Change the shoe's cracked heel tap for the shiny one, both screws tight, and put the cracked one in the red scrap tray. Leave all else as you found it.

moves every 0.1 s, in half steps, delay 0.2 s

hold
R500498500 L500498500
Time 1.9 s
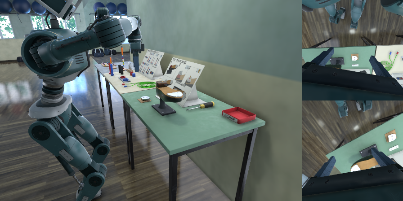C522 R481548479500600500486500599110e468503406 L434534531500600499485501599110e415485604

R500492500e500492500 L500492500e500492500
R500488500e500488500 L500490500e500488500
L500494500
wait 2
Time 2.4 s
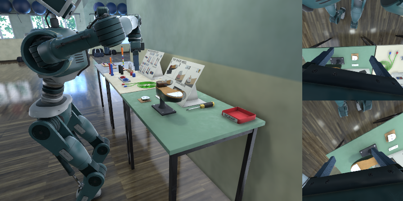C522 R481547479500600500486500599110e468502406 L434532531500600499485501599110e415484604

hold
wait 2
B500500499
B504498494
B509496484
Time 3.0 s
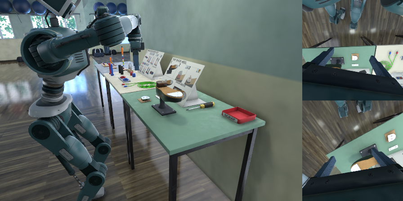C522 R481547479500600500486500599110e468502406 L434532531500600499485501599110e415484604

B515493473
B521489462
B526486452
B531484444
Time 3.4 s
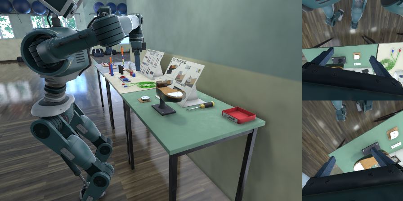C522 R483547475500600500489500599110e468502401 L437532529500600499488501599110e424484601

B534482438
B537480431
B540479426
B541478423
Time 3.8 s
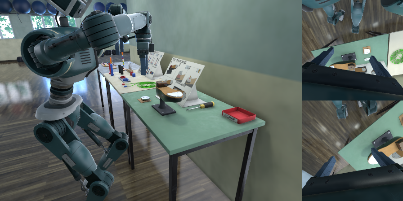C522 R494547450500600500507500600110e466502381 L459532511500600499506501600110e456484586

B542476421
B542476421
B542477423
B540478425
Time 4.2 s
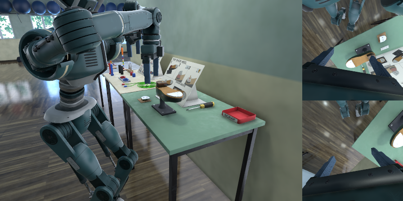C522 R501547416500600500530500596110e458502356 L481532484499600499529501596110e496484557

B537480431
B534482437
B530484444
B526487452
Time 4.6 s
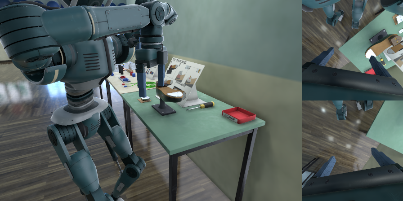C522 R501547382500600500550500586110e445502332 L496532452499600500550501587110e527484520

B521489461
B516492471
B510495482
hold
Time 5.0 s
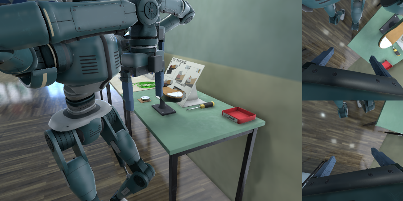C522 R496547361500600500562500579110e434502319 L502532432499600500561500579110e543484493

hold
hold
hold
hold
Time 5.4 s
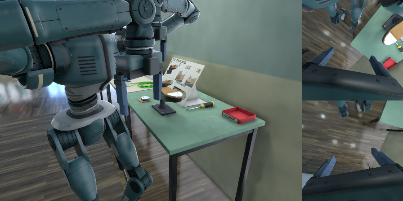C522 R494547355500600500565500576110e431502317 L503532425499600500565501576110e545484487

hold
hold
R494492492500506500460 L511508511501496502460
R486482482500516500460 L523518523501492502460
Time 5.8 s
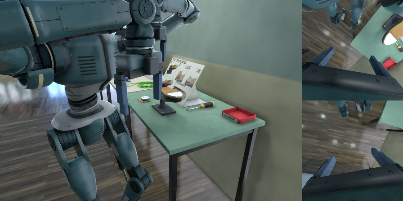C522 R494547355500600500565500576110e431502317 L503532425499600500565501576110e545484487

R474466470500530500460 L542532543503488503460
R462452457500540500460 L558544560504482505460
R458444448500546500460 L568552569505478507463
R455442445500548500500 L572556572507476506500e479578598
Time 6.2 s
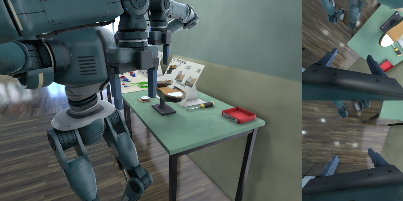C522 R490542350500600500576500564087e427500316 L510538432497600501559501581086e547490494

R455442445500550500500e443476498 L572556572507476506500e466572595
R455442445500550500500e441462505 L572554572507478506500
R455442445500550500500e443462509 L572554572507478506500
R455444445500548500500e446464512 L572554572506476504500
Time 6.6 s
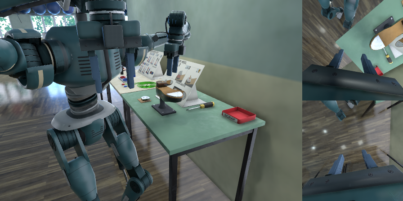C522 R480529338500600500595500532052e414496314 L525550448491600504544500590054e542507515

R455444445501548502500e451462517 L574556571506476504500
R456442447501548502500e453456522 L574554571507478506500
R458444448498548501500e456458525 L574554573505478507500
R462448451498544501500e463462525 L572554572504476505500
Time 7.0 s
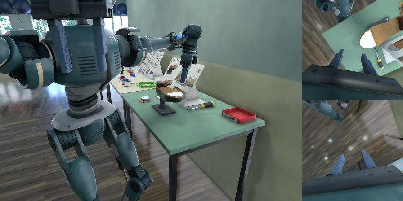C522 R470516327500600501600500496052e402488317 L540562463485599506528498596054e532520530

R468460461500534500500e473468523 L574556573506476504500
R481476476500522500500e483478516 L575556570506476504500
R493490488e493488509 L574556571507478506500
R498496496498502501500 L575554570507478506500
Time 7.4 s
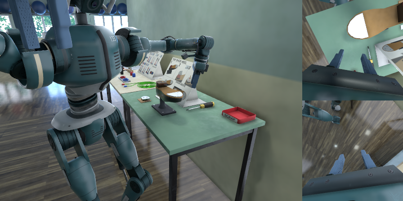C522 R463507317500600501594500467052e394479322 L555574479479598507511495599054e525525536

R500500500 L575554570506478504500
L575556570506476504500
L575556568506476504500
L575554568506476504500
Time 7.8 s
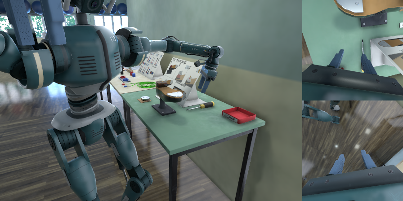C522 R462506317500600500594500465052e393478323 L571586495473596507494491599054e526525535

L575554568506478504500
L573554564506478504500
L560554555504482505500
L547554543503486503500
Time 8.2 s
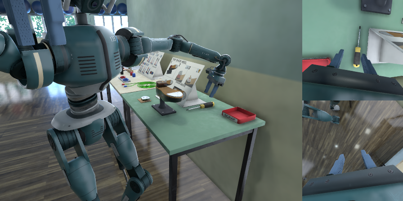C522 R462506317500600500594500465052e393478323 L584597509467594506479486597054e534522527

L526544526502492499500
L508532509501496497500
L501516502
hold
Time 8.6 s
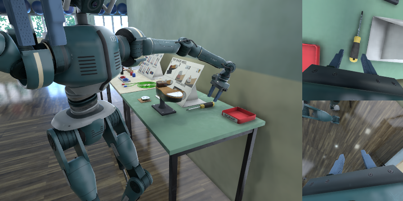C522 R462506316500600500594500465052e393478323 L593608519464593505469483593054e545526513

hold
L502500499
hold
hold
L492506501500498500492
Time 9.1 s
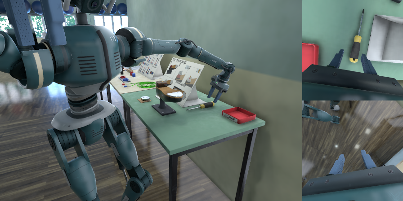C522 R462506317500600500594500465052e393478323 L593609519465593505468483593054e545526513

L483514505
L472526510501498502500
L467536510501496502500
L473538507
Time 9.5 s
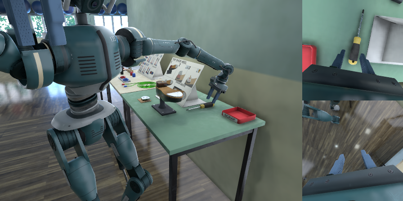C522 R462506317500600500594500465052e393478323 L591612520464593505467483593046e544526515

L481534506
L489526505
L494518501
hold
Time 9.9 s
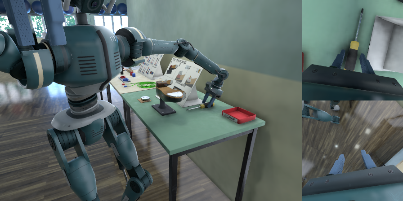C522 R462506317500600500594500465052e393478323 L585619521464593505466482592046e542527517

L498502501
L498500501500500500460
L500500500500500500460
L500500500500500500460
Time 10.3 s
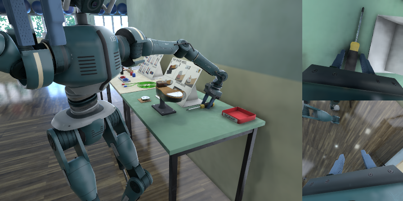C522 R462506316500600500594500465052e393478323 L585621521464593504466483592046e542528517

L500500500500500500466
hold
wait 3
L503490501
L507478497
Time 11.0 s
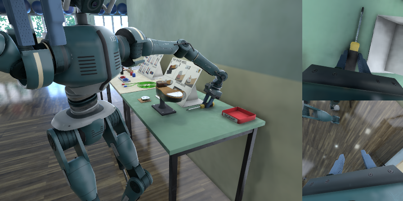C522 R462506317500600500594500465052e393478323 L585621521464593504466483592030e542528517

L515462485497502499500
L523452466495506498500
L527460436491514493500
L529474409485520491500
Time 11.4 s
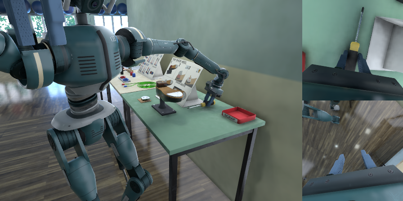C522 R462506317500600500594500465052e393478323 L587616520464593504467483593030e542527518

L527482391483524490500
L525484385480526489500
L520482383480526489500
L513478383482526488500
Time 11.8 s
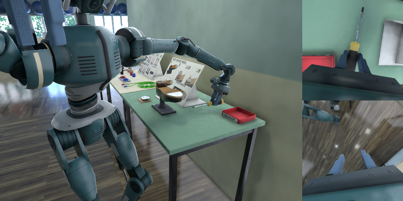C522 R462506317500600500594500465052e393478323 L593610502470595499479494598030e543524516

L511474382481526486500
L506470382481526486500
L501468384483528486500
L497464386482528484500
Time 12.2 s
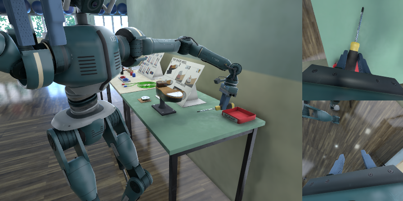C522 R462506317500600500594500465052e393478323 L596606476479597491499509600030e546523512

L491460387482528484500
L486458386484528483500e513486475
L482458390484528483500e512484471
L475456391484528483500e511486474
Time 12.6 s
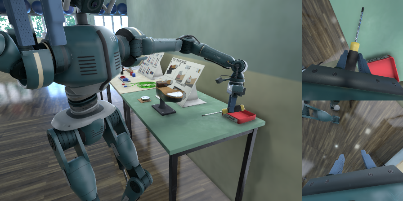C522 R462506317500600500594500465052e393478323 L596598451487597482522521595030e548522507

L471456395483528481500e511486474
L466452395483530481500
L461450399483530481500
L457450399482528479500
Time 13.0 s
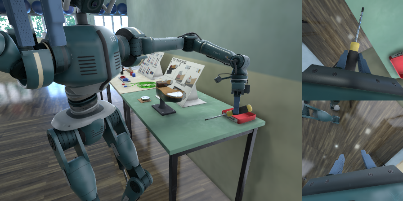C522 R462506316500600500594500465052e393478323 L591589427496596472545527585030e551518501

L450450402482528477500
R501500502500502500500 L445450406482528477500
R510502509500508500500 L442448410482528477500e506480469
R525504518500518500500 L436448412480530478500
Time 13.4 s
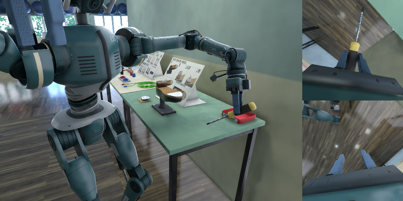C522 R462506316500600500594500465052e393478323 L582578405503592460567528569030e553516495

R546506531500534500500 L429450415479530476500
R562508543500548500500 L427450420477528477500
R572510552500554500500e557466521 L420448423475528478500
R576510555501556497500e561466526 L416448429474528479500
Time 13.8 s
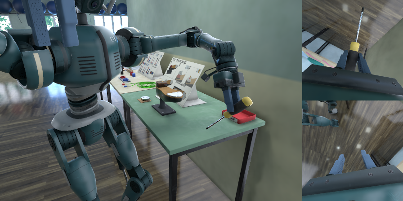C522 R468507320500600500587500452052e397476324 L568567385508584446584523549030e554512489

R576510557501558497500e565470531 L411448434472528479500
R578512556500560500500e569474534 L408448437470528480500
R577512554500560500500e570476537 L404448443468526481500
R577512554501560497500e570480542 L399446452466526482500
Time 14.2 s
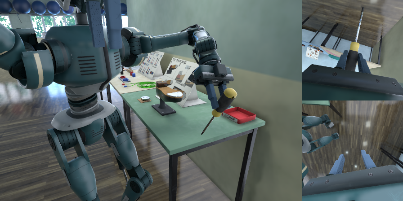C522 R482508330500600500564500423052e411469330 L552557371509572431595516529030e555510482

R576510555501558497500 L400446460466526486500
R576510555499558498500 L408450468469524487500
R575510553499556498500 L429462476475518491500
R569510549500552500500 L453474487482512494500
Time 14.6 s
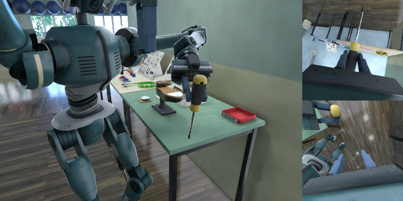C522 R501511344500600500519500402052e427464339 L528544358501550413600505504030e555512475

R552508536500540500500 L478488494
R532506523499526498500
R514502512 L500500500
R503500503
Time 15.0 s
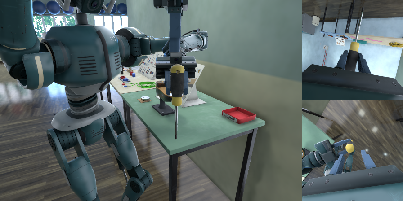C522 R515513354499600500481500402052e441464349 L517538354494538408600500494030e556515471

hold
hold
B499501504
B495503514
L500500500498500501500 B489505528
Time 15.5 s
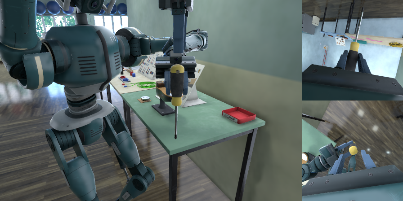C522 R517514355500600500477500403052e442465350 L517538354494538408600500494030e556515471

R500498504500500500500 B484508542
B480510554
B477512562
B474513568
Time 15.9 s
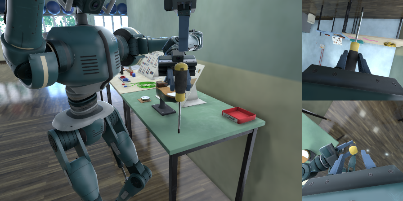C522 R521514366500600500484500401052e447465355 L521538365501538407600500501030e551516485

B473513573
L499498503 B473513572
B475512568
B477511562
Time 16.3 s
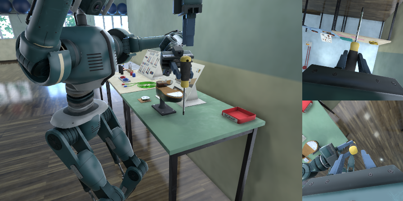C522 R529514398500600500505500400052e459465371 L529538396520537409598500522030e534516519

B480509554
B485508542
B490505528
B495503514
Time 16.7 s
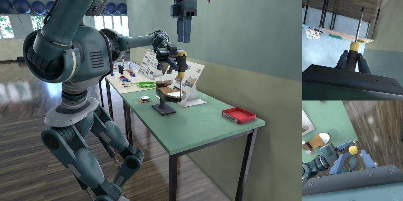C522 R530514424500600500522500402052e466465388 L531538423535537414592500538030e512516548

B499503508
B499507515
B497512530
B495518545
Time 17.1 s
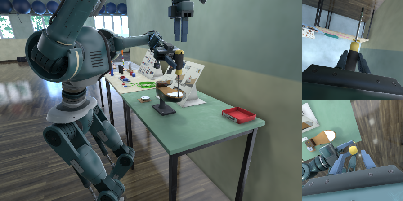C522 R529513436500600500529500404052e468465393 L530538435542537417589500545030e504516555

B494523557
B493527565
B492529570
B492530573
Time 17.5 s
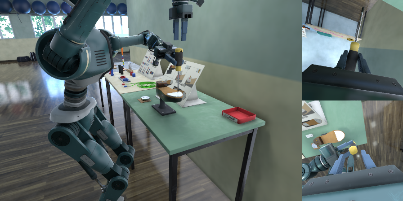C522 R532514458500600500541500409052e476465408 L532538457552537423583500556030e491516573

B492529572
B493527566
B493524559
B495519548
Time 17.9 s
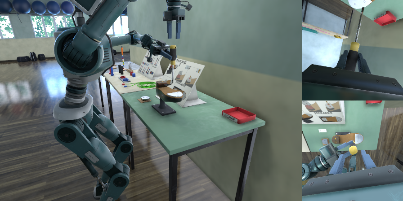C522 R528514497500600500560500420052e485465436 L529538497567537436569500573030e464516601

B496514536
B498509521
hold
hold
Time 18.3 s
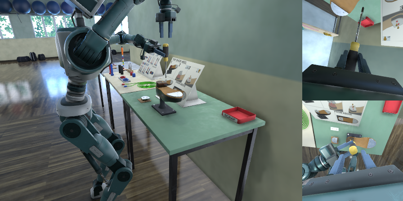C522 R521513523500600500571500430052e487465456 L522538523576537447557500582030e442516616

hold
hold
hold
hold
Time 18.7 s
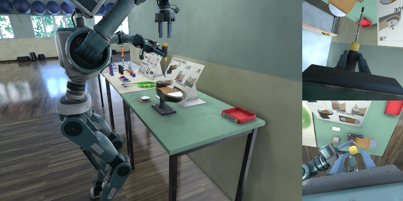C522 R520514525500600500572500431052e487465458 L521538524577537448556500583030e440516617

hold
R499508498500500500492
R498518496
R498532494
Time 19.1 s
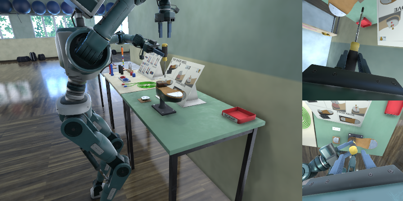C522 R520514525500600500572500431052e487465458 L521538524577537448556500583030e440516617

R498542494
R498546494
R498546496
R499542498
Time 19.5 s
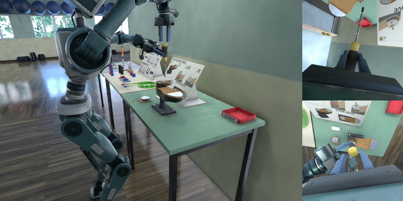C522 R520520524500600500572500431044e489465456 L521538525577537448556500583030e440516617

R499538498
R500528500
R500516500
R500506500
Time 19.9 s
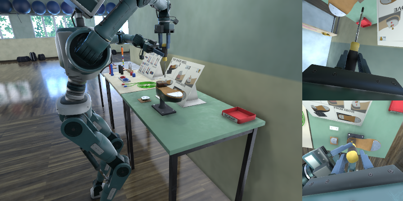C522 R519529524500600500572500431044e491467454 L521538525577537448556500583030e440516617

R500502500
R500500500500500500460
R498500501500500500460
R498500501500500500460
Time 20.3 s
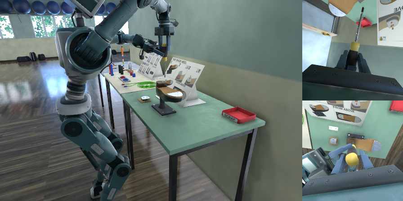C522 R519531524500600500572500431044e492468454 L521538525577537448556500583030e440516617

hold
hold
hold
R500500500
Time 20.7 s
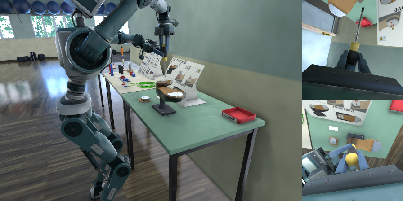C522 R519531524500600500572500431029e492468454 L521538525577537448556500583030e440516617

hold
hold
L500500500500500500517
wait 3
L496498502
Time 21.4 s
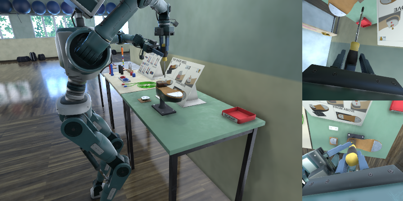C522 R519532524500600500572500431029e492468454 L521538525577537448556500583047e440516617

L490496507
L479494513501500502500
L468498518502500504500
R497500499500506500500 L471518514505502507540
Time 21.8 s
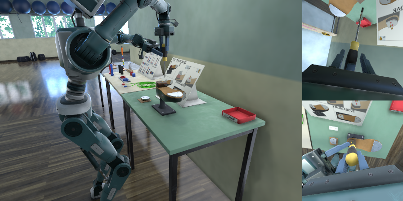C522 R519532524500600500572500431029e492468454 L520537526577537448556500583047e439515618

R497502499500518500500 L481548506510502513540
R494504496500536500500e486486502 L490570496514502518540
R487508495500558500500 L495586489516502522540
R483508492500574500500e491488493 L497590488516502523540
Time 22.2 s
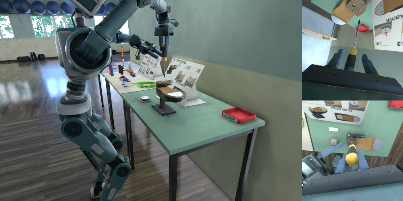C522 R519532524500600500565500424029e491468454 L514544528573546450557500582063e435514620

R483510492501582502500e493492490 L497588488516502523533
R483510492501582502500e495494489 L498574490512502519500
R482508493500580500500e492492492 L498550494509502511500
R484506494500568500500e498496490 L497528497505500507500
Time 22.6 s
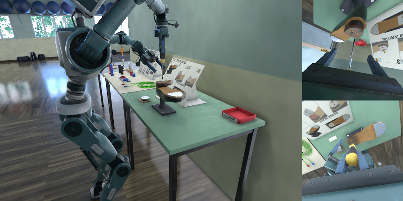C522 R515534522500600500515500401029e488465454 L514563525563563455558500581099e443516615

R490506496500546500500e501500491 L497510499502500504500
R495504498500526500500
R497500499500510500500
L500498500
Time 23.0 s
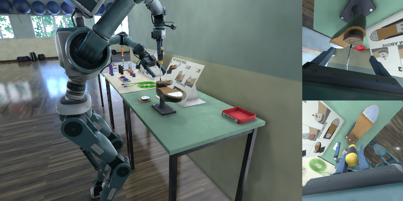C522 R512536521500600500472500404029e488464452 L513568525560567456559500581110e445517613

hold
hold
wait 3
R500500500500514500500
R500500500500530500500
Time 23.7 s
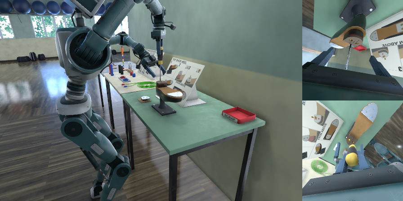C522 R512536521500600500469500405029e488464452 L513568525560567456559500581110e445517613

R497502499499552498500e498498501
R496502500499574498500e502502499
R496502500500586500500e497498503
R496502500500590500500
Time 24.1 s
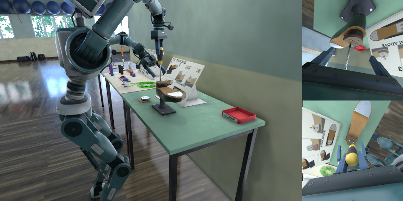C522 R512536521501600499443500418029e487463452 L513568525560567456559500581110e445517613

R496502502499592498500
R496500502500592500500
R498500501500590500500
R500502500500582500500
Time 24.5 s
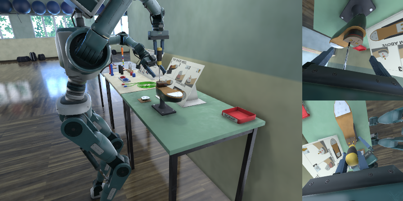C522 R511537521501600498404500472029e484461454 L513568525560567456559500581110e445517613

R497502499500562500500
R497500499500540500500
R500498500500520500500
hold
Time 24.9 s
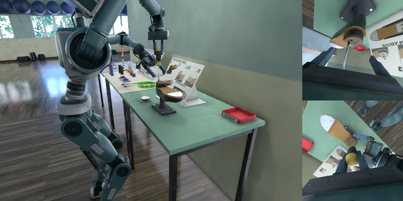C522 R510537521500600498403500525029e478458458 L513568525560567456559500581110e445517613

hold
hold
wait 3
R498502501504500498500
R497506503506498498500
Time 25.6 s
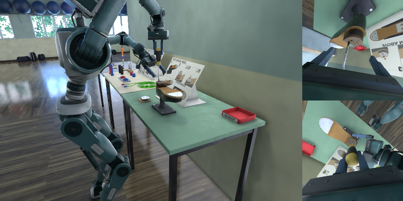C522 R511537521499600498405500531029e477457459 L513568525560567456559500581110e445517613

R499510503504490498500
R500512500502476499500
R500510500500438500500
R500508500500400500500
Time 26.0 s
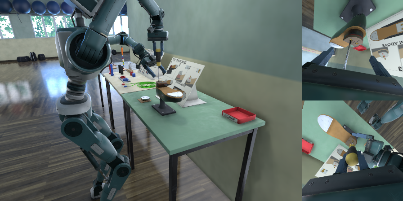C522 R510538521501600501403501525029e478457458 L513568525560567456559500581110e445517613

R500508500498384501500
R500508500500382500500
R500506500500380500500
R500506500500380500500
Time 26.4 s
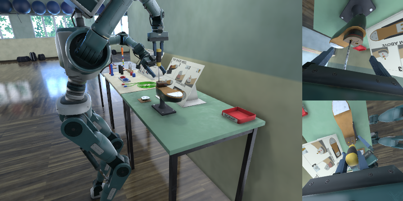C522 R510538521501600501411501455029e484461454 L513568525560567456559500581110e445517613

R500506500499378503500
R500508500501378502500e532534489
R500508500501380502500
R498508501501380502500
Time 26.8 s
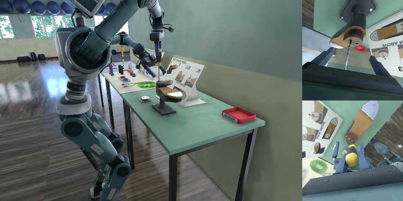C522 R510538521500600500480500402029e493468449 L513568525560567456559500581110e445517613

R498508501501378502500
R498508501501380502500
R498508501501380502500e521530498
R498508501499380503500e519528498
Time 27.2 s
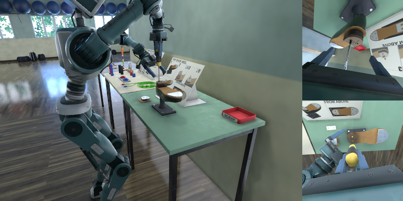C522 R510538521500600500565500424029e498475448 L513568525560567456559500581110e445517613

R498508501499378503500e519530498
R498508501500378504500e519532498
R498508501500380504500e519532498
R498508501499380503500e516530497
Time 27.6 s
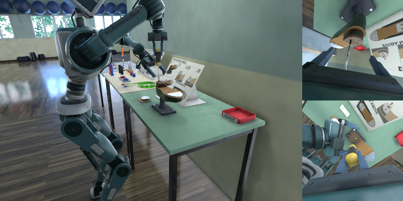C522 R510538521501600499600499503029e502481447 L513568525560567456559500581110e445517613

R498508501500380504500e514530498
R498508501500378504500e514530498
R496508500499378503500e514528498
R496508500499380503500e512526497
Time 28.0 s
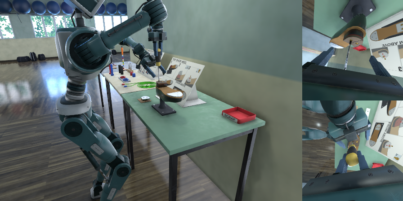C522 R511538521501600498560500580029e505486447 L513568525560567456559500581110e445517613

R498508501500378504500
R498508501500378504500
R498508501499380503500
R498508501499378503500e509522501
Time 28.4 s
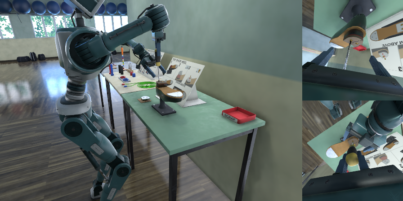C522 R510538521502600499485501599029e507491447 L513568525560567456559500581110e445517613

R498508501499378503500e507520501
R498506501499390503500e506520499
R498500501501438502500
R498492501502488504500
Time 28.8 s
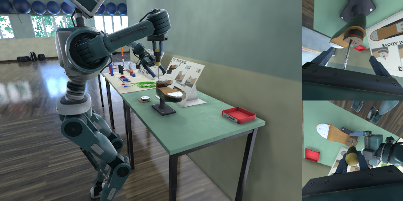C522 R510538521502600500409502541029e509495447 L513568525560567456559500581110e445517613

R498490501501506502500
R498492501501504502500
hold
R500500500
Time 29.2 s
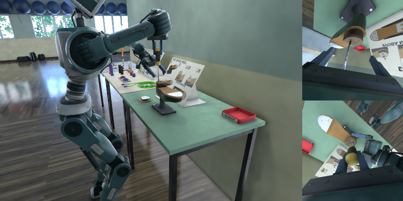C522 R510537521501600501404501528029e509496447 L513568525560567456559500581110e445517613

R500500500500508500500
R500498500500550500500
R500496500500596500500
R500496500500614500500
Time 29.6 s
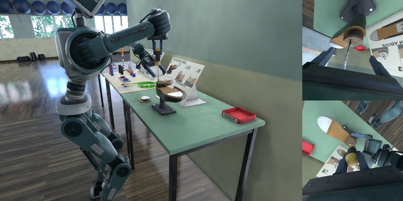C522 R510537521501600501407501536029e509496447 L513568525560567456559500581110e445517613

R500498500500618500500e491476499
R500500500500620500500
R500500500500620500500
R500500500501620502500e488476498
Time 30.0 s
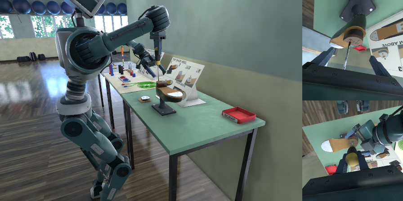C522 R510536521501600500455501589029e508492447 L513568525560567456559500581110e445517613

R500500500502620499500
R500498500500618500500
R500498500500620500500
R500500500500620500500e487472499
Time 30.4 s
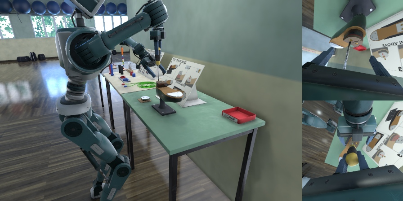C522 R510536521501600499552501585029e505487447 L513568525560567456559500581110e445517613

R500500500502620499500
R500498500502620499500
R500500500500620500500
R500500500500618500500e479470502
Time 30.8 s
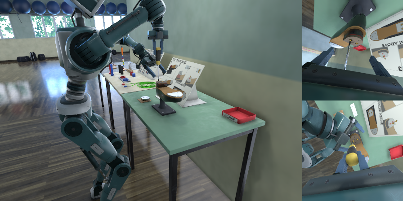C522 R510536521500600499599501512029e503482447 L513568525560567456559500581110e445516613

R500498500500618500500
R500498500500620500500
R500500500500620500500
R500500500502620499500e474466505
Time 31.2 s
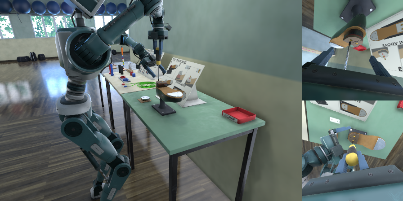C522 R510536521499600500572501430029e499476447 L513568525560567456559500581110e445517613

R500498500502618499500
R500498500500620500500
R500500500501620502500
R502500499501620502500e463466516
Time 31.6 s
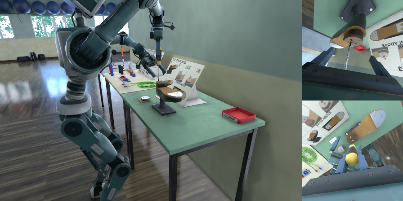C522 R510536521500600501490501401029e494469448 L513568525560567456559500581110e445517613

R501500497500618500500
R500498500500618500500 L500500500
R500498500500618500500
R500498500500618500500
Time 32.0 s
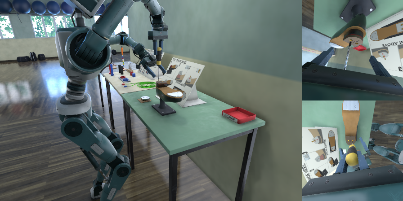C522 R510536521500600501415501447029e486462452 L513568525560567456559500581110e445517613

R500500500502612499500
R500500500500570500500
R500498500500524500500
hold
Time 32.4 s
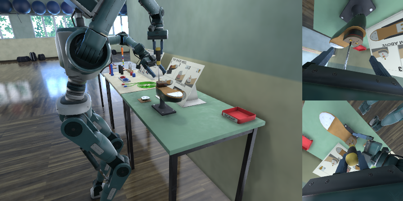C522 R510536521501600501403501526029e477457457 L513568525560567456559500581110e446517613

R500500500
R500502500500498500500
R500510500500490500500
R499516498501476502500
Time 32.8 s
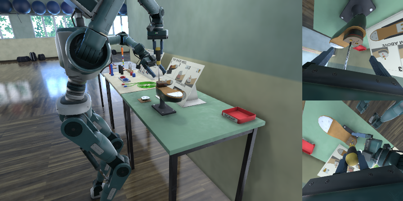C522 R510536521501600501405501530029e476456458 L513568525560567456559500581110e446517613

R499512498500438500500
R500506500500400500500
R500504500498384501500
R500504500499380503500
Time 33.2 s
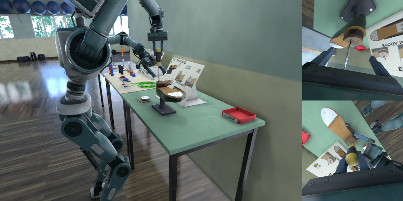C522 R510538521501600501400501497029e479458456 L513568525560567456559500581110e446517613

R499504498499380503500
R499504498501380502500e536532482
R499504498499380503500
R498504501498380501500
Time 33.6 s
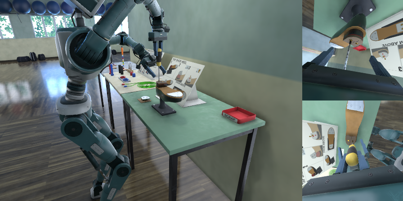C522 R510538521500600501431501427029e488464451 L513568525560567456559500581110e446517613

R498504501499380503500
R499504498499380503500
R499504498499378503500e525530492
R497504499499378503500
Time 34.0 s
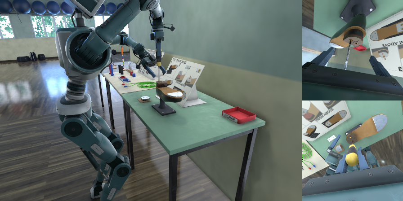C522 R510538521500600500524500403029e495471449 L513568525560567456559500581110e446517613

R497506499499380503500
R497506499499380503500
R497506499499378503500e519530498
R498506501499378503500
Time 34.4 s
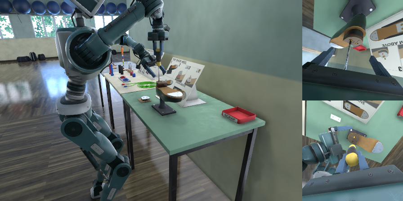C522 R510538521501600499591499459029e500477447 L513568525560567456559500581110e446517613

R498506501499380503500
R497506499499380503500
R497506499499378503500e514526498
R497506499499378503500
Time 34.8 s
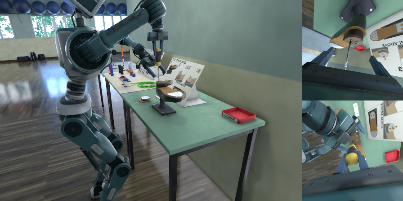C522 R510538521502600499589499546029e504483447 L513568525560567456559500581110e446517613

R498506501499380503500
R498506501499378503500e512526502
R498506501499378503500
R498506501499380503500
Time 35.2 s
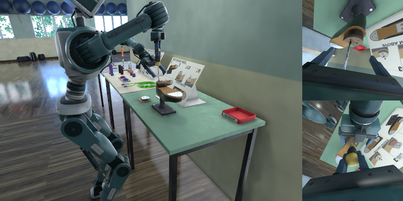C522 R510538521502600500519500598029e506489447 L513568525560567456559500581110e446517613

R498506501499380503500
R498506501499380503500e509522501
R498506501499380503500
R498504501499388503500
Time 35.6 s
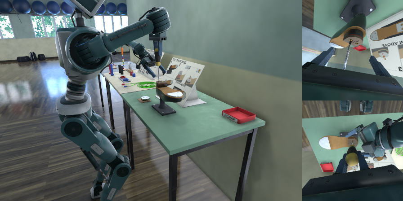C522 R510538521502600500444501583029e508494447 L513568525560567456559500581110e446517613

R498496501500438504500
R498490501500498504500
R496488502501556502500
R500490500500598500500e490474498
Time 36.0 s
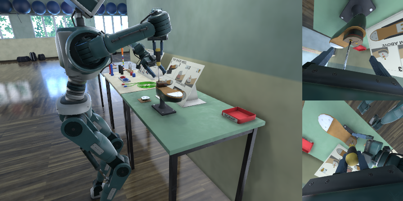C522 R511537521501600501404501527029e510497447 L513568525560567456559500581110e446517613

R500496500500616500500e490472496
R500498500500620500500
R500500500500618500500
R500498500502618499500e490476496
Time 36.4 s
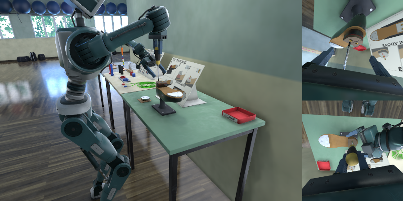C522 R510536521501600500445501584029e508493447 L513568525560567456559500581110e446517613

R499500498502620499500
R499498498500620500500
R500500500501620502500e487476501
R501500502500620500500
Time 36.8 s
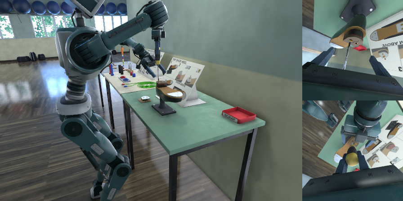C522 R510536521501600499531500595029e506488447 L513568525560567456559500581110e446517613

R502498499500618500500
R502498499500620500500
R500500500502620499500e482470499
R500500500500620500500
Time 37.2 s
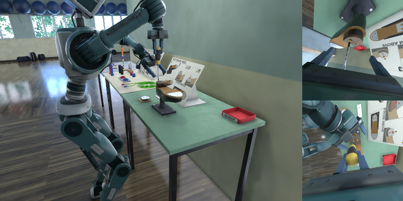C522 R510535521500600499594501535029e503483447 L513568525560567456559500581110e446517613

R500498500500620500500
R500498500500620500500
R500500500500618500500e477468503
R500500500500620500500
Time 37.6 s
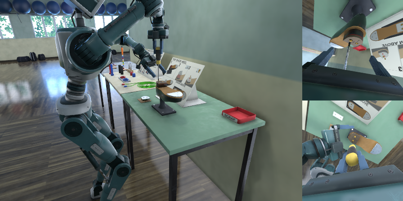C522 R510535521499600499585500448029e500477447 L513568525560567456559500581110e445517613

R500498500500620500500
R500498500500620500500
R500500500500620500500e467466510
R502500499500618500500
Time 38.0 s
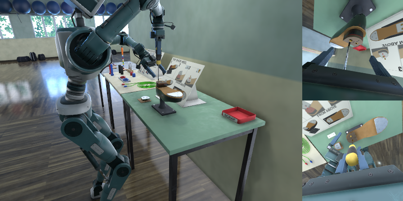C522 R510535521499600500512500401029e495471448 L513568525560567456559500581110e446517613

R500498500500620500500
R500498500500620500500
R500500500500618500500
R502500499500618500500e455468526
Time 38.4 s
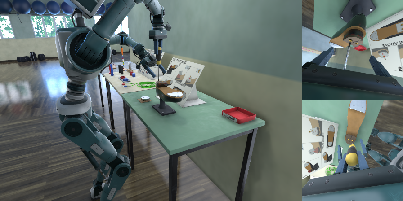C522 R510535521499600501429500429029e488464451 L513568525560567456559500581110e446517613

R502498499500620500500
R500498500500610500500
R500498500500568500500
R500500500500524500500
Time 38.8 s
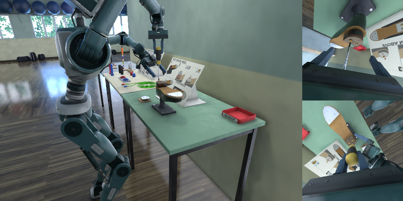C522 R510536521500600501400500500029e479457456 L513568525560567456559500581110e446517613

hold
hold
R499510498500490500500
R501518497500476500500
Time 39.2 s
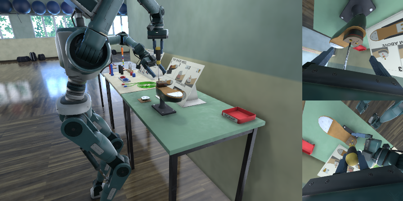C522 R510536521500600501405500530029e475456459 L513568525560567456559500581110e446517613

R502514499500438500500
R500506500500400500500
R498504501500384500500e557538465
R500504500501380502500
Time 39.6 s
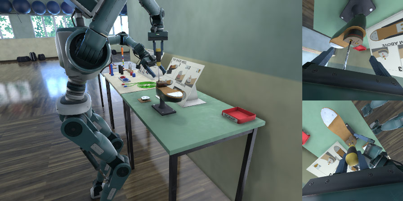C522 R510538521500600501400500497029e478457457 L513568525560567456559500581110e446517613

R500504500499380503500
R500504500499380503500
R498504501499380503500
R497504499499378503500
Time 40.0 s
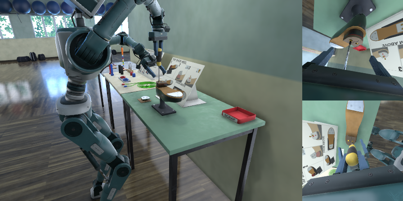C522 R510537521500600500439500421029e489465451 L513568525560567456559500581110e446517613

R497504499499380503500
R497504499499380503500
R497504499499378503500e525532493
R497504499499380503500
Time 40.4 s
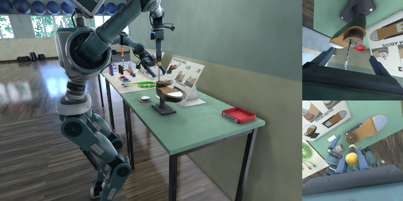C522 R510537521500600500525500403029e496472448 L513568525560567456559500581110e446517613

R497504499499380503500
R497504499497380503500e519530498
R497504499497380503500
R497506499498378501500
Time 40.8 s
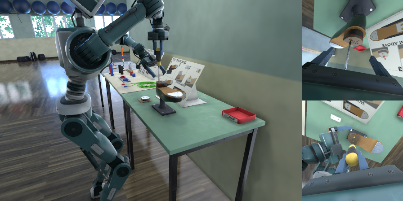C522 R510537521501600499591499459029e501479447 L513568525560567456559500581110e446517613

R497506499499378503500e513522499
R499506498499380503500e508514499
R499506498498380501500
R497506499498380501500
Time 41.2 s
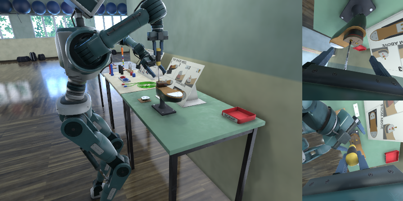C522 R510537521501600499593499536029e504484447 L513568525560567456559500581110e446517613

R500506500498380501500e512526502
R500506500498380501500
R500506500499380503500
R500506500499380503500e511524500
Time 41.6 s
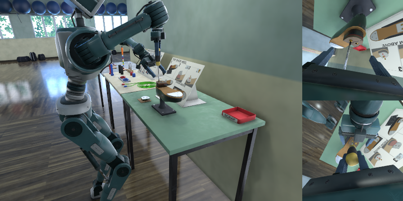C522 R510537521502600500519500598029e506488446 L513568525560567456559500581110e446517613

R498506501499378503500
R498506501498378501500
R498506501499378503500
R498504501499388503500e506518499
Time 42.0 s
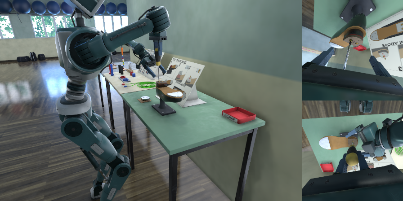C522 R510537521502600500435501576029e508493446 L513568525560567456559500581110e446517613

R498496501501438502500
R498488501501498502500
R498486501502558504500
R498490501501598502500
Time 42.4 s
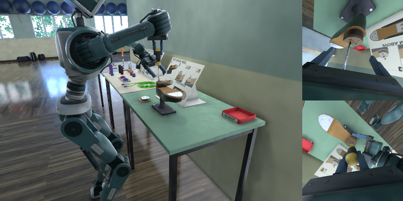C522 R510537521502600501404501526029e509496447 L513568525560567456559500581110e446517613

R500496500500616500500
R500500500500620500500e490474498
R500500500500618500500
R500498500500618500500
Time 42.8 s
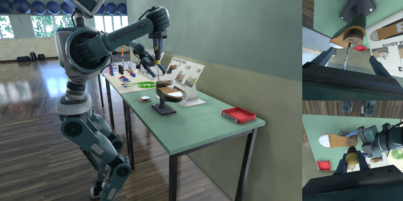C522 R510535521501600500446500584029e508493447 L513568525560567456559500581110e446517613

R500500500502620499500
R502500499502622499500e487474499
R500500500500620500500
R500498500501618502500
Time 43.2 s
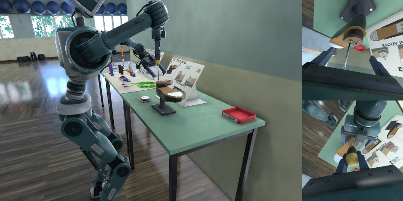C522 R510535521501600500532500595029e506488447 L513568525560567456559500581110e446517613

R500498500500620500500
R502500499500620500500
R500500500500620500500
R500498500502620499500
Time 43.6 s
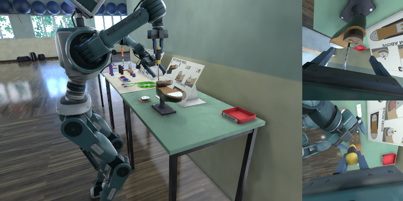C522 R510535521500600498594500534029e503483447 L513568525560567456559500581110e446517613

R500498500502620499500
R500500500500618500500e479470502
R500500500500618500500
R500498500500620500500
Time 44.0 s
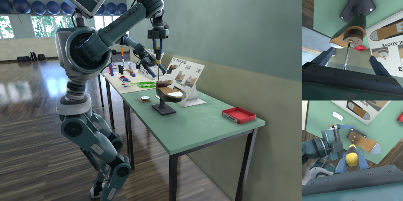C522 R510535521499600499585500448029e501478447 L513568525560567456559500581110e446517613

R500500500500618500500
R500500500500620500500e473468507
R500498500500620500500
R500498500500618500500
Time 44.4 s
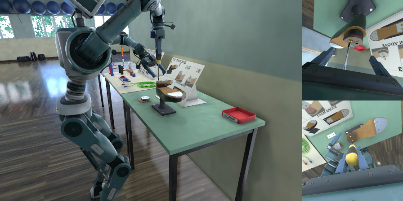C522 R510535521499600500524500403029e496472448 L513568525560567456559500581110e446517613

R502500499502618499500
R502500499502620499500e462466514
R500498500500620500500
R498498501501620502500
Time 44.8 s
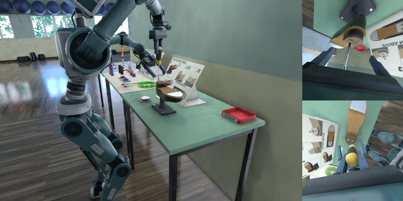C522 R510535521500600501430500428029e490465450 L513568525560567456559500581110e445517613

R500498500501620502500
R502500499500612500500
R502498499500570500500
hold
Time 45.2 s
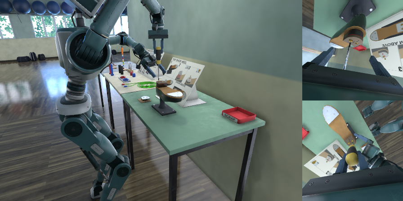C522 R510535521500600501401500511029e481459454 L513568525560567456559500581110e446517613

R500500500500502500500
hold
R498502501
R497510499499492498500
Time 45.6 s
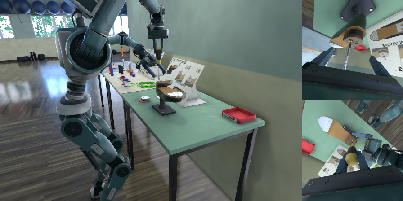C522 R510535521500600501405500530029e478457456 L513568525560567456559500581110e446517613

R499520498497476499500
R500514500498438501500
R500506500498400501500
R500504500500382500500
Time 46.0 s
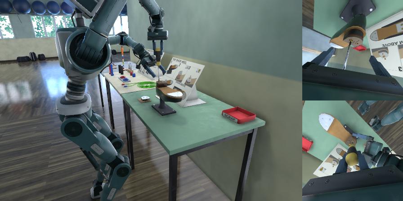C522 R510537521501600500401501516029e479458457 L513568525560567456559500581110e446517613

R500504500500380500500
R500506500501380502500e537530480
R500506500499380503500
R498506501499378503500
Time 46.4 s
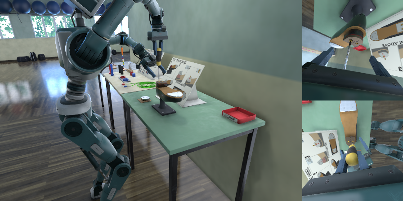C522 R510537521501600500423501436029e487463452 L513568525560567456559500581110e446517613

R498506501501380502500
R499506498501380502500
R498506501499380503500e528532490
R498506501499380503500
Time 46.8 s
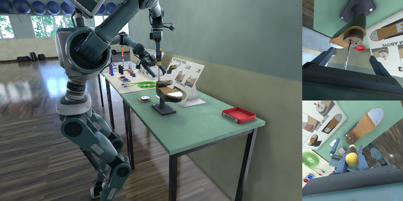C522 R510537521501600500503500400029e494470449 L513568525560567456559500581110e446517613

R498506501499380503500
R497506499500380504500
R497506499500380504500e520532496
R497506499500380504500
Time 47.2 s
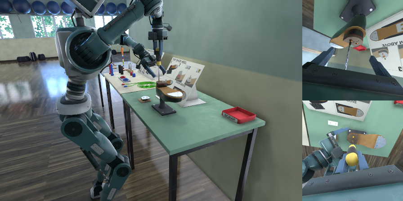C522 R510537521501600500580499440029e499476447 L513568525560567456559500581110e446517613

R497506499499380503500
R497506499499378503500
R498506501497380503500e513526501
R498506501497380503500
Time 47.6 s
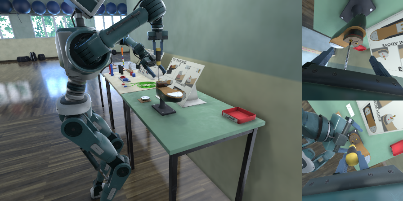C522 R510537521501600500597499525029e503482447 L513568525560567456559500581110e446517613

R497506499497378503500
R497506499499378503500
R497506499499378503500e511524500
R497506499499380503500
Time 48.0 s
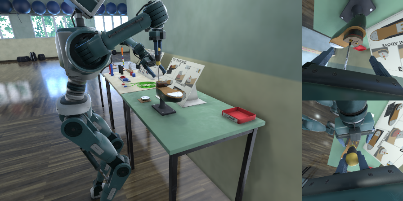C522 R510537521502600499541500591029e506488447 L513568525560567456559500581110e445517613

R498506501497378503500
R500506500497380503500e509522501
R500506500499380503500
R497506499499380503500
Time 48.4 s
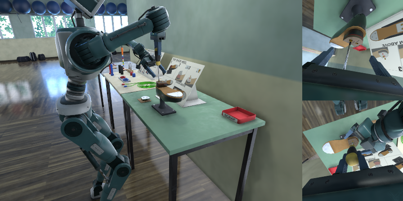C522 R510537521502600500453501588029e508493447 L513568525560567456559500581110e445517613

R498504501499390503500
R498498501499438503500
R498490501501498502500
R497486499501556502500e494482496
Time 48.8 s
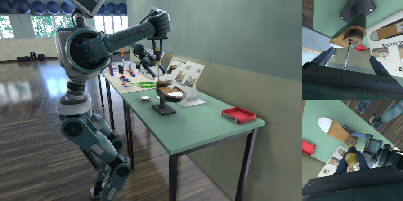C522 R510537521502600500404502527029e509497448 L513568525560567456559500581110e446517613

R499490498501598502500e492476497
R500496500501616502500e492476497
R501500502500618500500
R500498500500620500500
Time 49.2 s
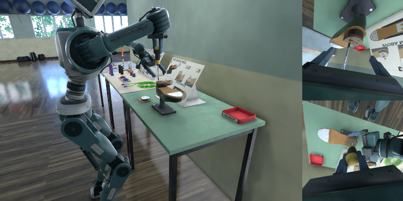C522 R510535521501600500428501570029e509494447 L513568525560567456559500581110e446517613

R500500500500620500500
R500498500500618500500e488476497
R500500500500618500500
R500498500502620499500
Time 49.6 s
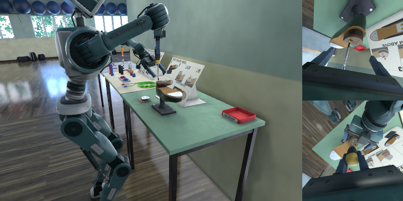C522 R510535521500600499510501599029e507490447 L513568525560567456559500581110e446517613

R500500500500620500500e488474497
R502500499500620500500
R500498500500618500500
R499498498500618500500
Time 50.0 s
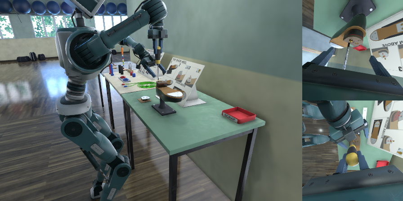C522 R510535521500600499578501563029e504485447 L513568525560567456559500581110e446517613

R500500500502620499500e482470499
R500500500502620499500
R500498500500618500500
R500500500500620500500e476468506
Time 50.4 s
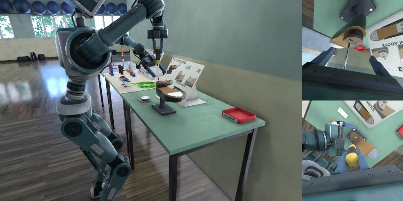C522 R510535521499600500595501468029e501479447 L513568525560567456559500581110e446517613

R500500500500620500500
R500498500500620500500
R500498500500618500500
R500500500500618500500e470468511
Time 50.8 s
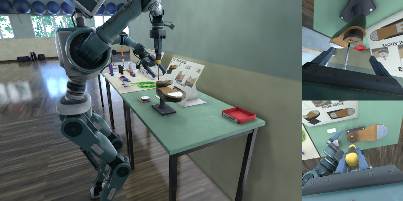C522 R510535521499600500534500406029e496472447 L513568525560567456559500581110e446517613

R500500500502618499500
R500498500502618499500
R502498499501620502500e462468518
R502500499501620502500
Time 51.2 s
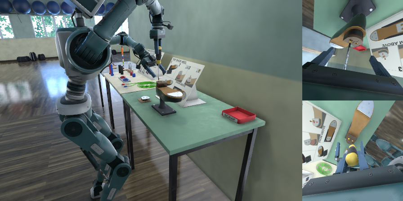C522 R510535521500600501448501415029e490466449 L513568525560567456559500581110e446517613

R500498500500620500500
R500498500500620500500
R500500500500612500500
R500500500500570500500
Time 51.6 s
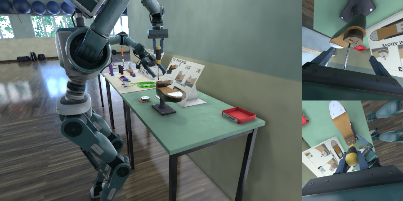C522 R510535521500600500401500488029e482459454 L513568525560567456559500581110e446517613

hold
hold
R500500500500500500500
R500500500
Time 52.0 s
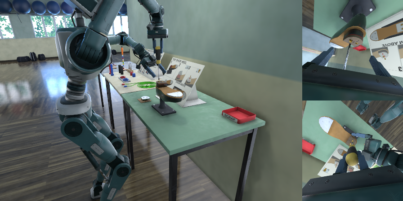C522 R510535521501600500405501530029e476456458 L513568525560567456559500581110e446517613

hold
R500510500
R500518500501494502500
R500514500500464500500
R500506500500430500500
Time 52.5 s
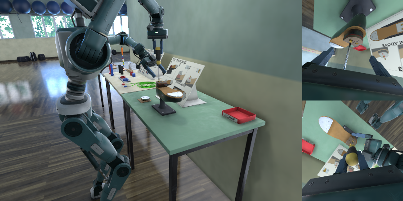C522 R510536521500600500405500530029e476456458 L513568525560567456559500581110e446517613

R500504500500402500500
R500504500498386501500
R500504500499380503500
R500504500499380503500
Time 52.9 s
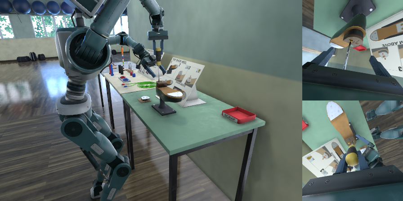C522 R510537521501600500403501474029e482459455 L513568525560567456559500581110e446517613

R500504500501380502500e536530482
R499504498501378502500
R497506499500378500500
R498506501498382501500
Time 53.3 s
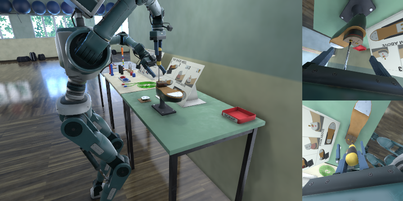C522 R510537521500600500460500408029e490466450 L513568525560567456559500581110e446517613

R500506500499394503500
R500504500499412503500
R497496499501452502500
R497488499501490502500
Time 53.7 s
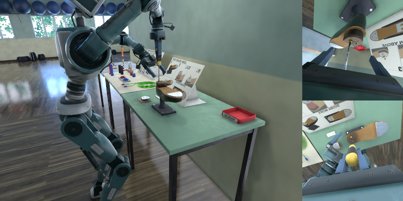C522 R510537521500600500540500408029e496472448 L513568525560567456559500581110e446517613

R498488501501514502500e490488502
R500494500501532502500
R503496501500556500500
R505496502500578500500
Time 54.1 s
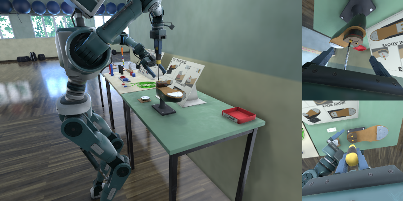C522 R510535521500600500544500410029e497473447 L513568525560567456559500581110e446517613

R509498505500590500500
R511498506500596500500
R513498505500598500500
R516498506500598500500e474478522
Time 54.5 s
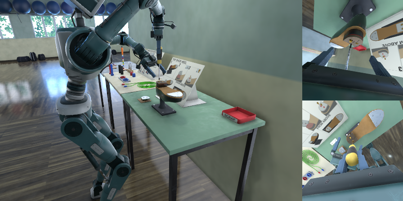C522 R511535522500600500486500401029e494469449 L513568525560567456559500581110e446517613

R516500506500598500500
R513500505500596500500e486488517
R511500506502598499500e492494512
R508502503502598499500
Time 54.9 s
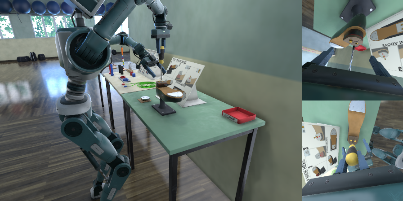C522 R515535523500600500423500437029e489465454 L513568525560567456559500581110e446517613

R505504502500594500500
R503506501500586500500
R502506499500566500500
R500502500500542500500
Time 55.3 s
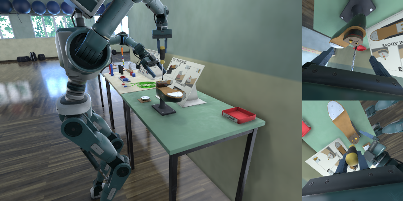C522 R516535524500600500400500503029e486463457 L513568525560567456559500581110e446517613

R500500500500520500500
R500500500
hold
hold
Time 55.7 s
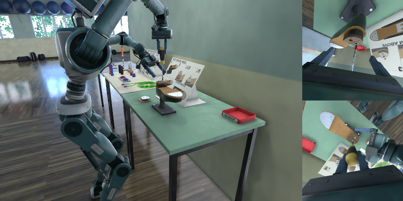C522 R516536524500600500405500530029e483461459 L513568525560567456559500581110e446517613

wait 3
R500512500500492500500
R500520500501476502500
R500516500501438502500
R498508501500400500500
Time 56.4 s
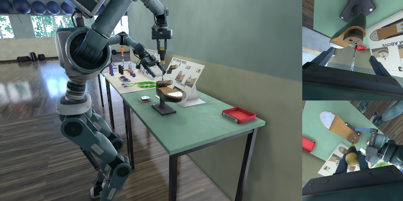C522 R516537524500600500404500528029e483461459 L513568525560567456559500581110e446517613

R498508501500382500500
R500506500501380502500
R500506500499380503500
R498506501499380503500e527528486
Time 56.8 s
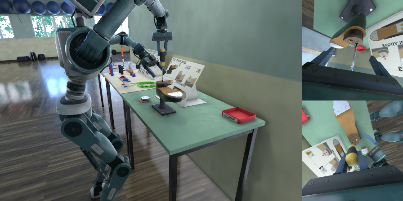C522 R516538524500600500406500465029e489466456 L513568525560567456559500581110e446517613

R497506499501380502500
R497506499501380502500
R498506501499380503500
R498506501499380503500
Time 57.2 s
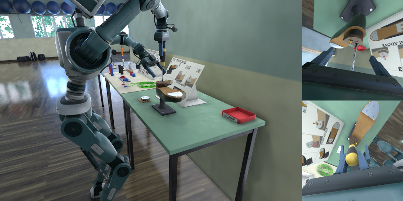C522 R516538524500600500469500405029e495472452 L513568525560567456559500581110e446517613

R498506501499380503500e519528494
R498506501499380503500
R498506501499380503500
R499506498499378503500
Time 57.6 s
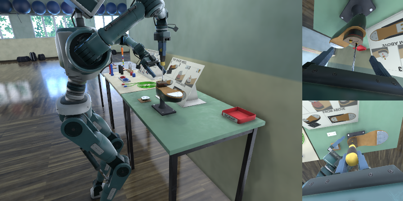C522 R516538524501600499555499417029e500478451 L513568525560567456559500581110e446517613

R499506498499380503500e517526493
R498506501499380503500
R498506501499378503500
R498506501499378503500e512524497
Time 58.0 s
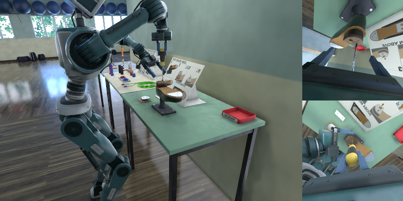C522 R516538524501600499600499491029e503483450 L513568525560567456559500581110e446517613

R497506499499380503500
R497506499499382503500
R498506501499380503500
R498506501499378503500e509522501
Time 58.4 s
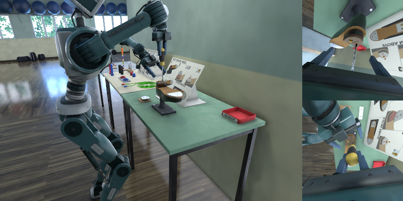C522 R516538524502600499569499573029e506488450 L513568525560567456559500581110e446517613

R498506501499380503500
R498506501499380503500
R498506501499378503500
R498506501499378503500e507520501
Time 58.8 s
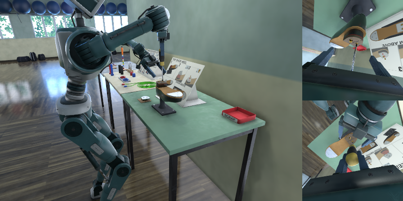C522 R516538523502600500486500599029e508492450 L513568525560567456559500581110e446517613

R498506501499380503500
R498504501499390503500
R498498501499438503500
R498490501502496504500
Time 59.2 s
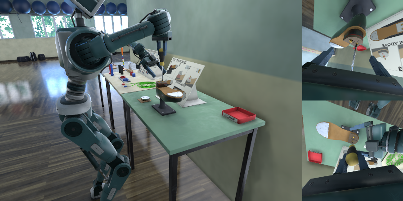C522 R516538523502600500413501550029e509496450 L513568525560567456559500581110e446517613

R496486502501556502500
R498490501501598502500e493476499
R500496500501616502500
R502498499500620500500
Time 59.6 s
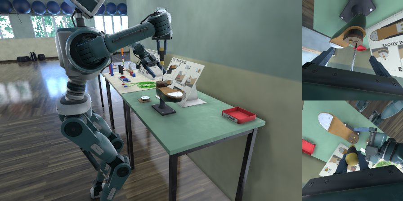C522 R516536524500600501410500543029e509497450 L513568525560567456559500581110e446517613

R500500500500620500500
R500500500500620500500
R499500498500618500500e490478498
R500498500500620500500
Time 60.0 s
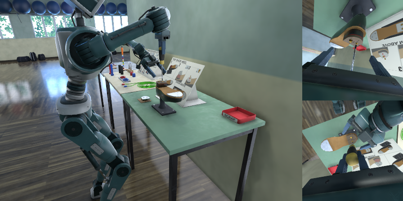C522 R516536524501600500477500597029e508492450 L513568525560567456559500581110e446517613

R500498500502620499500
R500500500502620499500e488476498
R500500500500620500500
R500498500500618500500
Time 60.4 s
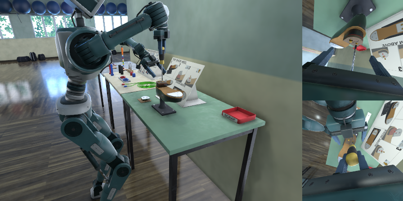C522 R516536524501600500561500579029e506488450 L513568525560567456559500581110e446517613

R500500500500620500500
R499500498500620500500e485474500
R500498500502620499500
R500498500502618499500
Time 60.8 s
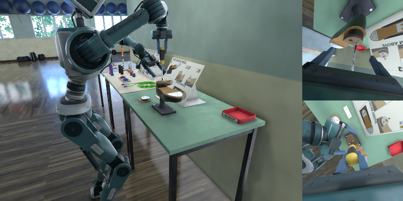C522 R516536524500600499600500502029e503483450 L513568525560567456559500581110e446517613

R500500500501620502500
R500500500500618500500e479470507
R500500500500618500500
R500498500500620500500
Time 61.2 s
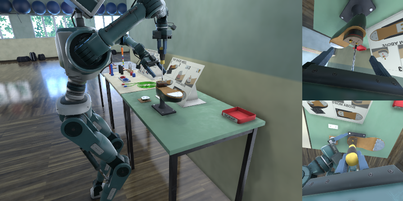C522 R516536524499600500563500422029e500478451 L513568525560567456559500581110e446517613

R500500500500620500500
R500500500500620500500
R500498500500618500500e470468511
R500498500502618499500
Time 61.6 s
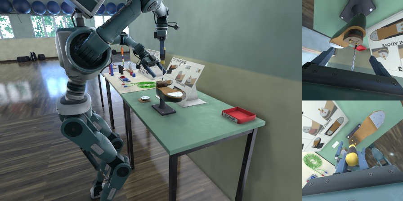C522 R516536524499600500478500402029e495472452 L513568525560567456559500581110e446517613

R502498499502620499500
R502500499500620500500
R500498500501618502500
R500498500501610502500
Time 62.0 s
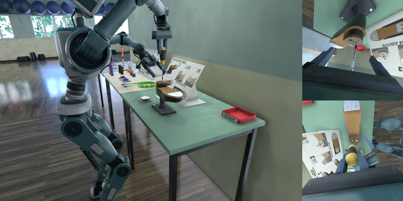C522 R516536524500600501410500457029e489465455 L513568525560567456559500581110e446517613

R500500500500568500500
hold
R500500500500504500500
hold
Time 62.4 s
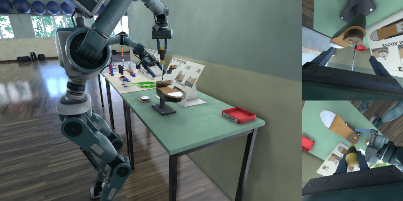C522 R516536524500600500404500529029e483461459 L513568525560567456559500581110e446517613

hold
R501510502500490500500
R503518501500474500500
R500514500500436500500
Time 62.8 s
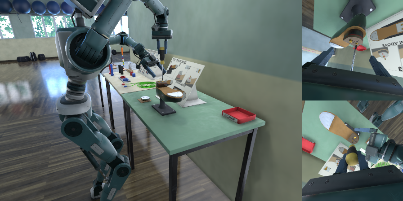C522 R516536524500600500405500531029e483461459 L513568525560567456559500581110e446517613

R500506500500400500500e525518483
R500504500500384500500
R500504500500380500500
R500504500500380500500
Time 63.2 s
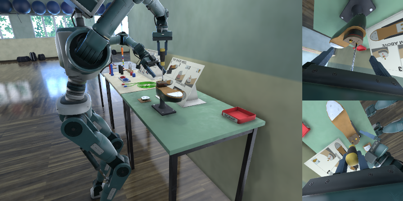C522 R516538524500600500401500486029e487464457 L513568525560567456559500581110e446517613

R500504500500380500500
R500504500500378500500
R500504500501380502500
R500504500501380502500e523530492
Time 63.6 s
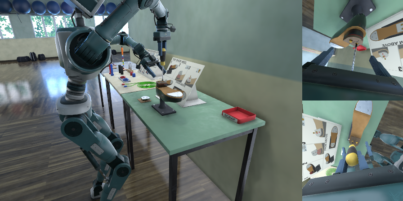C522 R516538524500600500449500414029e494470453 L513568525560567456559500581110e446517613

R500504500501380502500
R498504501500380500500
R498506501500380500500
R498506501499380503500e518526497
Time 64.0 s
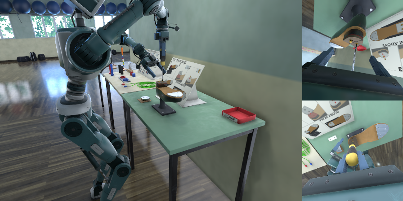C522 R516538524500600499536500407029e499476451 L513568525560567456559500581110e446517613

R501506502499380503500
R498506501499380503500
R498506501501380502500
R498506501501378502500e513524495
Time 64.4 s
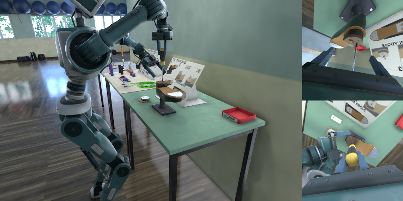C522 R516538524501600499595499470029e502482451 L513568525560567456559500581110e446517613

R498506501501380502500
R498506501499380503500
R498506501499380503500
R500506500499380503500e509522496
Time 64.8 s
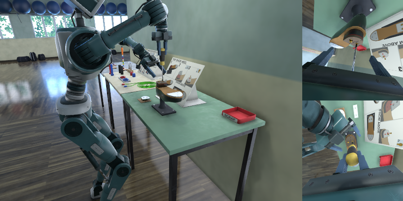C522 R516538524502600499583499556029e505487450 L513568525560567456559500581110e446517613

R498506501501378502500
R498506501499380503500
R498506501499380503500
R498506501499380503500e508520499
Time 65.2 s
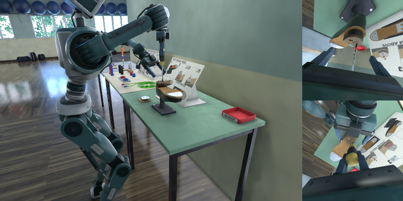C522 R516538524502600500508500600029e507491450 L513568525560567456559500581110e446517613

R498506501501378502500
R498506501501378502500
R498504501499390503500
R498496501501440502500
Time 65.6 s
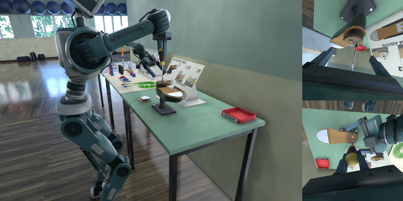C522 R516538523501600500427501568029e509495450 L513568525560567456559500581110e446517613

R498490501501496502500
R498486501501556502500e494480501
R498490501500598500500e491474499
R500496500500616500500e493480499
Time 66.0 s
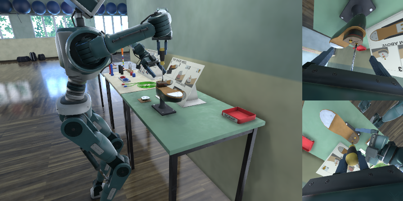C522 R517537523501600501404501527029e509497450 L513568525560567456559500581110e446517613

R500500500501618502500
R502500499500620500500
R500500500500620500500e491478499
R498500501500620500500
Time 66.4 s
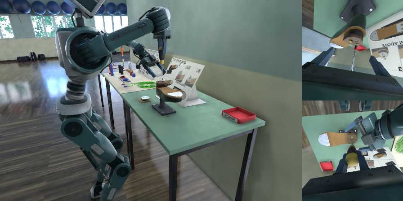C522 R516536524500600500455500589029e508493450 L513568525560567456559500581110e446517613

R500498500500620500500
R502498499502618499500
R500500500502620499500e488474498
R500500500500620500500
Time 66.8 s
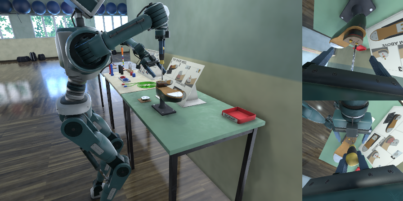C522 R516536524501600499542500591029e506489450 L513568525560567456559500581110e446517613

R500498500500618500500
R500500500500620500500
R500500500500620500500e483474501
R500498500502620499500
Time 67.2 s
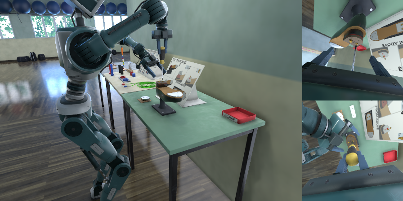C522 R516535524500600499597500524029e504484450 L513568525560567456559500581110e446517613

R500498500502620499500
R500500500500620500500
R500500500501618502500e481472506
R500498500500620500500
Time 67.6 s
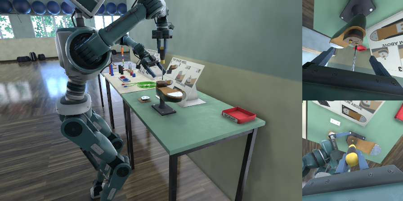C522 R516535524500600500578500438029e500478451 L513568525560567456559500581110e446517613

R499498498500618500500
R500500500500618500500
R502500499500620500500
R500498500500620500500e469468513
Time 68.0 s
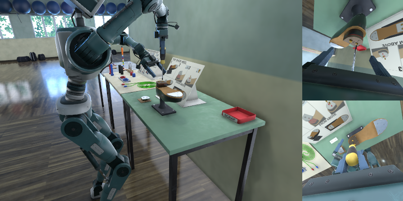C522 R516536524499600500512500401029e496473452 L513568525560567456559500581110e446517613

R500498500502618499500
R500498500502618499500
R500500500501620502500
R500500500501620502500
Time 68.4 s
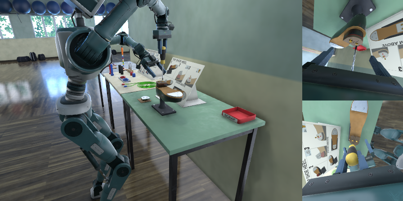C522 R516535524500600501422500437029e490466455 L513568525560567456559500581110e446517613

R502498499500610500500
R500498500500568500500
R500500500500526500500
hold
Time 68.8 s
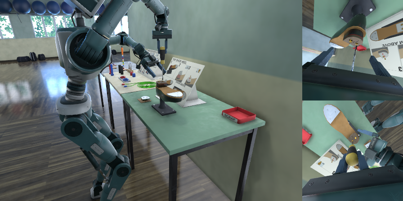C522 R516536524500600501402500519029e483461459 L513568525560567456559500581110e446517613

hold
R500510500500490500500
R500520500500474500500
R500516500500438500500
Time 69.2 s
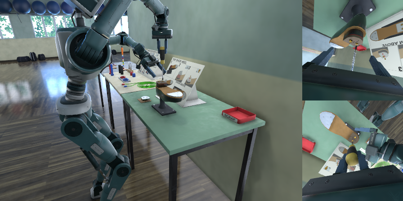C522 R516536524500600501405500530029e482461459 L513568525560567456559500581110e446517613

R499506498500400500500
R499506498500384500500e531524480
R500506500500378500500
R500506500498380501500
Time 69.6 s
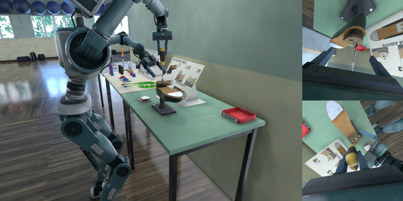C522 R516538524500600501401500487029e487464457 L513568525560567456559500581110e446517613

R500506500498380501500
R500506500500378500500
R500506500500380500500
R500506500498380501500e523528492
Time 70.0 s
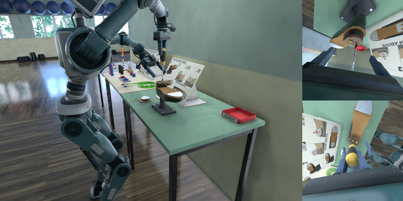C522 R516537524500600500449500414029e493470453 L513568525560567456559500581110e446517613

R500506500499380503500
R500506500501380502500
R500506500501378502500
R498506501501378502500e518526497
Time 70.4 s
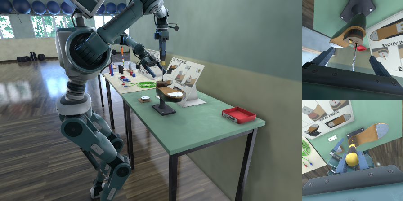C522 R516537524500600499535499406029e498476452 L513568525560567456559500581110e446517613

R498506501501380502500
R498506501500380500500
R498506501499378503500
R498506501499378503500e514526496
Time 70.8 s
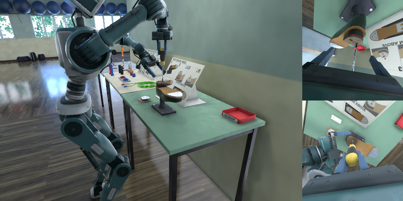C522 R516537523500600499591499459029e502481451 L513568525560567456559500581110e446517613

R498506501499378503500
R498506501499380503500
R498506501499380503500e512524497
R500506500499378503500
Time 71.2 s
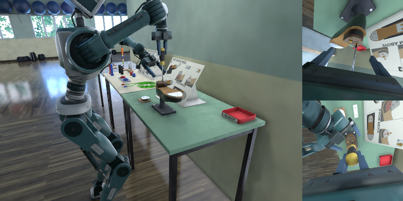C522 R516537524502600499583499556029e505486450 L513568525560567456559500581110e446517613

R498506501499378503500
R498506501499380503500
R498506501499380503500e507520497
R498506501499380503500
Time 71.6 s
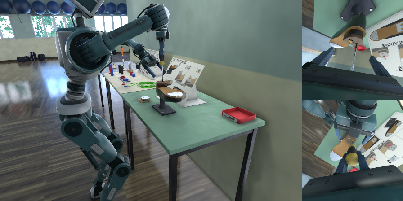C522 R516537524502600500508500600029e507491450 L513568525560567456559500581110e446517613

R498506501499378503500
R498506501499380503500
R498506501499388503500e506516498
R498498501499438503500
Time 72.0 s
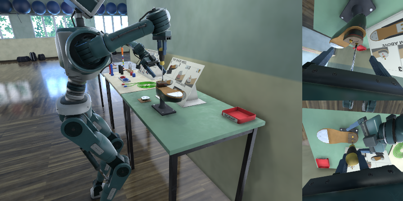C522 R516537524502600500427501569029e509495450 L513568525560567456559500581110e446517613

R498490501502496504500
R498488501501556502500
R499490498501598502500
R500496500500616500500
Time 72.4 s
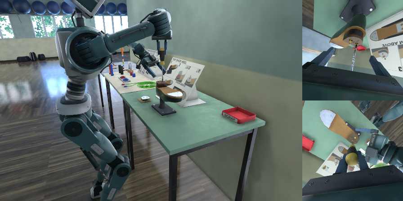C522 R516536524501600501404501529029e509496450 L513568525560567456559500581110e446517613

R500498500500620500500e491478499
R500500500500618500500
R500498500502618499500
R500498500502618499500
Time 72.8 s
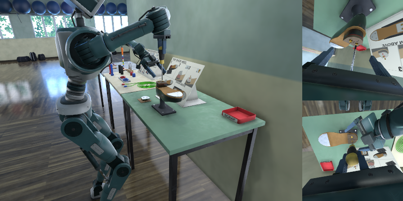C522 R516535524501600500455501589029e508492450 L513568525560567456559500581110e446517613

R500500500501620502500e489476500
R500500500501620502500
R500500500500620500500
R500500500500620500500
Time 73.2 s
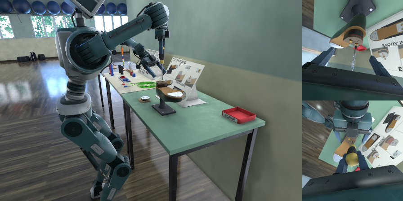C522 R516535524501600500542500591029e506488450 L513568525560567456559500581110e446517613

R502498499500620500500e487476499
R500498500502620499500
R500498500500618500500
R500500500500620500500
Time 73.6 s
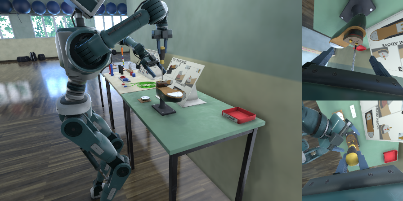C522 R516535524500600499597500523029e503483451 L513568525560567456559500581110e446517613

R500500500500620500500e482472503
R500500500500620500500
R500498500500620500500
R500500500500620500500
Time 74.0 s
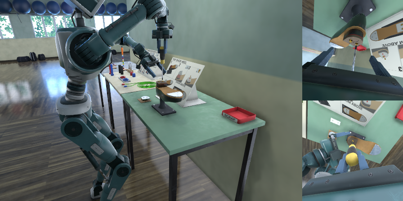C522 R516535524499600499579500439029e500478451 L513568525560567456559500581110e446517613

R500500500502620499500e476468506
R500498500502618499500
R500498500500618500500
R502500499500620500500
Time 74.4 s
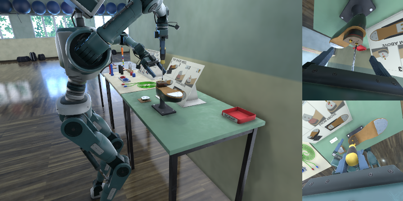C522 R516535524499600500501500400029e496472452 L513568525560567456559500581110e446517613

R502500499500620500500e467470514
R499498498501620502500
R500498500500620500500
R500500500500620500500
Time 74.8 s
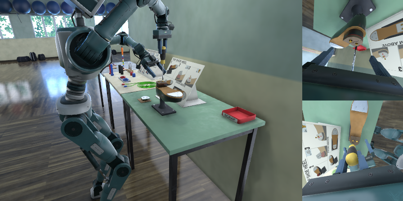C522 R516535524500600501422500437029e490466455 L513568525560567456559500581110e446517613

R500500500502610499500
R500498500502568499500
R500498500500524500500
hold
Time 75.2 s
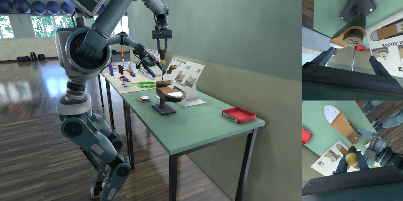C522 R516535524500600501402500520029e482461459 L513568525560567456559500581110e446517613

hold
R500510500500490500500
R500518500500476500500
R499514498500438500500
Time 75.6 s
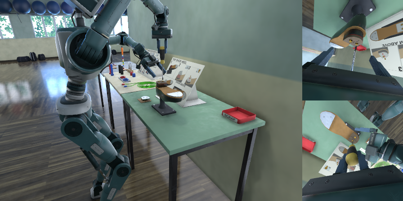C522 R516535524500600501405500530029e481460459 L513568525560567456559500581110e446517613

R499506498500400500500
R501506497500384500500
R502506499498380501500e534528483
R500506500498380501500
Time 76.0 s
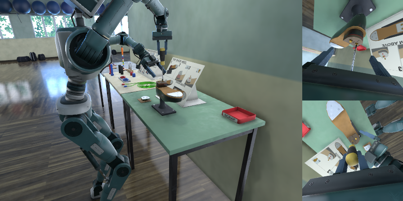C522 R516537524500600501401501486029e486463457 L513568525560567456559500581110e446517613

R500506500498380501500
R500506500498378501500
R500506500499380503500
R499506498501378502500e525530492
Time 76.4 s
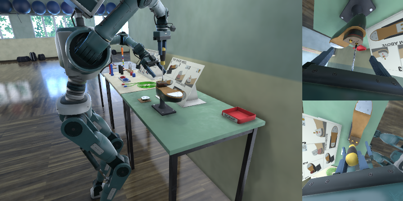C522 R516537524500600500449500414029e493469453 L513568525560567456559500581110e446517613

R499506498501378502500
R498506501498378501500
R498506501498380501500
R500506500499378503500e517526495
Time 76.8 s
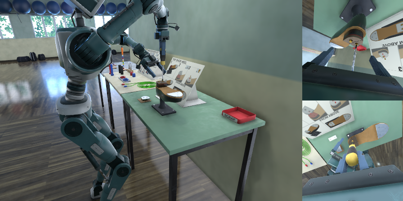C522 R516537523499600500535500407029e498475451 L513568525560567456559500581110e446517613

R499506498499378503500
R497506499499380503500
R498506501499380503500
R498506501499378503500
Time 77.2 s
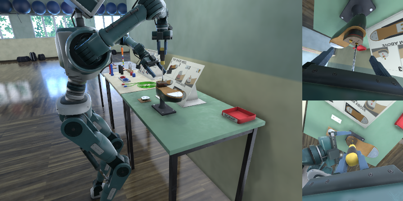C522 R516537524501600499595499470029e502481451 L513568525560567456559500581110e446517613

R497506499499380503500e511522495
R497506499499380503500
R497506499499380503500
R498506501499380503500
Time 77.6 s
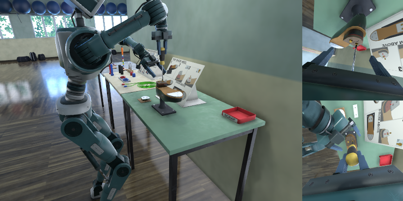C522 R516537524502600499589499546029e505486450 L513568525560567456559500581110e446517613

R498506501499378503500e511522500
R498506501499378503500
R497506499499378503500
R497506499499378503500
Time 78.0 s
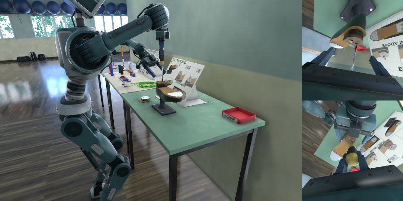C522 R516537524503600500508500600029e507490450 L513568525560567456559500581110e446517613

R498506501499378503500e508522499
R500506500499380503500
R500504500499390503500
R498498501499438503500
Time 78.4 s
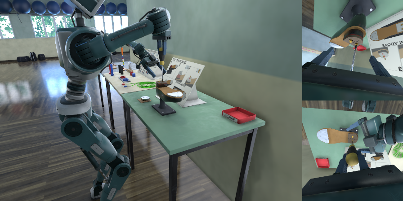C522 R516537523503600501435501576029e509495450 L513568525560567456559500581110e446517613

R498490501499496503500
R498486501501556502500e494482501
R498490501501598502500e492478497
R500496500500616500500e492478497
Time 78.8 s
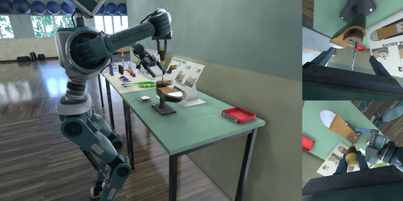C522 R516536523501600501404501529029e509496450 L513568525560567456559500581110e446517613

R500500500500620500500
R500500500500620500500
R500500500502618499500
R500498500502618499500e488476498
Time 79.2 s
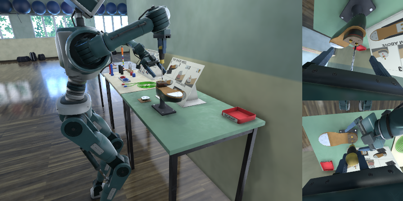C522 R516535523501600500445500584029e508492450 L513568525560567456559500581110e446517613

R499498498501618502500
R500498500500620500500
R502500499500620500500
R500500500500620500500e487474501
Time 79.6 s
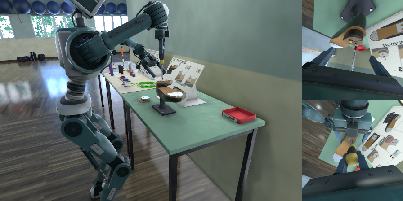C522 R516535523501600500542500591029e506488450 L513568525560567456559500581110e446517613

R500500500500620500500
R500498500502620499500
R500500500502620499500
R500500500500620500500e482474503
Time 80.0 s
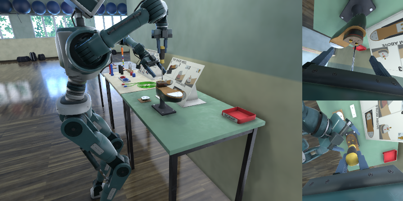C522 R516535523500600498597500524029e503483451 L513568525560567456559500581110e446516613

R500500500500620500500
R500498500500618500500
R502498499500620500500
R502498499500620500500e478470505
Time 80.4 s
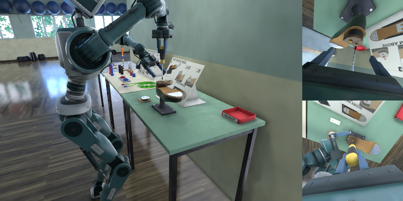C522 R516535524499600499579500439029e500478451 L513568525560567456559500581110e446517613

R500498500502618499500
R500500500502620499500
R500500500500618500500
R500500500500620500500e467470514
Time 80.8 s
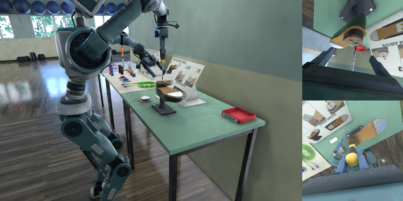C522 R516535523499600500501500400029e495472452 L513568525560567456559500581110e446517613

R500498500500620500500
R500498500501620502500
R502498499503618501500
R502500499500618500500
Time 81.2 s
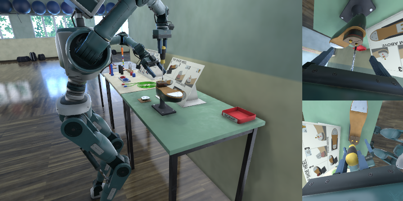C522 R516535523499600501422500437029e489466455 L513568525560567456559500581110e446517613

R500500500500610500500
R500498500500570500500e473482518
R500498500500526500500
R500500500
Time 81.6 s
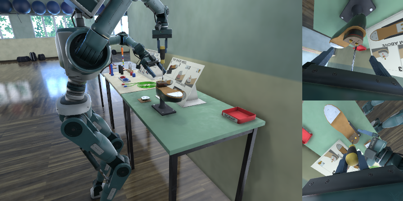C522 R516535523500600501400500510029e482461459 L513568525560567456559500581110e446517613

hold
R500502500
R500510500
R500518500500494500500
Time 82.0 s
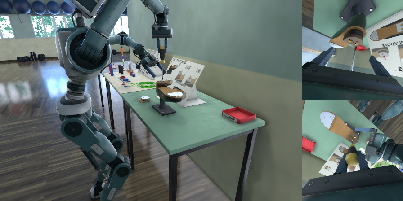C522 R516535523500600501405500530029e480460460 L513568525560567456559500581110e446517613

R500514500500464500500
R499504498500430500500
R499504498500402500500
R500506500499386503500e551538472
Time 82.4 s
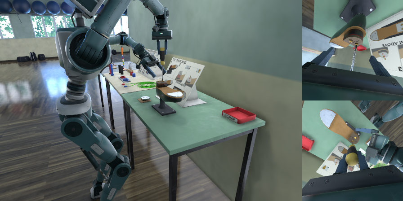C522 R516537524500600501402500520029e482461459 L513568525560567456559500581110e446517613

R500506500499380503500
R500506500499380503500
R500506500500378500500
R500506500500378500500
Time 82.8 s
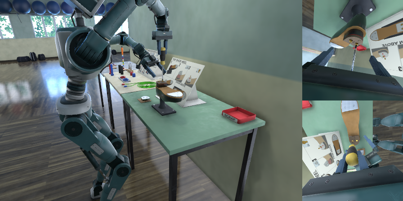C522 R516537524499600501417500444029e491467454 L513568525560567456559500581110e446517613

R500506500499380503500
R500506500499382503500
R498506501499394503500
R497504499500414500500
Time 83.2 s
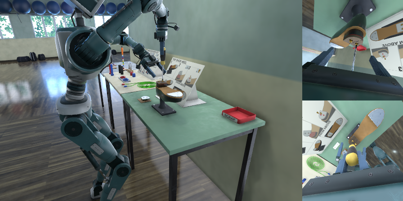C522 R516537524499600500493500400029e497474452 L513568525560567456559500581110e446517613

R497496499501452502500
R499488498
R498484501499500503500
R498486501
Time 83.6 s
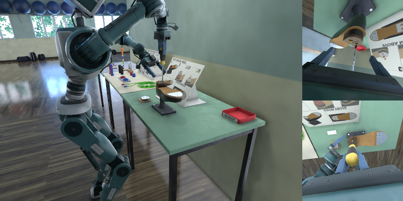C522 R516537524500600499551500414029e500478451 L513568525560567456559500581110e446517613

R500488500
R500490500
R500494500
R500498500
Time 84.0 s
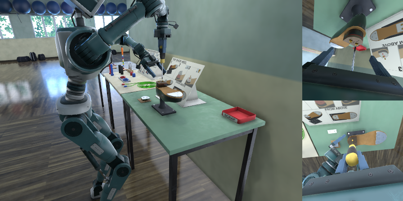C522 R516534524498600499551500414029e500477451 L513568525560567456559500581110e446517613

hold
hold
R501490497500488500500
R502480490500470500500
R511472474502444499500e500498474
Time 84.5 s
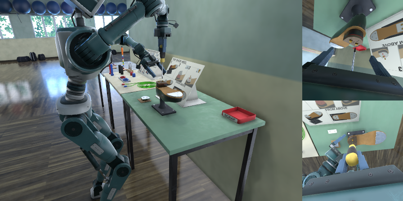C522 R516533524498600499551500414029e500477451 L513568525560567456559500581110e446517613

R521472452500424500500 L500500500501498502460
R527478432500412500500 L500500500502494504460
R535488418500406500500 L499500498502488510460
R537492413499404498500 L501500497502478519460
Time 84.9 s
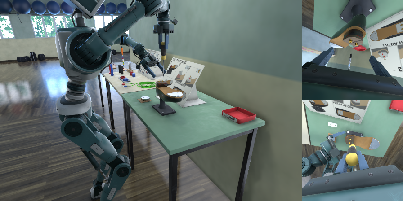C522 R519528518499600499580500440029e500477446 L513568525560567457558500581109e446517613

R536492411499404498500e504522427 L501500497503470527460
R536490411498404501500e499522431 L499500498503464533460
R536490415498406501500e497524436 L497500497503462533460
R535492418500408500500e495526441 L497502497503462533460
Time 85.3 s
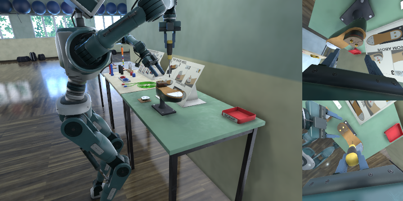C522 R526525499501600499600499507029e502483430 L513568525557575467544506589073e450514609

R532492423499414498500 L497500497504462535465
R524494440497434499500 L496498495504462535500
R515494463498458501500 L494498496503460533500
R508496483500480500500 L495498498503460533500e527482456
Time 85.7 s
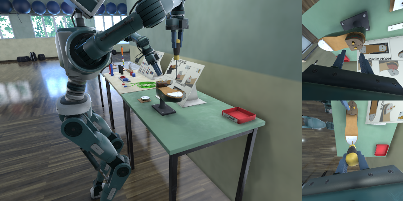C522 R534524481501600500573499568029e501488417 L513568524542589483515511598037e458509600

L494498496503462533500
R500500500500498500500 L495498493503464533500
L495498493503464532500
R499500503 L496504495503470527500
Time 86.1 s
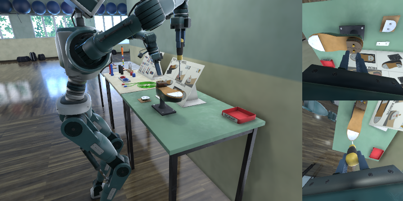C522 R536523476501600500559500581029e500490413 L512568523524597494486509599020e464505590

L497510497502478519500
L497514499502488510500
L500512500502496504500
L500506500
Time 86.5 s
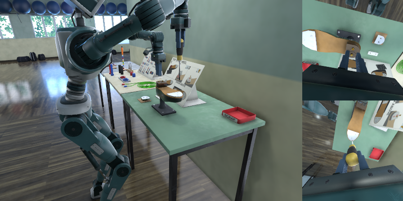C522 R536523476501600499558500581029e501490414 L511568522501600500459501591020e468507584

L500502500
hold
hold
hold
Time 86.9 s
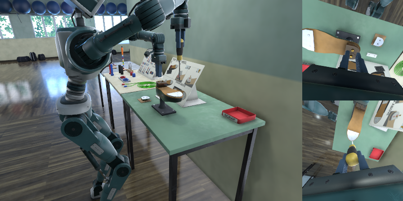C522 R536523476501600499558500581029e501490414 L511570522500600500458499591020e468507583

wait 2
L500508500
L501516502
L503526501500502500500
L503532501
L500532500
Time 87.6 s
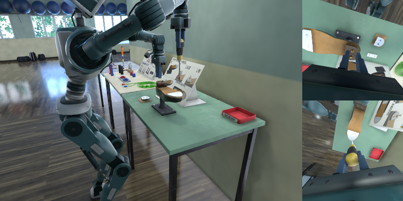C522 R536523476501600499558500581029e501490414 L511572522500600501458499591020e469508583

L500526500
L500518500
L500510500
hold
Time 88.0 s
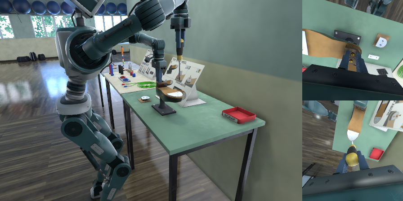C522 R536523476501600499558500581029e501490414 L511579522500600501459499591020e469512583

hold
L500500500
L500496500500500500494
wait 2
L500500500500500500495
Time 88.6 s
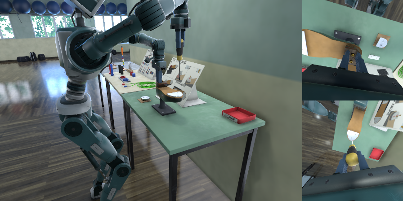C522 R536523476501600499558500581029e501490414 L511579522500600500459500591015e469512583

hold
L500500500500500500497
hold
hold
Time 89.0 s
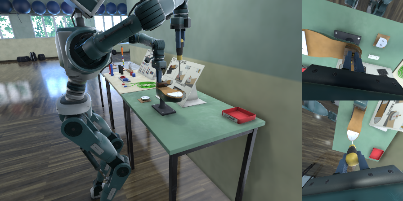C522 R536523476501600499558500581029e501490414 L511578522500600500459500591009e469512583

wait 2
L500496500
L500490500
L494480507
L486472517
L469474539
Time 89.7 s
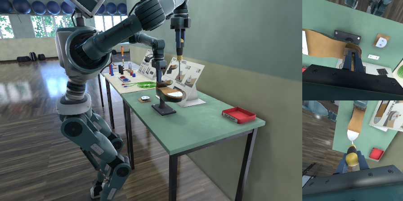C522 R536523476501600499558500581029e501490414 L511578522500600500459500591008e469512583

L453484559
L445502571500502500500
L444520572e448502572
L449548565501504502500e452512562
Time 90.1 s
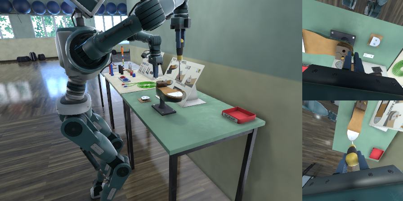C522 R536523476501600500558500581029e501490414 L506573528500600500459500591008e464508592

L455568558501508502500
L459580552500510500500
L460586550500510500500
L461588547500508500500
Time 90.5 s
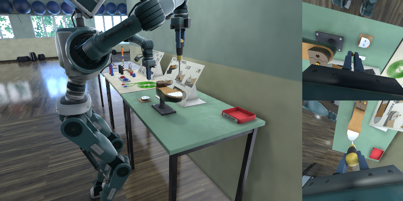C522 R536523476501600500558500581029e501490414 L493582544500600500462500593008e454512606

L463586546500508500500
L470576541500508500500
L476562530
L487542516500502500500
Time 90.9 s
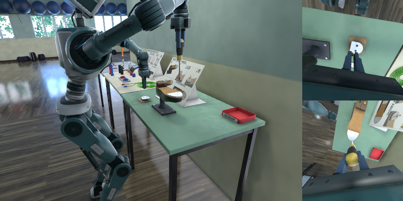C522 R536523476501600500558500581029e501490414 L485601555500600500469500595008e445521614

L496522506
L501508502
L500502500
hold
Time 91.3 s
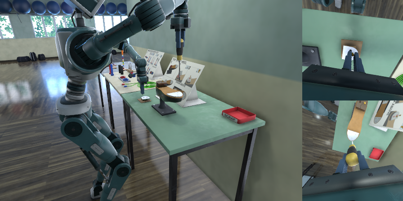C522 R536523476501600499558500581029e501490414 L481610559500600500471500596008e442526616

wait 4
L503504497500498500500
L504508494500496500500
L505514491500494500500
L505520491500494500500
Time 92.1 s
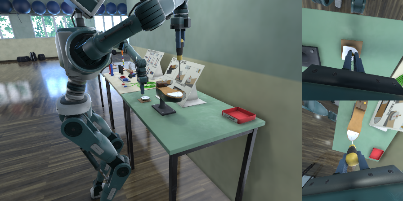C522 R536523476501600499558500581029e501490414 L482611559500600500471500596008e443526615

L503520497
L502518499500498500500
L500512500
L500508500500500500512
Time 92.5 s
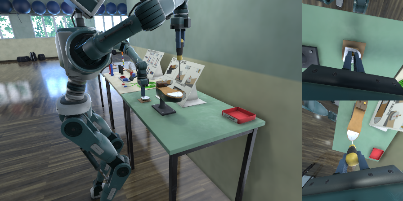C522 R536523476501600499558500581029e501490414 L483614557500600500467500594008e444529614

hold
hold
hold
hold
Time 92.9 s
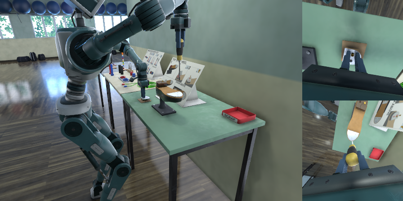C522 R536523476501600499558500581029e501490414 L483617557500600500467500594019e445530613

hold
L500490500
L501478497
L509456492e507474497
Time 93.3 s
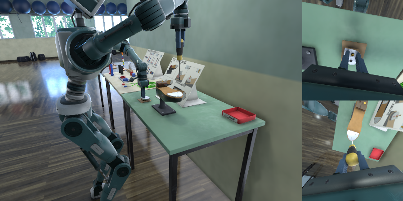C522 R536523476501600499558500581029e501490414 L483617557500600500467500594020e445530613

L519436483e516460491
L529420470
L536412463
L542410460
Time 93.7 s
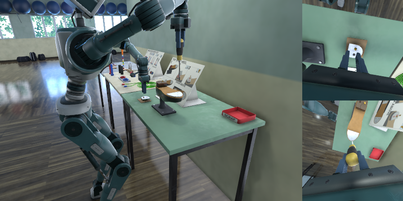C522 R536523476501600499558500581029e501490414 L485608555500600500467500594020e446524613

L544408460
L541410459
L543414458
L548426454500498500500
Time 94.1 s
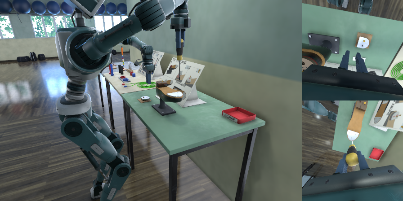C522 R536523476501600499558500581029e501490414 L495585546500600500467500594020e453515607

L553440447500496500500
L561458439500492500500
L565474438500490500500
L554490449500492500500
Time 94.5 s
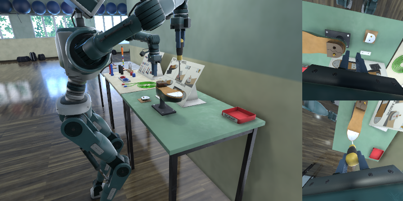C522 R536523476501600499558500581029e501490414 L506570535500600500465500594020e460508597

L540502461500494500500
L522508480
L508510494
hold
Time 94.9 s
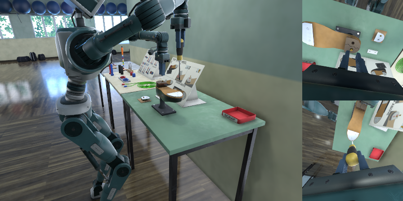C522 R536523476501600499558500581029e501490414 L517569525499600500459499591020e469508583

L500504500
hold
hold
hold
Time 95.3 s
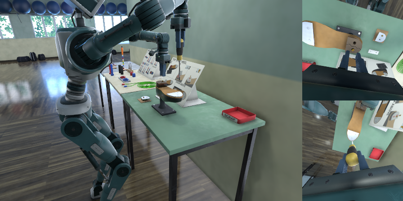C522 R536523476501600499558500581029e501490414 L517570525499600500459500591020e469509581

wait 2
L500506500
L500512500e500500500
L498524501e499504503
L498530501
L501530502
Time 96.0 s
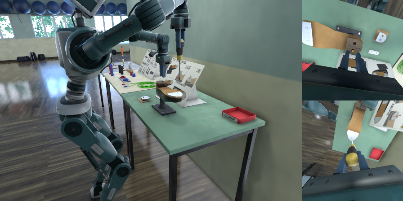C522 R536523476501600499558500581029e501490414 L517572525499600500459500591020e469509582

L501524502
L500516500
L500508500
L500504500499500498500
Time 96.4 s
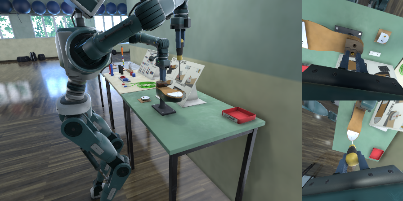C522 R536523476501600499558500581029e501490414 L517578525499600500459500591020e470512582

hold
L500500500
L500500500500500500494
hold
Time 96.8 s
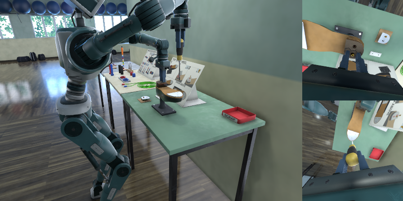C522 R536523476501600499558500581029e501490414 L517579525500600500459500591020e470513582

hold
L500498500500500500495
hold
L500500500500500500497
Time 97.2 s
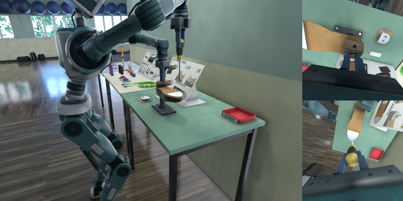C522 R536523476501600499558500581029e501490414 L517579525500600500459500591010e470513582

hold
hold
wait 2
L500496500
L500490500
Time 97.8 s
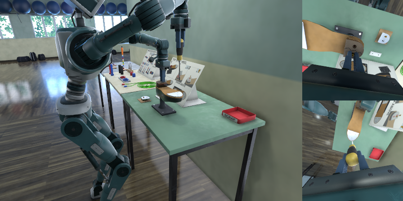C522 R536523476501600499558500581029e501490414 L517579525500600500459500591008e470513582

L496480506
L488472514
L473474533
L457484553
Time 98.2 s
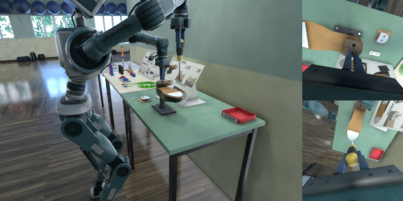C522 R536523476501600500558500581029e501490414 L516575526500600500459500591008e469511583

L448500566
L445518569501502502500
L449542563501504502500
L456564556500504500500
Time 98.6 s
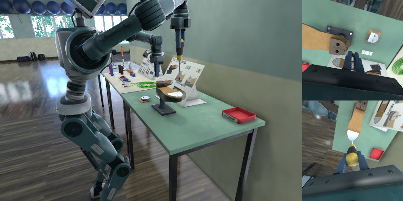C522 R536523476501600500558500581029e501490414 L507573537500600500459501591008e462509594

L462576549500504500500e467530540
L461582547501506502500e469530535
L463582546500506500500
L465578545500506500500
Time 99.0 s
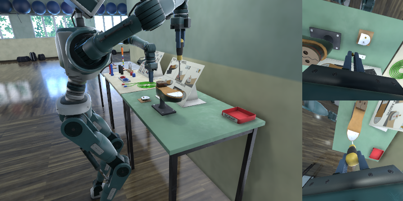C522 R536523476501600500558500581029e501490414 L497588549500600500463500593008e454514606

L470570537
L479560526500502500500
L489540515500502500500
L496520506
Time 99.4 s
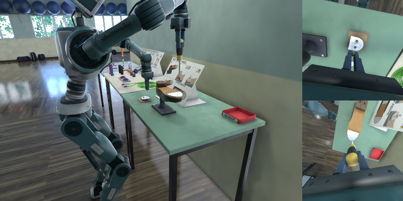C522 R536523476501600499558500581029e501490414 L490602557500600500466500594008e447522612

hold
L500502500
hold
hold
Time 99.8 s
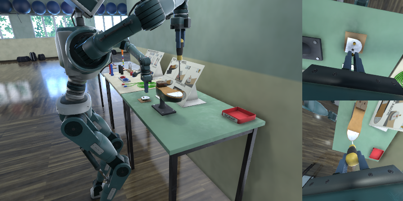C522 R536523476501600499558500581029e501490414 L489608559500600500467500594008e445525613

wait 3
L500506500
L501516502
L501526502
L500530500500502500500
L500528500
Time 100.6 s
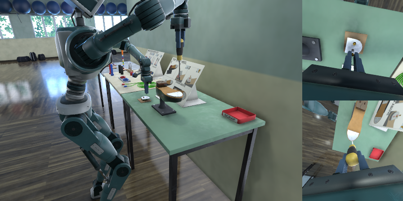C522 R536523476501600499558500581029e501490414 L489610560500600500467500594008e446526613

L500522500
L499516498
L500510500500500500512
hold
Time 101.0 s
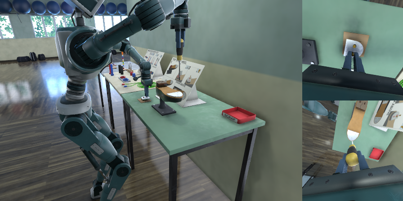C522 R536523476501600499558500581029e501490414 L489616560500600500468500595008e446529612

hold
L500500500
hold
hold
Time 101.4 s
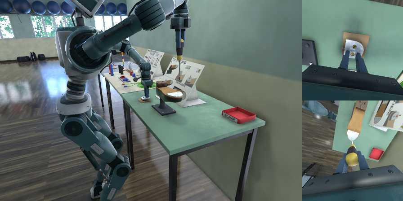C522 R536523476501600499558500581029e501490414 L489617560500600500468500595020e447529612

L500490500
L501476497500500500540
L508452488500498500540
L516430476500496500540
L524414464500496500540e525454483
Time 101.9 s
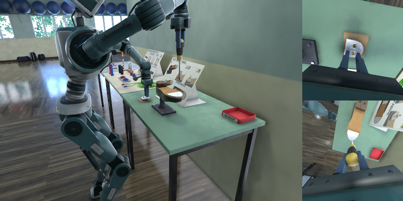C522 R536523476501600499558500581029e501490414 L489615559500600500468500595020e446528612

L530406457500494500533
L532402452500494500500
L533404451500494500500
L535408448500494500500
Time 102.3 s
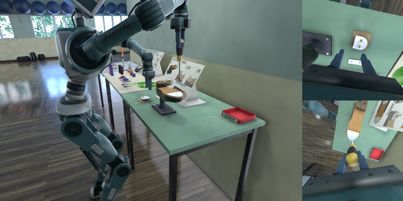C522 R536523476501600499558500581029e501490414 L494597552500600500464500593057e451519609

L536416446500496500500
L543436438
L548456429500498500500
L547478428
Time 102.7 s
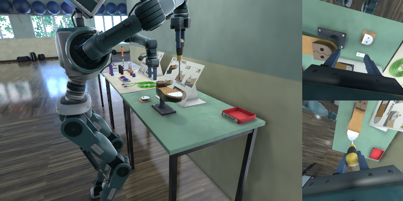C522 R536523476501600499558500581029e501490414 L502577541500600500460500592072e458511601

L543492438500500500500e538496432
L528502460e522498456
L514506481
L504506494
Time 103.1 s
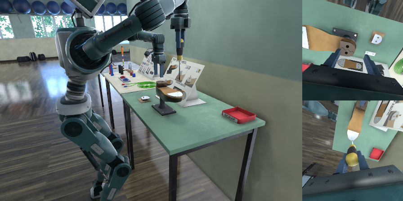C522 R536523476501600499558500581029e501490414 L511570528500600500459500591072e467508586

L502502499
hold
hold
hold
L500506500
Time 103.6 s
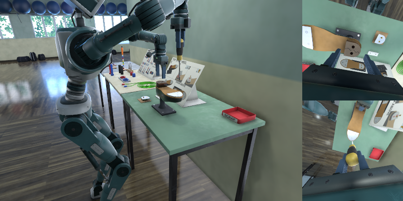C522 R536523476501600499558500581029e501490414 L514571524500600500460500591072e469508583

L500514500
L501524502
L501532502
L500530500
L500524500
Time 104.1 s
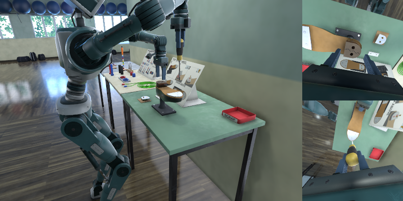C522 R536523476501600499558500581029e501490414 L514574524500600500460500592072e469510583

L500516500
L500510500
hold
hold
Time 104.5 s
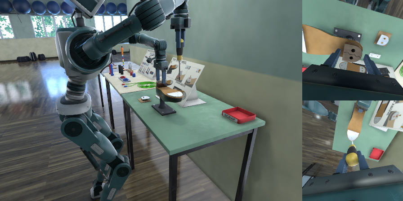C522 R536523476501600499558500581029e501490414 L514580524500600500460500592072e469513583

L500500500500498500494
hold
L500500500500500500500
L500500500500502500494
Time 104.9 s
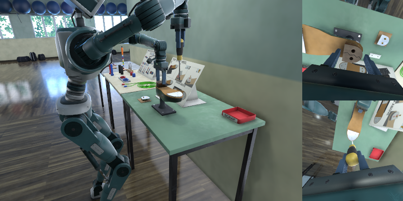C522 R536523476501600499558500581029e501490414 L514580524500600500459500591072e469513583

hold
L500500500500500500494
hold
hold
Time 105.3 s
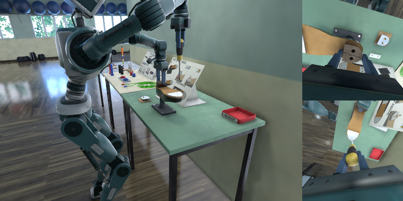C522 R536523476501600499558500581029e501490414 L514580524500600500460500591060e469513583

L500500500500500500494
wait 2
L500492500
L500484500
L500470500
L500462500
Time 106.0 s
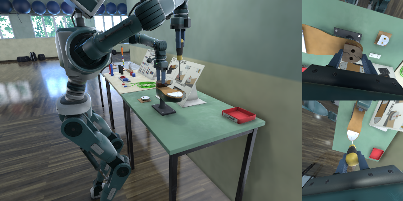C522 R536523476501600499558500581029e501490414 L514580524500600500459500591057e469513583

L500466500
L498478501
L500488500
hold
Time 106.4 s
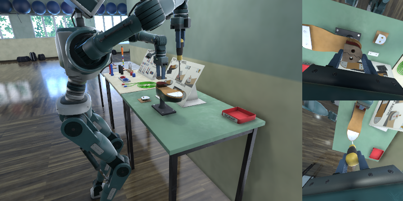C522 R536523476501600499558500581029e501490414 L514572524500600500459500591057e469510583

hold
hold
B500498498
B502494493
B503489485
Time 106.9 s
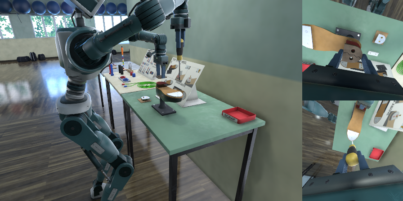C522 R536523476501600499558500581029e501490414 L514571524500600500459500591057e469509583

B505482477
B506477471
B507472466
B508469461
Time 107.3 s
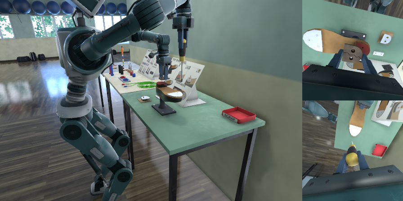C522 R538523464501600499563500578029e500490406 L519571513500600500464500593057e475509576

B508466457
B508465455
B508464455
B509465456
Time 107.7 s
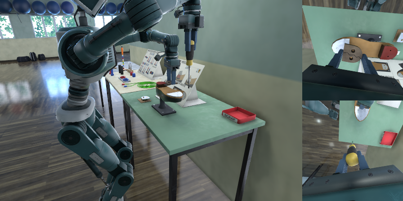C522 R541523436501600499572500570029e496490384 L528571487500600500476500597057e491509556

B508468459
B507471462
B506474467
B506478473
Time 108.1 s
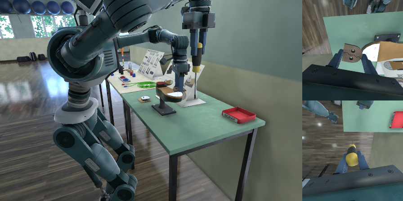C522 R540523406501600499580500560029e489490359 L534572458500600500489500599057e507509531

B505484480
B503490487
B501496494
B502496494
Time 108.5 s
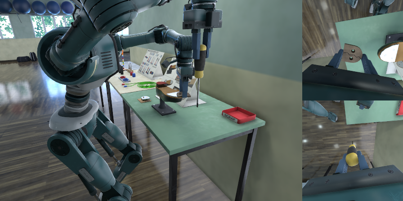C522 R538523388501600499584500554029e483490344 L536571440500600500496500600057e515509513

B507491486
B513484474
B517477464
B520471457
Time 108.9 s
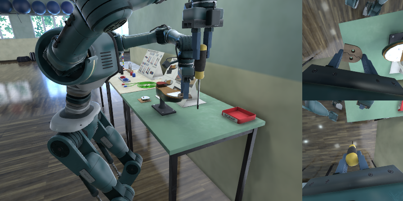C522 R537523384501600499586500552029e481490340 L536571437500600500499500600057e518509508

B523468452
B524466447
B525465446
B524465448
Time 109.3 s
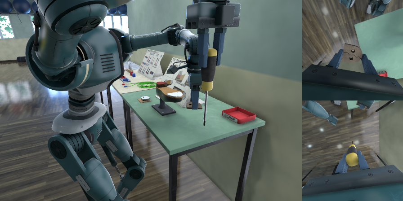C522 R535523358501600499591500541029e474490321 L541571410500600500511500599057e532509483

B523468451
B520472456
B517477463
B513482473
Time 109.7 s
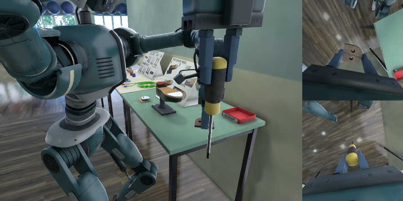C522 R527523321501600499597500524029e461490299 L542571372500600500529500596057e545509450

B508489483
B503496493
hold
hold
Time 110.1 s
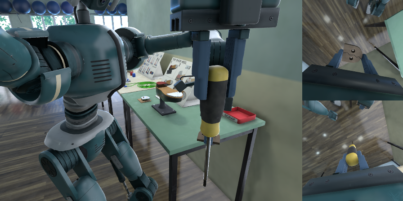C522 R522523307501600499599500517029e453490288 L540572356500600500535500594057e549509430

hold
hold
hold
hold
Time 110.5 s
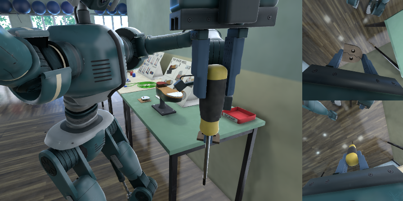C522 R522523307501600499599500517029e453490288 L540571357500600500535500594057e549509431

L508504514500498500500
L520508533500494500500
L538514558499488498500
L552520580501484497500
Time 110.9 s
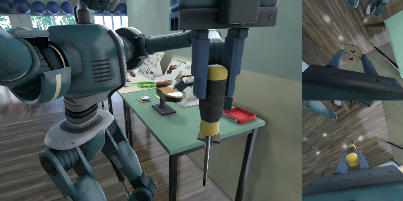C522 R522523307501600499599500517029e453490288 L541572358500600500535500594057e550509432

L562524593501482497500
L563526597501480497500
L564526599501480497500
L563526597501482497500
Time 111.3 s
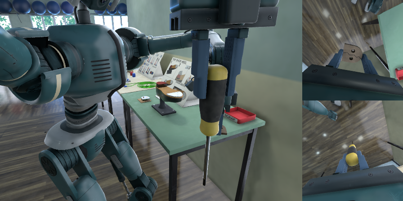C522 R522523307501600499599500517029e453490288 L551576374502600500524500597057e554511448

L564524599501482497500e494508587
L563524597501480497500e489504581
L564526599501480497500e483508583
L564526599501480497500e481510573
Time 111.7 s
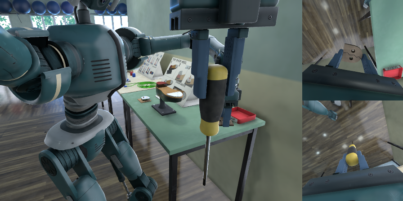C522 R522523307501600499599500517029e453490288 L565582395503600501510499599057e554513468

L563526597500480496500
L563524597500480496500
L564526599501480497500
L564526599501480497500
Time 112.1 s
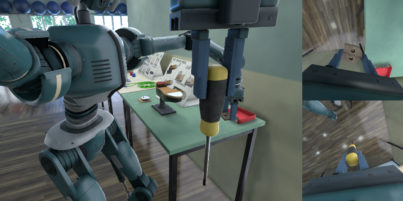C522 R522523307501600499599500517029e453490288 L580588420506600502493499600057e550515484

L564524599501482497500
L564524599500482496500
L563524597500480496500
L564526599501480497500e491508519
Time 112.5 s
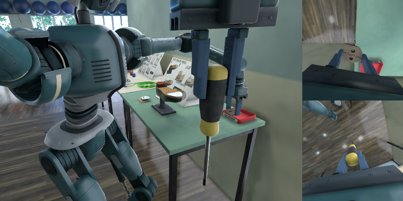C522 R522523307501600499599500517029e453490288 L594594441507600503479499598057e545519495

L563526597501480497500e496506506
L563526597500480496500
L563526597500480496500
L562526593500482496500
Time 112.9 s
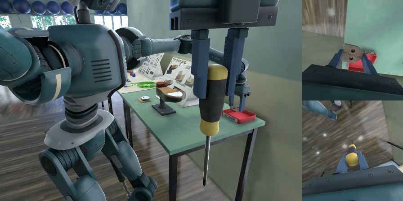C522 R522523307501600499599500517029e453490288 L608599463509600505464499593057e543521499

L549530575499486498500
L536534554499490498500
L520530526501494497500
L508522508
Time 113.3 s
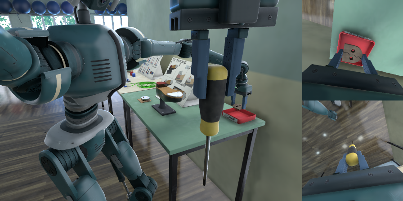C522 R522523307501600499599500517029e453490288 L618605481510599505453500589057e545526496

L503512501
hold
hold
hold
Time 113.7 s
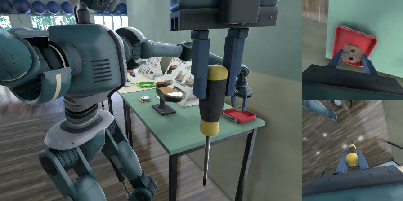C522 R522523307501600499599500517029e453490288 L621610484511599506451500587057e546529493

L497506497500504500500
L494516496500508500500
L489528494500514500500
L488536492500518500500
L489536494500514500500
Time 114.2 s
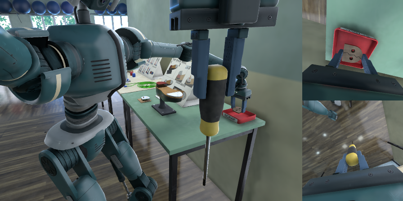C522 R522523307501600499599500517029e453490288 L620612484511599506455500589057e546530493

L494530496498508501500
L497520499
L500510500500502500511
L499504498
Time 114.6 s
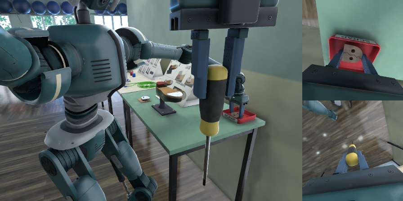C522 R522523307501600499599500517029e453490288 L618620483511599504463500593057e545533493

hold
hold
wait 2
L500490500
L500476500
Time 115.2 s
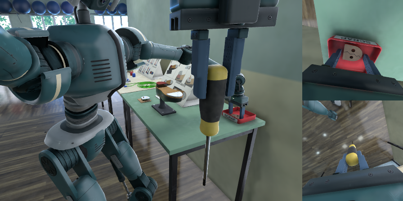C522 R522523307501600499599500517029e453490288 L618620483511599504464500593068e546534492

L495458493
L488446483
L474448459
L458456433e492462521
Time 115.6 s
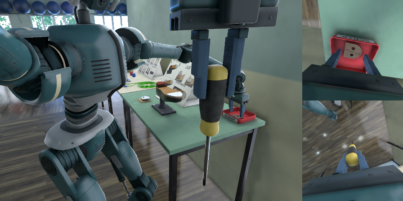C522 R522523307500600499599500517029e453490288 L618615482511599504464500593068e545531495

L449466415e493468514
L443470407
L441472408
L443470407500500500500
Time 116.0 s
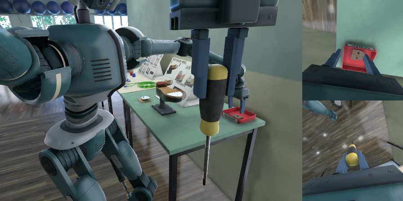C522 R522523307501600499599500517029e453490288 L610606468511599504464500593068e543524500

L442470405
L441472403501502502500
L441472403499508503500
L441472403499514503500e521482458
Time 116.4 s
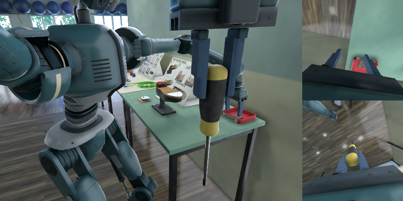C522 R522523307500600499599500517029e453490288 L597599448512599504464500593068e543521498

L442472405500518504500
L441470403500524504500
L440470406500524504500
L440472406500524504500
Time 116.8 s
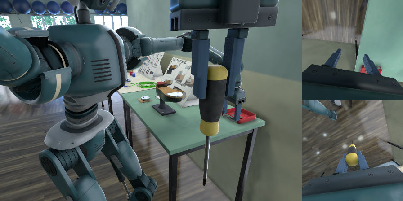C522 R522523307501600499599500517029e453490288 L585593427510599503473500596068e548518490

L440472404500524504500
L442472405500524504500e517484423
L441470403500526504500e513480418
L441470403500526504500
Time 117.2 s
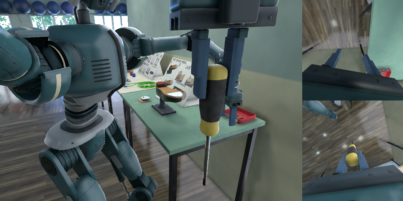C522 R522523307501600499599500517029e453490288 L572587406508600502490499600068e553516476

L440472406500524504500
L440472406500524504500
L440470404500524504500
L440470404500524504500
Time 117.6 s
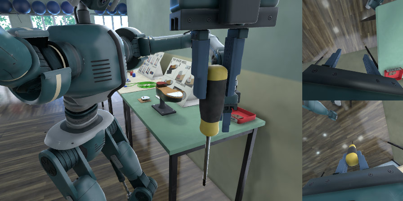C522 R522523307500600499599500517029e453490288 L559580385505600501510499600068e555512458

L444472409500524504500
L446474414500522504500
L460482437499516503500
L475488461499510503500
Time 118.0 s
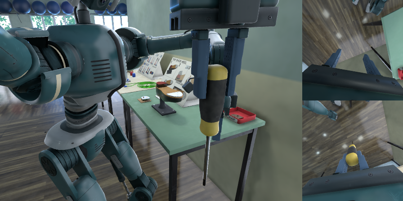C522 R522523307501600499599500517029e453490288 L546574364502600501528499596068e552511438

L490494482
L498498494498502501500
hold
hold
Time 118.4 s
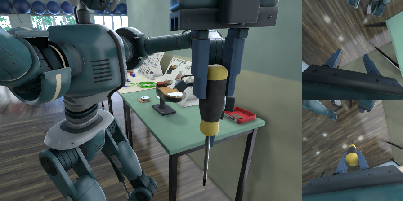C522 R522523307501600499599500517029e453490288 L540571354500600500536500593068e548510428

B498502503
B495506510
B489513520
B484519531
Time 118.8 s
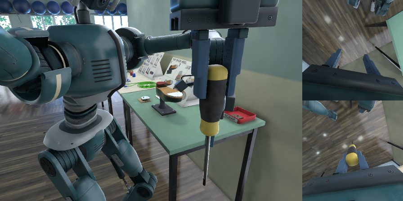C522 R522523308501600499599500517029e453490288 L540571354500600500536500593068e548510429

B478525540
B475529546
B472531551
B471532553
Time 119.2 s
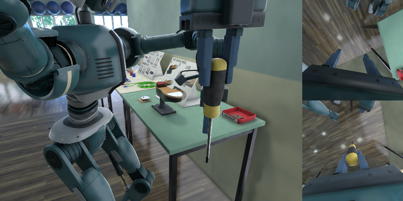C522 R527523321501600499597500524029e461490299 L542571369500600500529500596068e544510448

B471533554
B472531551
B474528547
B478524540
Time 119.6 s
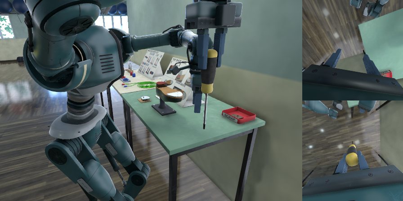C522 R535523358501600499591500540029e473490322 L541571407500600500512500599068e531510481

B484519532
B489513522
B494507511
B498504505
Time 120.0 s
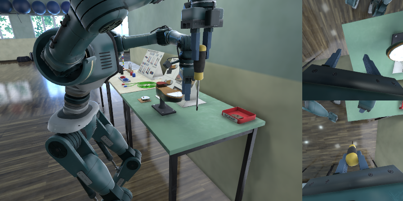C522 R536523384501600499586500552029e480490340 L536571434500600499499501600068e517510506

B499506507
B497511515
B494518523
B492523529
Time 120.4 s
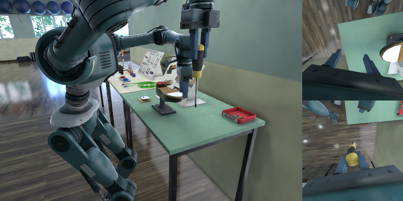C522 R537523389501600499584499554029e481490345 L536571439500600500497500600068e514510511

B491528535
B490531539
B489533542
B489534544
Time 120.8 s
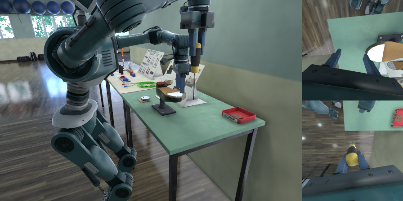C522 R539523406501600499580500560029e487490360 L534571455500600500490500599068e506510528

B489534545
B489534544
B489533542
B490529538
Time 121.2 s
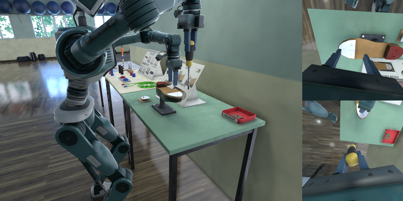C522 R540523436501600499572500570029e495490384 L528571485500600500477500597068e491510554

B491525533
B493521528
B495517522
B497511514
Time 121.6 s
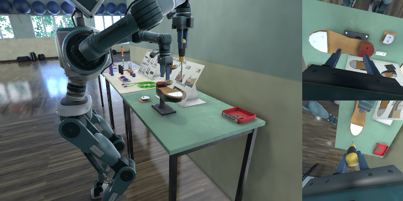C522 R536523467501600499562500579029e499490406 L518571514500600499464501593068e475510575

B498505506
hold
hold
hold
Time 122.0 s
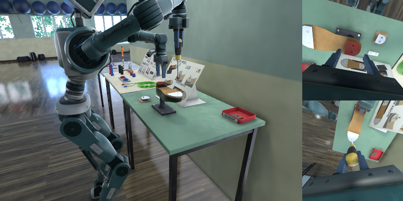C522 R534523478501600499558500582029e499490415 L514571524500600499459501591068e468510582

hold
hold
hold
L490500513500500500504
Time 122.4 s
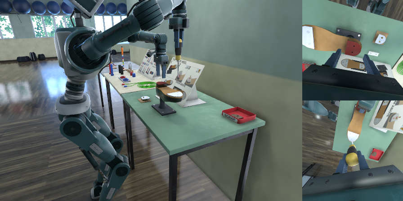C522 R534523477501600499558500581029e499490415 L514571523500600500460500591068e468510582

L476500530
L456500556500502500500
L442500577500504500500
L432500590500504500500
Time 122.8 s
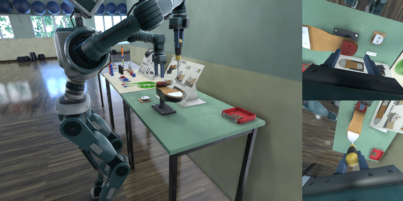C522 R534523477501600500558500581029e499490415 L511571528500600499460500592072e466510586

L428502592500504500500
L433514583501504502500
L442530573501504502500
L459562552501504502500e456524540
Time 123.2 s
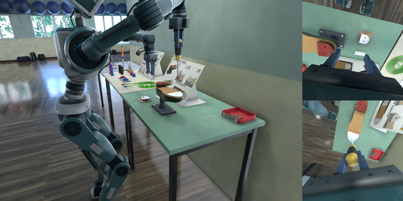C522 R534523478501600500558500581029e499490415 L496571547501600499463501593072e453510605

L476592534501504502500
L485608522
L489610515502504499500
L489598511
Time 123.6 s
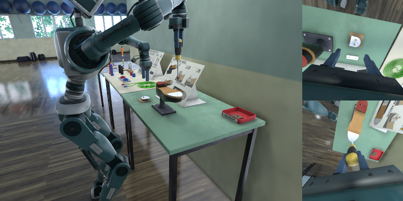C522 R534523478501600499558500581029e499490415 L488587557500600499465500594072e443516615

L492580508500502500500
L497552503
L501524502
L500508500
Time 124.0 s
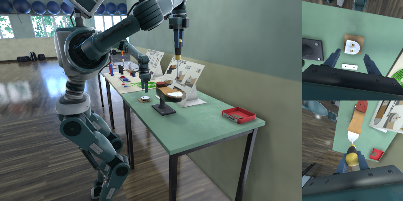C522 R534523478501600499558500581029e499490415 L486605559500600500467500594072e443527615

hold
hold
L500500500
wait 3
L500506500
L500516500
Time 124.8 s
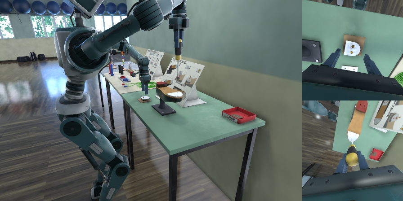C522 R534523478501600499558500581029e499490415 L486608559500600500467500595072e443528615

L500528500
L500536500
L500536500
L500528500e505506496
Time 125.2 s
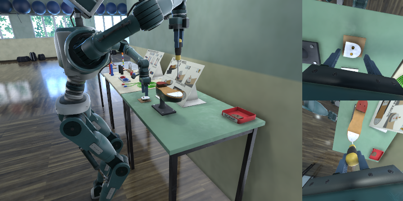C522 R534523478501600499558500581029e499490415 L486613559500600500467500595072e443530614

L500520500
L500512500
hold
hold
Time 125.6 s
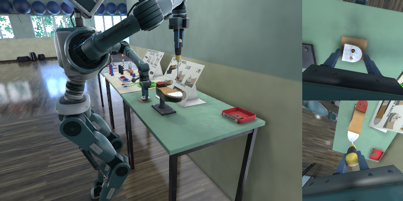C522 R534523477501600499558500581029e499490415 L486618559500600500467500595072e444532613

L500500500500498500494
hold
L501500502500500500494
L500498500500502500494
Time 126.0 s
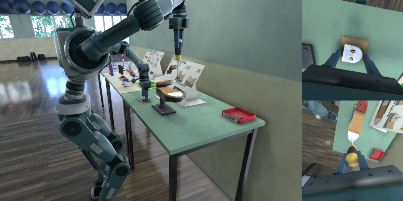C522 R534523478501600499558500581029e499490415 L486619559500600500467500594066e444533613

L500498500500500500494
L500500500500500500494
L500500500500500500494
hold
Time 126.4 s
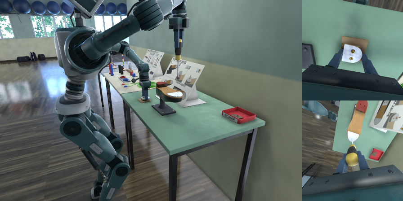C522 R534523478501600499558500581029e499490415 L486619559500600500467500594057e444533613

L500500500500500500494
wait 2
L500494500
L502486499
L504468494
L510452487
L518432477
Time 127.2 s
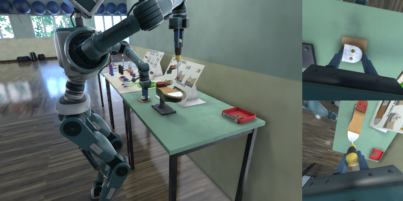C522 R534523478501600499558500581029e499490415 L486618559500600500467500594056e444532613

L526418465
L534408457
L537406454
L534408453
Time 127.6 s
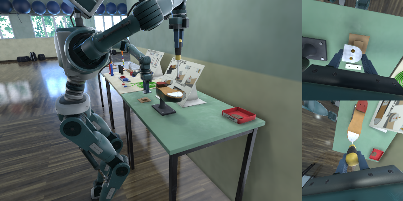C522 R534523478501600499558500581029e499490415 L489606555500600500467500594056e447526611

L536408452
L539418449500498500500
L544432444500496500500
L551452437500494500500e543472434
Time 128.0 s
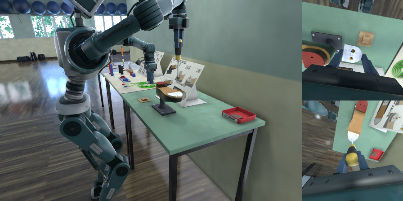C522 R534523478501600499558500581029e499490415 L498583544500600500467500594056e455517604

L555470431499492498500
L548486438499492498500
L535498455499492498500
L518508477
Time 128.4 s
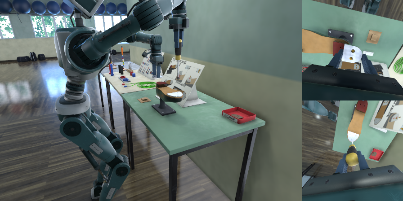C522 R534523478501600499558500581029e499490415 L509572530500600500463500593056e464511590

L508510492
L502506499
hold
hold
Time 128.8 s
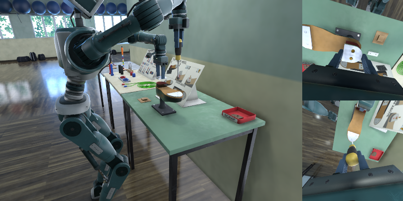C522 R534523478501600499558500581029e499490415 L514572524500600500459500591056e468512583

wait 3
L500500500
hold
hold
L500506500
L501514502
L501522502
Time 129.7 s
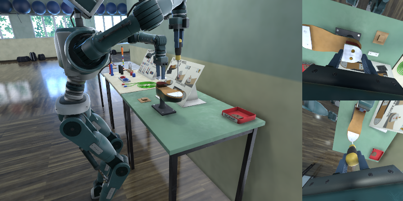C522 R534523478501600499558500581029e499490415 L514573524500600500459500591056e468512583

L501526502
L498524501
L498518501
L500512500
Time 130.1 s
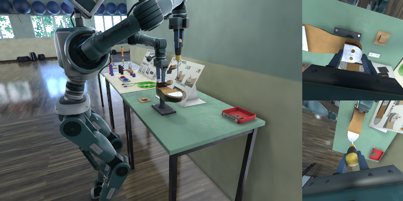C522 R534523478501600499558500581029e499490415 L514578524500600500459500591056e468515583

L500508500500500500516
hold
hold
hold
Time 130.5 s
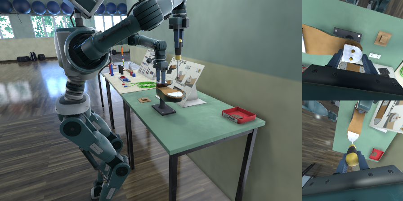C522 R534523478501600499558500581029e499490415 L514580524500600500459500591064e468516583

hold
hold
L501490502
L501480502499502498537
L501470502500512489500
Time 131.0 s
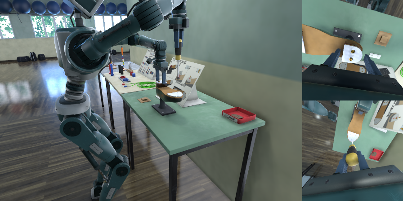C522 R534523478501600499558500581029e499490415 L514580524500600500460500591072e468516583

L499468503498524479500
L500472504497538467500
R499500503500498500500 L500480504495548458500
R495502513500486500500 L498484505495552452500
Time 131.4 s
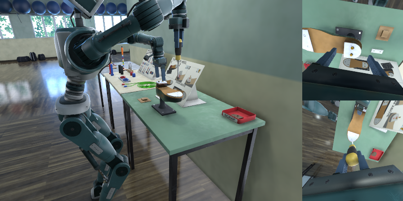C522 R534523477501600500558500581029e499490415 L514574525511599498472505596100e466513586

R489504526500470500500 L497486503495554452500
R480508550500444500500 L494484502495554452500
R474512572500420500500 L494484502495554452500
R470512582499408498500e520500557 L494484502496552454500
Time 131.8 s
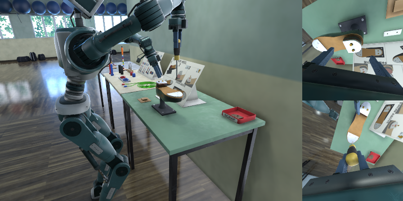C522 R533523480501600500549500587029e500490417 L513571526539591486509511599109e458512599

R467514586500404500500e518500562 L494484501495548457500
R465514587500402500500e516502569 L494486501495536467500
R467514586500402500500e515508570 L496492500498522479500
R471514580500406500500e511510567 L500496500499510492500
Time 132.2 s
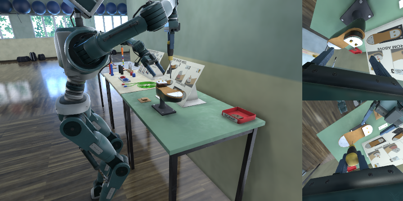C522 R527526497501600500485500599029e504491428 L512567526558573463550504587109e447517612

R472516573500410500500e507510562 L500500500499504498500
R477516558500426500500
R480514541502442499500
R487516530502450499500
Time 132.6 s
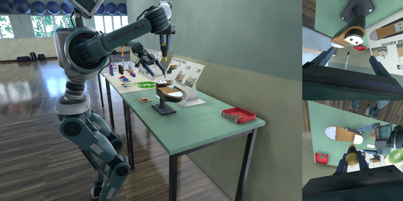C522 R519530517500600501419500559029e507493443 L511566526560567456559500581109e443518615

R489516524500458500500
R493510518500470500500
R494506511500480500500
R498502505
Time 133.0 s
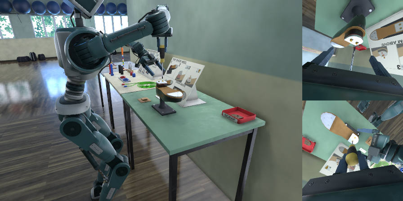C522 R516533523500600501404500528029e507495450 L511566526560567456559500581109e443518615

hold
hold
hold
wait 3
R506506498
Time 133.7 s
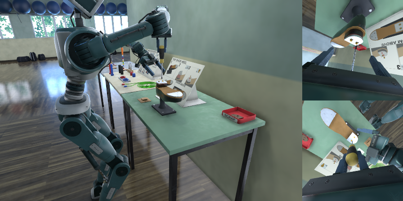C522 R516534524500600501402500522029e507496451 L511566526560567456559500581109e443518615

R509514496
R507516497500508500500
R502514499500524500500
R498510501500562500500
R500508500500598500500e496486495
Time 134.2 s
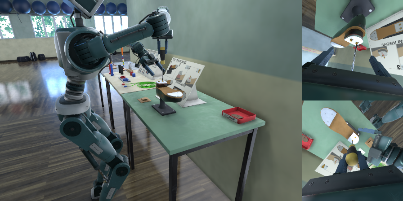C522 R517536524500600501403500524029e508497450 L511566526560567456559500581109e443518615

R500508500500616500500e494482496
R500508500500620500500e495484498
R500508500500620500500e494484501
R501508502500620500500e494484501
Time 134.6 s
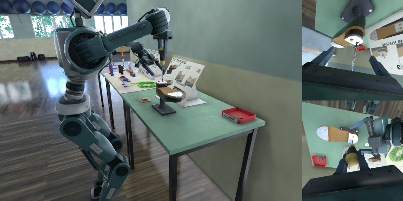C522 R517536523501600501437500577029e507494450 L511566526560567456559500581109e443518615

R501508502500620500500e494484501
R501508502500620500500e494486501
R501508502502620499500e491482499
R500506500502622499500
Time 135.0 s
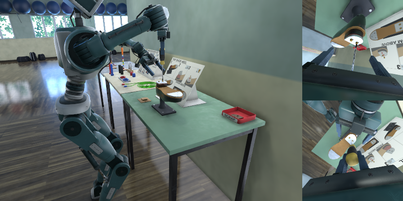C522 R517536524501600499521500598029e505490450 L511566526560567456559500581109e443518615

R501506502502620499500
R503506501500620500500
R503506501500622500500
R501506502502622499500e487476501
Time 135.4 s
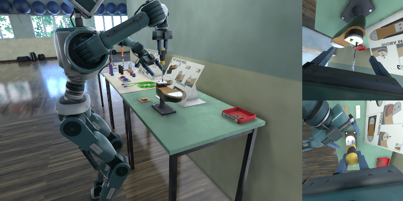C522 R517537523501600499589500545029e504487451 L511566526560567456559500581109e443518615

R501506502501620497500
R501506502501620497500
R503506501502620499500
R503506501502620499500e484474503
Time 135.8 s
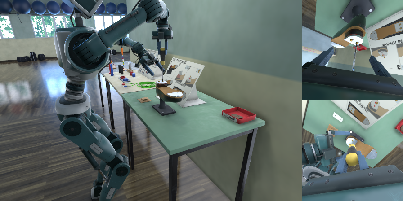C522 R517537524499600499590500457029e501482451 L511566526560567456559500581109e443518615

R503506501501620497500
R503506501499620498500
R503506501500620500500
R503506501501620497500e475468508
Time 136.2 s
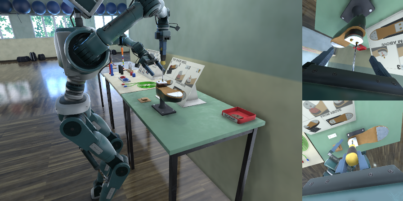C522 R517537523498600500523500403029e498477452 L511566526560567456559500581109e443518615

R502506499501622497500
R503506501499620498500
R503506501499620498500
R503506501499620498500
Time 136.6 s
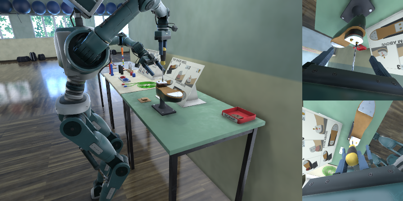C522 R517537523498600501438500422029e493471453 L511566526560567456559500581109e443518615

R502506499501620497500e463468520
R502504499501610497500
R503496501499562498500
R503488501499510498500
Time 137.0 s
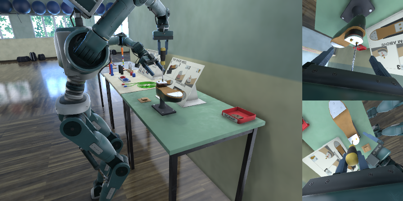C522 R517537524499600501401499488029e487465456 L511566526560567456559500581109e443518615

R503488501
R500494500501496497500
hold
hold
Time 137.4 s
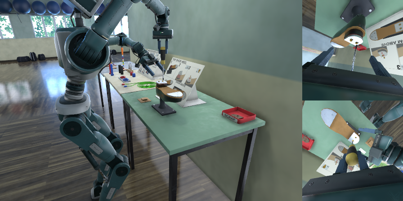C522 R517536524500600501403500524029e484463458 L512566526560567456559500581109e443518615

R500498500498450501500
R498496501498400501500
R500498500498382501500
R500500500500382500500e527524486
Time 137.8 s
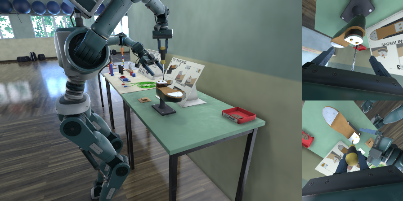C522 R517535524501600501402500519029e485463457 L511566526560567456559500581109e443518615

R500500500500382500500
R498500501500380500500
R500500500500382500500
R500500500499382498500
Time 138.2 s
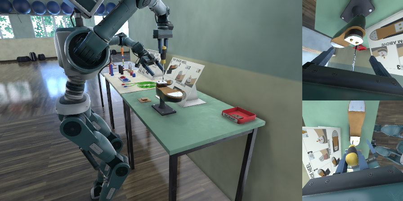C522 R517535524499600501431500428029e492469454 L511566526560567456559500581109e443518615

R500500500499382498500
R498502501498380501500e516524497
R500502500498380501500
R500500500500380500500
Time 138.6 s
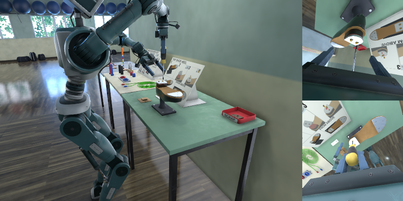C522 R517535524499600500513500401029e497476452 L511566526560567456559500581109e443518615

R500498500500382500500
R500500500500380500500e512520497
R498500501500380500500
R498500501500380500500
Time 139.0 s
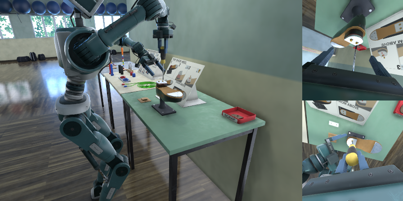C522 R517535524500600499586500449029e501481451 L511566526560567456559500581109e443518615

R500500500500380500500
R500500500500380500500e510518498
R500500500500382500500
R500500500500382500500
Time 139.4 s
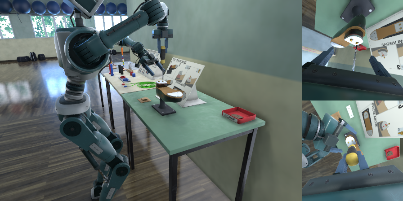C522 R517535524500600499593500536029e503486451 L511566526560567456559500581109e443518615

R500500500499380498500
R500500500499380498500e506514499
R500500500498380501500
R500500500498380501500
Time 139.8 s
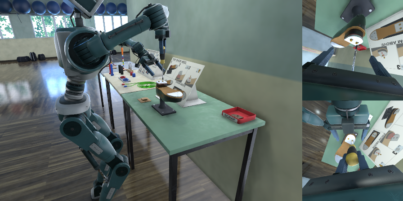C522 R517535524501600500530500595029e505491450 L511566526560567456559500581109e443518615

R500500500500382500500
R500500500500380500500e505516496
R498500501500380500500
R498500501499388498500
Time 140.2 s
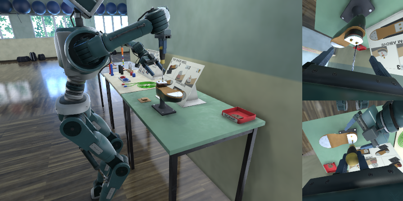C522 R517535524501600501444500583029e507494450 L511566526560567456559500581109e443518615

R500500500499432498500
R500498500500476500500
hold
R500500500
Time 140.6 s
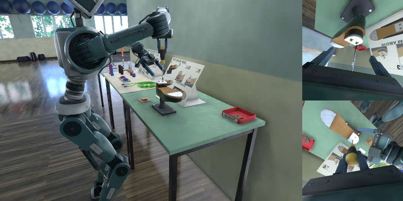C522 R517535524500600501403500526029e508497451 L511566526560567456559500581109e443518615

R500502500
R500510500500508500500
R500518500500524500500
R500514500500562500500
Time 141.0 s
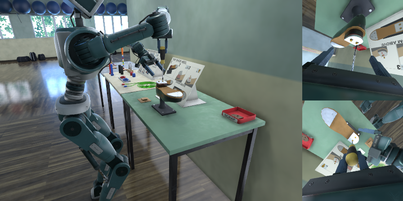C522 R517535524500600501402500522029e508497451 L511566526560567456559500581109e443518615

R498506501500598500500e496484500
R498506501500616500500
R500506500501620502500
R500506500501620502500
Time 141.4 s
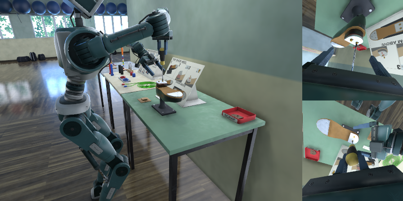C522 R517537524501600501415500553029e508496450 L511566526560567456559500581109e443518615

R500506500501620502500e493482499
R499506503501620502500
R499506503503622501500
R499506503502620499500
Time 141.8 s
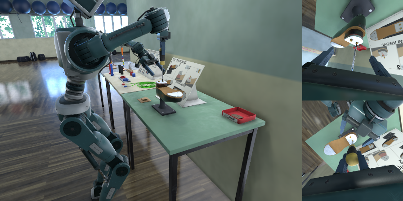C522 R517537523501600500487500599029e506493450 L511566526560567456559500581109e443518615

R499506503503620501500e491480499
R501506502503620501500
R501506502502620499500
R502506504502622499500
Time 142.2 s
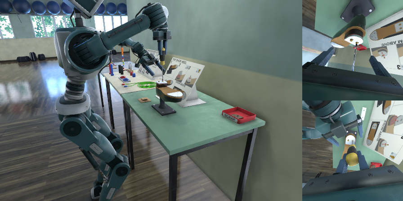C522 R517537523501600498577500563029e504488451 L511566526560567456559500581109e443518615

R502506504502622499500
R501506502502620499500e487476499
R503506501502620499500
R503506501502620499500
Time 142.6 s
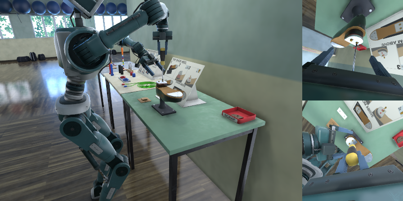C522 R517537524499600498598500478029e503485451 L511566526560567456559500581109e443518615

R503504501501620497500
R501504502501620497500e482470503
R501504502501620497500
R503504501499620498500
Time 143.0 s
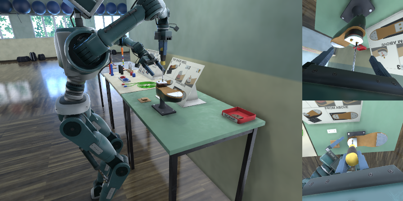C522 R517537524498600499544500410029e500480451 L511566526560567456559500581109e443518615

R503504501499620498500
R503504501499620498500
R502504499501620497500e472466510
R502504499501620497500
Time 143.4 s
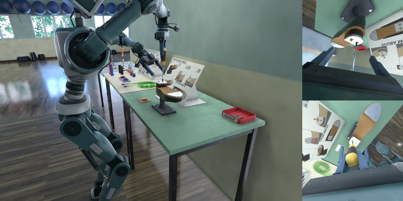C522 R517537524498600500467499406029e496474453 L511566526560567456559500581109e443518615

R502504499499620498500
R503504501499616498500
R502504499499608498500e459468526
R502496499499566498500e462472523
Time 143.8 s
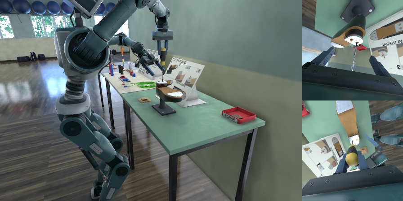C522 R517537524499600501406499467029e490467455 L511566526560567456559500581109e443518615

R503488501499510498500
R501484502499452498500
R498490501499406498500
R500496500500386500500
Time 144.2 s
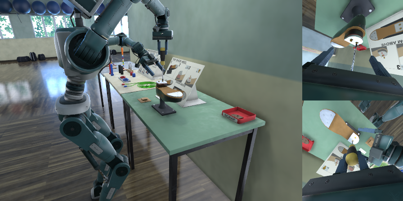C522 R517537524500600501403500524029e484463458 L511566526560567456559500581109e443518615

R500498500500382500500
R500500500500380500500
R500500500498382501500e525526492
R500500500500382500500
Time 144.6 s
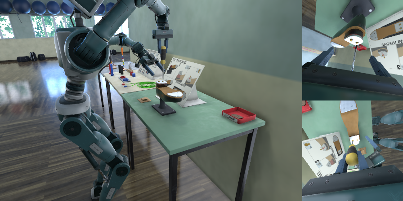C522 R517535524499600501414500449029e490468454 L511566526560567456559500581109e443518615

R498500501500380500500
R500500500499380498500
R500500500499382498500e516522497
R498500501500382500500
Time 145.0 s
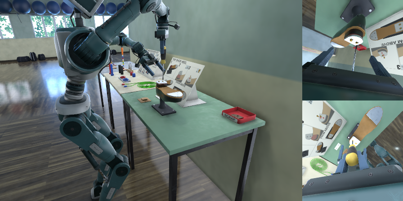C522 R517535524499600500487500401029e496474452 L511566526560567456559500581109e443518615

R498500501500380500500
R500502500500380500500
R500500500500380500500e513520499
R500500500500382500500
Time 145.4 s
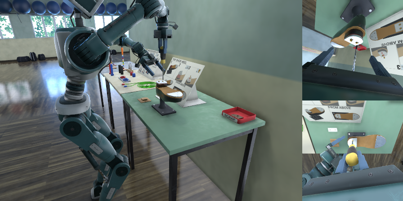C522 R517535524500600499569500428029e499479451 L511566526560567456559500581109e443518615

R499500498500382500500
R500500500500382500500
R500500500499380498500e509516501
R498500501499380498500
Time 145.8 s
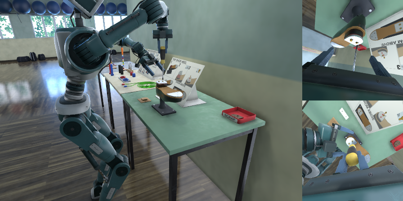C522 R517535524500600499600500498029e502484451 L511566526560567456559500581109e443518615

R498500501498380501500
R500500500498380501500
R500500500500380500500
R500500500500380500500e506514498
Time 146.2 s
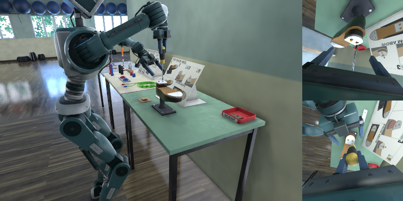C522 R517535524501600500555500584029e505489451 L511566526560567456559500581109e443518615

R500500500500380500500
R500498500500382500500
R500500500500382500500
R500500500499380498500
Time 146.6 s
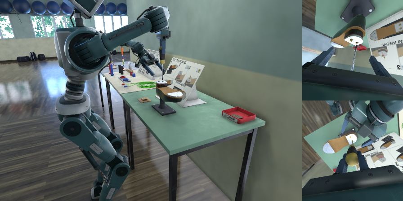C522 R517535524501600501468500595029e506493450 L511566526560567456559500581109e443518615

R500500500499382498500e503510503
R498500501500422500500
R498500501500468500500
hold
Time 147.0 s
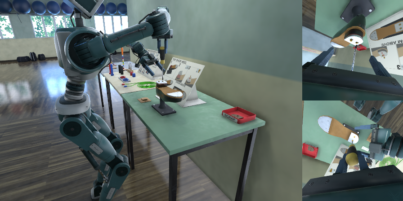C522 R517535524501600501411500545029e508497451 L511566526560567456559500581109e443518615

hold
R500510500500510500500
R502518499500524500500
R502514499500562500500
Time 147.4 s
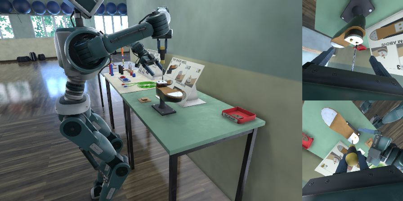C522 R517535524500600501402500521029e508497451 L511566526560567456559500581109e443518615

R500506500502600499500
R500504500502616499500
R500504500501618502500e495482498
R501504502501620502500
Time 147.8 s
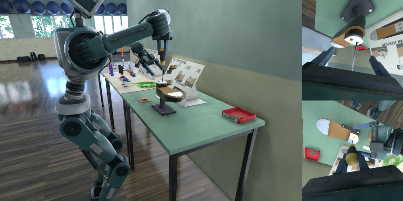C522 R517537524501600501421500562029e508497450 L511566526560567456559500581109e443518615

R499504503500622500500
R499504503500622500500
R501504502502620499500e491480499
R501504502502620499500
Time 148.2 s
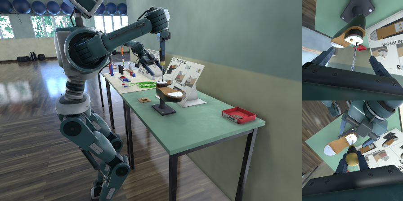C522 R517537524502600500498501600029e506493451 L511566526560567456559500581109e443518615

R501504502502620499500
R501504502502620499500
R503504501502622499500e489478500
R503504501502620499500
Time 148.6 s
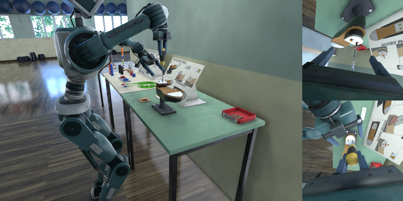C522 R517538524501600498577500564029e505489451 L511566526560567456559500581109e443518615

R503504501502620499500
R501504502501620497500
R501504502501620497500e486474502
R503504501501620497500
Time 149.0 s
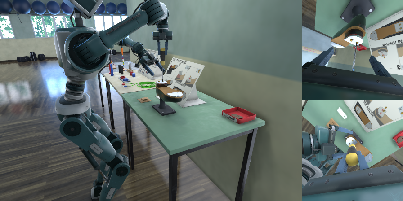C522 R517538524499600498598501479029e503485451 L511566526560567456559500581109e443518615

R503504501502620499500
R503504501502620499500
R503504501501620497500e480470504
R503504501499620498500
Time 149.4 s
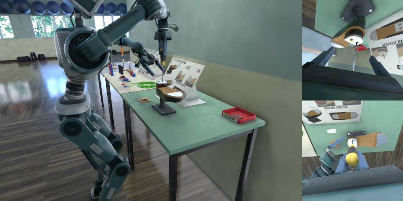C522 R517538524498600499544500410029e500480451 L511566526560567456559500581109e443518615

R503504501499620498500
R503504501501620497500
R502504499501620497500
R503504501499620498500e469466513
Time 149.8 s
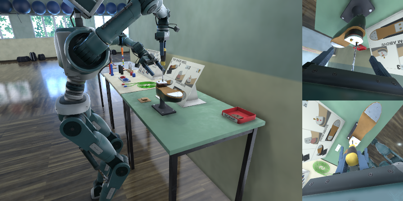C522 R517538524498600500457499410029e496474452 L511566526560567456559500581109e443518615

R503504501499618498500
R503504501499610498500
R502504499501602497500e463470520
R502498499501570497500e462470523
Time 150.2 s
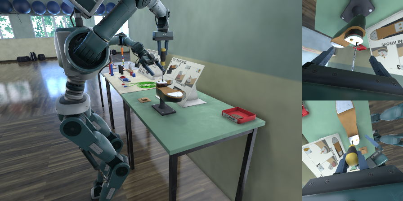C522 R517538524499600501403499478029e490468455 L511566526560567456559500581109e443518615

R503490501499520498500
R503484501499462498500
R500488500499414498500
R500496500499390498500
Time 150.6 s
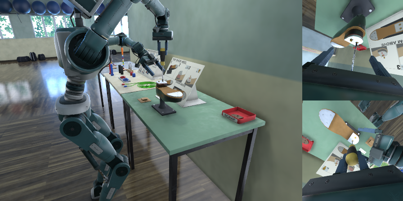C522 R517537524500600501403499526029e484463458 L511566526560567456559500581109e443518615

R500498500500382500500
R500500500500382500500
R498500501500380500500e525526492
R498500501498382501500
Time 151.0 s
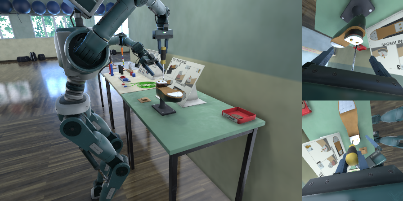C522 R517536524499600501412500453029e490467454 L511566526560567456559500581109e443518615

R498500501497382499500
R500500500500380500500
R500500500500380500500
R500500500500380500500e516522496
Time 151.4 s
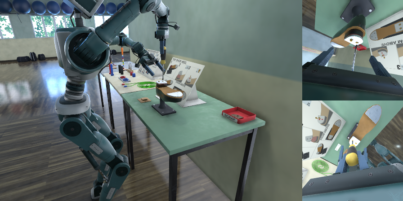C522 R517536524499600500482499402029e495474453 L511566526560567456559500581109e443518615

R500500500500382500500
R500500500500380500500
R500500500500382500500
R500500500500380500500e512518497
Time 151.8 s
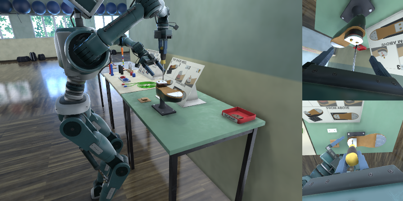C522 R517536524499600499566500425029e499479452 L511566526560567456559500581109e443518615

R500500500500380500500
R498500501500380500500
R500500500500380500500
R500500500500382500500
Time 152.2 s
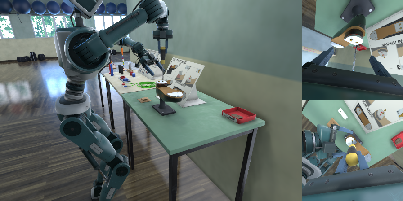C522 R517535524500600499600500504029e502484451 L511566526560567456559500581109e443518615

R500500500500380500500e508516499
R500500500499382498500
R500500500499380498500
R500500500500380500500
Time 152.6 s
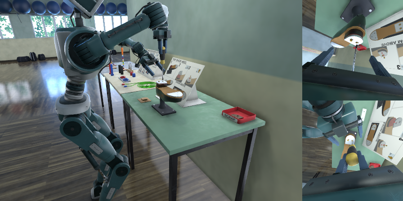C522 R517536524501600500559500581029e505489451 L511566526560567456559500581109e443518615

R500500500498380501500e506516499
R498500501498380501500
R498500501500380500500
R500500500500382500500
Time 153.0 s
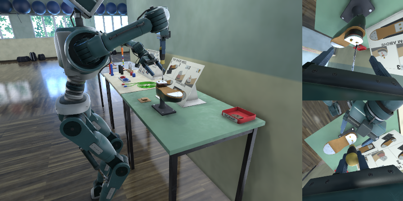C522 R517536524501600501484500599029e506493450 L511566526560567456559500581109e443518615

R500500500500382500500e503510501
R500500500499412498500
R500498500499460498500
hold
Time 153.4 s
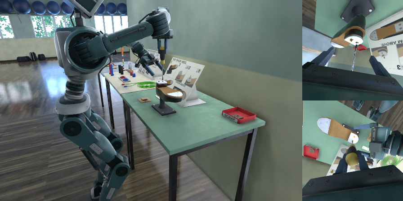C522 R517536524500600501408499539029e508496451 L511566526560567456559500581109e443518615

hold
R500502500
R498510501500508500500
R498520501500524500500
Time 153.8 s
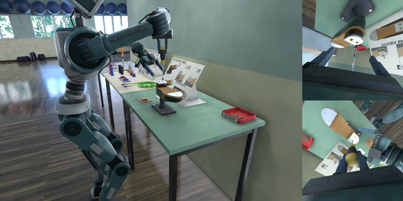C522 R517536524500600501402500522029e508497451 L511566526560567456559500581109e443518615

R498516501500562500500
R498506501503598501500
R498506501503616501500
R501506502501620502500
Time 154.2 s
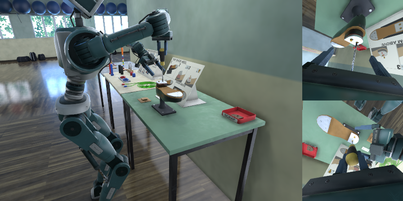C522 R517538524501600501415501552029e508497450 L511566526560567456559500581109e443518615

R499506503501620502500e494482501
R499506503503620501500
R499506503503622501500
R501506502503622501500
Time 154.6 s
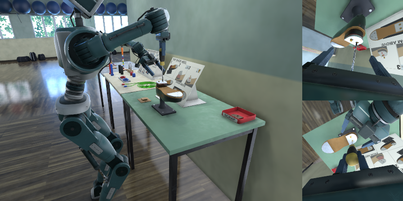C522 R517538524502600500487501599029e507494450 L511566526560567456559500581109e443518615

R501506502503620501500e492482501
R499506503503620501500
R499506503503620501500
R500506504503620501500
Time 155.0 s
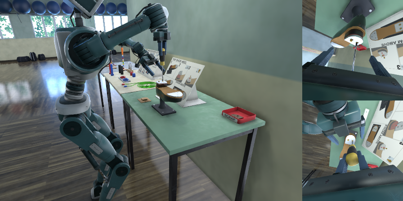C522 R517538524501600498570500572029e505490451 L511566526560567456559500581109e443518615

R502506504503620501500e489478500
R501506502502620499500
R501506502502620499500
R501506502502620499500
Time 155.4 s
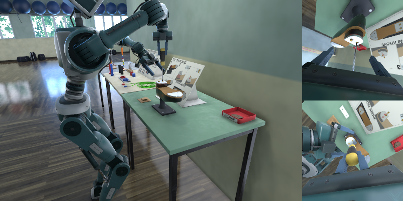C522 R517538524500600498599500490029e503485452 L511566526560567456559500581109e443518615

R501506502502620499500
R501506502502620499500e485474500
R501506502502620499500
R501506502502620499500
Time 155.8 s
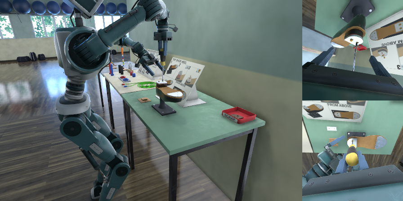C522 R517538524498600499554500416029e501481452 L511566526560567456559500581109e443518615

R503506501502620499500
R503506501502620499500e476472506
R503506501502620499500
R501506502502620499500
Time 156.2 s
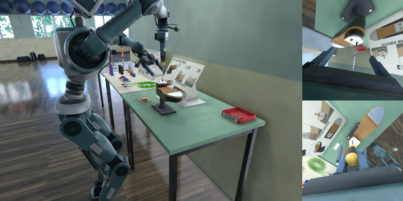C522 R517538524498600500467499406029e497476452 L511566526560567456559500581109e443518615

R501506502502620499500
R501506502502618499500
R501506502500614500500
R501506502500606500500e460466528
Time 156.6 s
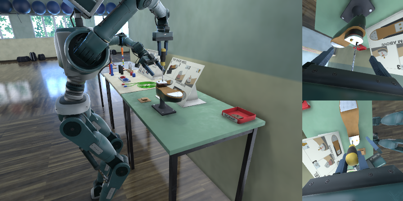C522 R517538524499600501406499467029e491469454 L511566526560567456559500581109e443518615

R503500501502568499500e459468526
R501490502501516497500
R501486502499458498500
R501488502499410498500
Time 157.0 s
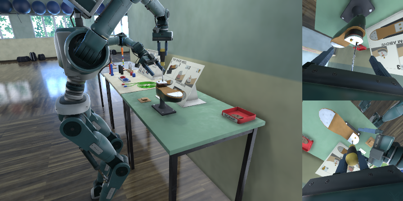C522 R517538524500600502403499526029e484463458 L511566526560567456559500581109e443518615

R500496500500388500500
R500498500500382500500
R500500500500380500500
R500500500500380500500
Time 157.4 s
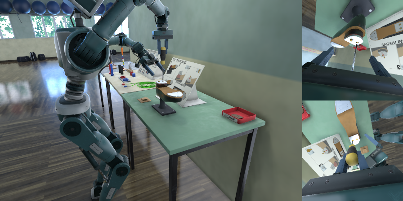C522 R517536524499600501408500461029e488466456 L511566526560567456559500581109e443518615

R500500500500382500500
R500500500499382498500e520522496
R500500500499380498500
R498500501499382498500
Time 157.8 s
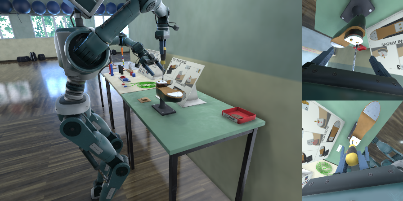C522 R517536524498600501473500404029e494473453 L511566526560567456559500581109e443518615

R498500501498380501500
R499500498498380501500
R500502500500380500500e514520496
R500502500500382500500
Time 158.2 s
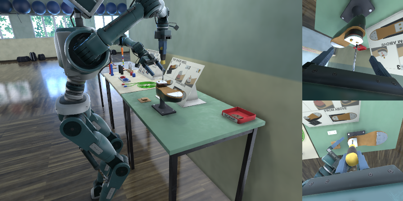C522 R517536524499600499559500419029e499478452 L511566526560567456559500581109e443518615

R498500501500382500500
R500500500500380500500
R500500500500380500500
R500500500500382500500e508516499
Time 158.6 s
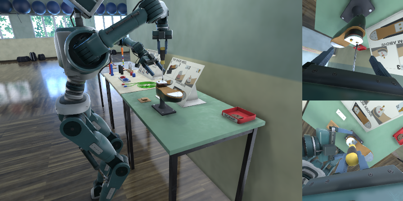C522 R517536524500600498599500484029e502483451 L511566526560567456559500581109e443518615

R500500500500380500500
R500500500500380500500
R500500500500380500500
R498500501499380498500e506516499
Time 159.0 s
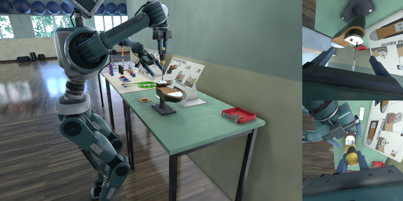C522 R517536524501600499566500575029e504488451 L511566526560567456559500581109e443518615

R498498501499380498500
R500498500500382500500
R500500500498380501500
R500502500500382500500e506514499
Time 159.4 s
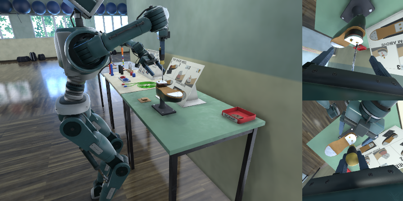C522 R517536524502600501481500598029e506492450 L511566526560567456559500581109e443519615

R498500501500380500500
R500500500499382498500
R500500500499416498500
R500500500500464500500
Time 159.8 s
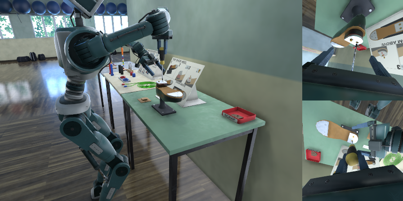C522 R517536524500600502412500547029e508496450 L511566526560567456559500581109e443518615

hold
hold
R502508499500500500500
R502516499500506500500
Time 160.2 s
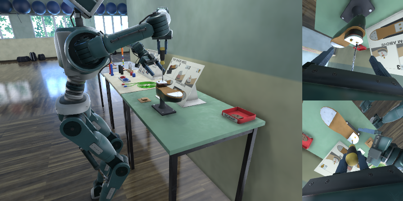C522 R517536524500600502402500522029e508498450 L511566526560567456559500581109e443518615

R501514497500536500500
R499506498500570500500
R500504500500596500500e494484496
R500504500501612502500
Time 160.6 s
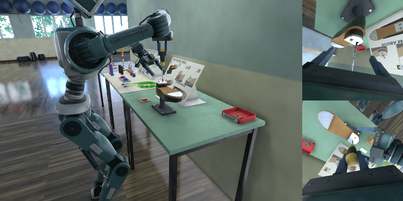C522 R517538523501600502408500539029e508498450 L511566526560567456559500581109e443518615

R500504500501606502500
R500504500500588500500
R501504502500552500500
R501504502500518500500
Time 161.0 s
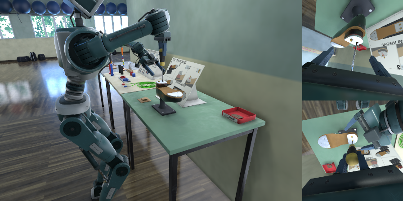C522 R517538523502600501460500592029e507495449 L511566526560567456559500581109e443518615

hold
hold
R500504500500528500500
R500504500500556500500
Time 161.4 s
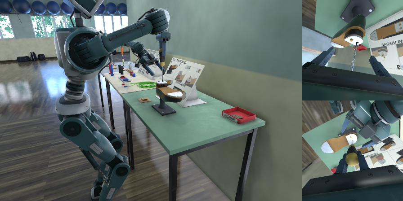C522 R517538523502600500474500597029e507494450 L511566526560567456559500581109e443518615

R501504502500564500500e496488500
R501504502500560500500
R501504502500540500500
hold
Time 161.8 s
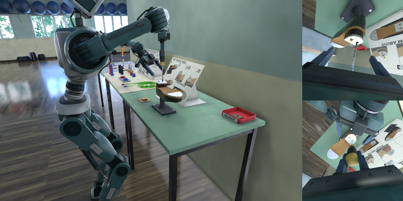C522 R517538524502600499511500599029e506493450 L511566526560567456559500581109e443518615

hold
R500504500502524499500
R500504500502542499500
R503504501502532499500
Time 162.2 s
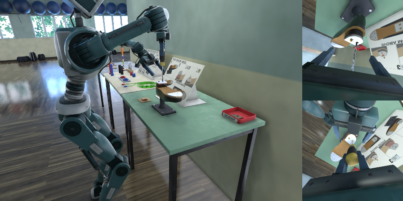C522 R517538524502600499524501597029e506492451 L511566526560567456559500581109e443518615

R503504501501516502500
hold
hold
R500502500502494499500
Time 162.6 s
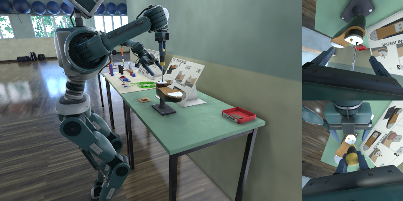C522 R517538524501600499540500592029e506491451 L511566526560567456559500581109e443518615

R500498500502486499500
R503492501
R503486501500494500500
R500486500500484500500
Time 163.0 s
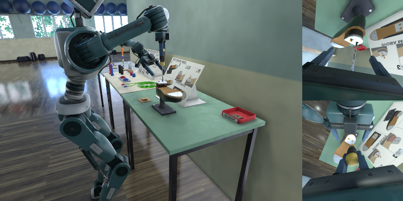C522 R517538523502600499534500594029e506492450 L511566526560567456559500581109e443518615

R497490499500468500500
R495492498500444500500e500500496
R490490496500420500500e501502493
R484492494500406500500e502506490
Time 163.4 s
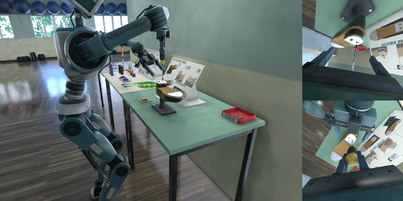C522 R517536523502600500517500599029e506491450 L511566526560567456559500581109e443518615

R482498493500402500500
R482500493500402500500
R483500492500402500500
R489500494500404500500
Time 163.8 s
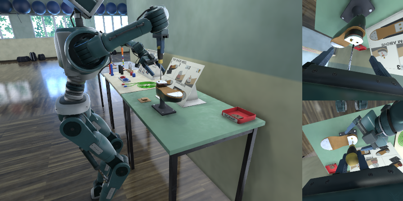C522 R514534522501600501449500586029e506493448 L511566526560567456559500581109e443518615

R492500497500410500500
R496500500497434499500e502504504
R498500501499458498500
R500500500500480500500
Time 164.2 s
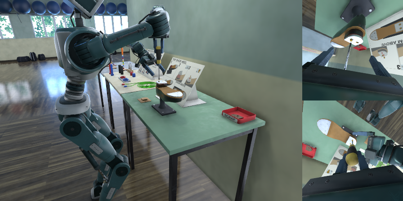C522 R511534521500600502406499535029e508497447 L511566526560567456559500581109e443518615

R500500500500494500500
hold
R500500500500500500500
hold
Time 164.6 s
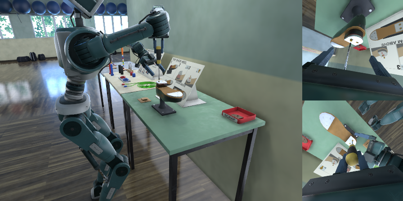C522 R511535521500600502402500522029e508497447 L511566526560567456559500581109e443518615

hold
hold
R498510501500508500500
R498518501500524500500
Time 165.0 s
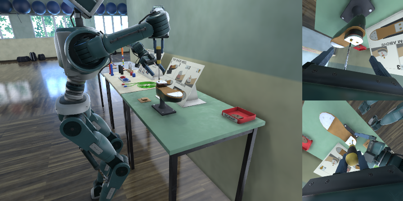C522 R511535521500600502402500521029e508497447 L511566526560567456559500581109e443518615

R500514500500562500500
R499506498500600500500
R499506498500616500500e493480494
R500506500501618502500
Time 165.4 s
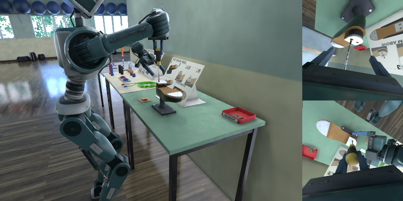C522 R511537521501600502415500553029e508497447 L511566526560567456559500581109e443518615

R500506500501620502500
R501506502500620500500
R501506502500620500500e490476502
R501506502500620500500
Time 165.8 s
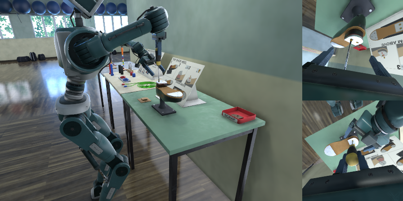C522 R511537521502600500487500599029e507493447 L511566526560567456559500581109e443518615

R500506500502620499500
R500506500502620499500
R503506501502620499500e489478500
R503506501502620499500
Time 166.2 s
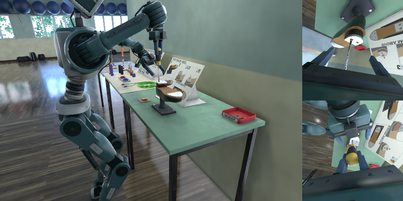C522 R511537521502600498570500572029e505488447 L511566526560567456559500581109e443518615

R503504501502620499500
R503504501502620499500e486474502
R503504501500620500500
R503504501499622498500
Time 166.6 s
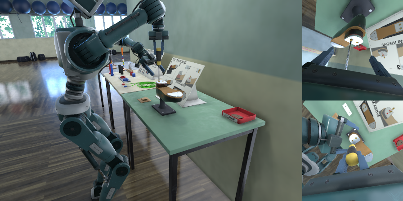C522 R511537521499600498600500490029e502484448 L511566526560567456559500581109e443518615

R503504501499620498500
R502504499501622497500e480470500
R502504499501620497500
R503504501499620498500
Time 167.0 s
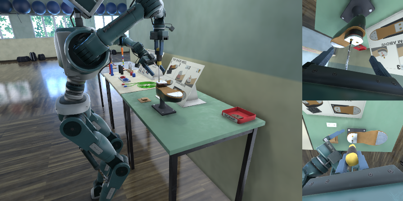C522 R511537521497600499554500416029e499479448 L511566526560567456559500581109e443518615

R503504501499620498500e475468507
R504504498499620498500
R504504498499620498500
R502504499499620498500
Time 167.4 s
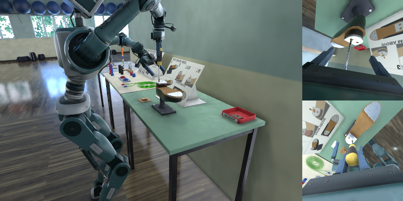C522 R511537521497600500478500402029e495472449 L511566526560567456559500581109e443518615

R502504499499620498500e461462516
R502504499499618498500
R502504499499614498500
R502504499497606499500e452466531
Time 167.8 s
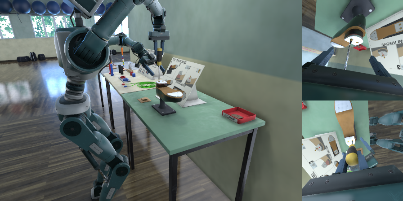C522 R511537521498600503406499467029e488465450 L511566526560567456559500581109e443518615

R503498501499566498500e456472530
R501490502498516496500
R501486502498458496500
R500488500499410498500
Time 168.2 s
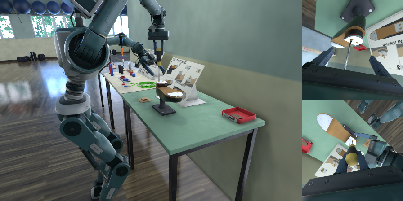C522 R511537521499600502404499527029e479459456 L511566526560567456559500581109e443518615

R500496500498386501500
R500498500500382500500
R500500500500382500500
R499500498500380500500
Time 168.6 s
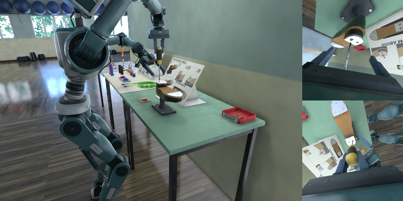C522 R511535521499600501408500460029e484462453 L511566526560567456559500581109e443518615

R500500500498382501500e527526493
R498500501500382500500
R498500501500380500500
R500500500500380500500
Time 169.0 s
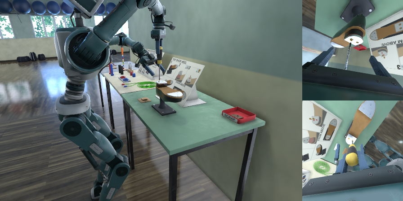C522 R511535521498600500473499404029e491469449 L511566526560567456559500581109e443518615

R500500500500382500500
R500500500500382500500e516524497
R500500500500382500500
R500500500499380498500
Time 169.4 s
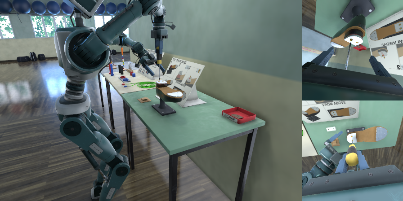C522 R511535521498600499559500419029e497476448 L511566526560567456559500581109e443518615

R500500500500382500500
R500500500500382500500e513520499
R500500500500380500500
R498500501500380500500
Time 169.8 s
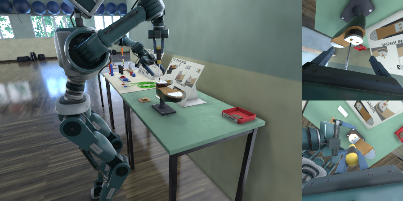C522 R511535521500600498599500484029e501481448 L511566526560567456559500581109e443518615

R498500501500380500500
R500500500500380500500e510520498
R500500500500380500500
R500500500500380500500
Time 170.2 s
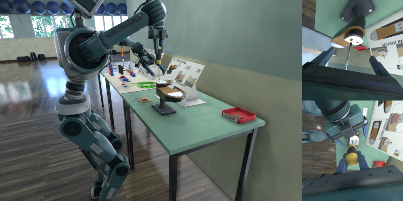C522 R511535521502600499566499576029e504486447 L511566526560567456559500581109e443518615

R500500500500382500500
R500500500499380498500e507516501
R498500501499380498500
R498498501500382500500
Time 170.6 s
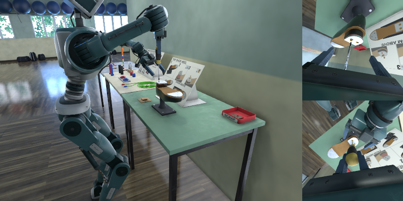C522 R511535521502600501493499600029e506492447 L511566526560567456559500581109e443518615

R500500500498380501500
R502500499499382498500e505514502
R499500503500416500500
R498500501500464500500
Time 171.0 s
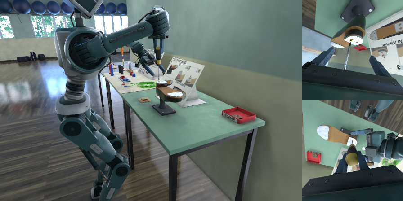C522 R511535521500600502412499547029e508496447 L512566526560567456559500581109e443518615

R500500500
hold
R500500500500500500500
R500508500500506500500
R502518499500516500500
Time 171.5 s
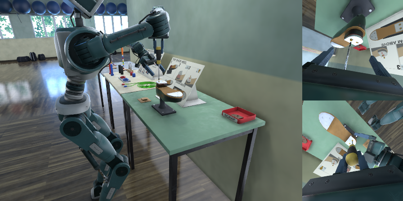C522 R511535521500600502402500522029e508497447 L511566526560567456559500581109e443518615

R501516497500548500500
R501508497500590500500
R499506498500612500500
R500506500500618500500e493478499
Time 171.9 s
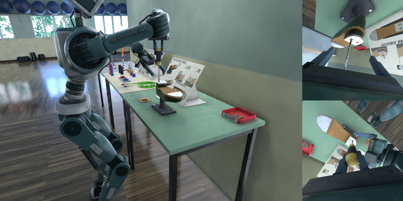C522 R511537521500600502408500538029e508497447 L511566526560567456559500581109e443518615

R500506500500622500500
R501506502500622500500
R503506501500622500500
R503506501500620500500e490478502
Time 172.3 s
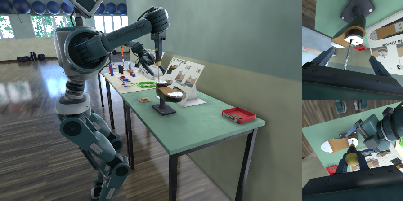C522 R511537521502600501469500595029e507493446 L511566526560567456559500581109e443518615

R503506501500620500500
R501506502502620499500
R503506501502622499500e487476501
R503506501502622499500
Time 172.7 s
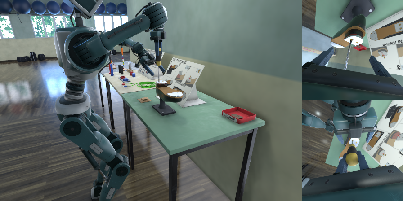C522 R511537521501600499555500583029e505489447 L511566526560567456559500581109e443518615

R503506501501622497500
R503506501499620498500
R503506501501620497500e486474502
R503506501501620497500
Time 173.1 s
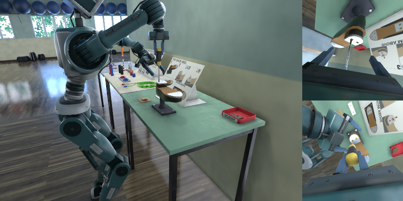C522 R511537521500600498598501519029e502484448 L511566526560567456559500581109e443519615

R504506500499620498500
R504506500499620498500
R504506500499622498500e479468502
R504506498498622496500
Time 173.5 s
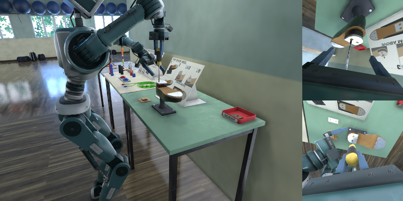C522 R511537521497600498569501427029e500479448 L511566526560567456559500581109e443518615

R504506498498622496500
R504504498499622498500
R504504498499620498500
R502504499499620498500e466464512
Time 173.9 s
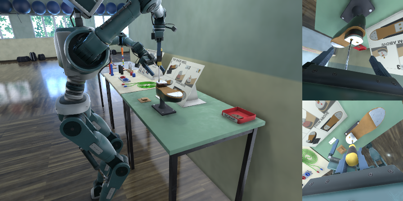C522 R511537521497600500497500400029e495473448 L511566526560567456559500581109e443518615

R502504499499622498500
R502504499499622498500
R502504499499614498500
R503504501499606498500
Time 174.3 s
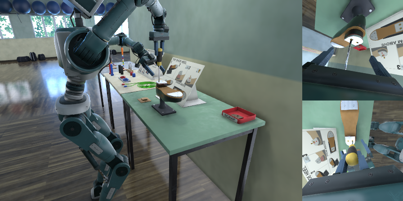C522 R511537521497600502420499440029e489466450 L511566526560567456559500581109e443518615

R503502501499584498500e451466534
R504494500498534496500
R503486501498480496500
R503486501500428496500
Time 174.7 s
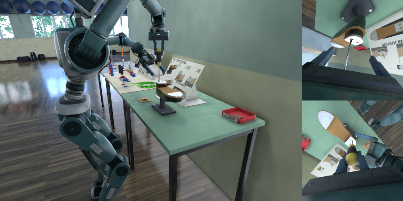C522 R511538521499600503403498524029e481460455 L511566526560567456559500581109e443518615

R500494500500394500500
R500498500498382501500
R500500500500382500500e533528486
R500500500500380500500
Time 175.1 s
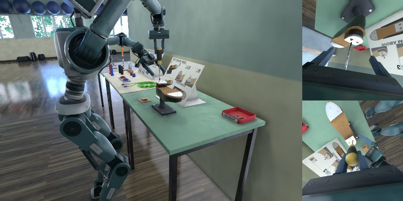C522 R511536521499600502402500479029e484462453 L511566526560567456559500581109e443518615

R498500501500380500500
R500500500500380500500
R500500500500382500500
R500500500500382500500e522526495
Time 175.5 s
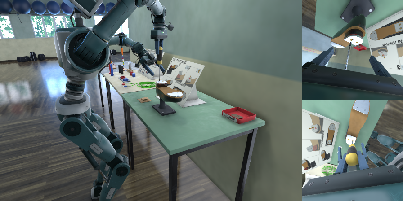C522 R511535521498600501455500411029e491468450 L511566526560567456559500581109e443518615

R500500500499380498500
R500500500499380498500
R498500501500380500500
R498500501500380500500e516524497
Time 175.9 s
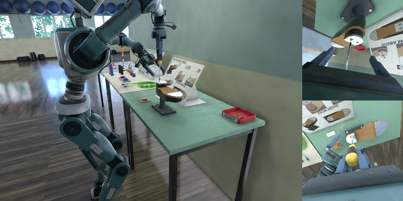C522 R512535521498600499542500409029e496475448 L511566526560567456559500581109e443518615

R500500500500380500500
R500500500500382500500
R500500500500382500500e513522499
R500500500498382501500
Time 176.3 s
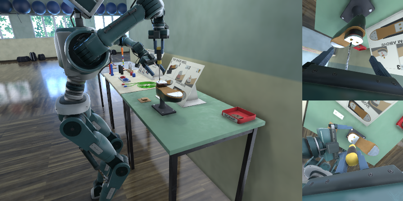C522 R511535521500600498594499465029e500480448 L511566526560567456559500581109e443518615

R498500501498380501500
R500500500500380500500
R500500500500380500500e510518493
R500500500500380500500
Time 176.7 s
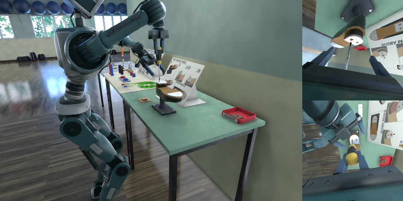C522 R512535521501600498586500552029e503486448 L511566526560567456559500581109e443518615

R498500501500380500500
R500500500500382500500
R500500500500382500500e506516498
R500500500499382498500
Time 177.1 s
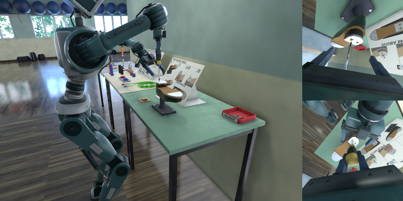C522 R511535521502600500501500600029e506491447 L511566526560567456559500581109e443518615

R498500501500380500500
R500500500500382500500
R500500500500398500500
R500500500499446498500
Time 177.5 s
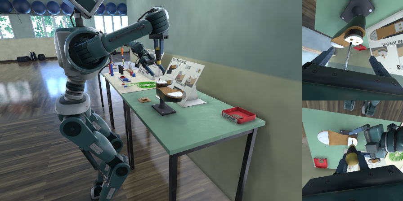C522 R511535521501600502423500564029e507495447 L511566526560567456559500581109e443518615

R500500500499484498500
hold
hold
R498508501500510500500
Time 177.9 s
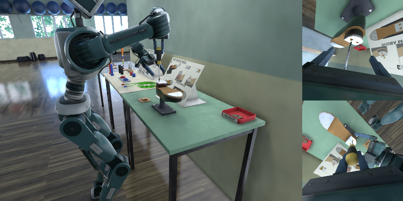C522 R512536521501600502402500522029e508498447 L511566526560567456559500581109e443518615

R496516502500524500500e499498494
R497514499501562502500e498490494
R499506498501600502500
R500504500501616502500
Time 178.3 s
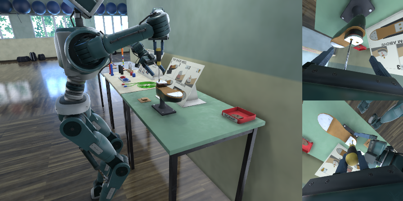C522 R511537521501600502404500529029e508498447 L511566526560567456559500581109e443518615

R498504501501618502500
R498504501501620502500e492478501
R498504501501620502500
R501504502501618502500
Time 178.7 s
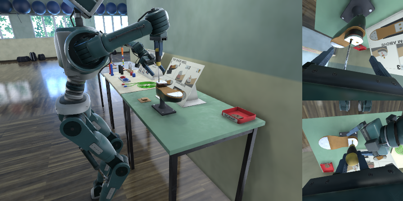C522 R511537521502600501455500589029e507494446 L511566526560567456559500581109e443518615

R501504502501620502500
R501504502501620502500e489478505
R501504502500620500500
R501504502502620499500
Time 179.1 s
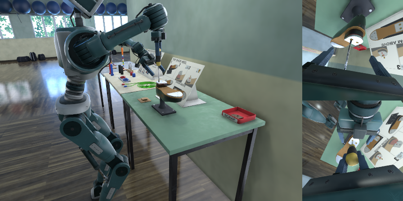C522 R511538521502600499542500591029e505490447 L511566526560567456559500581109e443518615

R501504502502618499500
R501504502502620499500e487476501
R503504501502620499500
R503504501502620499500
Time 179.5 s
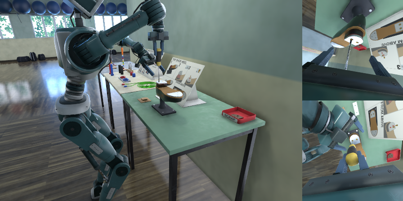C522 R511538521500600498597500523029e503485448 L511566526560567456559500581109e443518615

R503504501499620498500e484474503
R503504501499618498500
R502504499499620498500
R504504498499620498500e478470500
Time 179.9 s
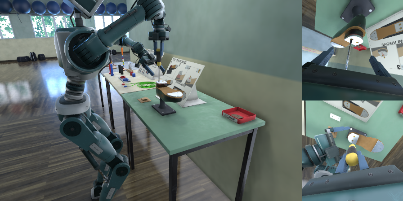C522 R511538521498600498585501448029e500480448 L511566526560567456559500581109e443518615

R504504498499618498500
R502504499499620498500
R502504499499620498500
R502504499499620498500
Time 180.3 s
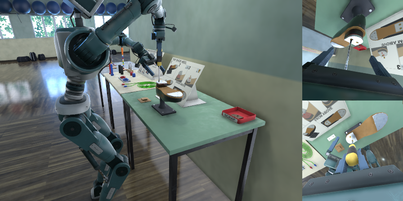C522 R511538521496600500512500401029e496474448 L511566526560567456559500581109e443518615

R502504499497620499500e465462515
R502504499497620499500
R502504499499618498500
R502504499499614498500
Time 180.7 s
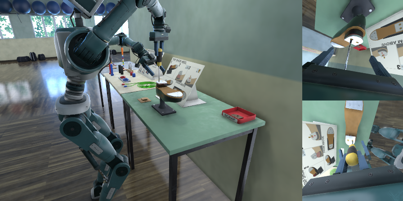C522 R511538521497600502422499438029e490467450 L511566526560567456559500581109e443518615

R502502499497606499500e451466532
R502496499499566498500e456470530
R503488501499512498500
R503484501498452496500
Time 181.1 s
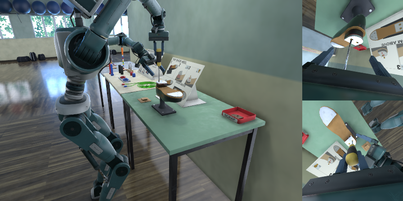C522 R511538521499600503402499517029e481460454 L511566526560567456559500581109e443518615

R498490501497406499500
R498496501498384501500
R500498500500382500500
R500500500500382500500
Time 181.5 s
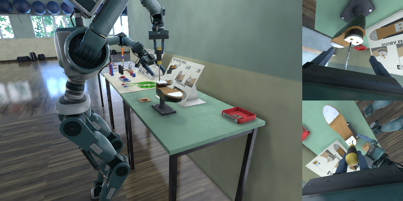C522 R511536521500600502400500491029e482460454 L511566526560567456559500581109e443518615

R500500500500382500500e530530489
R500500500500382500500
R498500501500382500500
R498500501500380500500
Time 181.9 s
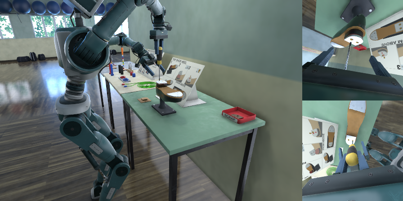C522 R511536521498600501436500423029e490467450 L511566526560567456559500581109e443518615

R500500500499380498500
R500500500499382498500e519524498
R500500500500382500500
R500500500498380501500
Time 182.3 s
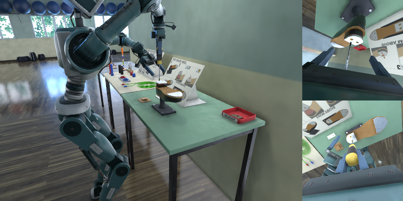C522 R511536521498600500520500402029e496474448 L511566526560567456559500581109e443518615

R500502500498380501500e515524500
R498500501500382500500
R498500501500382500500
R500500500500382500500
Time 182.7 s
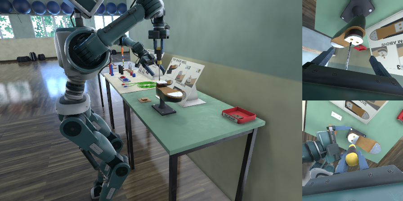C522 R511536521499600497594500466029e500480448 L512566526560567456559500581109e443518615

R500500500500380500500e512520497
R500500500500380500500
R500500500500380500500
R500500500498382501500e510522498
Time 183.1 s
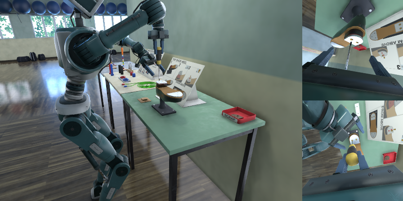C522 R511536521501600498586500552029e503485447 L512566526560567456559500581109e443518615

R500500500500382500500
R498500501500380500500
R500500500500380500500e508518499
R500500500499380498500
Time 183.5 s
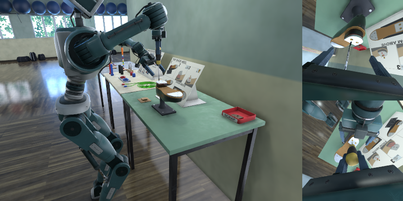C522 R511536521502600500513500599029e505490447 L511566526560567456559500581109e443518615

R498500501499380498500
R498500501500380500500
R500500500500386500500e505516502
R500500500500422500500
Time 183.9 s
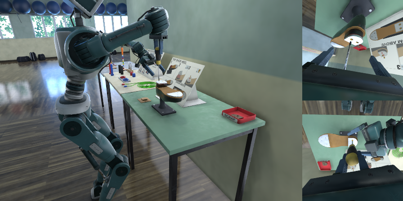C522 R511536521502600502430500571029e507495446 L511566526560567456559500581109e443518615

R500500500500468500500
hold
R500498500499498498500
hold
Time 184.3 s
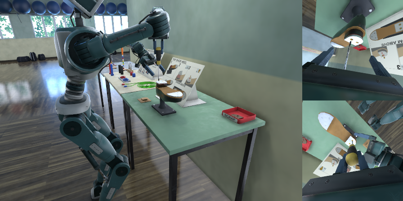C522 R511536521500600503402499522029e508497447 L511566526560567456559500581109e443518615

R500500500500500500500
hold
R500508500500508500500
R500518500500520500500
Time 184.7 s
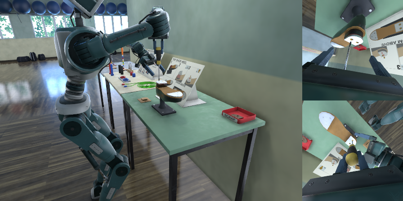C522 R511536521501600502402500521029e508497447 L511566526560567456559500581109e443518615

R500516500500554500500
R499506498500592500500
R499504498500612500500e492478497
R500506500500620500500
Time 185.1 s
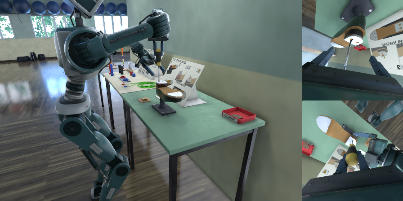C522 R511538521501600502409500541029e508497446 L511566526560567456559500581109e443518615

R500506500501620502500
R500506500500622500500
R500506500500620500500
R501506502500620500500e491478504
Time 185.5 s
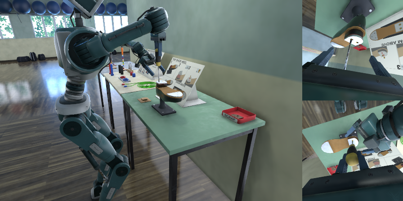C522 R511538521503600501472500596029e507493446 L511566526560567456559500581109e443518615

R501506502501620502500
R503506501500620500500
R503506501500620500500e488478503
R503506501502620499500
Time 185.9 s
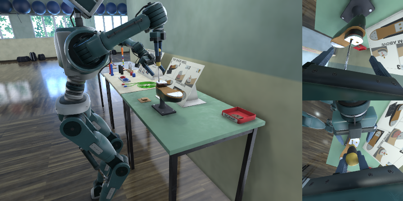C522 R511538521502600498548500588029e505489447 L511566526560567456559500581109e443518615

R502506499502622499500
R503506501499620498500
R503506501499620498500e486474502
R503506501499620498500
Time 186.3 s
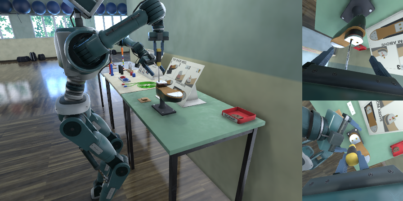C522 R511538521500600497600501505029e503484448 L511566526560567456559500581109e443518615

R502506499501620497500
R504506498499620498500e482472499
R504506498500620500500
R504506498499622498500
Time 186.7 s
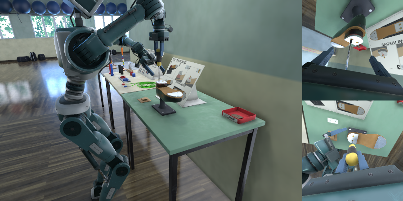C522 R511538521497600498567500425029e500479448 L511566526560567456559500581109e443518615

R502506499499620498500
R502506499499620498500e471466508
R502506499499620498500
R502506499499622498500
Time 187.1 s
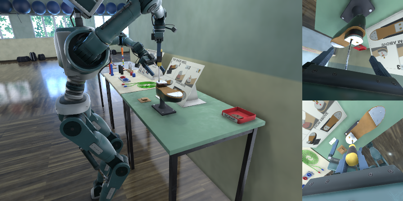C522 R511538521496600501483500401029e496473448 L511566526560567456559500581109e443518615

R502506499499622498500
R504506498499620498500
R504506498499610498500
R503506501499600498500e462468527
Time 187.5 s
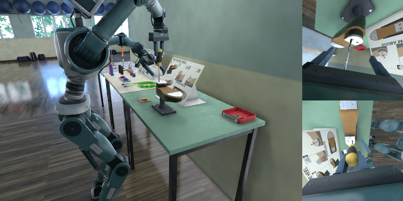C522 R511538521498600503412500452029e489466450 L511566526560567456559500581109e443518615

R503504501497582499500e448464537
R503494501499538498500
R503488501499486498500
R503486501499432498500
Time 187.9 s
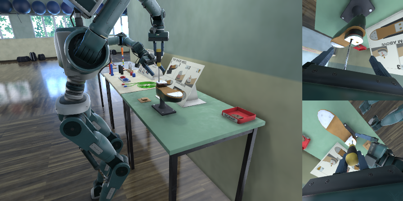C522 R511538521500600503403499523029e481459455 L511566526560567456559500581109e443518615

R500492500499396498500e531520480
R500498500500382500500e535526481
R500500500500382500500
R500500500500382500500
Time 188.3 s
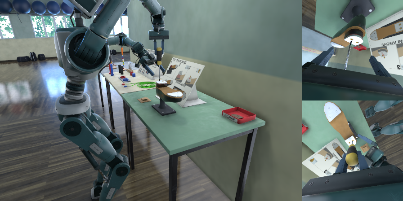C522 R511536521500600503402500482029e483461453 L511566526560567456559500581109e443518615

R498500501499382498500
R498500501499380498500
R500500500500380500500
R500500500498382501500e523528497
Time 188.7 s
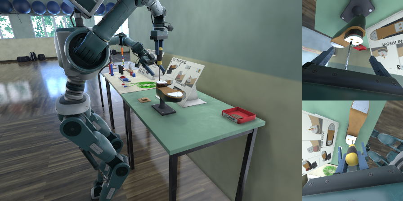C522 R511536521498600501452500412029e491468449 L511566526560567456559500581109e443518615

R500500500500380500500
R498500501500380500500
R500500500500380500500e517524499
R500500500500382500500
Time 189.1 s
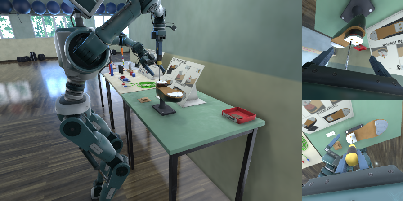C522 R511536521498600499539500408029e496475449 L511566526560567456559500581109e443518615

R500500500500382500500
R500500500500382500500
R500500500500382500500e513520499
R498500501500380500500
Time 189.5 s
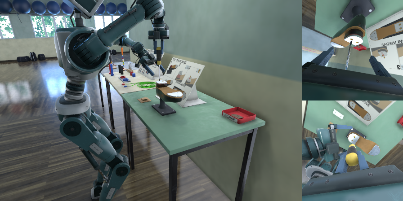C522 R511536521499600498593500463029e500480448 L511566526560567456559500581109e443518615

R498500501500380500500
R499500498499380498500
R500500500499382498500e509518496
R500500500500380500500
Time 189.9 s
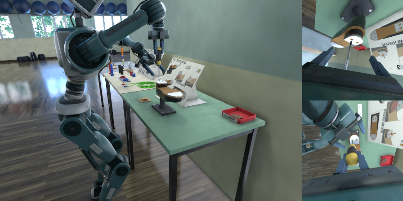C522 R511536521501600498581500559029e503486448 L511566526560567456559500581109e443518615

R500500500498380501500
R500500500498380501500e508520499
R499500503500380500500
R498500501500380500500
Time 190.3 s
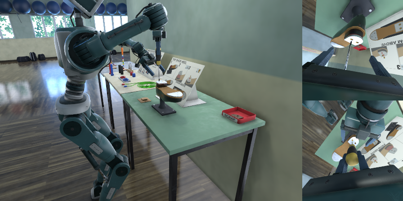C522 R511536521503600500504500600029e506491447 L511566526560567456559500581109e443518615

R500500500500380500500e506518499
R500500500500382500500
R500500500500396500500
R500500500499440498500
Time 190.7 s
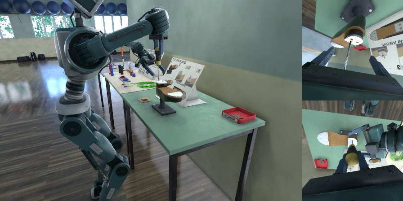C522 R511536521501600502424500565029e507495446 L511566526560567456559500581109e443518615

hold
R498500501500498500500
hold
R500502500
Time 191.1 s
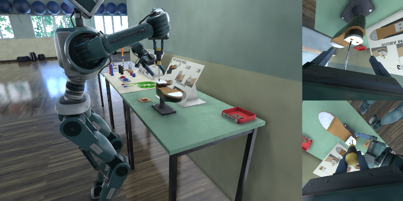C522 R511536521501600503402500522029e508497447 L511566526560567456559500581109e443518615

R500510500
R500516500502510499500
R500512500502542499500
R499504498500578500500
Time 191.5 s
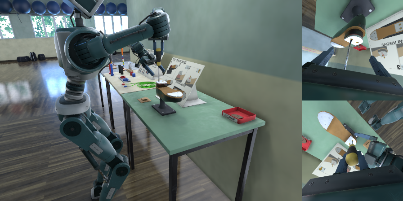C522 R511537521501600503402500522029e508498447 L511566526560567456559500581109e443518615

R500504500500602500500e494480496
R500504500501610502500
R500504500501602502500
R500504500500582500500
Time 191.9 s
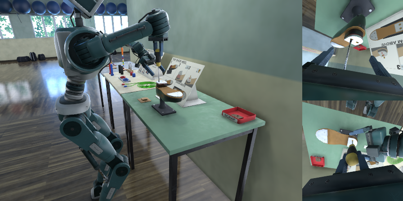C522 R511538521503600502432500574029e508496446 L511566526560567456559500581109e443518615

R500504500500548500500
R500504500500520500500
hold
hold
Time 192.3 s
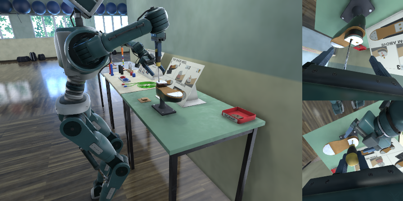C522 R511538521503600501472500596029e507493446 L511566526560567456559500581109e443518615

R503502501501496502500 L500500500500500500494
R503498501501488502500
R503492501500488500500
R501486502500496500500 L500500500500500500494
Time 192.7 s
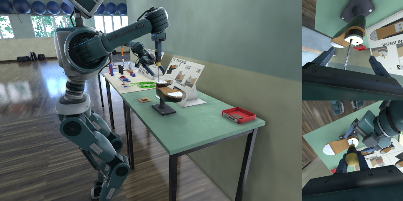C522 R511538521503600501470500595029e507494446 L511566526560567456559500581104e443518615

R500488500500514500500
R500492500500534500500e494484501 L500500500500500500494
R500494500500562500500e490478502
R501490502500586500500 L500500500500500500494
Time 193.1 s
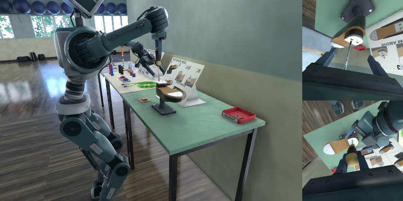C522 R511536521503600501475500597029e507493447 L511566526560567456559500581093e443518615

R504490505500602500500
R509492505500608500500 L501498502500500500494
R510494504500608500500 L499486503498500496500
R511494506502610499500e488476507 L496468506494498492494
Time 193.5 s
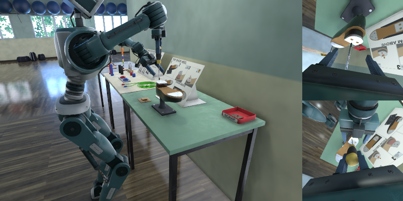C522 R512534522502600499539500592029e505488448 L511566526560567456559500581081e443518615

R509494507502608499500e487474510 L495438513489498485500
R509494507500608500500e488478512 L493412518484496478494
R509494507500610500500e488482514 L490402522481496476500
R509494507500610500500e488482512 L492400521483496475494
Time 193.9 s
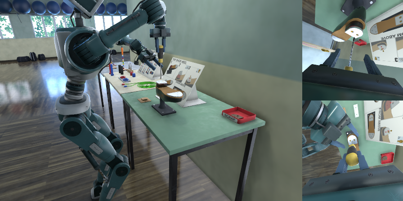C522 R514533523501600498594500534029e502484450 L511556528566559453558500582069e439517617

R509494505500606500500e487482510 L499416513484498478500
R509494505500596500500e489482509 L508442503488498483495
R508496503500574500500 L520476491493498490500
R505498502500548500500 L531500480
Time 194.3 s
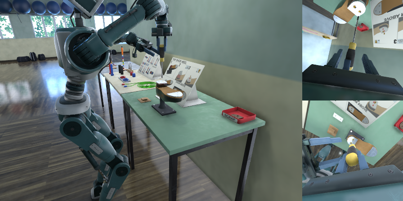C522 R516532524498600497589500455029e500480453 L510536531576541449556500583057e429516623

R503500501500522500500 L536514476
R501498502500506500500 L532516478
L523512484
L516508491
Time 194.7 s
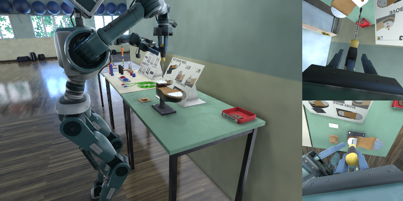C522 R517532525498600498572500431029e498478454 L515536528577537449555500583056e434517620

hold
hold
hold
L500500500500500500460
L500500500500500500460
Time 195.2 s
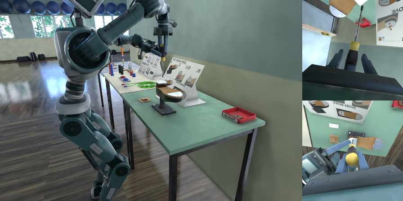C522 R517532525498600498572500431029e498478454 L519538526577537449555500583056e438519618

L500500500500500500460
L499500498500500500460
L500500500500500500466
R500500500500502500500 L500500500
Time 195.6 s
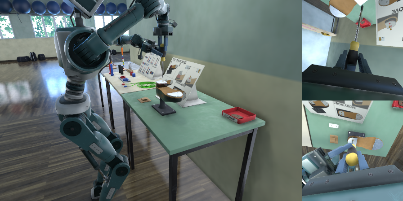C522 R517532525498600498572500431029e498478454 L519538526577537449555500583032e438519618

hold
hold
R500500500500500500519
hold
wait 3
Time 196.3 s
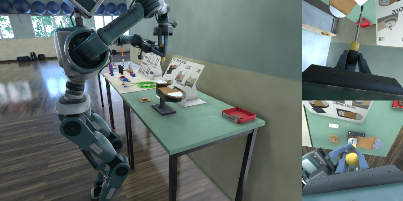C522 R517532525498600498572500431029e498478454 L519538526577538449555500583031e438519618

hold
hold
hold
R500498500
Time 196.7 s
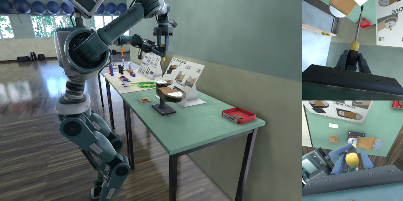C522 R517532525498600498572500431048e498478454 L519538526577538449555500583031e438519618

R500488500
R499474498
R500454496
R500440489
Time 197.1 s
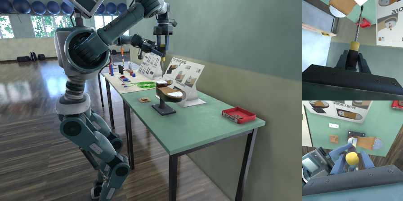C522 R517530525498600498572500431048e498478454 L519538526577538449555500583031e438519618

R504446468
R508462442
R511478419
R512488406
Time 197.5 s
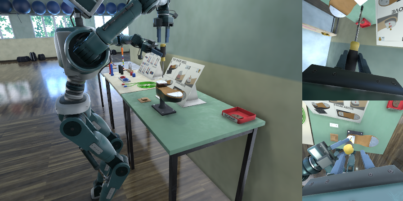C522 R518519520498600498572500431048e496474452 L519538526577537449555500583031e438519618

R512492401e490500411
R512492401
R512492399
R514492400
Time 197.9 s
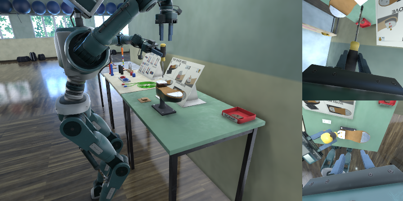C522 R520516499498600498572500431048e495474434 L519538526577538449555500583031e438519618

R514492400
R512492401
R511492404e475518432
R510494411e475516441
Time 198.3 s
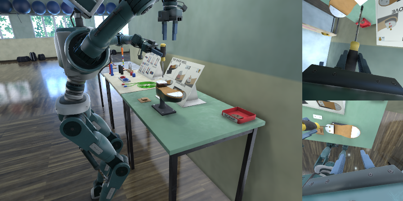C522 R523514478498600498572500430048e492477416 L519538526577538449555500583031e438519618

R509494433
R507496460
R503498481
R500500496
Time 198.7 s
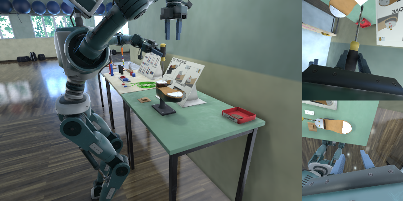C522 R525513461498600498572500430048e487481403 L519538526577538449555500583031e438519618

hold
hold
B501498497
B502495487
B503490472
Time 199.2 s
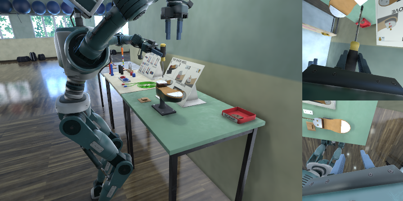C522 R525513459498600498572500430048e487482402 L519538526577538449555500583031e438519618

B505485458
B506480447
B507476437
B507474431
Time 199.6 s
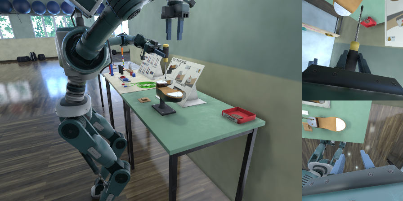C522 R524513447498600497566500425048e482482393 L523538514573537443561500579031e450519612

B508473427
B508473428
B508474431
B507476436
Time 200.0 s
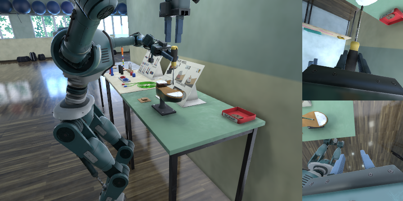C522 R519513414497600498550500413048e466482369 L531538479560538429576500565031e479519590

B506479446
B505483456
B503489469
B501495484
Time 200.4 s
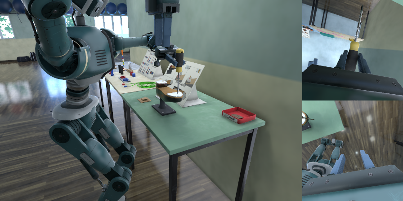C522 R507513384497600499532500405048e447482350 L532538445545538419587500549031e502519564

B501498492
B504497487
B509493473
B513489458
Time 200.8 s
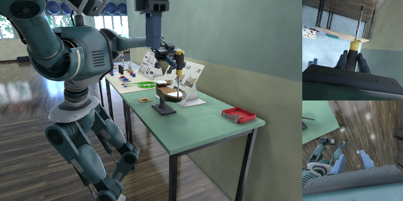C522 R502513375497600499526500403048e439482345 L530538435540538416590500543031e509519555

B516486446
L499500498 B518483438
B520481431
B521481428
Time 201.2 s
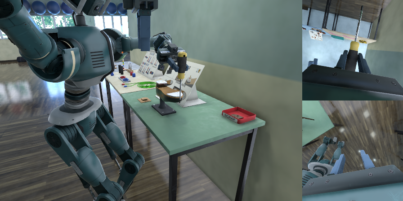C522 R495513360497600499515500401048e429482338 L530538416530538412595500533031e522519539

B521481428
B520482430
B518484437
B516486446
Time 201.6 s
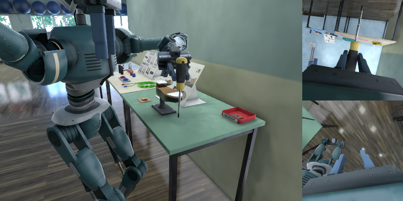C522 R477513336497600500493500400048e408482328 L523538383511538408599500512031e542519504

B513489457
B509493470
B504496485
hold
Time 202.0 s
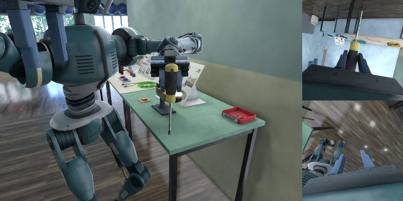C522 R459513319497600501477500403048e390482323 L513538358495538408600500495031e552519475

hold
hold
hold
hold
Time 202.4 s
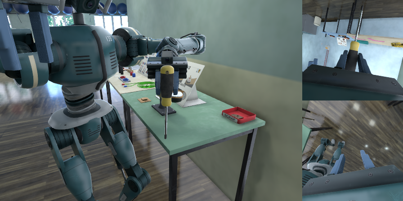C522 R456513317497600501474500403048e387482323 L511538355493538408600500492031e553519470

hold
hold
L517506508504496498500
L536512517507492495500
L566522533511484491500
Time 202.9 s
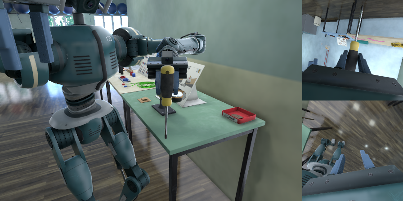C522 R456513317497600501474500403048e387482323 L511538355493538408600500492031e553519470

L592530543516478487500
L607534552522474484500
L611536557522472484500
L607538563522472486500
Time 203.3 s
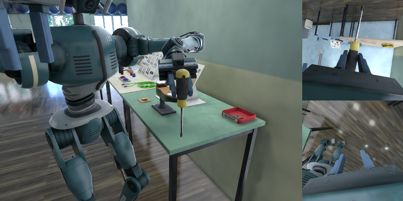C522 R456513317497600501474500403048e387482323 L524543361505545411600494503031e553517478

L603538569524472490500e491486551
L596538577525474493500e489490546
L592538583528476495500e489498550
L588540589527476497500e487498545
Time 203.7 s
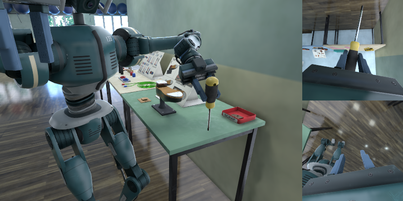C522 R456513317497600501474500403048e387482323 L548551375528558423596482521031e551515489

L582538591525474498500
L575540599526474500500
L565542603528476503500
L559542608529476507500
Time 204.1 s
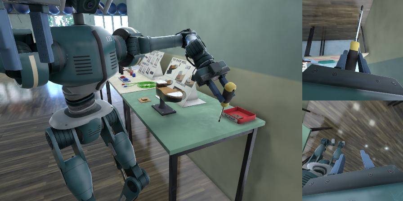C522 R456513317497600501474500403048e387482323 L567559394542571443590474534031e548515500

L553542610528476510500
L546542613525476513500
L538542614524476516500
L530542617525476518500
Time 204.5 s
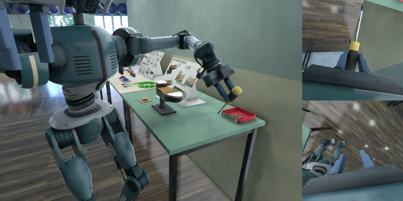C522 R456513317497600501474500403048e387482323 L580569418546582467585470544031e544517510

L524542618524474520500
L518542618523472523500
L512542619521472524500
L504542622518470527500
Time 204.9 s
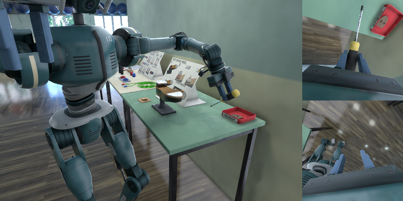C522 R456513317497600501474500403048e387482323 L587578444538592491580472554031e539519518

L497540621516466528500
L492540619514462529500
L489540618511460532500
L486538615509456531500
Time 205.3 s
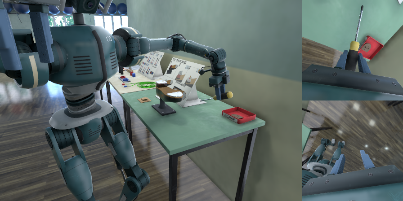C522 R456513317497600501474500403048e387482323 L588587470519598511570479568031e535521524

L484538611508450529500
L486538604507442527500
L490536593506438524500
L497538580506436519500
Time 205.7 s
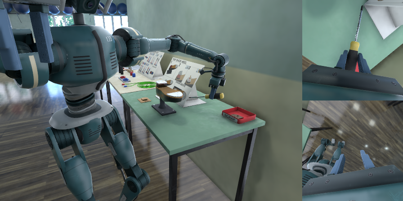C522 R456513317497600501474500403048e387482323 L585596495490598519547488587031e532522527

L503540568505436513500
L509542557507436506500e524506475
L510544550508438503500e525508467
L506548534506452499500
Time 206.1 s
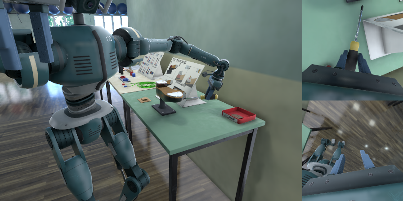C522 R456513317497600501474500403048e387482323 L584604514468594512503488599031e535524525

L496552526506468499500
L490544513504484498500
L489534505
L492522501
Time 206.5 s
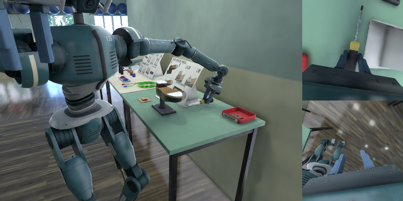C522 R456513317497600501474500403048e387482323 L584615522464593504467483593031e539527519

L498512501
L500506500
hold
hold
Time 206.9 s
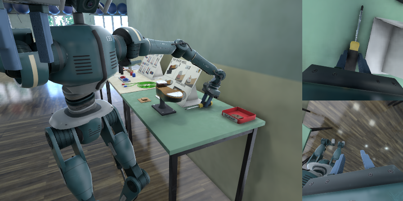C522 R456513317497600501474500403048e387482323 L583620523465593504465483592031e539528518

L500498500
hold
hold
L500500500500500500518
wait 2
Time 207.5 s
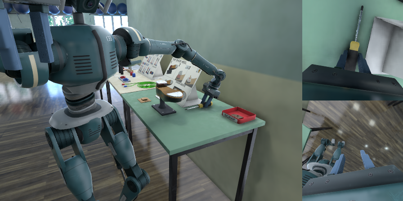C522 R456513317497600501474500403048e387482323 L583620523465593504465483592031e539529518

hold
hold
hold
L502494499
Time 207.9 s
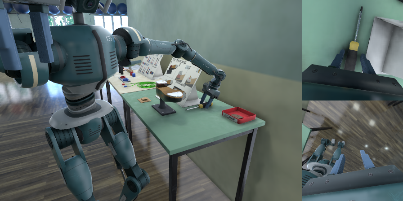C522 R456513317497600501474500403048e387482323 L583620523465593504465483592049e539529518

L504486498
L510472498
L517456499
L525440502
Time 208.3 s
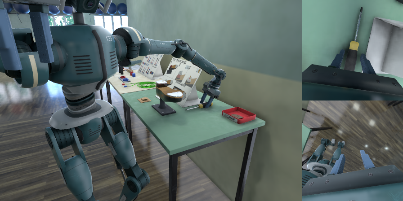C522 R456513317497600501474500403048e387482323 L583619523465593504465483592049e539528518

L532428508
L535422511
L536420513
L530432513
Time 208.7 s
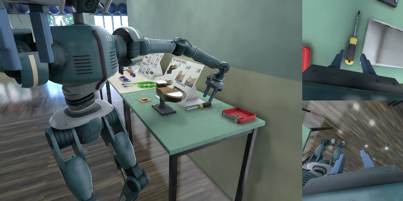C522 R456513317497600501474500403048e387482323 L588607523465594504465483592049e539525518

L522452510
L513474505
L504490500
L500498500
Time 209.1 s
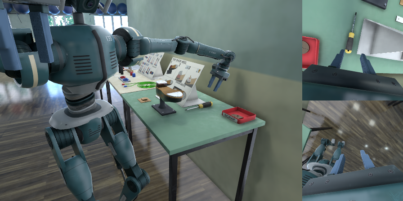C522 R456513317497600501474500403048e387482323 L595592526465593504465483592049e542523514

hold
hold
hold
hold
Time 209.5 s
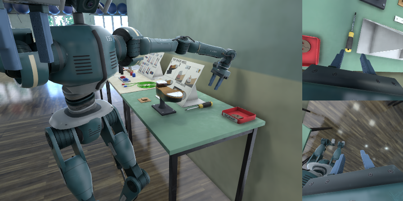C522 R456513317497600501474500403048e387482323 L595591526465593504465483592049e542523513

hold
hold
hold
hold
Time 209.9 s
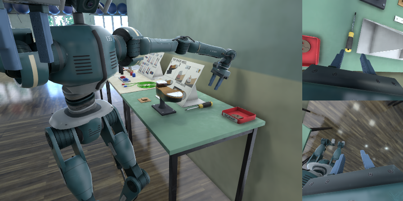C522 R456513317497600501474500403048e387482323 L595591526465593504465483592049e542523513

hold
hold
hold
hold
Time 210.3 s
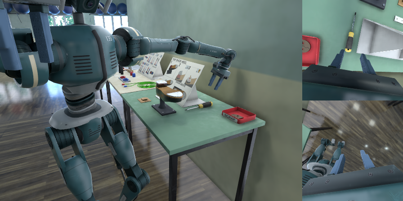C522 R456513317497600501474500403048e387482323 L595591526465593504465483592049e542523513

done
